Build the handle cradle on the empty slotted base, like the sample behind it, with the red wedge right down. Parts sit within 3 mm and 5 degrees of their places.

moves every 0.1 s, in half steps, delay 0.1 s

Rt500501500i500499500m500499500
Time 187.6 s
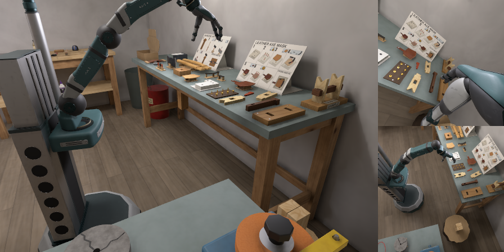C526 R520526533500600500598500521096t515488623i521606624m504606625e418520507

R502506492498500501500t500512501i500488501m500488500
R508516481495498503500t500511501i500487501
R514534462491496503500t500509501i500489500m500488500
R520552441486492506500t500506500m500495500
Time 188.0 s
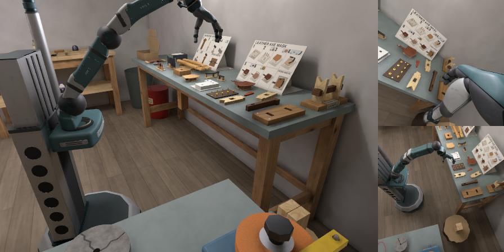C526 R521528530499600498597502522081t515498624i521594625m504596625e419520506

R521564423483492509500t500502500i500499500m500499500
R522572413482490511500t500511501i500494501m500498500
R520576408481488513500t500502500i500498500m500499500
R514576406483488514500t500509500i500494500m500497500
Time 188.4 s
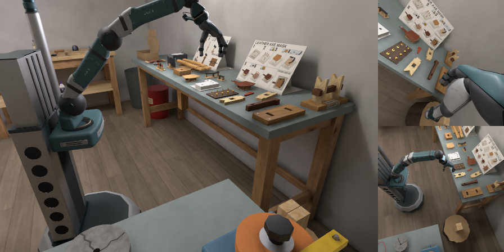C526 R525543513492599485595512528070t515505625i521588626m504592625e420521502

R508576404485488514500t500497500i500503500m500499500
R503574403485488514500t500497500i500503500
R498574403487488515500
R494574404488486513500
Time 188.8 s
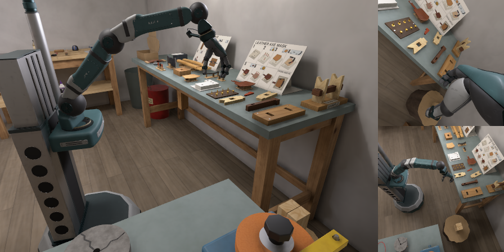C526 R526559492483595473590526535070t515505625i521590626m504590625e424524496

R487574404490486514500
R483574405491486516500
R479574406491486516500
R474572408493484517500
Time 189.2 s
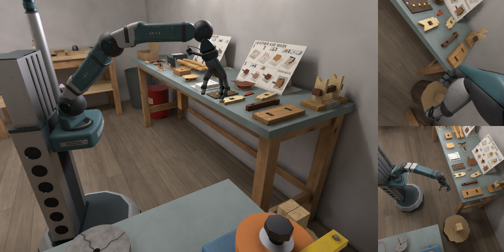C526 R523575472476590464583539541071t515504625i521590626m504590625e425525489

R467572410493484515500
R465574410495486515500
R458572412497486516500
R455572415499484516500
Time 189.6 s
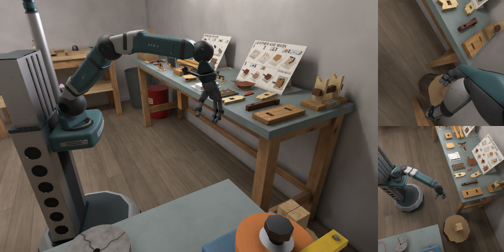C526 R515591452470585457572549548071t515504625i521590626m504590625e426527482

R449572420499482516500
R445572420502484515500
R440570423502484515500
R437570426504482516500
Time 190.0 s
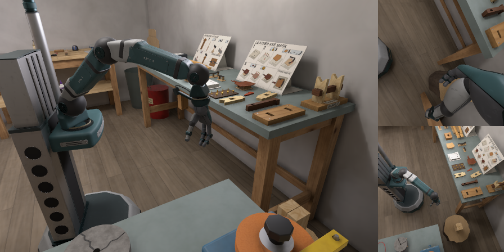C526 R503607435466582453559557556071t515504625i521590626m504590625e426530474

R431570431506482514500
R428570436506484514500
R422570441509484513500
R421570444509482513500
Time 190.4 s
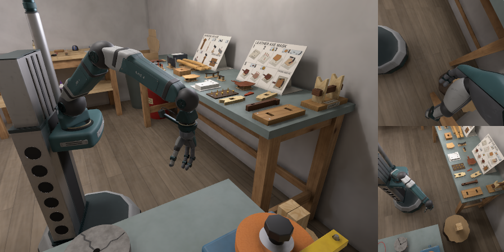C526 R488622420463580452545560566071t515504625i521590626m504590625e425532466

R415568449511482512500
R413566457513482512500
R409566462514482510500
R407566468514482509500
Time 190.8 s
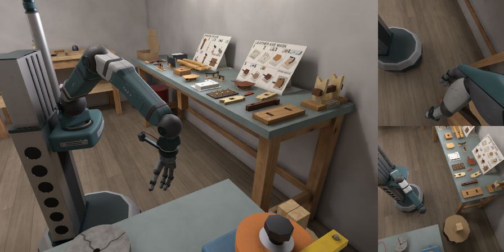C526 R469637409463580454530557576071t515504625i521590626m504590625e422535457

R404564473516482509500
R401562480519482508500
R402562487519482506500
R399560494520484504500
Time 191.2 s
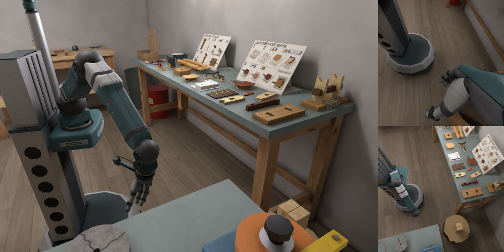C526 R447651404464584459515548586071t515504625i521590626m504590625e417537449

R397558502522484503500
R396556510525482501500
R398554519525482499500
R398552527526484497500
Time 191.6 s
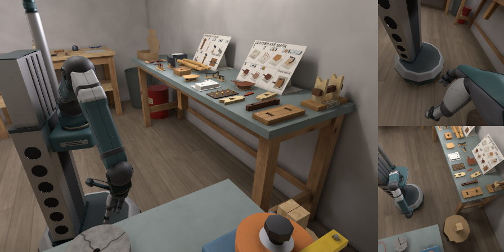C526 R425664405468590470503533594071t515504625i521590626m504590625e411540440

R400548534526484496500
R401546543527484494500
R407542551528486492500
R417536554526486489500
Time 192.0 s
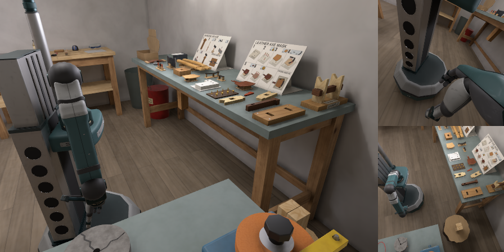C526 R403675414475596485492513599071t515504625i521590626m504590625e403544432

R437526548520490489500
R458516535514494494500
R480508519507496496500
R493504508
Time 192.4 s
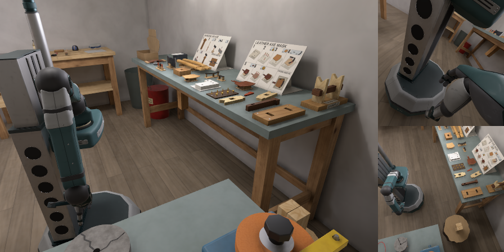C526 R390680423483598497486501599071t515504625i521590626m504590625e396546427

hold
hold
hold
R501496498
R500492500e500494500
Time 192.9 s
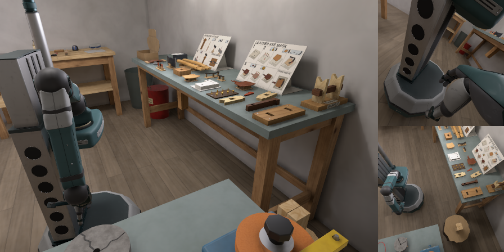C526 R390681424483599497485500599071t515504625i521590626m504590625e395547427

R500484500e501486498
R500476500e501478498
R500470500e501472498
R500464500e501464498
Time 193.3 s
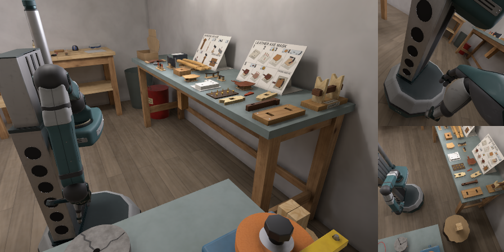C526 R390677424483599497485500599071t515504625i521590626m504590625e395543427

R500456500e500458500
R500450500e499454502
R500446500e499450504
R500450500e499452502
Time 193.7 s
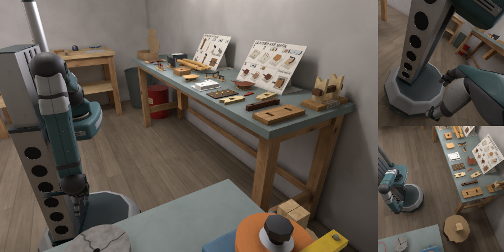C526 R390668424483598497485500599071t515504625i521590626m504590625e395534427

R500454500e500456500
R500456500502500501500e501458498
R500454500e500456500
R500458500e500458500
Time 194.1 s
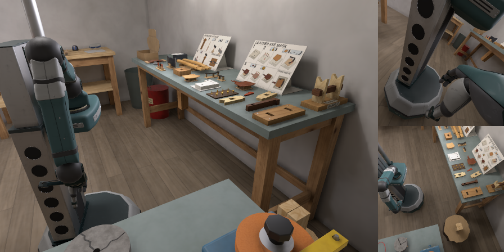C526 R390657424483598497485500599071t515504625i521590626m504590625e395524428

R500458500e500458500
R500460500e500460500
R500462500e500460500
R499462502e500462500
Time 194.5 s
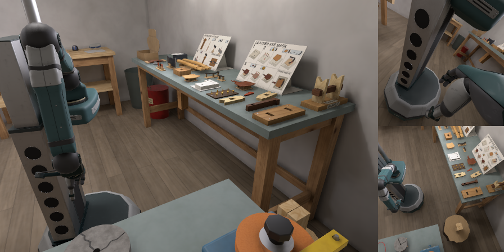C526 R390648424483598498485500599071t515504625i521590626m504590625e395515428

R500462500e500460500
R500462500e500460500
R500462500e500460500
R500460500e500460500
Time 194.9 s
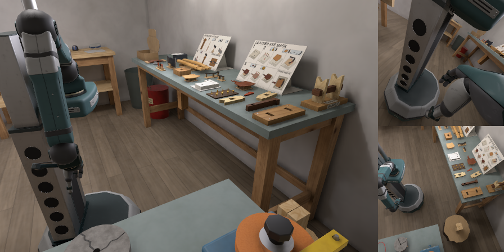C526 R390639424483598498485500599071t515504625i521590626m504590625e395506428

R500458500e500458500
R500458500e500458500
R500458500e500458500
R500460500e500458500
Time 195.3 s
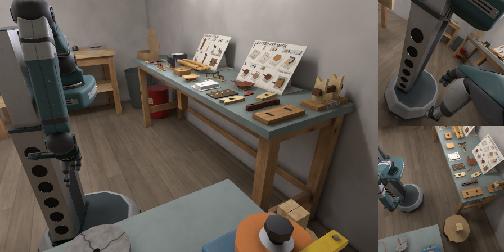C526 R390631424483598498485500599071t515504625i521590626m504590625e395497428

R500458500e500458500
R500458500e500458500
R500458500e500458500
R500460500e500458500
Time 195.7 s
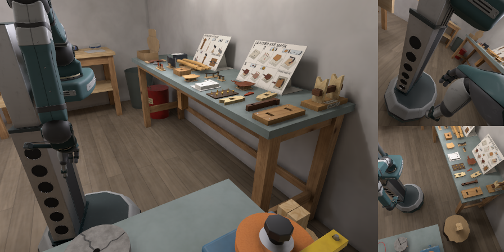C526 R390621424483598498485500599071t515504625i521590626m504590625e395488428

R500458500e500458500
R500456500e500456500
R500456500e500456500
R500458500e500458500
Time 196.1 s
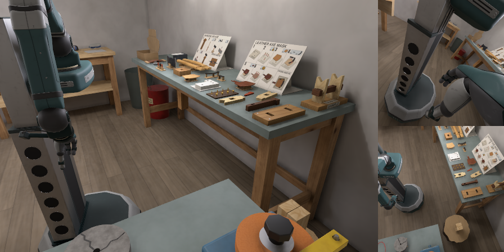C526 R390612424483598498485500599071t515504625i521590626m504590625e395479428

R500460500e500460500
R500460500e500460500
R500464500e501462498
R500470500e501466496
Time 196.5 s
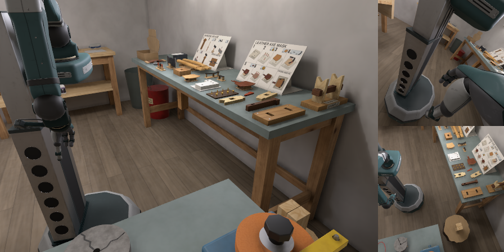C526 R390603424483598498485500599071t515504625i521590626m504590625e395470427

R500476500e501474496
R500484500e501482498
R500492500
hold
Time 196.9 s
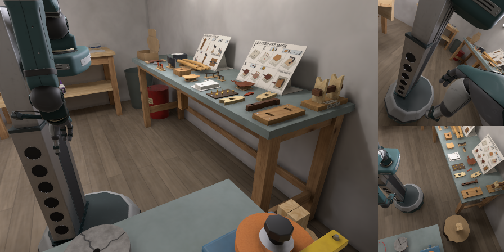C526 R390598424483598498485500599071t515504625i521590626m504590625e395465427

hold
hold
B501500501
B507500507
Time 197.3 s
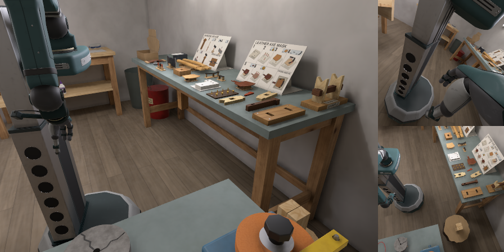C526 R390598424483598498485500599071t515504625i521590626m504590625e395464427

B516500518
B526501529
B535501540
R505500504 B544502548
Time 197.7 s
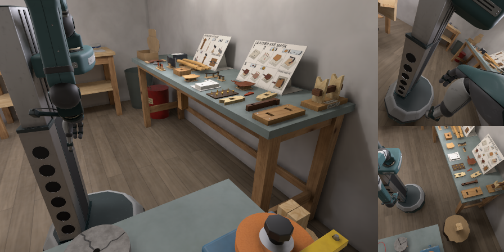C526 R402598428483599497479500598071t515504625i521590626m504590625e404464430

B552503557
B558503564
B563504568
B566504572
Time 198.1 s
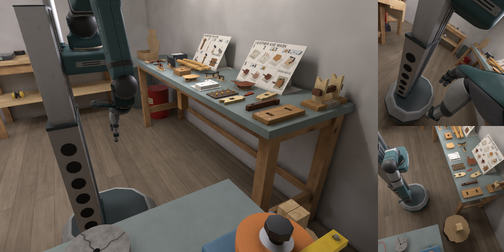C526 R435598445484598494462500593071t515504625i521590626m504590625e435464446

B568505575
B569505575
B568505573
B565504569
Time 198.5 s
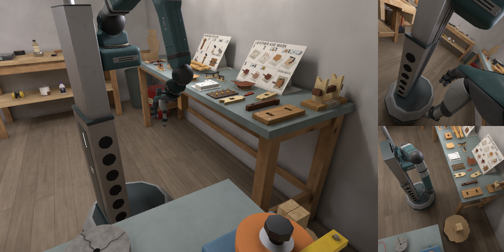C526 R472598474485598490442500581071t515504625i521590626m504590625e472464475

R498498499 B561504566
B555504560
B548503553
B540502543
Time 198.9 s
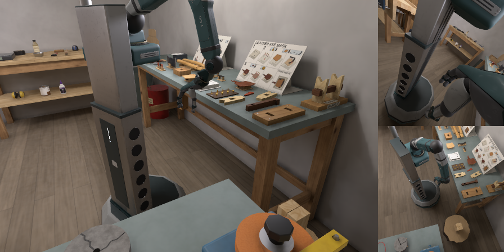C526 R498598506488598487427500568071t515504625i521590626m504590625e498464508

B532502533
B523501524
B512501512
R497500495 B506501502
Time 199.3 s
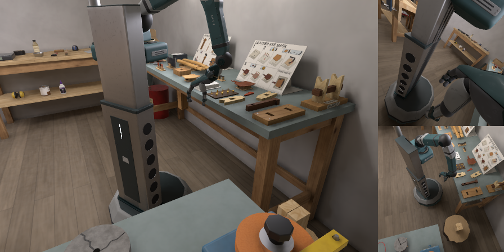C526 R508598523489598486421500561071t515504625i521590626m504590625e510464527

B509501494
B520501485
B532500474
B543499462
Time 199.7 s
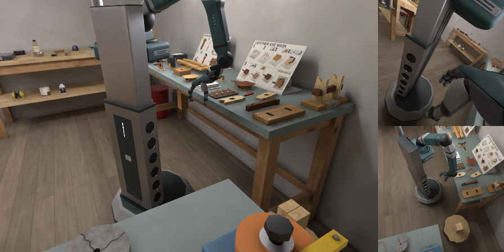C526 R511598525489599487422500563071t515504625i521590626m504590625e512464530

B552498455
B559498450
R502500501 B563497447
B566497444
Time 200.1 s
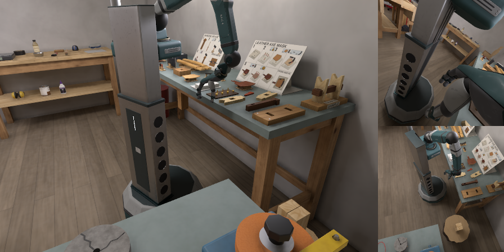C526 R522598534487599488431500572071t515504625i521590626m504590625e522464539

B566496444
B564496446
B560496450
B555497457
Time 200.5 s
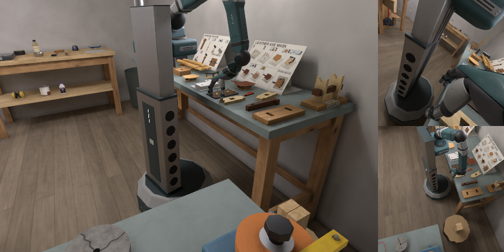C526 R536598543486598490444500583071t515504625i521590626m504590625e537464547

B547497464
B537498471
B526498480
B515499490
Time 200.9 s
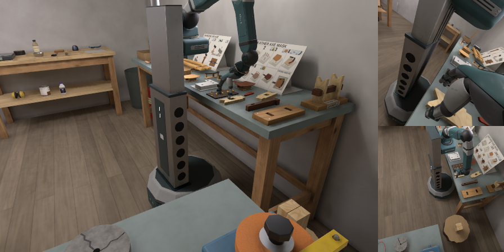C526 R546598547484598492453500588071t515504625i521590626m504590625e549464551

R498498499
hold
hold
hold
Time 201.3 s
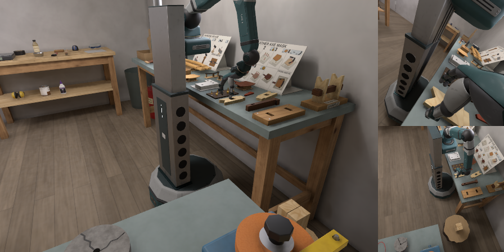C526 R547598548485598492454500589071t515504625i521590626m504590625e551464552

hold
R500506506 B500500500
R499514510
R500524515499498502500
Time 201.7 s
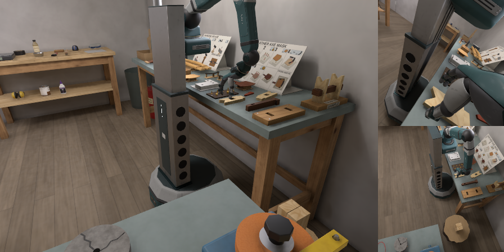C526 R547599548484598492453500588071t515504625i521590626m504590625e552464552

R500530515
R500532508
R499530504
R499522502
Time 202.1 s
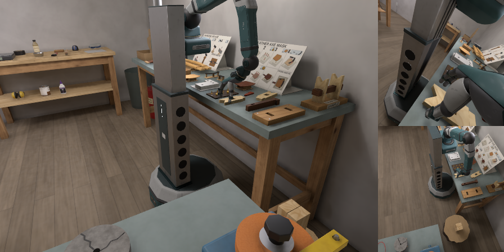C526 R547605551483598492452500588071t515504625i521590626m504590625e555469552

R500512500
R500504500
hold
hold
R500500500
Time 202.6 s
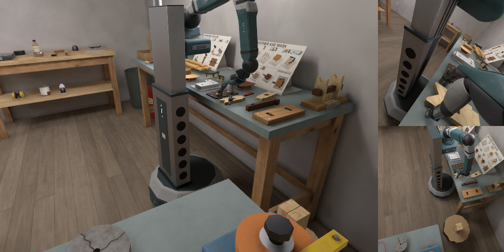C526 R547607551483598491452500588071t515504625i521590626m504590625e555472551

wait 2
Rt500503500i500496500m500495500
hold
Ri500495500m500495500
Rt500503500i500495500m500495500
Ri500495500m500495500
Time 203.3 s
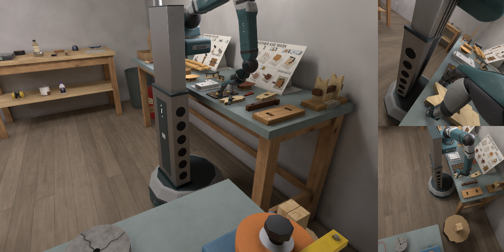C526 R547607551483598491452500588065t515506625i521586625m504586625e555472551

Rt500503500i500495500m500495500
Rt500503500i500495500m500495500
Rt500503500i500495500m500495500
Rt500503500i500495500m500495500
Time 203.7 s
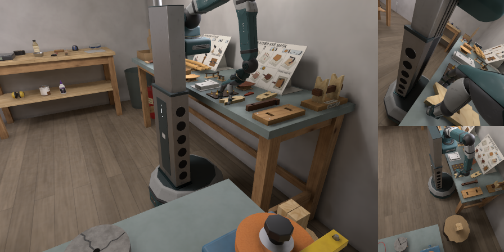C526 R547607551483598491452500588056t515509625i521580626m504580625e555472551

Rt500499500i500499500m500499500
Rt500507499i500496499m500498499
Rt501515499i500493499m500496499
Rt501520497i500489498m500494498
Rt501518498
Rt501520497i499487498m500492498
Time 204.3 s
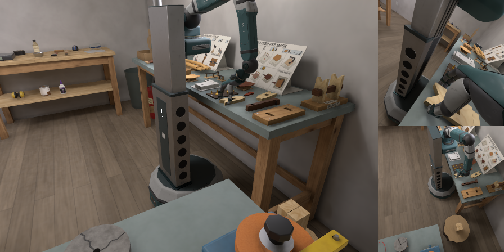C526 R547607551483598492452500588051t515511624i521577625m504578625e555472551

hold
hold
R500492500
R500480500
R500460500
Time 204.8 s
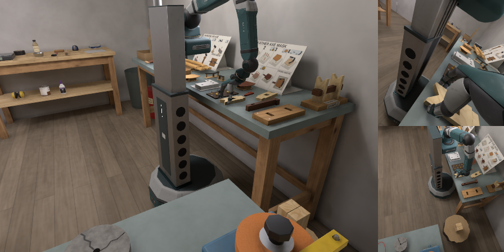C526 R547606551483598492452500588051t516511624i521577625m504577625e555471551

R500440500
R500418500
R501402498500500500500
R501388498
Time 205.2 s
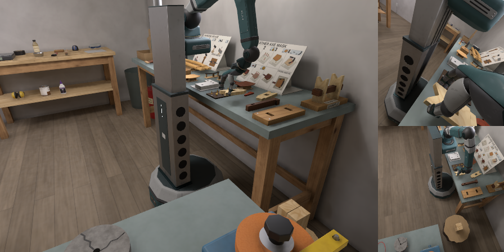C526 R547592551484598491452500588051t516511624i521577625m504577625e551461555

R501384498
R501394496496506501500
R505416491491512503500
R511456478480522502500
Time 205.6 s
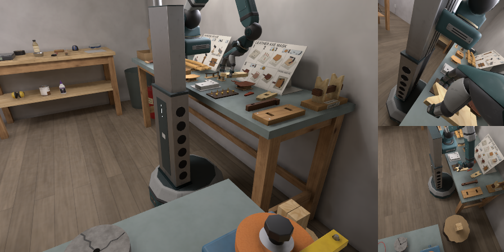C526 R548568550483598489455503589051t516511624i521577625m504577625e542444566

R519494466472532502500
R521518458466540502500t500519498i500487498
R524530457464546502500
R524534457465548500500
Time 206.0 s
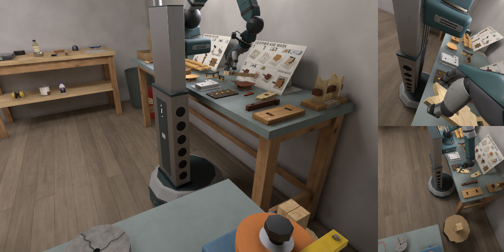C526 R551567542476593473479522595051t515511624i521577625m504577625e539440568

R524532455466548496500
R524530455466550494500
R526528458469552493500
R526526458471552491500
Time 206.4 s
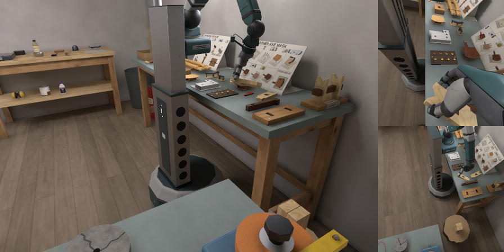C526 R556574532465586461514545588051t515511624i521577625m504577625e541444564

R527526458472552489500
R527526458472552487500
R527524458475552486500
R529522459477554485500
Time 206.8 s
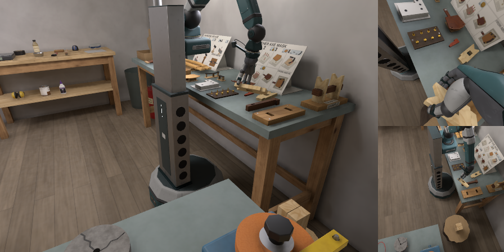C526 R562580523456580460549559564051t515511624i521577625m504577625e542447561

R531522459478554483500
R532520457479554479500
R531518459480552477500
R533516460482552476500
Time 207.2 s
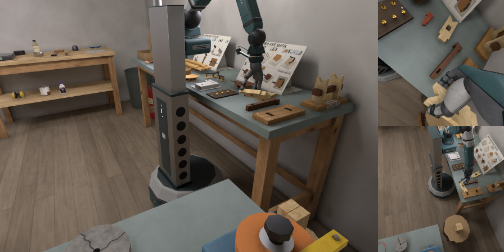C526 R568585514451581467576558529051t515511624i521577625m504577625e543451558

R535516461485552474500
R538514459485552473500
R536510459486550471500
R536508459488550469500
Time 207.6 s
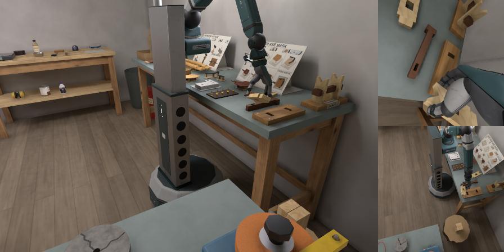C526 R576588505456587476590543490051t515511624i521577625m504577625e544455555

R536506459492550466500
R536504457492548464500
R536500457493546462500
R534498458493546460500
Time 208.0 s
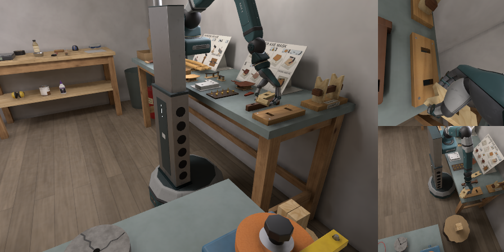C526 R585590496472595484587518454051t515511624i521576625m504577625e545458552

R534494456494544458500
R534490456496542459500
R532488457496540457500
R528486456498540453500t502520498
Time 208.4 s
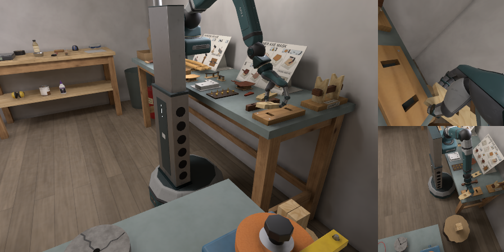C526 R593588486497599486569492428051t515511624i521576625m504577625e546462549

R526482458500538452500
R526478458500536452500
R523476459501532450500
R521472460501532448500
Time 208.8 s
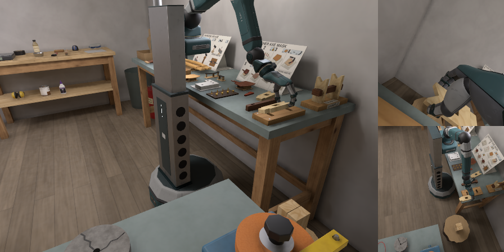C526 R600584477528595483539473412051t515511625i521576625m504577625e546466547

R517470464502530446500
R515468465502526446500
R511466466502524446500
R508462467502522444500
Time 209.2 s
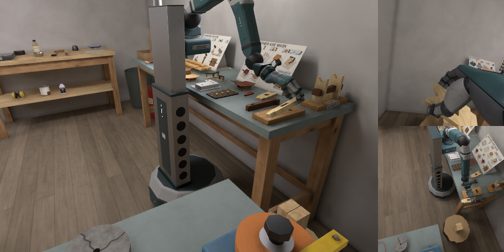C526 R605577469558578475507465407051t515511625i521576625m504577625e546471544

R505460470505520443500
R502460473505518441500
R497460476504514440500
R494460479504512440500
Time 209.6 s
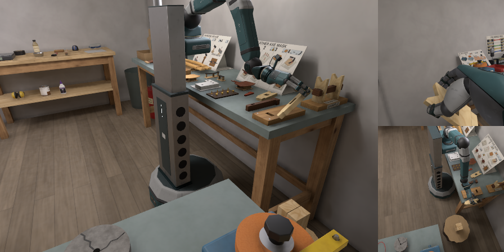C526 R607567462582548467479471407051t515511625i521576625m504577625e546475542

R491458483504508440500
R486458485504506440500
R483460487504504440500
R482474490504500447500
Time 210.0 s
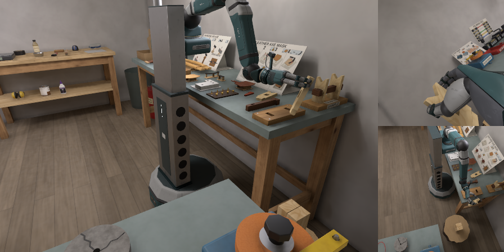C526 R605556459592509463464487408051t515511625i521576625m504577625e545480540

R485492495503498455500
R488522498503498470500
R492544498501500484500
R496544499500500494500
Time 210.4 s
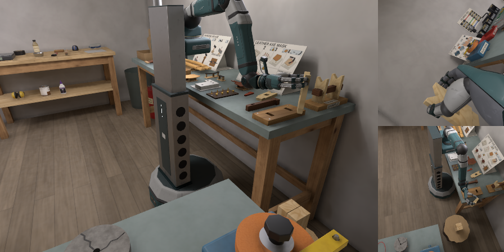C526 R603557458592483464463499407051t515511625i521576625m504577625e546488537

R498530501
R498514501
hold
hold
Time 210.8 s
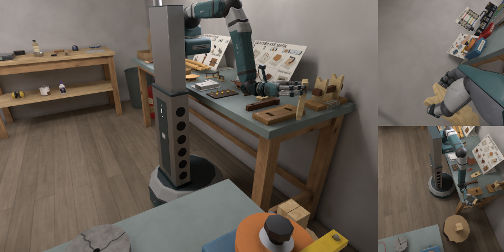C526 R602562458591482464463500407051t515511625i521576625m504577625e546495536

hold
B498500502
B492500510
B483500520
R498498499 B473499531
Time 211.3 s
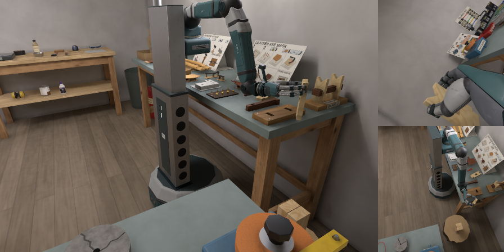C526 R603562458592482465464500407051t515511625i521576625m504577625e546495536

R498498499 B464499541
R500500500 B457498550
R500500500 B450497558
B444497565
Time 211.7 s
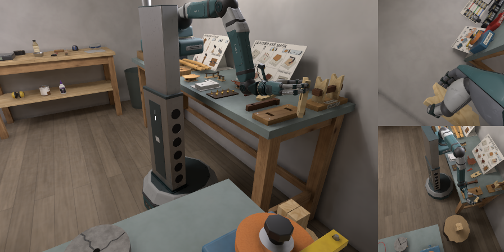C526 R607562464595482476475500403051t515511625i521576625m504577625e541495535

R500500500t500520497m500493499 B439496569
R500500500 B436495575
B433495578
R502500501500500500500 B432495578
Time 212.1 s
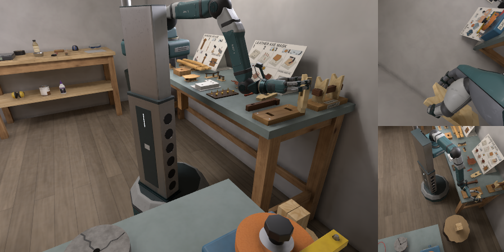C526 R613562477598482497496500400051t515511624i521576625m504577625e533495532

B432495578
B433495578
B435495574
B439495570
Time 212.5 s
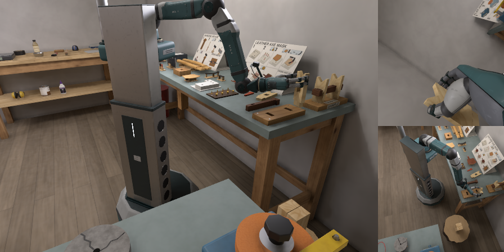C526 R615562491596482520520500402051t514511624i521576625m504577625e525495526

B445496563
B451497555
R501500502 B457497548
R500500500 B465498540
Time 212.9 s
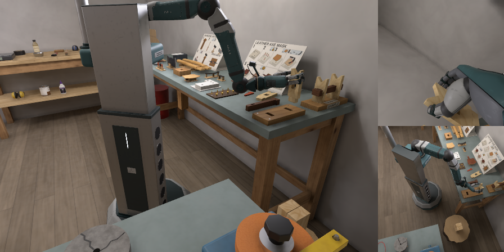C526 R615562503590482539539500408051t514511624i521576625m504577625e520495519

B474498529
B483499519
R501500502 B491499509
R501500498
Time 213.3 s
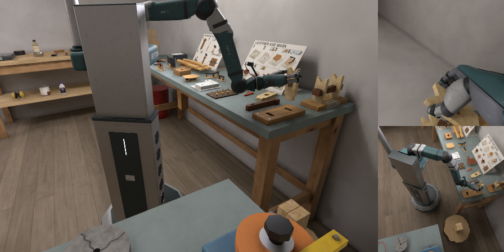C526 R614562509586482547548500412051t514511624i521576625m504577625e518495516

Rt502520497
hold
hold
R498498499
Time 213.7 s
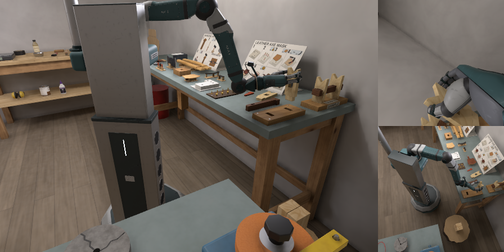C526 R614562508586482547548500412051t514511624i521576625m504577625e518495515

hold
hold
hold
hold
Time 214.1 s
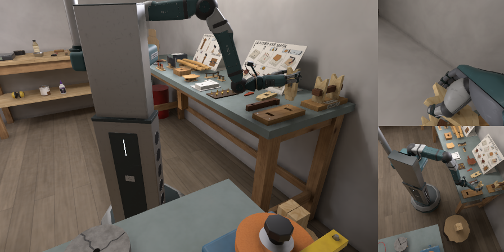C526 R614562509586482547548500412051t515511624i521576625m504577625e518495515

R508526502501500502500
R514550502501500504500
R510540503
R502512501499500502500
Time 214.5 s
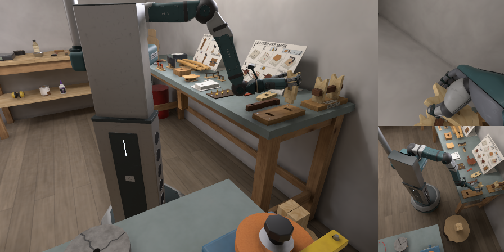C526 R616567509586483548548501413051t515511624i521576625m504577625e518500515

R498500499
hold
hold
hold
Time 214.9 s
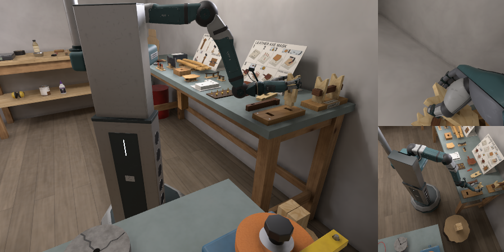C526 R616569509586484548548501413051t515511624i521576625m504577625e518501515

hold
hold
Rt503520498
R500502500
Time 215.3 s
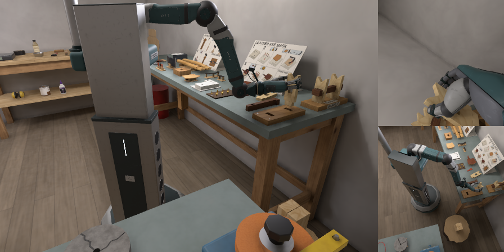C526 R616569509586484548548501413051t515511624i521576625m504577625e518501515

R500508500
R500516500
R501524498
R498528499
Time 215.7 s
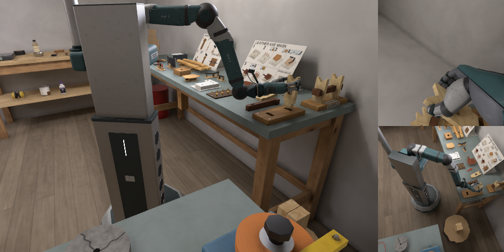C526 R616572509586484548548501413051t516511624i521576625m504577625e518503515

R498526499
R498524499
R498528499t498520497
R499528502
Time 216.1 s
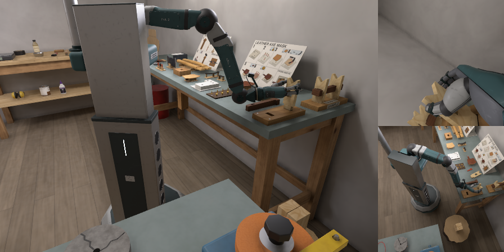C526 R616576509586483548548500412050t520511625i521577625m504577625e518508515

R499522502t494519497
R498516501
hold
hold
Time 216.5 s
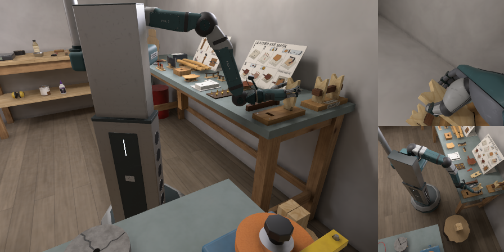C526 R616578509586483548548500412050t520512625i522577625m504577626e518511515

Rt493519497
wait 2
R498500501
R498490501t493519497m501492498
R499482502
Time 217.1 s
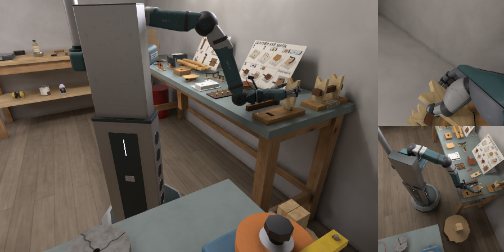C526 R616578509586484548548501412050t516512624i521577625m504577626e518511515

R500476500
R500484500t502519498
R500492500
Rt505519498m500491498
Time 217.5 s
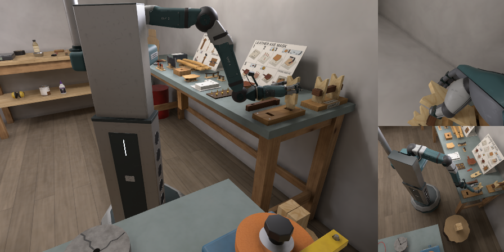C526 R616574509586484548548501412051t511511624i521576625m505578626e518506515

hold
hold
R500502500504500499500
R500504500508498500500
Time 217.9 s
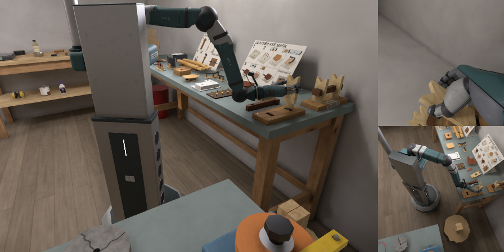C526 R616574509586484548548501413051t513511624i521576625m505577625e518506515

R499510502510498501500
R499516502510498501500
R500522500508500502500t503520498m500492498
R500524500504500501500
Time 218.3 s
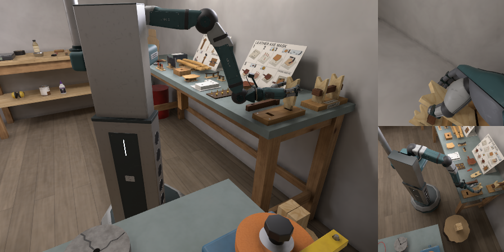C526 R616577509586481547549508413051t513511624i521576625m505577625e519508516

R498524499
R498528501
R498528501
R498522501t496520497
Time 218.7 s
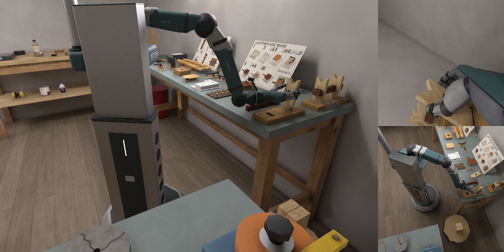C526 R616581509586480547549508413051t519511625i522576625m505577625e518512515

R498516501
hold
hold
Rt494520497
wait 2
R499500504
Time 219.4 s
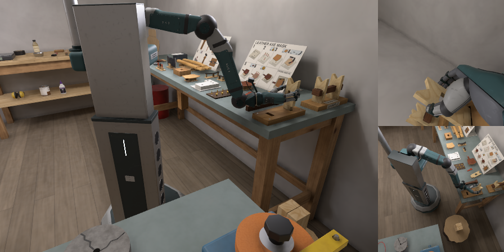C526 R616582509586480547549508413051t518511625i522576625m505577625e518514515

R497490503
R498482501
R500476500
R500482500
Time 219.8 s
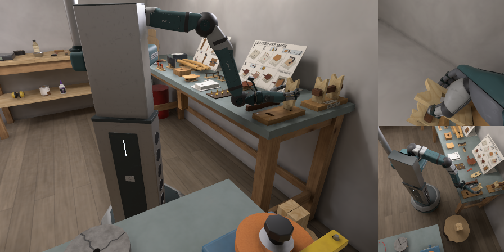C526 R616580509586481547549509413051t513511624i521576625m504578625e518511515

Rt502520498
R499500502
hold
Rt503520498
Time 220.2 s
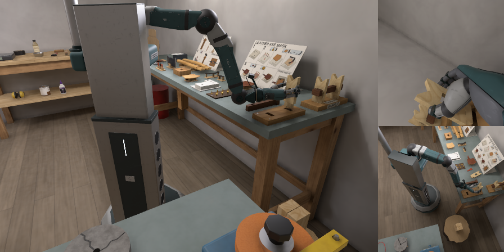C526 R616577509586481547549509413051t512511624i521576625m504578625e518509516

hold
hold
R500504500
R500508500
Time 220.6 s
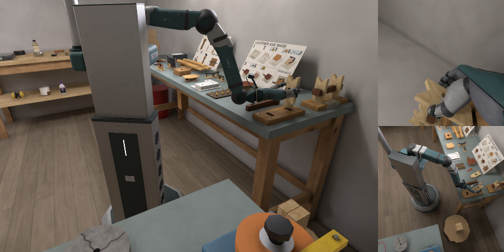C526 R616578509586481547549509413051t513511624i521576625m504577625e518509516

R500514500501500498500t503520498
R502518499
R501522498
R500524500
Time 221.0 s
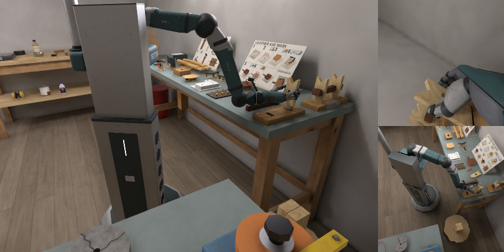C526 R616581509586480547549509414051t515511624i521576625m504577625e518512516

R498526501
R498530501501500502500
R498526501t496520497
R498520501
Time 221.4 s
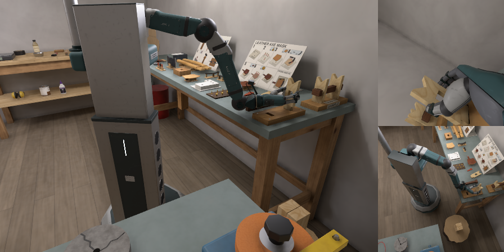C526 R616584508586479547549509414051t519511625i521577625m505577625e518517515

hold
R497512503
hold
Rt495519497
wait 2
R497500503
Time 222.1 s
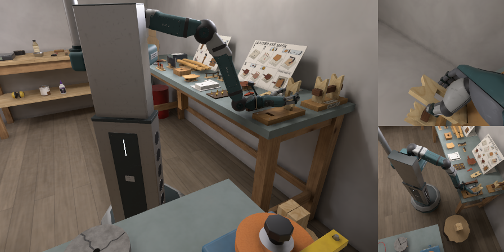C526 R616585508586479547549509414051t518511625i522577625m505577625e518518515

R497492503t494519497
hold
R499496502
Rt500520498
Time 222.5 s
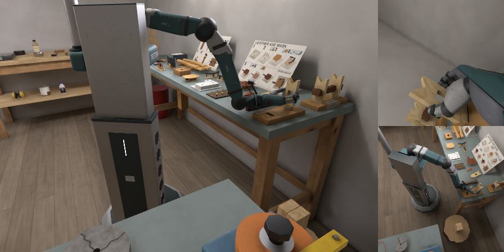C526 R616584509586480547550509414051t514511624i521576625m504577625e518516516

hold
Rt500504500i500502500m499500500
Ri500503500m499501500
Ri500504500
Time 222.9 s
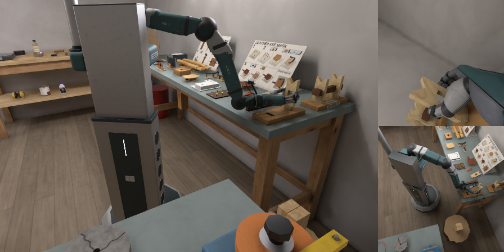C526 R616584509586480547550509414053t512510624i521577625m504579625e518516516

R500500500
Ri500499500m501496499
Ri500497500m502494499
hold
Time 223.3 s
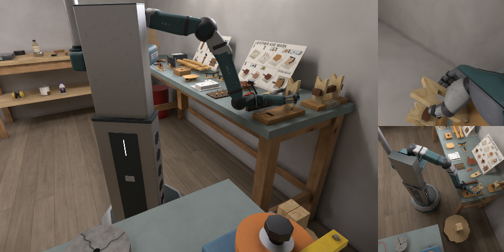C526 R616584509586480547550509414053t512511624i521580625m504580625e518516516

hold
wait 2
R500500500499500498500
hold
R498502501499500498500
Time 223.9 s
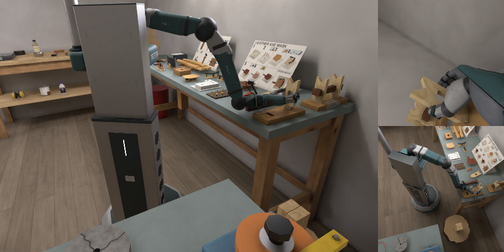C526 R616584509586479547550508414053t512510624i521578625m505579625e518516516

R498504501499500496500
R499506502
R500506500
hold
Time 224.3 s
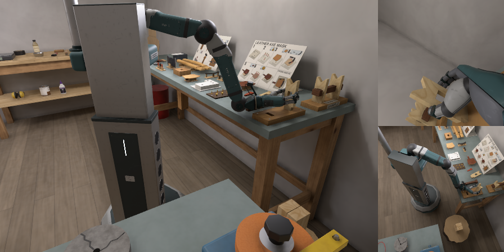C526 R616585509585478547550507414053t512510624i521578625m505579625e518519516

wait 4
Rt500502500i500499500m499500500
Rt501500500i500499500m500499500
Rt500498500i500502500m500502500
Rt500496500i500505500m501504500
hold
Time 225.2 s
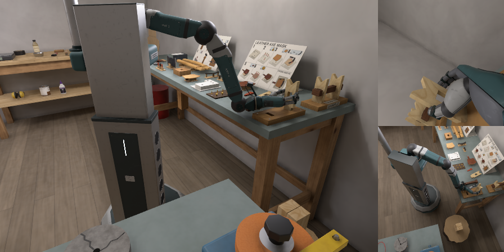C526 R616585509585478547550507414055t512509624i521578625m505579625e518519516

Rt500498500i500504500m500504500
Rt502501500i500503500m499503500
hold
Rt502501500
Rt502501500
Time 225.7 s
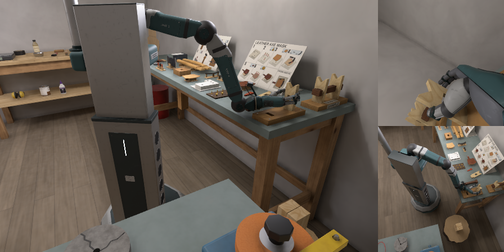C526 R616585509585478547550507414062t514508624i521585625m504585625e518519516

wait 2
R500490500t500495500i500505500m500505500
R500478500
R500456500t500496500
R502434501i500502500
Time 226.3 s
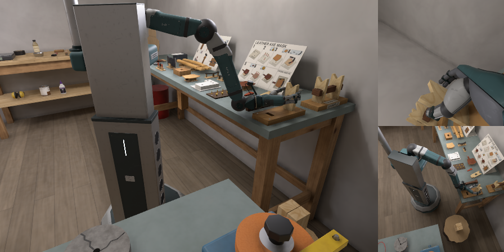C526 R616583509585478547550507414069t515505624i521588626m504589625e518517516

R502410501
R502400501499500502500
R502410501491502508500
R502432501483502514500
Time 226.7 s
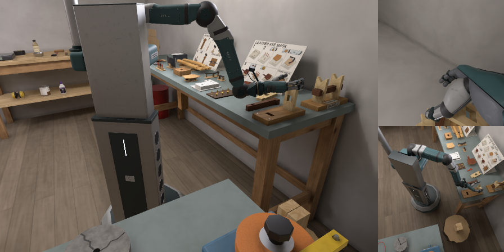C526 R616565509585478547550507413071t515503624i521590626m504590625e518499515

R502468501474502523500
R500498500467502532500
R496516499461500538500
R490524499459498540500
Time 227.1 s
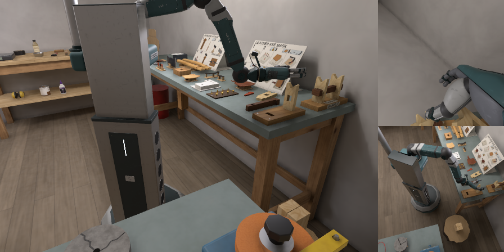C526 R616558509588501547547500412072t515503624i521590626m504590625e515483515

R480526498458494542500
R473526498458492542500
R467526498458488542500
R461524498461486540500
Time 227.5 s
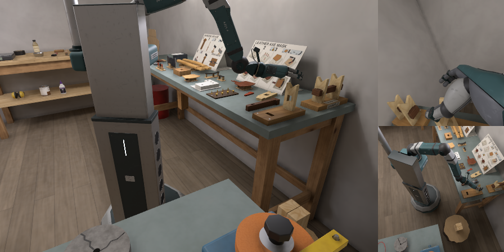C526 R612565508580542544553488416072t515503624i521590626m504590625e512473515

R454522499462482541500
R448522499462480541500
R441520501464476541500
R435516501466474542500
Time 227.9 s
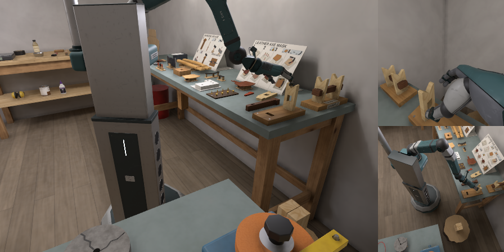C526 R601572507557574535567483428072t515503624i521590626m504590625e507464515

R429512499468472543500
R425512500471470541500
R431520500475472534500
R442530499481476528500
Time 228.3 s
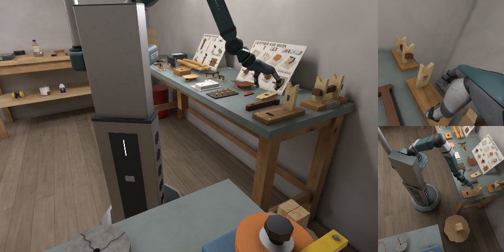C526 R585576507524594523584491447072t515503624i521590626m504590625e501455515

R460546500488482519500
R479554500495490511500
R494546500498496506500
R498530499
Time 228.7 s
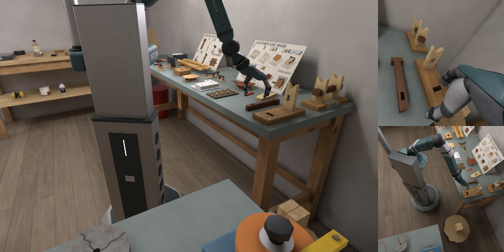C526 R575585506507598516591500459072t515503624i521590626m504590625e502456515

R500514500
hold
hold
B501500500
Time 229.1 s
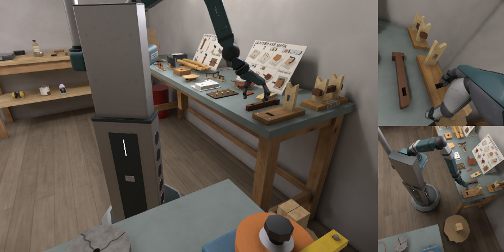C526 R575589506506599516592501460072t515503624i521590626m504590625e504459514

B507500502
B518500507
B531501516
B542502526
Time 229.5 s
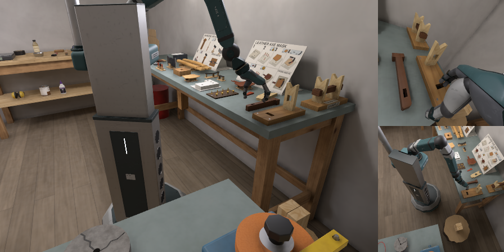C526 R576589509506598516591501459072t515503624i521590626m504590625e505459517

R499500504 B552502529
B559503530
B563503531
B564504530
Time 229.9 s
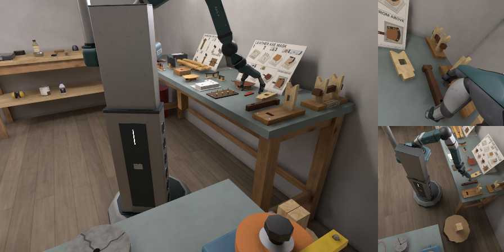C526 R578589543505599516594501465072t515503624i521590626m504590625e507459542

R500498500 B563504527
B560504524
B553503519
B544503515
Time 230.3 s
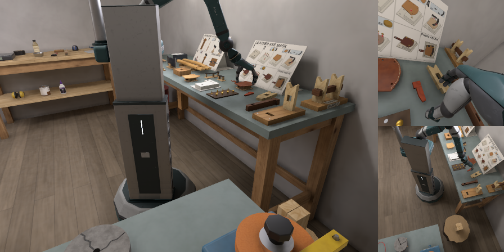C526 R579589581504599516596501473072t515503624i521590626m504590625e508459575

R499500496 B533503510
B521502504
B510502498
B507502491
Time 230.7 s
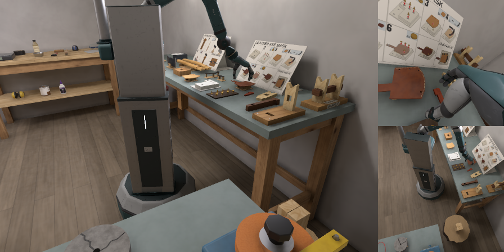C526 R578589598504599516597501475072t515503624i521590626m504590625e507459593

B515502483
B527501470
R500500506 B538500455
B548499444
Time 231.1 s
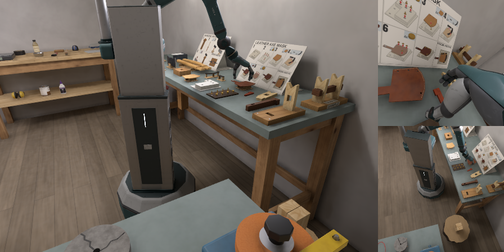C526 R579589598504599516595501470072t515503624i521590626m504590625e508459597

B555498437
R500500500500502500500 B561497430
B564496425
B566496423
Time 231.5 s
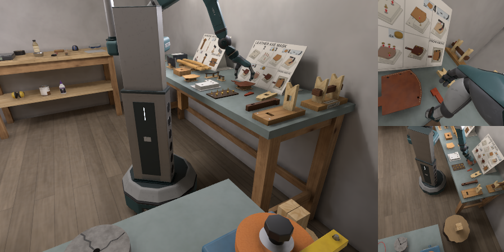C526 R581589597507598516589501454072t515503624i521590626m504590625e510459607

R501502498 B566495425
B564495428
B559496434
B553496442
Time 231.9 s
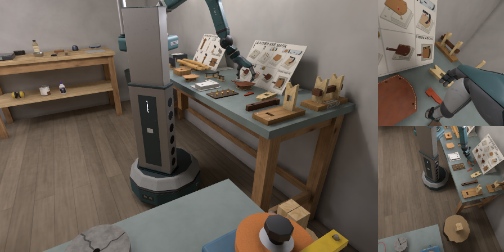C526 R583589594511599514577501436072t515503624i521590626m504590625e516459619

R501500498 B545497451
B535497463
R500500500 B523498475
R499500498500500500500 B512498488
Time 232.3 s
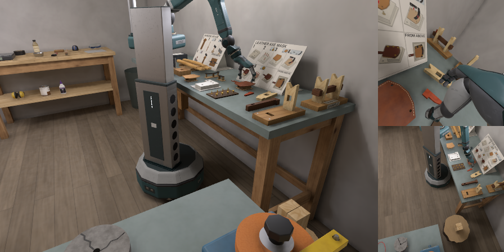C526 R584589592512599512567501426072t515503624i521590626m504590625e522459627

R500500500
hold
hold
hold
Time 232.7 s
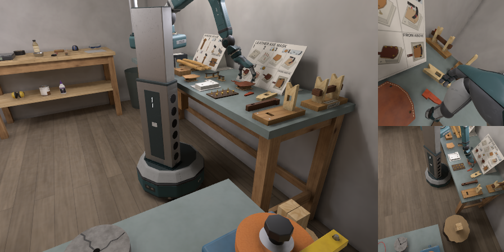C526 R584589592512598512567501426072t515503624i521590626m504590625e523459628

hold
hold
R502500499 B500500500
R514504490
R532510476
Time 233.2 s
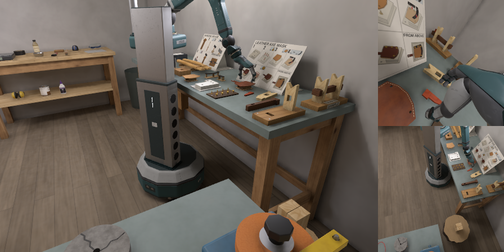C526 R585589592512598512567501426072t515503624i521590626m504590625e523459628

R560518455
R581524439
R588526433
R583524435
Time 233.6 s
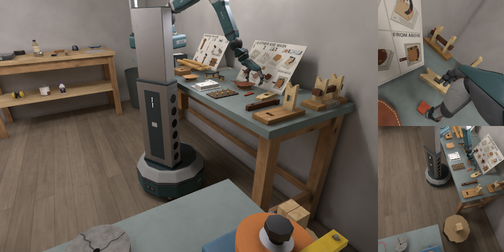C526 R596593584512599512567501426072t515503624i521590626m504590625e527469625

R563516450501502498500
R539510468
R517504484
hold
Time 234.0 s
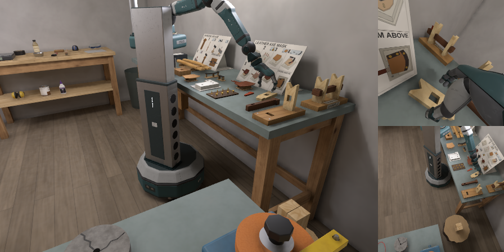C526 R610597573512598513566502425072t515503624i521590626m504590625e531482622

hold
hold
hold
R502508499
R504518499499500498500
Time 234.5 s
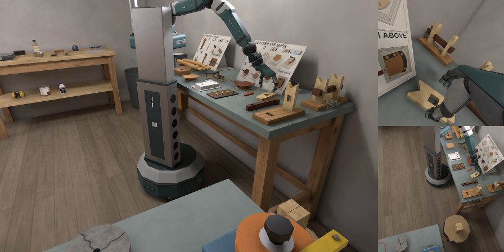C526 R611597572512598512566501425072t515503624i521590626m504590625e531483621

R504530499
R504536499
R504536499498498499500
R502532501
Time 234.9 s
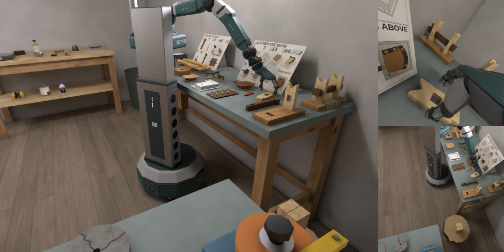C526 R612602572513598512566500425072t515503624i521590626m504590625e532488621

R500522500
R498510499
R498504499
hold
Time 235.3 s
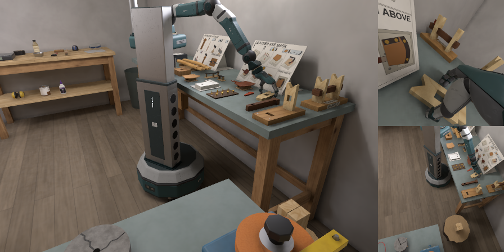C526 R612607572513598511567499426072t515503624i521590626m504590625e533493620

hold
hold
Rt502515500i500491500m500492500
Rt502516501
Rt502516500i500492500m500492500
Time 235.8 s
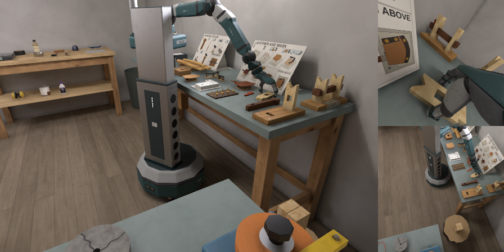C526 R612608572513598511567499425061t516510625i521586626m504586625e533493620

Rt502514500i500496500
Rt502515499i500494499m500496499
Rt502515499i500492499m499493499
Rt501515499i500490500m499491499
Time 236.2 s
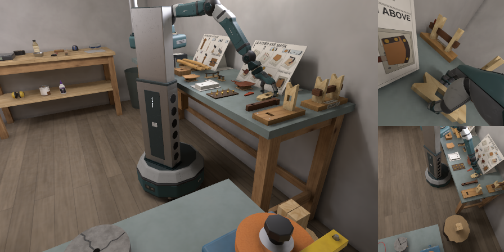C526 R612608572513598511567499425051t518517626i521584625m504583626e533493620

Ri500490499m499491498
Rt499516498m500490498
Rt498515498i500490499
hold
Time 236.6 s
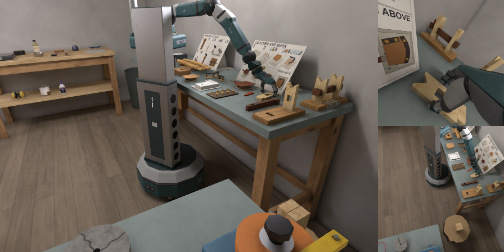C526 R612607572513598511567499425051t518516626i521583625m503581625e533493620

hold
R500494500
R500482500
R500460500
R500442500501502498500
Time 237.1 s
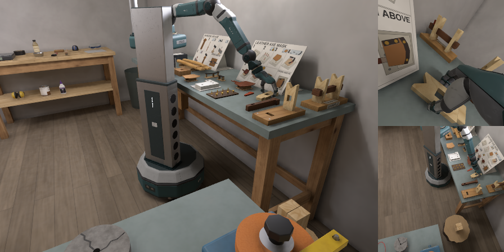C526 R612606572513598511567499425051t517516626i521582625m503581625e533491621

R505434497500506494500
R509438492502512486500
R517452486503520476500
R522468482504526466500
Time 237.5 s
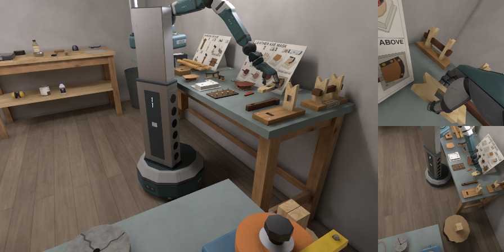C526 R613593571519597511563496422051t517516626i521582625m503581625e531482622

R525478478507530458500
R523482478508530452500
R518480481509528449500
R512476483511526449500
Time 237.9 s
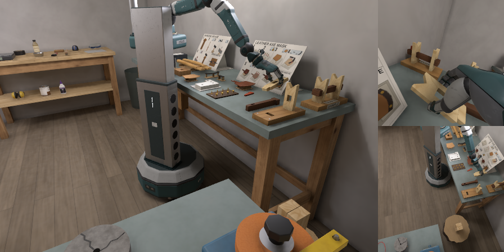C526 R619587567549587508543484411051t516516626i521582625m503581625e531482621

R507472485511524449500
R502468486514520448500
R497466489514518446500
R492464491514516446500
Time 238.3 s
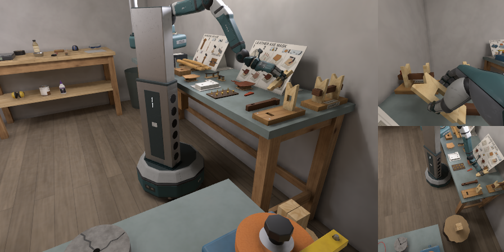C526 R622580563579561503519481404051t516516626i521582625m503581625e531486620

R487462494514512446500
R482460499515510444500
R477458501515506444500
R472462504515504444500
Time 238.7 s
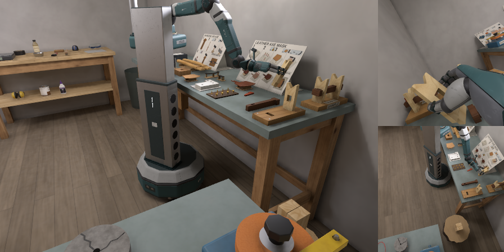C526 R620570562597524499503488401051t516516626i521582625m503581625e531489618

R471478506515500450500
R475498507512498460500
R482524505506498475500
R491542503502500486500
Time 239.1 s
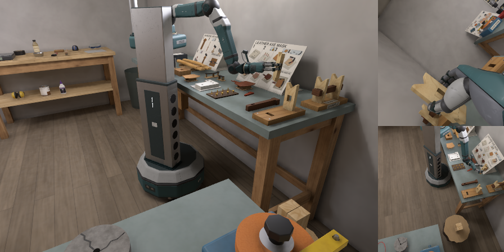C526 R615564563599488499499498400051t516516626i521582625m503581625e531495617

R496540501
R498528499
R498514499
hold
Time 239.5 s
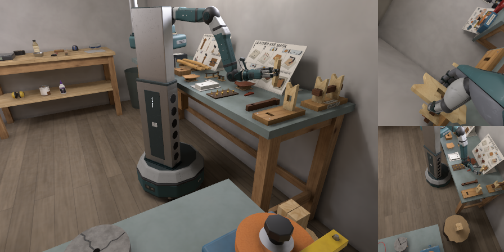C526 R613571563598482499499499400051t516516626i521582625m503581625e532505617

hold
hold
B499500501
B494500503
B487500505
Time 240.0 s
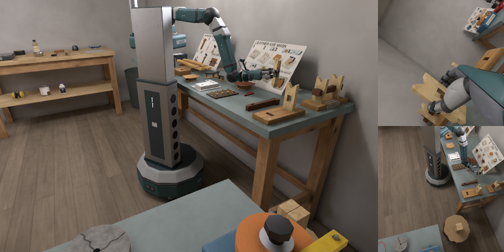C526 R613572563598482499499499400051t516516626i521582625m503581625e532506617

B480500508
B474500511
B467500514
B461499517
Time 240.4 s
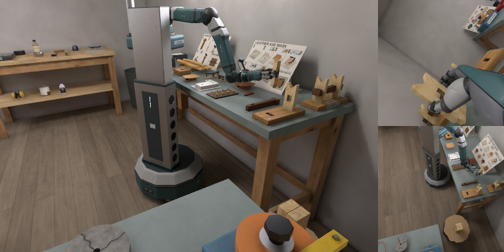C526 R611572560598482502501499400051t516516626i521582625m503581625e528505612

B456499520
B451499521
R501500502500500500500 B445499522
B441499525
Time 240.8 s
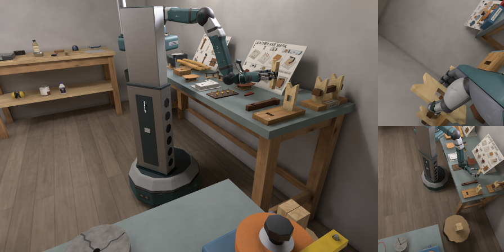C526 R607572553598482507507499400051t516516626i521582625m503581625e521505600

B437499527
B434498530
B432498531
B430498530
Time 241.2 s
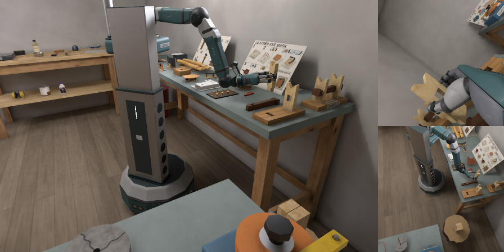C526 R602572543597482516516499401051t516516626i521582625m503581625e513506582

B428498530
B426498533
B426498532
B427498532
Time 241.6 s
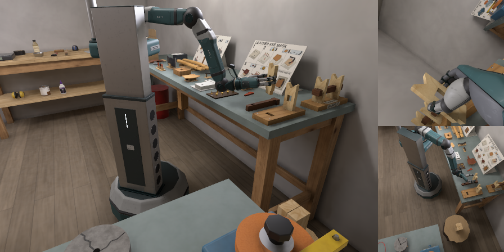C526 R597572530595482525525499403051t516516626i521582625m503581625e504506561

B428498532
B430498531
B433498529
B435498528
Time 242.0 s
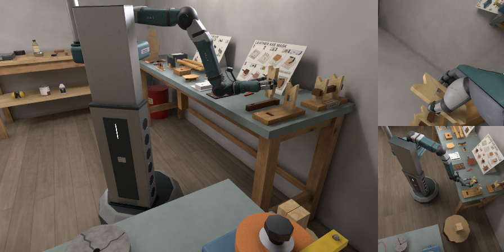C526 R593572517592482534534499406051t516516626i521582625m503581625e498506538

B439498527
B442498525
B447498522
B452499519
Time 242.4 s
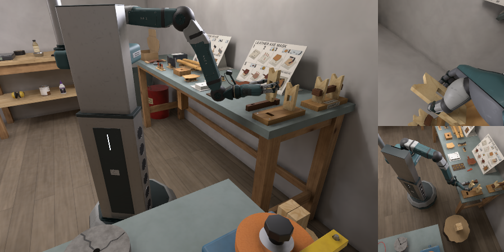C526 R591572506589482541542499409051t516516626i521582625m503581625e494506519

B458499517
R500500500 B463499516
B469499513
B476499509
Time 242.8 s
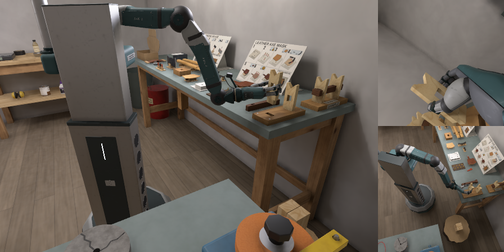C526 R590572497587482546547499412051t516516626i521582625m503581625e493506505

B483499507
B489499505
hold
hold
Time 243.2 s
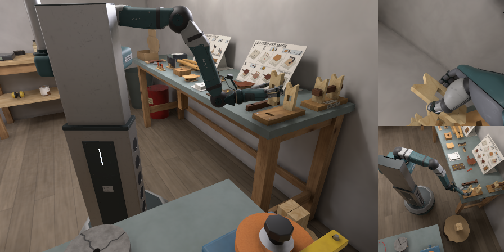C526 R590572493586482548549499413051t516516626i521582625m503581625e492506499

hold
hold
hold
hold
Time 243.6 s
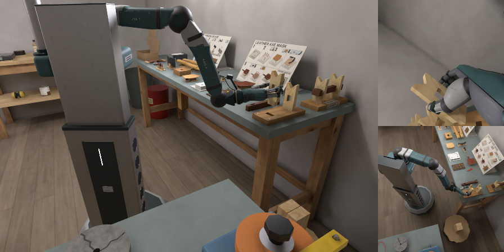C526 R590572493586482548549499413051t516516626i521582625m503581625e492506498

hold
hold
hold
R497530510497500497500 B500500500
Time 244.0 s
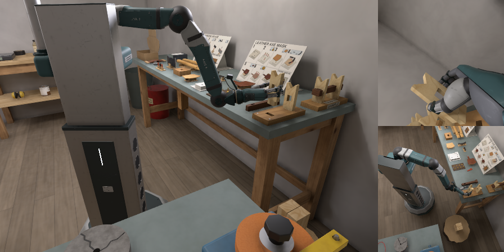C526 R590572493586482548549499413051t516516626i521582625m503581625e492506499

R496554520494498494500
R497542516
hold
R498500499498500499500
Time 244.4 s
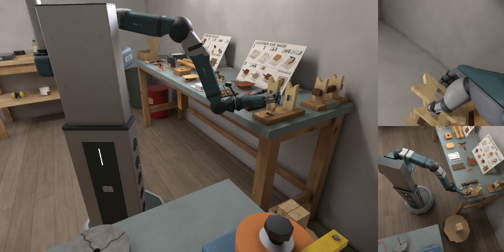C526 R589580496585482550550495413051t516516626i521582625m503581625e492515500

hold
hold
hold
hold
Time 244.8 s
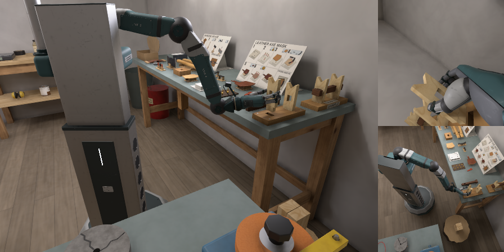C526 R589580496585482550550494413051t516516626i521582625m503581625e492515500

R498508499
R500518500
R501524498
R499526498
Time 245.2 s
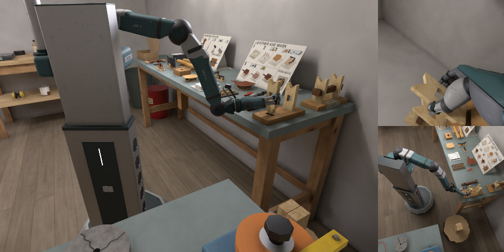C526 R589582496585482550550494413051t516516626i521582625m503581625e492517500

R498520499
R500512500
hold
hold
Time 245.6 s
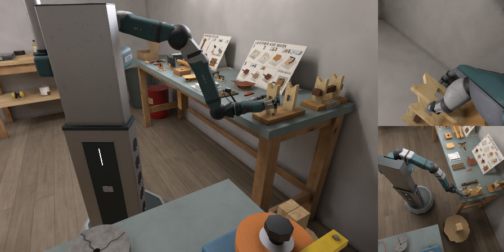C526 R589586496585482550550494413051t516516626i521582625m503581625e491522500

hold
hold
R500500500
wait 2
R498504499
R498508499
R500514500
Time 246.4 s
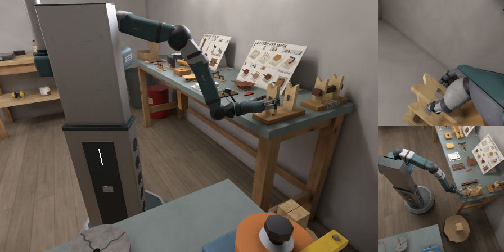C526 R589587496585482550550494413051t516516626i521582625m503581625e491522500

R500518500
R500516500
R498512499
hold
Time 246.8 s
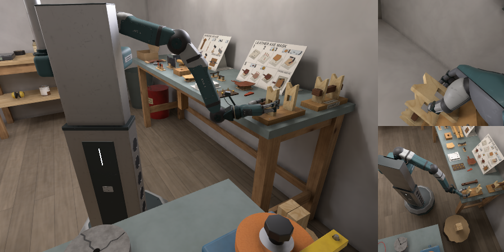C526 R589590496585482550550494413051t516516626i521582625m503581625e490526500

hold
R500502500
hold
hold
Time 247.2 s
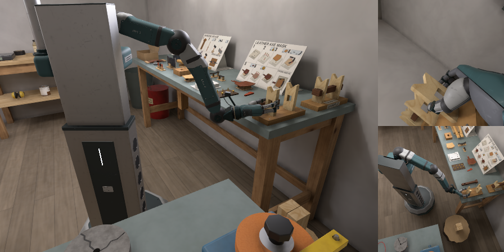C526 R589590496585482550550494413051t517516626i521582625m503581625e490527500

Rt499506499i500499500m501499500
Rt500502500m500499500
R500492500t500499500i500501500m500501500
R500478500t500497500i500503500m499503500
R500452500t500496500i500505500m500505500
R500430500t500483498i500514500m500514500
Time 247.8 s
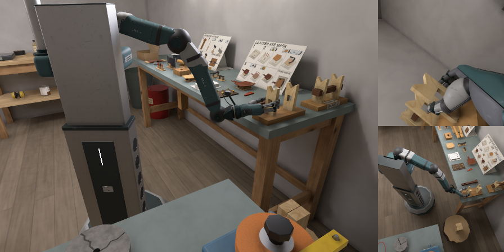C526 R589589496585482550550494413055t517514626i521584625m504583625e490524500

R502408501t499488498i500508500m500509500
R501398502t499493498i500501500m500502500
R504400507497500503500t499500499
R507414517491500508500t499502500
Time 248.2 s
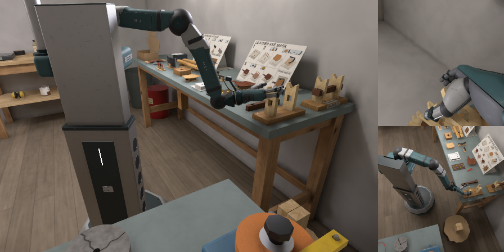C526 R589570495585482550550494413077t516501625i521593625m503593625e492505500

R515450534481498515500
R521492548468496522500
R524524560460494529500
R521540567455492532500
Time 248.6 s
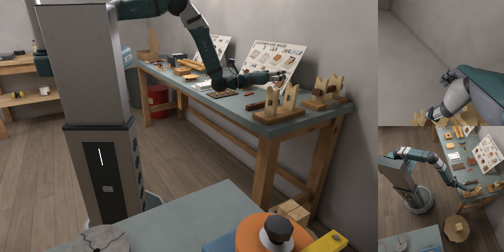C526 R592560502585498552552488415073t515503624i521591625m504591626e491490503

R516546570451488531500
R511546568451486531500
R505546566451482531500
R499544565451480531500
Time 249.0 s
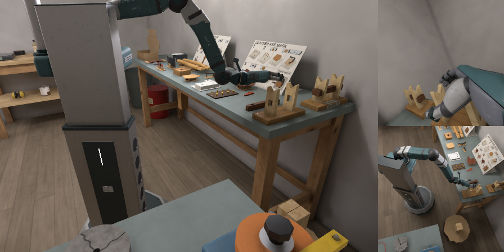C526 R595571516577536553563473427072t515503624i521591625m504591626e491487509

R493542565453478530500
R488538561454476528500
R482538559454474526500
R478536558454470526500
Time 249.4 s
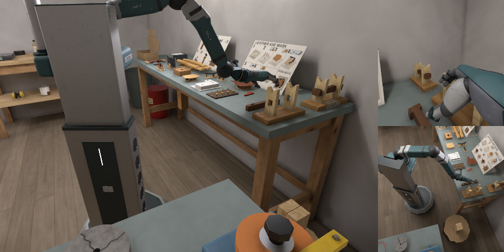C526 R594582529557569544580467449072t515503624i521591625m504591626e490485515

R475532555455468524500
R469528553458466523500
R466526550458466523500
R463524547459464523500
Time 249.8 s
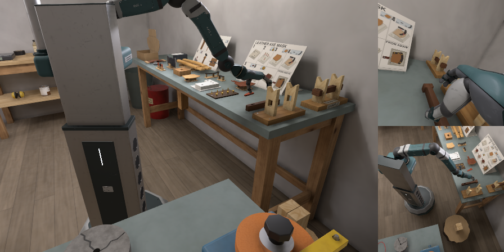C526 R587590540534590528593470480072t515503624i521591625m504591626e489482521

R461520545460462521500
R459516544462460522500
R456514541464458521500
R453512538464458521500
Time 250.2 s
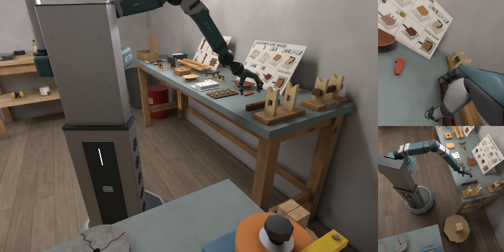C526 R578595549514599506598486515072t515503624i521591625m504591626e487480526

R452508535466456521500
R452504533469454520500
R452500533469454520500
R451496531471454520500
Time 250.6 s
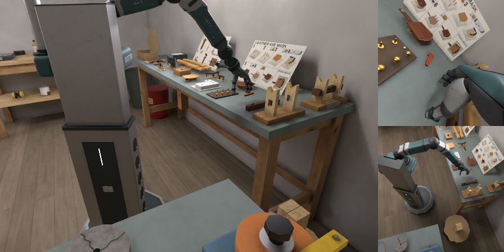C526 R568597555501598483588508547072t515503624i521591625m504591626e485478532

R449494528473452521500
R448492526475450520500
R449488524475450520500
R451486525477450520500
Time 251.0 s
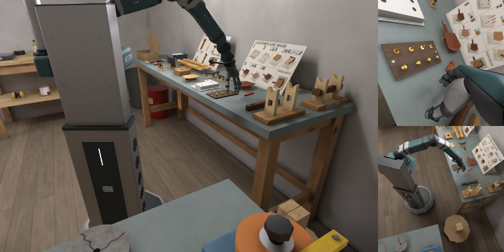C526 R557596561497592462563531571072t515503624i521591625m504591626e483476537

R451482523479450521500
R452480521481450521500
R450478518483448522500
R450476518482448524500
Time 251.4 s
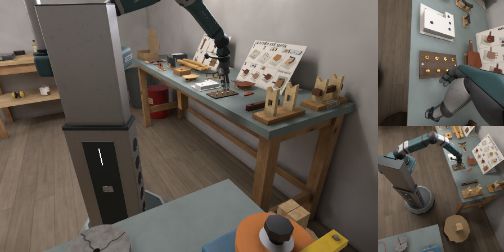C526 R546592565501585447527551582072t515503624i521591625m504591626e480474542

R452474519484450524500
R454472519487448523500
R454470515489448524500
R454468515490448526500
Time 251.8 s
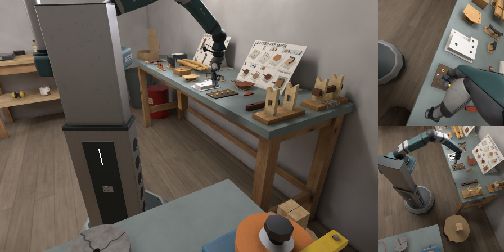C526 R536586569509580440485561578072t515503624i521591625m504591626e477472546

R454466515492450527500
R455464516492450527500
R455462516493450529500
R455462516495450530500
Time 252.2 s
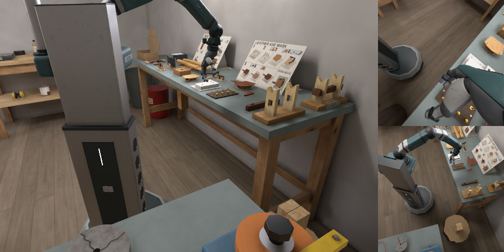C526 R526578572518578441446558560072t515503624i521591625m504591626e474470550

R455462516497450530500
R456460514498450533500
R456456514498452533500
R456454514500454534500
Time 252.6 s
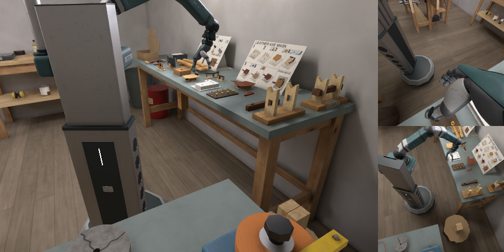C526 R517570576522582446416543532072t515503624i521591625m504591626e470468554

R455454516500454535500
R456456514501454538500
R459466512502458536500
R463482512503464532500
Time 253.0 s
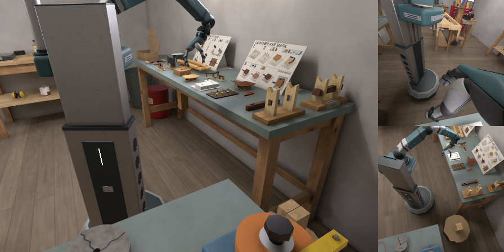C526 R507560579517587454402519499072t515503624i521591625m504591626e466467558

R474522509501476523500
R486562506500486515500
R493590502
R498602499
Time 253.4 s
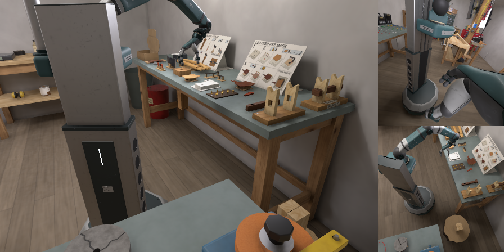C526 R501564582509590458402501480072t515503624i521591625m504591626e466472562

R501596498
R501578498
R501554498
R500532500
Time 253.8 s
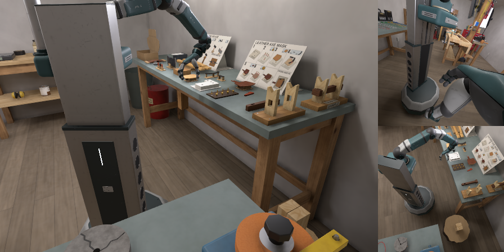C526 R500584581509590458402500480072t515503624i521591625m504591626e470485565

R500514500
hold
hold
hold
hold
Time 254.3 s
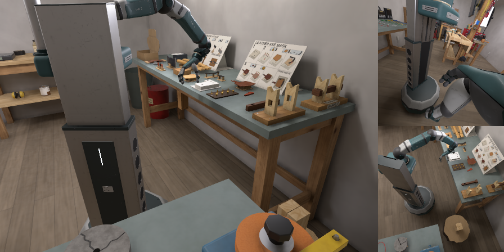C526 R500588581509590458402500480072t515503624i521591625m504591626e470488566

hold
B503500496
B509500489
B516500480
B522499473
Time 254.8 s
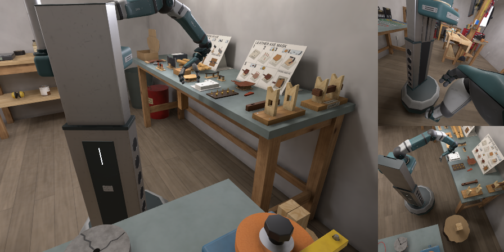C526 R502588581509591458402500481072t515503624i521591625m504591626e471488566

R502500501 B529499465
B535499459
B540498452
R500500500500500500500 B545498444
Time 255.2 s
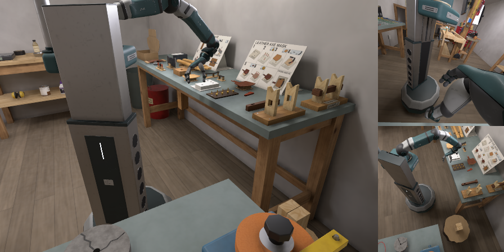C526 R511588583504591458400500491072t515503624i521591625m504591626e479488571

B549497439
B554497434
R502502501 B557496430
B561496426
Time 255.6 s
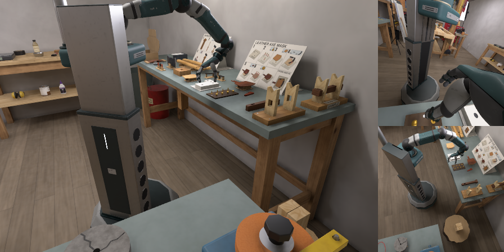C526 R528588583496591458400500509072t515503624i521591625m504591626e494488578

B563495423
B565495421
R501500498 B567495419
B568495418
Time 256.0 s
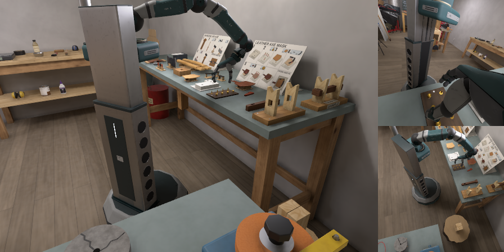C526 R549588580487591460405500532072t515503624i521591625m504591626e515488582

B568495417
B567494418
B565494420
B563495423
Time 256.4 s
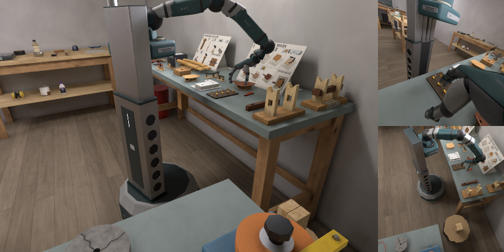C526 R570588571477591464417500555072t515503624i521591625m504591626e538488581

B562495427
B559495429
B555496434
B551496440
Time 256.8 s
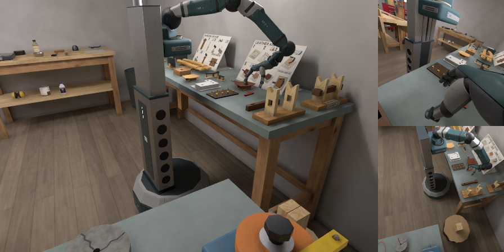C526 R587588558469591471432500573072t515503624i521591625m504591626e558488575

B546497445
R499500502 B541497451
B535498459
B529498466
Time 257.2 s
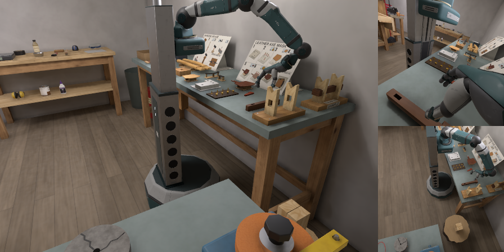C526 R598588545465591477445500584072t515503624i521591625m504591626e572488568

B524498474
B518499482
R501498502 B511499491
hold
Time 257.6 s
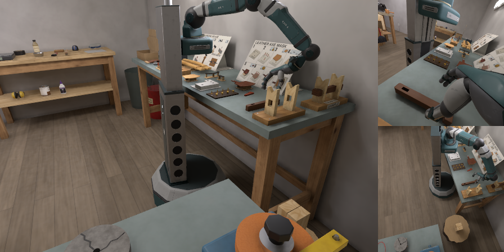C526 R603588538462591480453500588072t515503624i521591625m504591626e580488563

hold
R498500499
hold
hold
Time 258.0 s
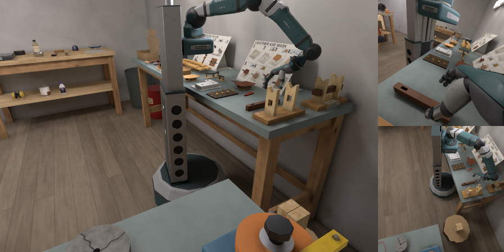C526 R604588539463591480453500588072t515503624i521591625m504591626e581488563

hold
hold
hold
hold
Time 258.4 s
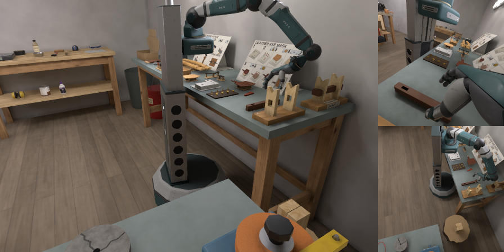C526 R604588538462590480454500589072t515503624i521591625m504591626e580488563

Rt500490500i500510500m501511500 B500500500
Rt500485499i500513500m501516500
Rt500487498
Ri500506498
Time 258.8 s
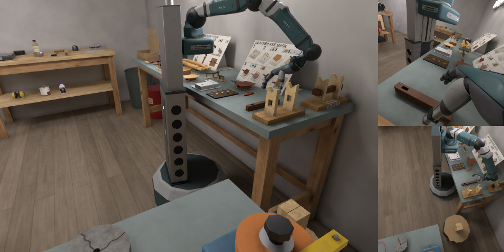C526 R604588538462590480454500589095t515492624i521602625m504603626e580488563

Ri500503499
hold
Rt500499500
hold
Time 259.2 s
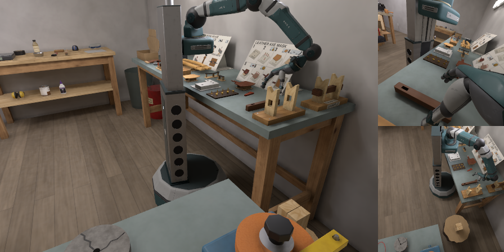C526 R604588538462590480454500589096t515488623i521606624m504606626e580488563

hold
hold
R498526506500498500500t500510502i500485502m500489500
R497548510t500512502i500484502m500488500
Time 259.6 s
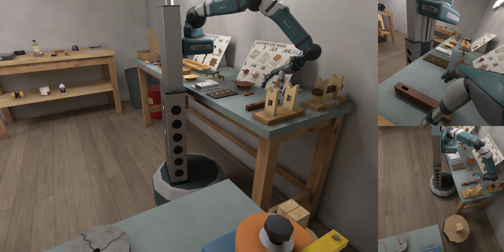C526 R604589538463591480454500589096t515488623i521605624m504606626e580488563

R500538506500498500500t500512501i500486501m500489500
Rt500511500i500491500m500489500
Rt500509500i500491500m500488500
Rt500510500i500491500m500488500
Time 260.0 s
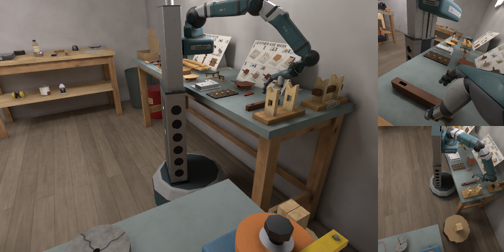C526 R604595540463591480453500588070t515503625i521587626m505590626e581493563

Rt500510500i500490500m500488500
Rt500509500i500491500m500489500
Rt500509499i500494499m500494499
Rt500499499m500499499
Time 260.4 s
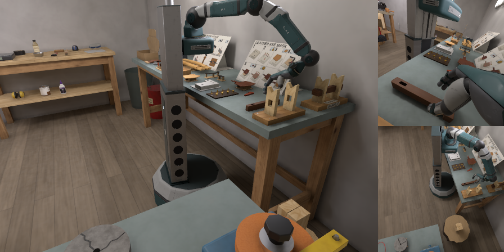C526 R604595539463591480453500588046t515515625i521575626m505576626e581493563

Rt500505499i500494499m500497499
R500502500t500502500i500498500m500499500
R499510502t501514498i500492498m500496499
R499518502t500502500i500503500m499500500
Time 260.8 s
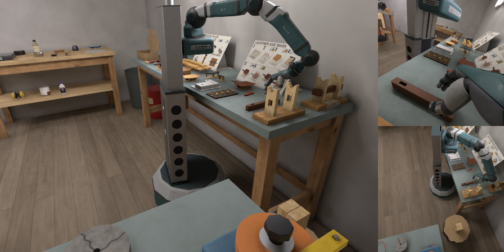C526 R604595539463591480453500588038t515519624i521571625m505573625e581493563

R500530500t500507499i500498500m500497500
R502538501501498498500t499496501i500505501m500501501
R499538502
R500532500500500500500
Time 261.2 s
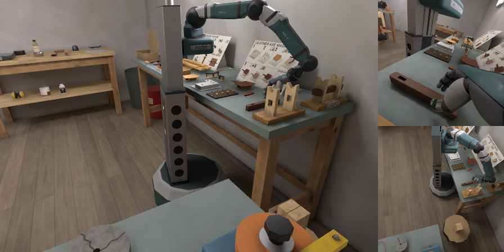C526 R604602540463591480452500588033t515524624i521571625m504572625e582498563

R500522500
R500512500
R500504500
hold
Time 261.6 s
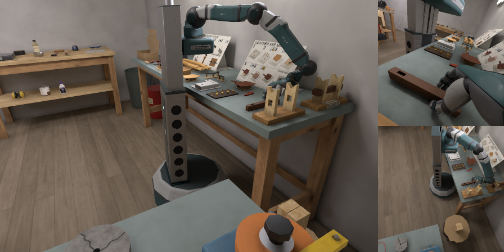C526 R604606540463591480452500588037t515521624i521573625m504573625e582503563

hold
Rt501513501i500493501m500491501
Rt501514500
Rt502516499i500492500m500491500
Rt503519496i500493499m500494499
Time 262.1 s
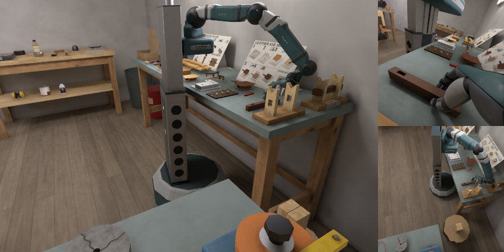C526 R604606540463591480452500588023t515529625i521568626m504567626e582503563

Rt503520495i500493499m500491497
Rt502523493i500490499m500491498
Rt501524492
Rt500524492
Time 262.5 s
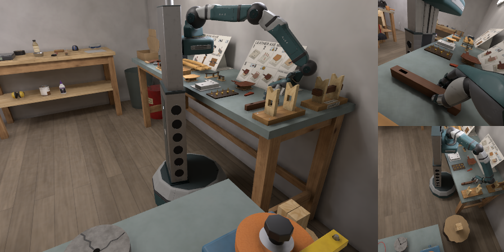C526 R604606540463591480452500588017t517535625i522567627m504566627e582503563

Rt499524491
Rt498525491i499489497
hold
hold
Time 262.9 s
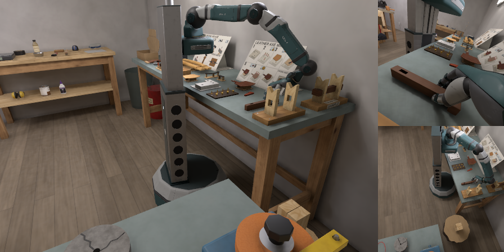C526 R604606540463591480452500588016t516536625i522567627m504567628e582502563

R499494502
R499484502
R502464501
R502444501
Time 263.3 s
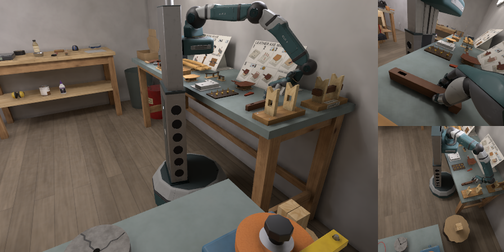C526 R603605540463591480452500588016t515537625i522568627m504568628e582501563

R500422500
R500406500
R500392500
R500386500
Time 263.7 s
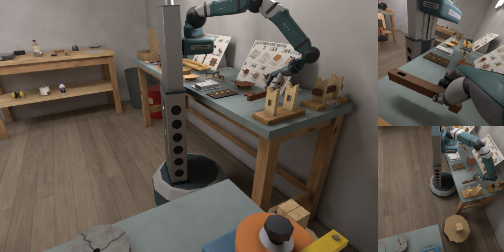C526 R604589540464591480452500588016t514537625i522568627m504568628e581487564

R501390498498504501500
R501404496493508502500
R505432491484516499500
R507460485473526498500
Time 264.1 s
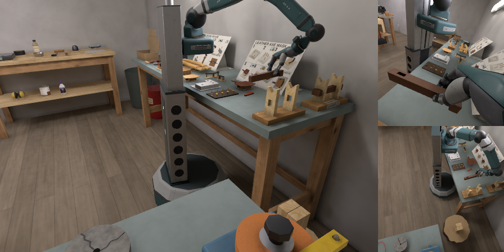C526 R604566539463590478454503589016t514537625i522568627m504568628e576471567

R510484480467536498500
R513498477463542497500
R514504475462544495500
R513502477464546493500
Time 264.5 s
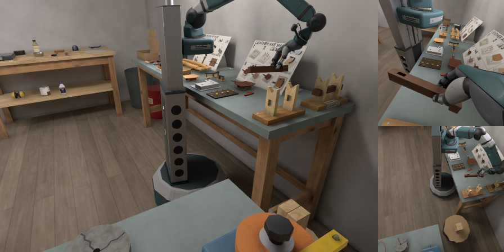C526 R606561535458585468478525594016t514537625i522568627m504568628e573466567

R515500477467546492500
R515500477467546490500
R517500478470548489500
R517498478472550489500
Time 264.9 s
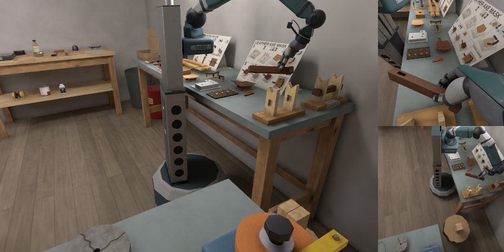C526 R609561529450578463512549587016t514537625i522568627m504568628e571463566

R519498479472550487500
R522496477475550486500
R522494477477552487500
R522494477477552485500
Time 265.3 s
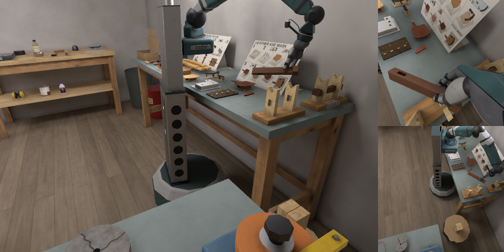C526 R613560525443576468546562564016t514537625i522568627m504568628e569460566

R523492478480552483500
R524490476482552482500
R526490477483552480500
R526490477486552479500
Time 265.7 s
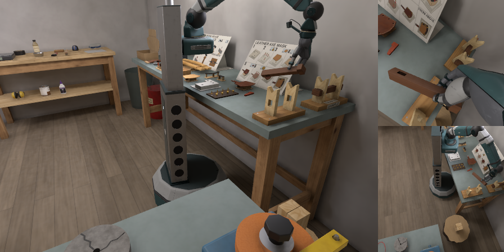C526 R618559520442579480573562530016t514537625i522568627m504568628e566458566

R528486475486552477500
R529482473489552476500
R529482473491552474500
R530480471493552475500
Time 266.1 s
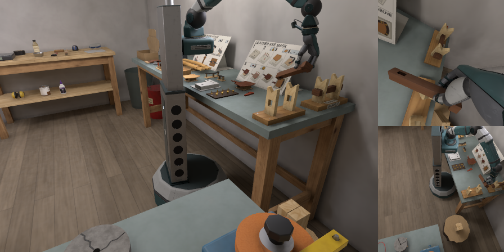C526 R624557515450586493587549493016t514537625i522568627m504568628e564455566

R530476471494550473500
R532474470494550471500
R530472470497550470500
R530468470497548468500
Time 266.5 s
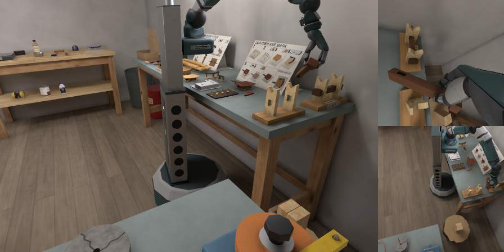C526 R631552509469595505585530457016t514537625i522568627m504568628e561452566

R528464469500548466500
R528462469502548465500
R527460466503546463500
R525460466503544463500
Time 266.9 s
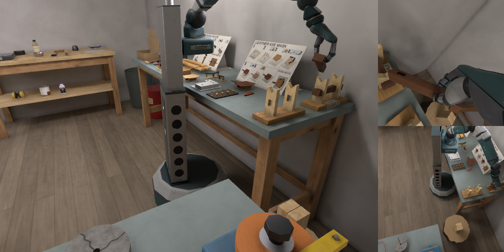C526 R639545502496599512569511429016t514537625i522568627m504568628e559450566

R520468468505540464500
R516484474506534468500
R512520481503522476500
R508556488502512486500
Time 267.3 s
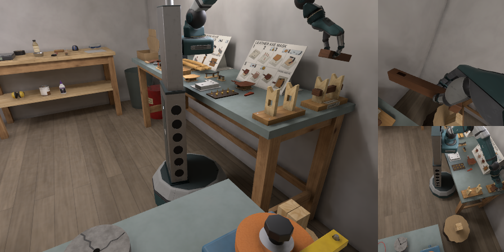C526 R645538496526596512546499411016t514537625i522568627m504568628e557448566

R504574495502506494500
R501572498
R499552502
R499530502
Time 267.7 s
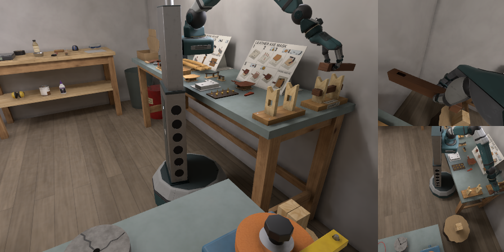C526 R646552494532594511541497409016t514537625i522568627m504569628e561455562

R498514501
hold
R500498500
hold
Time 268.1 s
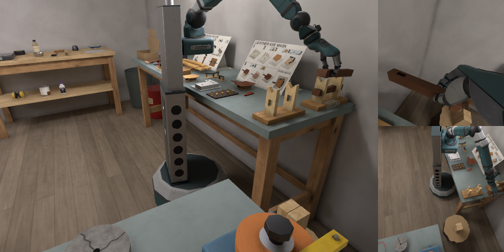C526 R646557494532594511541497409016t514537625i522568627m504569628e562457561

hold
hold
B497500499
B490500497
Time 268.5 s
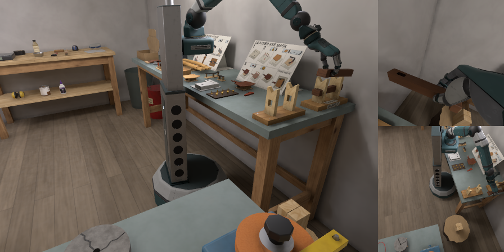C526 R646556494532594511541497409016t514537625i522568627m504569628e562457561

B479500494
B468500490
B458501486
B450501484
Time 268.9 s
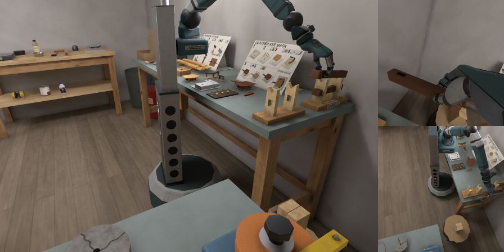C526 R634556489532594511539497408016t514537625i522568627m504569628e553457558

B443501484
B438501483
B434501481
B433501481
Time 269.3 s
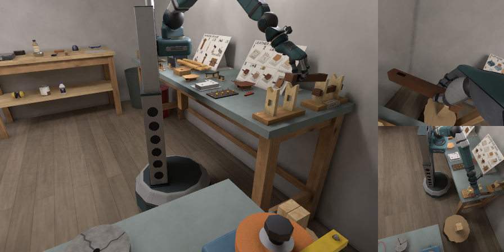C526 R603556476533594509534497406016t514537625i522568627m504569628e527457550

B434501481
B436501481
B441501483
B448501485
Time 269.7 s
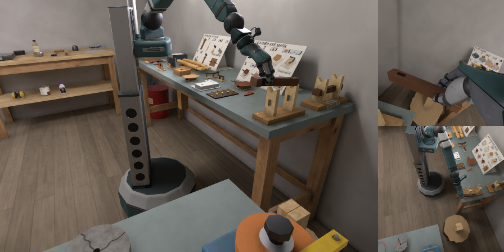C526 R567556464533594507529497404016t514537625i522568627m504569628e496457542

B456501488
B465501491
B475501494
B486500497
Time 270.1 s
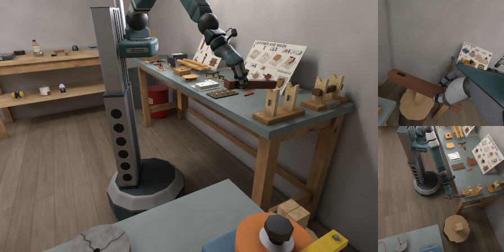C526 R545556458534594506525497403016t514537625i522568627m504569628e474457538

hold
hold
hold
hold
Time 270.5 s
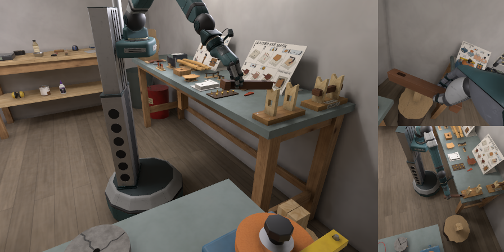C526 R543556457533594506525497403016t514537625i522568627m504569628e471457538

hold
hold
hold
R504510507
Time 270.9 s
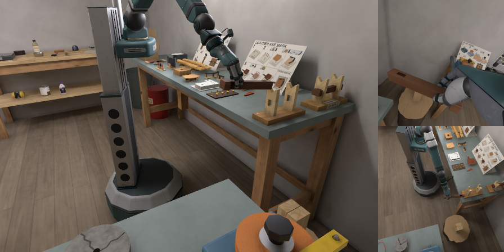C526 R543556457533594506525497403016t514537625i522568627m504569628e471457538

R510524516501498498500
R520548531499496498500
R526568546499494498500
R527580556499492498500
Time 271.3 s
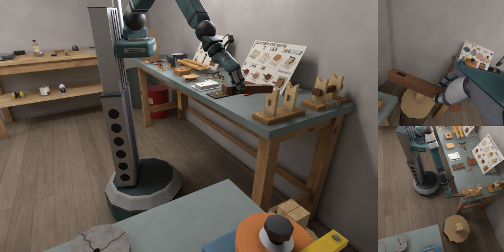C526 R545564462534594506527496404016t514537625i522568627m504569628e473459537

R525584562499492496500
R520580565501494496500
R519570560501494496500
R513550546499494498500
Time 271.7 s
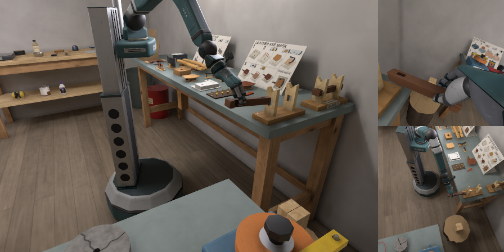C526 R550581475536593508532496405016t514537625i522568627m504569628e479466537

R507532531
R502514515
hold
R502500501500500500500
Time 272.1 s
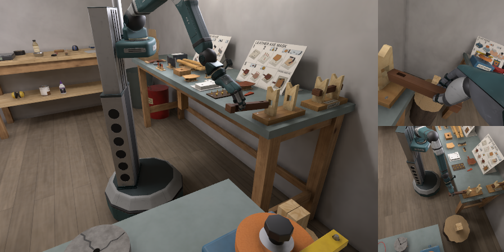C526 R552587480537593508534495406016t514537625i522568627m504569628e483470538

R502498501
hold
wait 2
R502500501
R505498504501500498500
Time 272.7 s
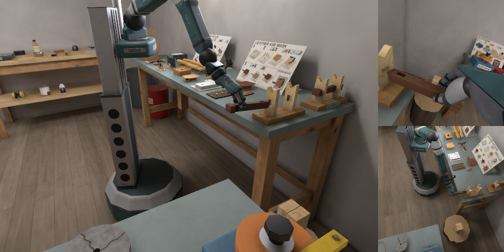C526 R552587480537593508534495406016t514537625i522568627m504569628e483470538

R511498505
R517500507501498498500
R519502508501498498500
R519502508
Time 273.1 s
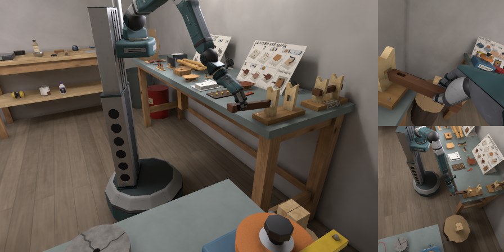C526 R554587481538592509535495406016t514537625i522568627m504569628e484471539

R513500506
R509500505501500498500
hold
hold
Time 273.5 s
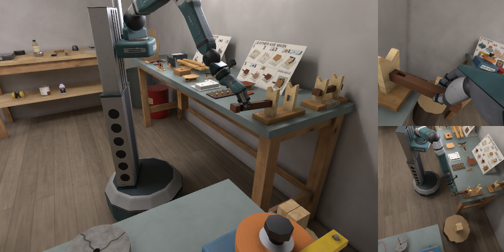C526 R557588482539592509535495407016t514537625i522568627m504569628e485472539

hold
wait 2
R506500502500498500500
R513500506
R526502512501498498500
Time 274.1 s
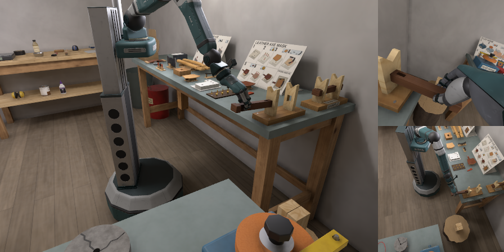C526 R558588483539592510536495407016t514537625i522568627m504569628e485472539

R541504517501496496500
R554506521500494494500
R559506524500494494500
R561506527502494494500
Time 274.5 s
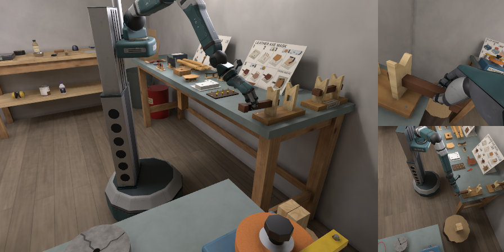C526 R568589486541591511539494408016t514537625i522568627m504569628e489475541

R558504528503494497500
R549502525504496499500
R542498521506498500500
R533498516508500502500
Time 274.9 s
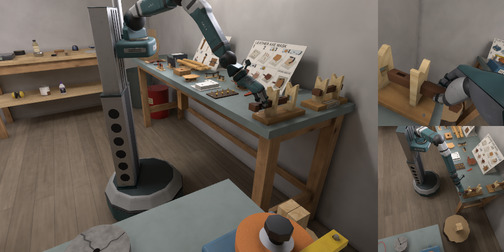C526 R579590492542590515542496409016t514537625i522568627m504569628e493481544

R525498514506500502500
R518498510504500501500
R513498506
R507498504502500501500
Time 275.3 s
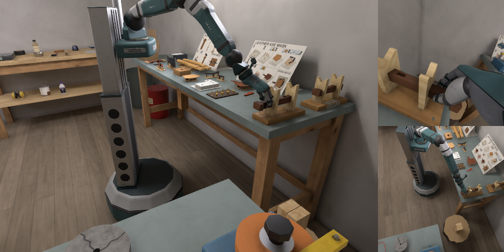C526 R584590494540590519542500409016t514537625i522568627m504569628e495483546

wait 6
R501500502
hold
hold
Rt501518494i500491498m500491497
Rt500506498i500497499m500497499
Rt500499500i500501500m500501500
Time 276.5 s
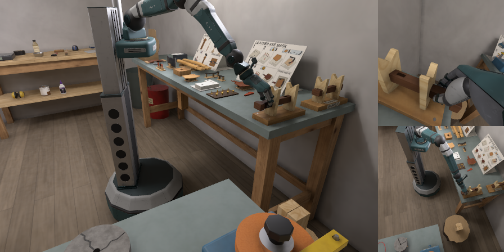C526 R585590494540590519542501409016t514537625i522568627m504569628e496484546

Rt500497500i500503500m500503500
Rt500496500i500505500m500505500
Rt501481498i499512498m501513497
Rt501483498i499508498m500509497
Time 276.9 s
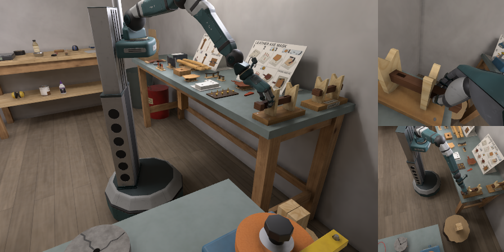C526 R585590495540590519542501409023t514533626i522571627m504572628e496484546

Rt501488499i499502499m500501498
Rt501497500i500497500
Rm500495500
R499498502
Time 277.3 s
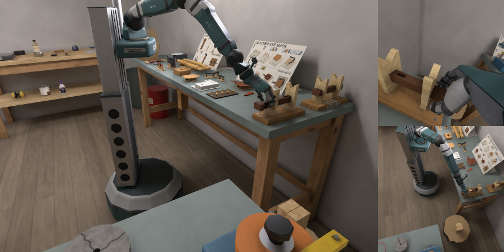C526 R585590495540590519542501409044t515518624i521577626m504578626e496484546

R499488502
R498476499
R489468495
R474466488498502501500
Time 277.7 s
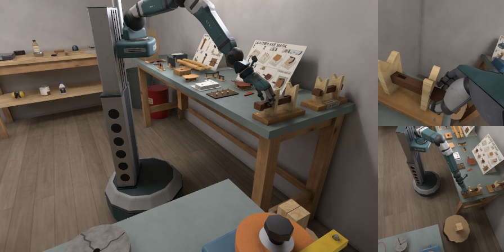C526 R585587495540590519542501409042t515518625i521575626m504575626e495481546

R453476482498502501500
R435490480497504503500
R427500484497504503500
R430506489497504503500
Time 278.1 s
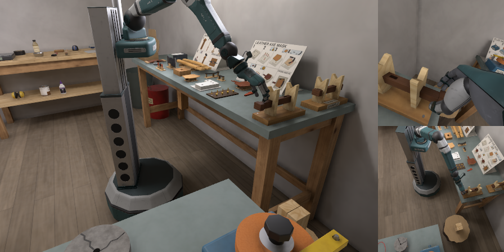C526 R575582491540590517540499408041t515519625i521575626m504575626e491473545

R448522492
R470536495499502502500
R493540502
R510532507
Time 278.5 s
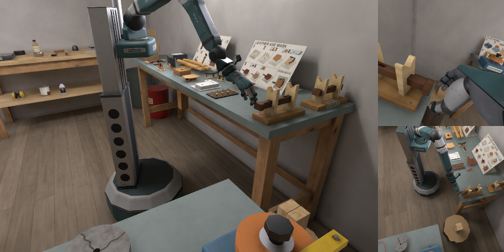C526 R564587490539591514538498407041t515519625i521575626m504575626e488471543

R521520513502498499500
R529506515
R535500517502496499500
R538500520
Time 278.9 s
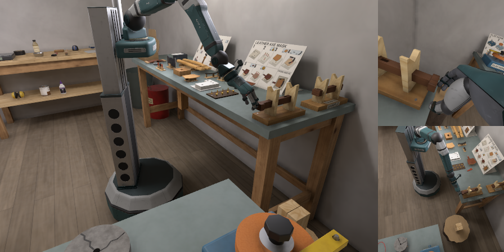C526 R568591492539591516539499408041t515519625i521575626m504575626e490476543

R539500522503496497500
R537500522
R527500515
R518498510501498498500
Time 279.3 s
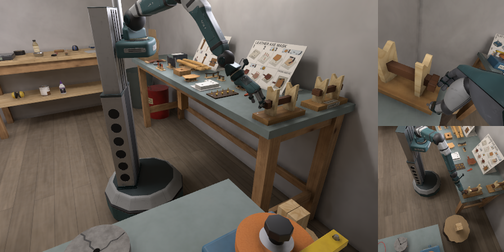C526 R576591496540590518541501409041t515519625i521575626m504575626e493479545

hold
hold
hold
hold
hold
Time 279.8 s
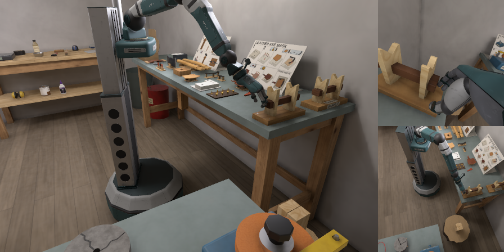C526 R578591498540590519542500409041t515519625i521575626m504575626e494479546

hold
R500502500
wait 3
R493494496
R486488491499502502500
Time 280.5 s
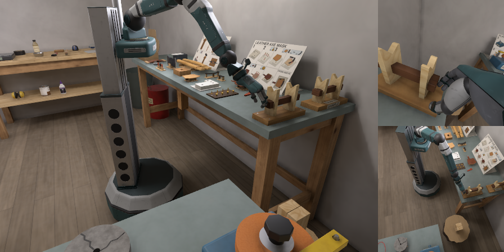C526 R578591497540590519542500409041t515519625i521575626m504575626e494480546

R478476489499500504500
R473468485496498507500
R464478483493490517500
R452496479490480526500
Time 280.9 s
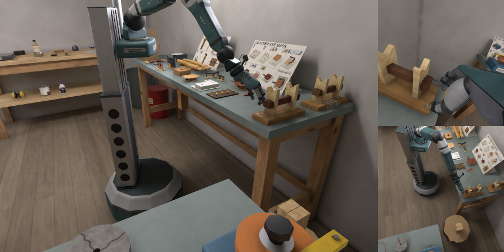C526 R573586495536592517543500410041t515519625i521575626m504575626e492475546

R437518472489470536500
R425534471489464543500
R417536470491460543500
R413532471493456542500
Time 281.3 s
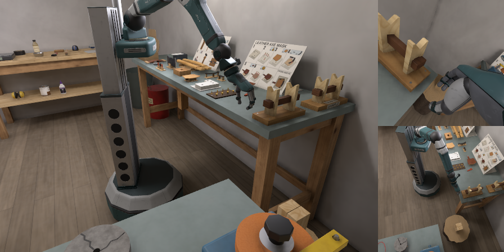C526 R557591489506599514561508422041t515519625i521575626m504575626e488473542

R412528473496454541500
R411526475498452539500
R411522477501452538500
R410518479506450535500
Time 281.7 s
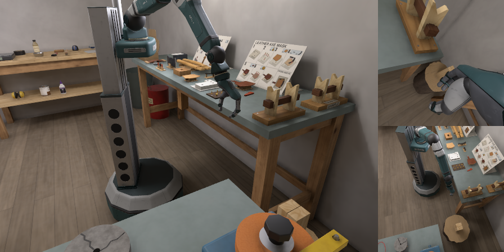C526 R537597484472596508580527446041t515519625i521575626m504575626e484475537

R410514481508450534500
R412510481512448531500
R413508484513446527500
R414506486516446524500
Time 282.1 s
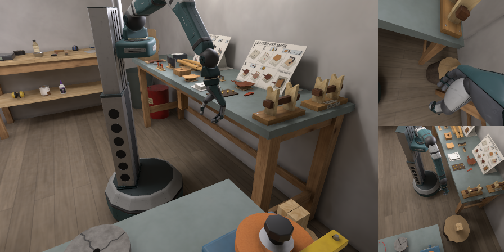C526 R517599479449586499585550481041t515519625i521575626m504575626e479477531

R416502489520446523500
R419500490523446520500
R421498491525446514500
R423498493526446510500
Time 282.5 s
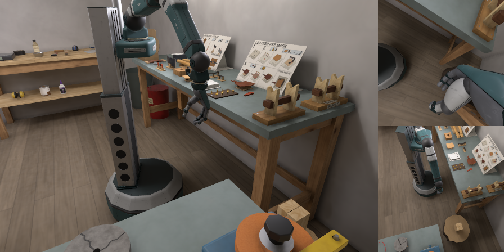C526 R498600477439579488576561523041t515519625i521575626m504575626e474479526

R428496497529448507500
R432494498530448505500
R435492499531448501500
R437492502534450498500
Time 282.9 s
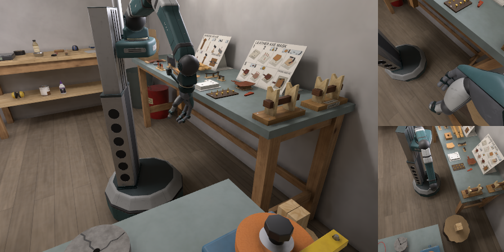C526 R482599476442580481556555562041t515519625i521575626m504575626e468481522

R440492505535450494500
R446490506536452490500
R448488507538454486500
R451488510536456484500
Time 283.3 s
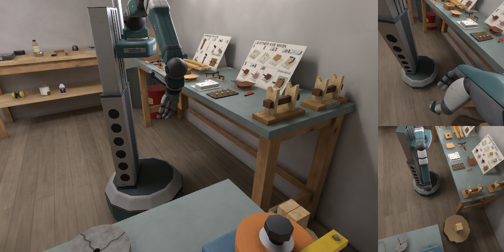C526 R470597477454588484530532590041t515519625i521575626m504575626e462483518

R455488511537460482500
R461488511533464481500
R472492508526474485500
R485496508516484490500
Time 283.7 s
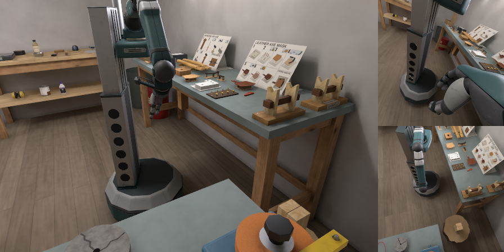C526 R460595479471596496505505600041t515519625i521575626m504575626e456485515

R494498505507492496500
R499498502502498499500
hold
hold
B502500503
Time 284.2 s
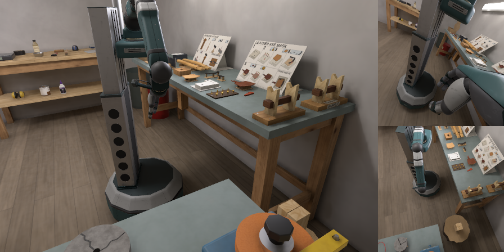C526 R459594480474597500500500600041t515519625i521575626m504575626e455486514

B506500510
B513500521
R504500501 B520501533
R506500502 B527501544
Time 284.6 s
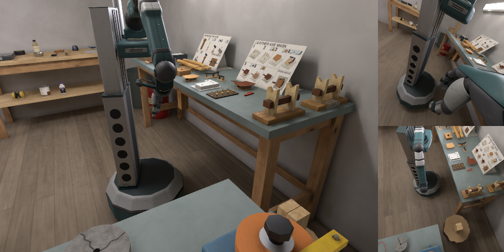C526 R464594481474597500497500600041t515519625i521575626m504575626e459486516

B532502552
B537502559
B541503566
B545503571
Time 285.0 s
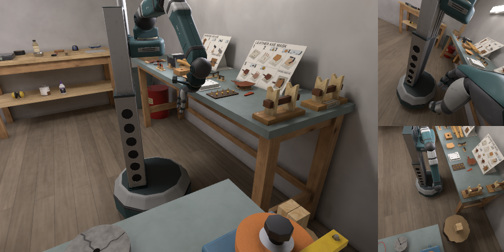C526 R494594493474597496482500598041t515519625i521575626m504575626e484486526

R503500503 B548503576
B549504578
R501500502500500500500 B550504580
R499498502 B550504577
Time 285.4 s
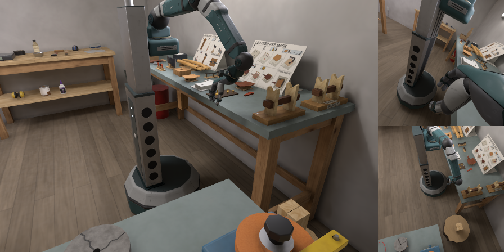C526 R535594517476596490460500592041t515519625i521575626m504575626e517486547

B548503574
B545503572
B542503567
B538503561
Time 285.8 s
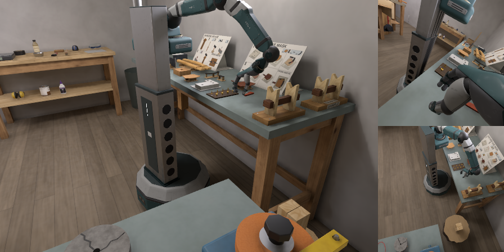C526 R569594551479596484440500580041t515519625i521575626m504575626e545486576

R499500498 B533502552
B528502542
B522501533
B515501523
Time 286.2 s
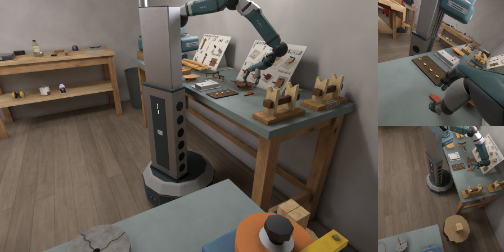C526 R588594580481596481428500569041t515519625i521575626m504575626e560486600

B507501512
R497500495
hold
hold
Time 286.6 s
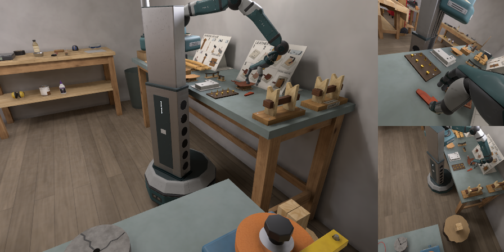C526 R592594588482596480425500566041t515519625i521575626m504575626e564486607

R500500500
hold
hold
B500500500
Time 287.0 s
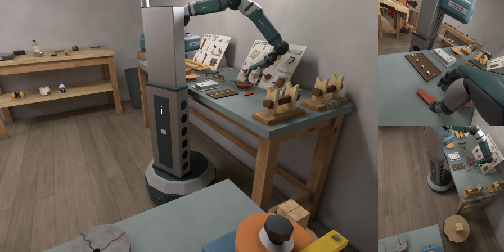C526 R592594587482597481425500566041t515519625i521575626m504575626e564486607

Rt500497501i500504501m500496498
Rt500488501i498514501m500482487
Rt500477500i496521500m501470467
Rt500474498i494525497m502475458
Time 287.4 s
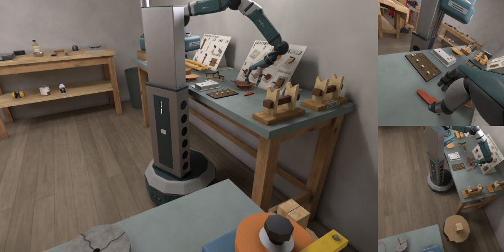C526 R592594587482597481425500566044t515515625i521580627m504568622e564486607

Rt500480497m502488464
Rm501498484
Ri500503499m500499494
Rm500500497
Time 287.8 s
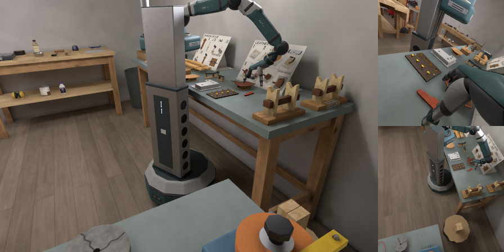C526 R592594587482597481425500566070t515489623i515605624m506544578e564486607

R499504502t500510501i500495501
R499528510500498500500t500516500i500489501
R497550518500496500500t500516497i500486501
R498540514t500513492i500487494
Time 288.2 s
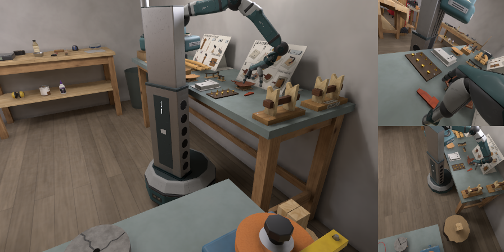C526 R592597588483597481425500566060t515497624i515600625m506544575e564487607

Rt501513484i500487487
Rt501511486i501488483
Rt501510490i501490488
Rt500504496i500497494
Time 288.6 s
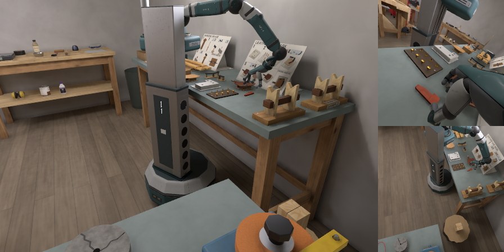C526 R592602590483597480424500565033t516514610i516580613m506544575e565491608

R499500502t500503499i500497499
Rm500500499
Rt500506499i501493498m500500497
R500502500t500501500i500498500m500500499
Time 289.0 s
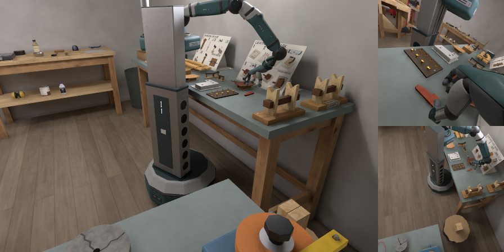C526 R592602590483596480424500565025t516519606i516575608m506544575e565491608

R500510500t500505499i501494499m500500498
R502520501t500498500i500502501m500500502
R502532501
R502542501
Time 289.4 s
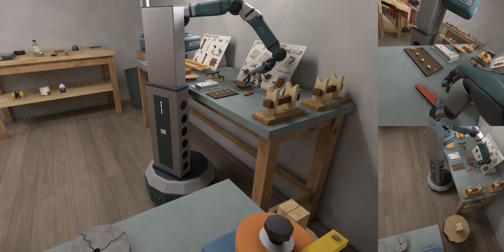C526 R592604590483596480424500565019t516523606i517570607m506544573e566493608

R502540501
R500534500
R500522500
R500512500
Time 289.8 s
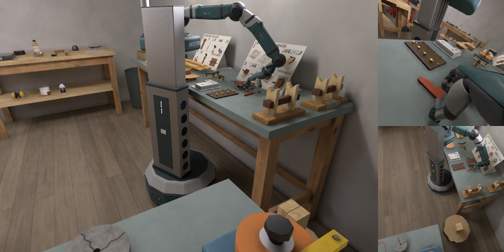C526 R592612590483596480424500565023t516521606i517573607m506544575e566500608

hold
R499504502
Rt500499501
R500504500i499500501
hold
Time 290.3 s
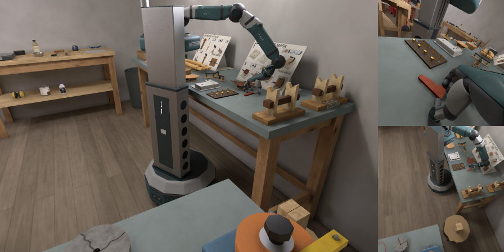C526 R592613590483596480424500565023t517520606i517573607m506544575e566501608

hold
R500504500500500500500t500505501i500495501
hold
hold
Ri501495500
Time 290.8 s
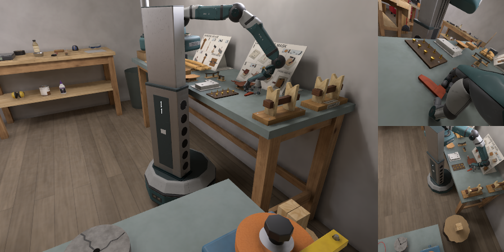C526 R592613590483597480424500565018t517523606i517569608m506544575e566501608

Rt500503500i501495500
Rt500498500i501495500
Rt499500500i500499500
Rt500503499i500498498m500500498
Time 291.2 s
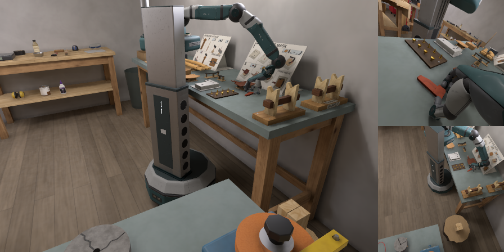C526 R592613590483597480424500565016t517523606i518565608m506544575e566501608

Rt500507499i501496498m500500497
Ri501495497m500500497
Rt500506499i501493498m500500497
Rt500506498i501492497m500500497
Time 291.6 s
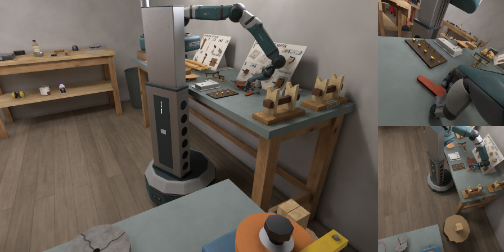C526 R592613590483597480424500565014t518526606i518565607m506544572e566501608

Rt500506498m500500497
Rm500500497
hold
R498500501m500500497
R498492501
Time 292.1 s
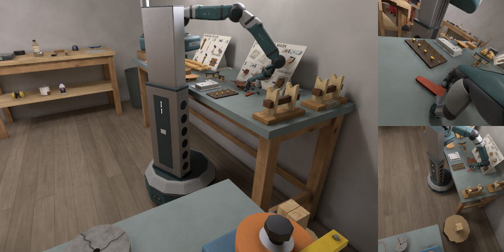C526 R592613590483597480424500565013t518526606i518565608m506544567e566501608

R500474500m500500497
R501452498t500503498i501494498m500500497
R506438495497502497500t499501499i500496499m500501498
R511438491492506493500
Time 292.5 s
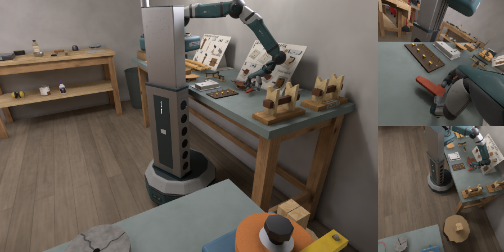C526 R593606590483597480424501565013t518527607i518566608m506544564e566496608

R522452482486514485500m500500501
R538472472478522477500
R550486465471528470500
R556494461471534466500
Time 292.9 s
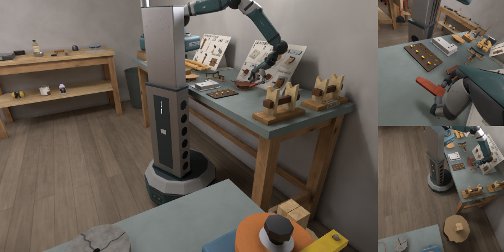C526 R599597585493595468434520572013t517526607i517566608m506544564e564485608

R559492457471536464500t500502499i501495498
R559488457474536463500t500503499i501494498
R562482456477536459500t500504498m500500499
R561476458477536459500i501493497
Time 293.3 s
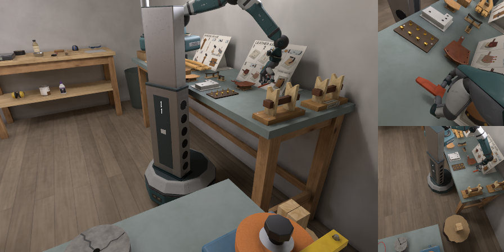C526 R613595575506586449464549579013t517526607i517565608m506544564e562479607

R559470457481538459500t500505498i501492497
R558466455484538457500t501506497
R558458455484536455500m500501499
R557454459489536455500
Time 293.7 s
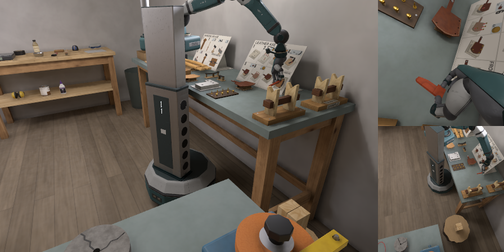C526 R626588565514575435505565576013t517527607i517565608m506544563e559474606

R557448459491536455500
R554444460493534454500
R550438459494534452500
R548432460496532451500
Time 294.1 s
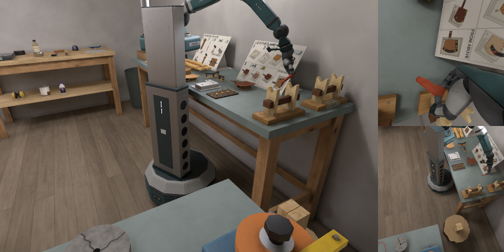C526 R638576555519564426546561564014t518527607i517565608m506545563e556469605

R545426463499530449500
R542422465499528448500
R538422466501526450500
R533422468502522453500
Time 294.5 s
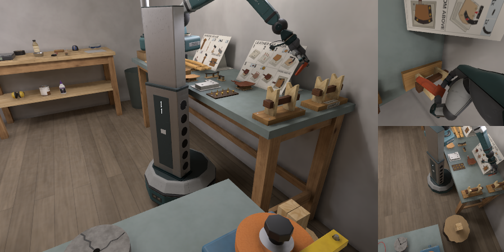C526 R647560547524555420578538549014t518527607i517565608m506545563e553463605

R524434476502518459500
R515452484502512471500
R507474492501506484500t499504498i501493497
R503490497t499502499i501495498
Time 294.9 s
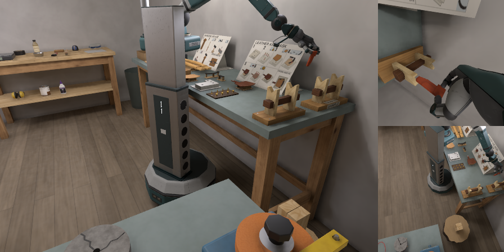C526 R652547542528550418590515540014t518527607i517565608m506545563e550460605

Rt499501499m500499501
hold
Rm500499502
hold
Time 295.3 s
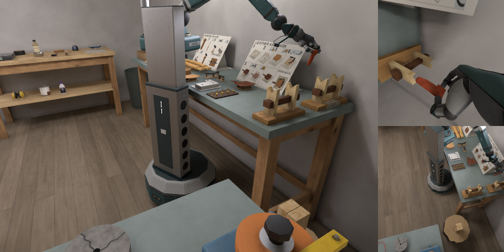C526 R652546541528550418591513540013t517526607i518565608m506544564e550460605

hold
B497500500
B489500501
B476500503
B464500506
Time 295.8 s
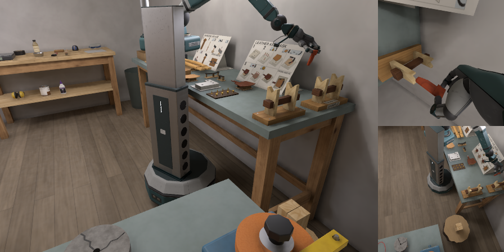C526 R652546540528550418591514540013t517526607i518565608m506544565e549460603

B454500508
B445499508
B439499509
B436499508
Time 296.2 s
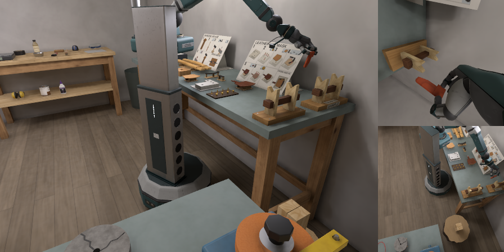C526 R642546528530550419590514541013t517526607i518565608m506544565e538460589

B436500507
B438500507
B443499508
B450499508
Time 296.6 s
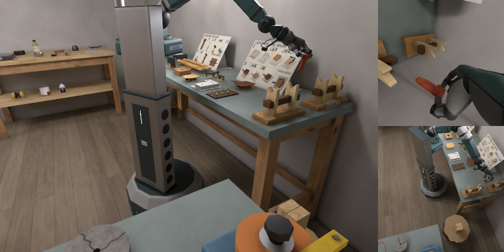C526 R627546509532550419589514543013t517526607i518565608m506544565e523460569

B459500505
B469500502
B481500502
hold
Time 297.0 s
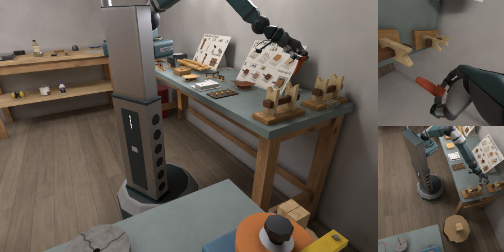C526 R618546497533550420588513545013t517526607i518565608m506544565e513460555

hold
hold
hold
hold
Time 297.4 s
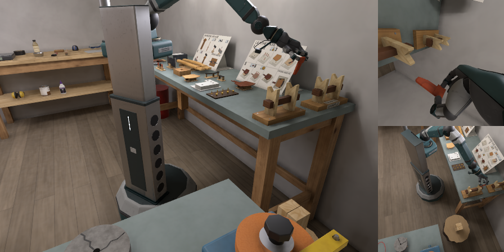C526 R618546497533550420588514545013t517526607i518565608m506544565e512460554

hold
hold
B502500501
B512500504
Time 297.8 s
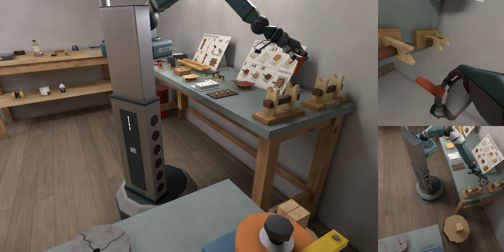C526 R618546497533550420588514545013t517526607i518565608m506544565e512460553

B527500509
B536500512
B534500511
B521500507
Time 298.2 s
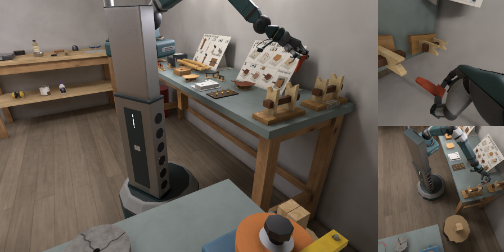C526 R624546509535550421587514547013t517526607i518565608m506544565e517460563

hold
hold
hold
hold
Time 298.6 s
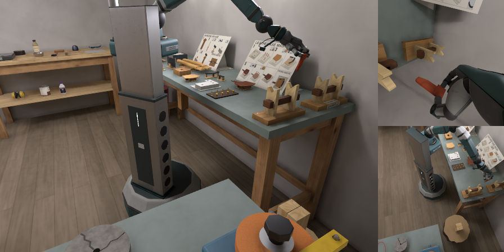C526 R628546515536550421587514548013t517526607i518565608m506544565e520460568

hold
hold
hold
hold
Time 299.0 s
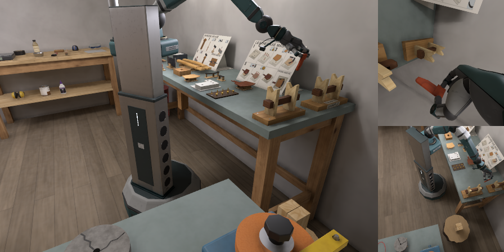C526 R628546515536550421587514548013t517526607i518565608m506544565e520460568

R500502500
R499512491503502503500
R497528482508506507500
R496556480510506507500
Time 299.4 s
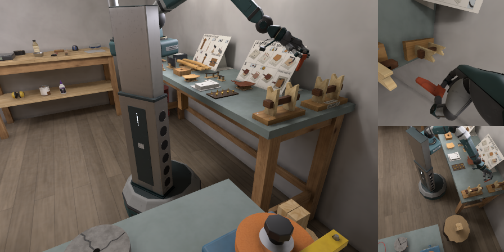C526 R628547514535551421587514548013t517526607i518565608m506544565e521461568

R498578480508506507500
R497588489505504506500
R497580495
R498556499
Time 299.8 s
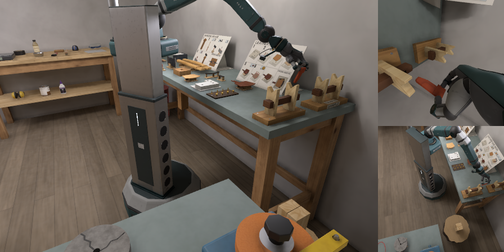C526 R627563510529557423588516545013t517526607i518565608m506544565e525470564

R499532502
R499514502t501502498
hold
hold
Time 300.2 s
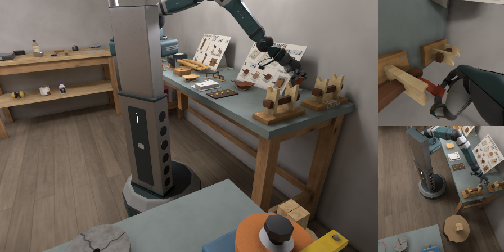C526 R627571510529557423588516545013t517526607i518565608m506544565e527476563

hold
hold
R500502500499500502500
R500506500
R502508499501498504500
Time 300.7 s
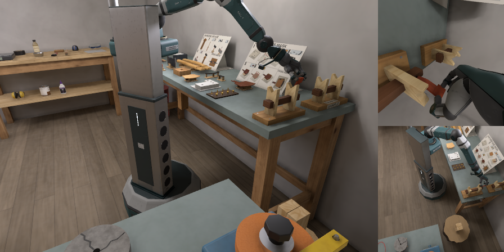C526 R627571510529557423588516545013t518526606i518565608m506544565e527476563

R503508497
R501506496499500502500
R501506496
R502504494
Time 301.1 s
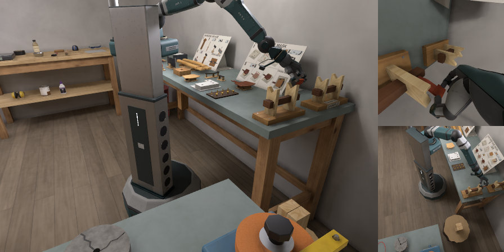C526 R627573510528558423587518545013t518526606i518565608m506544565e527477563

R502502494
R504500495
hold
R501502498498500499500
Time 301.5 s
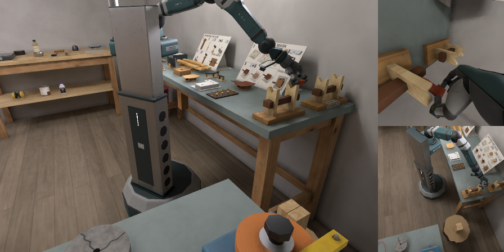C526 R628574509528558423587518545013t518526606i518565608m506544565e528479562

hold
R498500501498498499500
R497498503499498498500
R499498504497498497500
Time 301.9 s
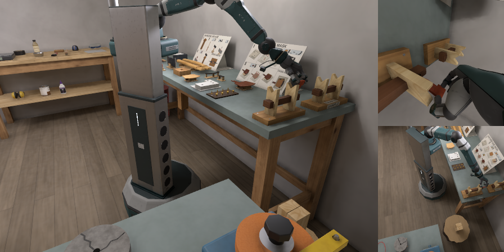C526 R628574508528557423587519545013t518526606i518565608m506544565e528479562

R499500502495498494500
R498500501495498494500
R495500503495498494500
R495498503494498494500t499502499
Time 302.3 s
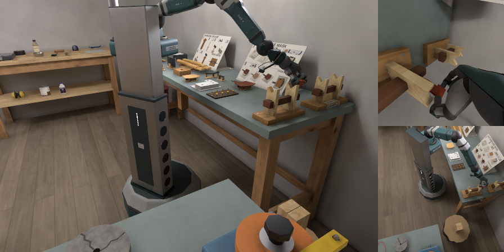C526 R627574509531554421587517546013t518526606i518565608m506544565e528479563

R494500505492496493500
R494502505492496493500
R494502505492496491500
R494502506490498491500
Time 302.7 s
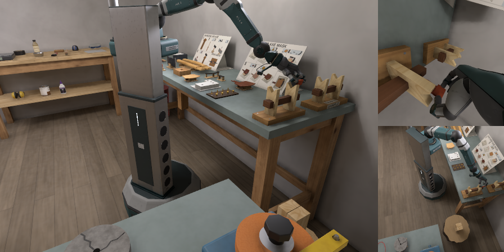C526 R626573510535547419587516547013t518526607i518565608m506544565e528478563

R494502506490496491500
R494504506488496490500
R491506508488496490500
R491510508492498493500
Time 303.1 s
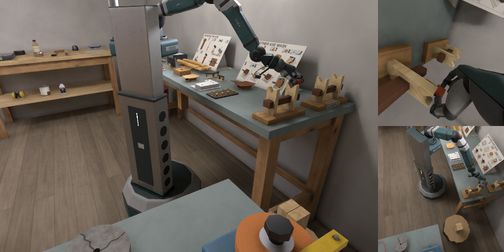C526 R625574511540539417587513548013t518526607i518565608m506544565e528479563

R492512506494498494500
R495514503
R498514501
R500508500498500499500
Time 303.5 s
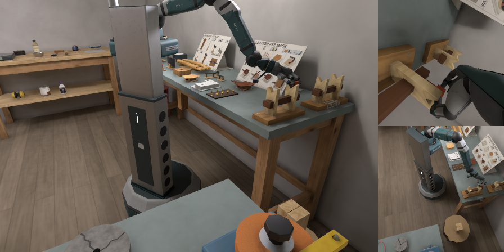C526 R624576512543533416587512548013t517526607i518565608m506544565e529481563

hold
hold
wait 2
Rt500501499i500498499
Rt499500500i500499500
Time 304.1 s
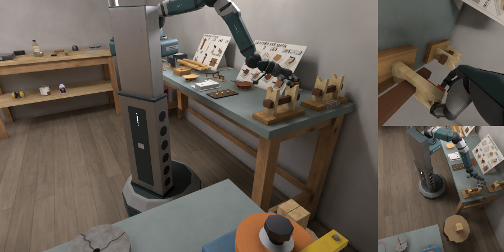C526 R624577512543532416587512549013t518526607i518565608m506544565e529482563

Rt500498500i500502500
Rt500495501i500504500
Rt499491500i499511499m500500502
Rt498491500i499510499m500499505
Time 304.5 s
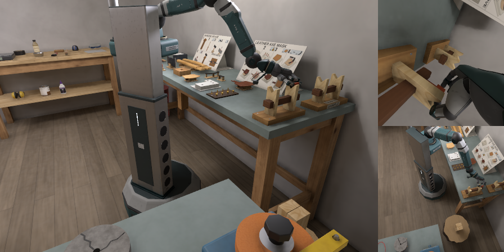C526 R624577512543532416587512549018t517523607i517569608m506544565e529482563

Rt499495499i499506499m500500506
Rm500500506
Rt500501499m500500505
Rt500501500
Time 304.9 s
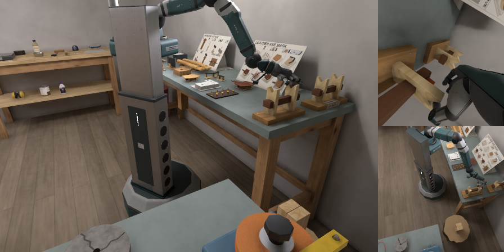C526 R624577512543532416587512549028t516517607i516577607m506544572e529482563

R500496500
R500490500
R500476500
R500460500
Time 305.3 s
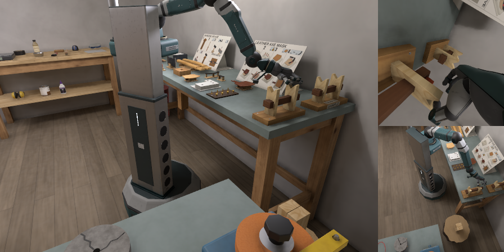C526 R624576512543532416587512549027t516518607i516577607m506543574e529482563

R493442502
R481432509
R459430519
R432436530
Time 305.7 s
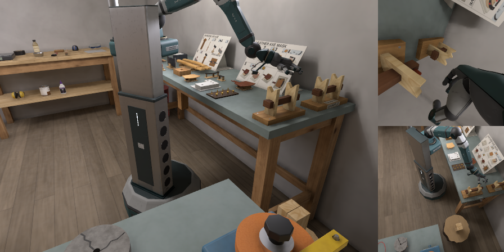C526 R621563514543532416587512549027t516518607i516577607m506543574e526472565

R410446535
R397456542
R395464543
R398468540
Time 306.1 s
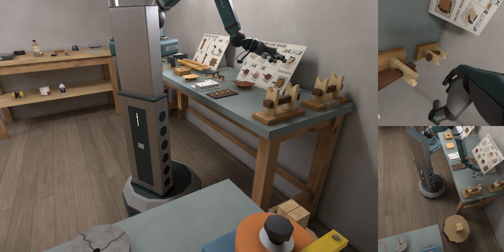C526 R602552523543532416586512549027t516518607i516577607m506543574e516454569

R415476532
R439484521
R465492510
hold
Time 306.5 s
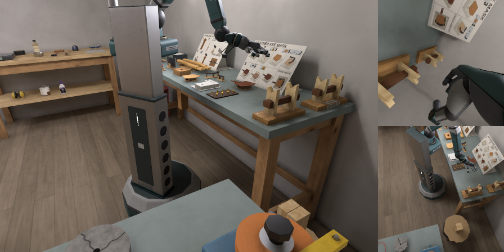C526 R586547530543532416587512549027t516518607i516577607m506543574e507443573

hold
hold
hold
hold
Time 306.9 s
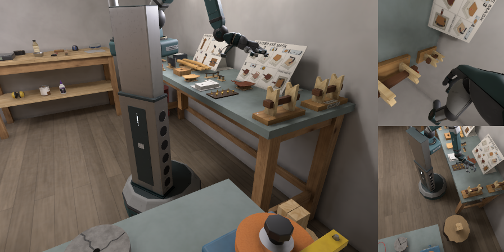C526 R585547529543532416587512549027t516518607i516577607m506543574e506442573

hold
hold
hold
hold
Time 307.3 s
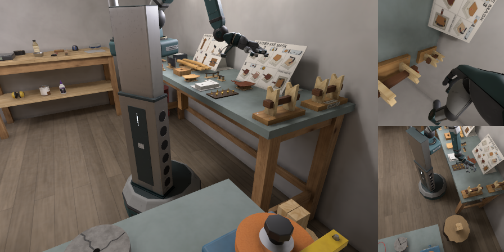C526 R585547529543532416587512549027t516518607i516577607m506543574e506442573

hold
hold
hold
hold
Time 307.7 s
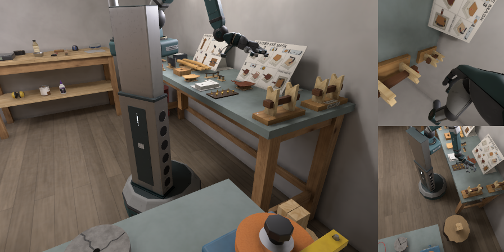C526 R585547529543532416587512549027t516518607i516577607m506543574e506442573

done
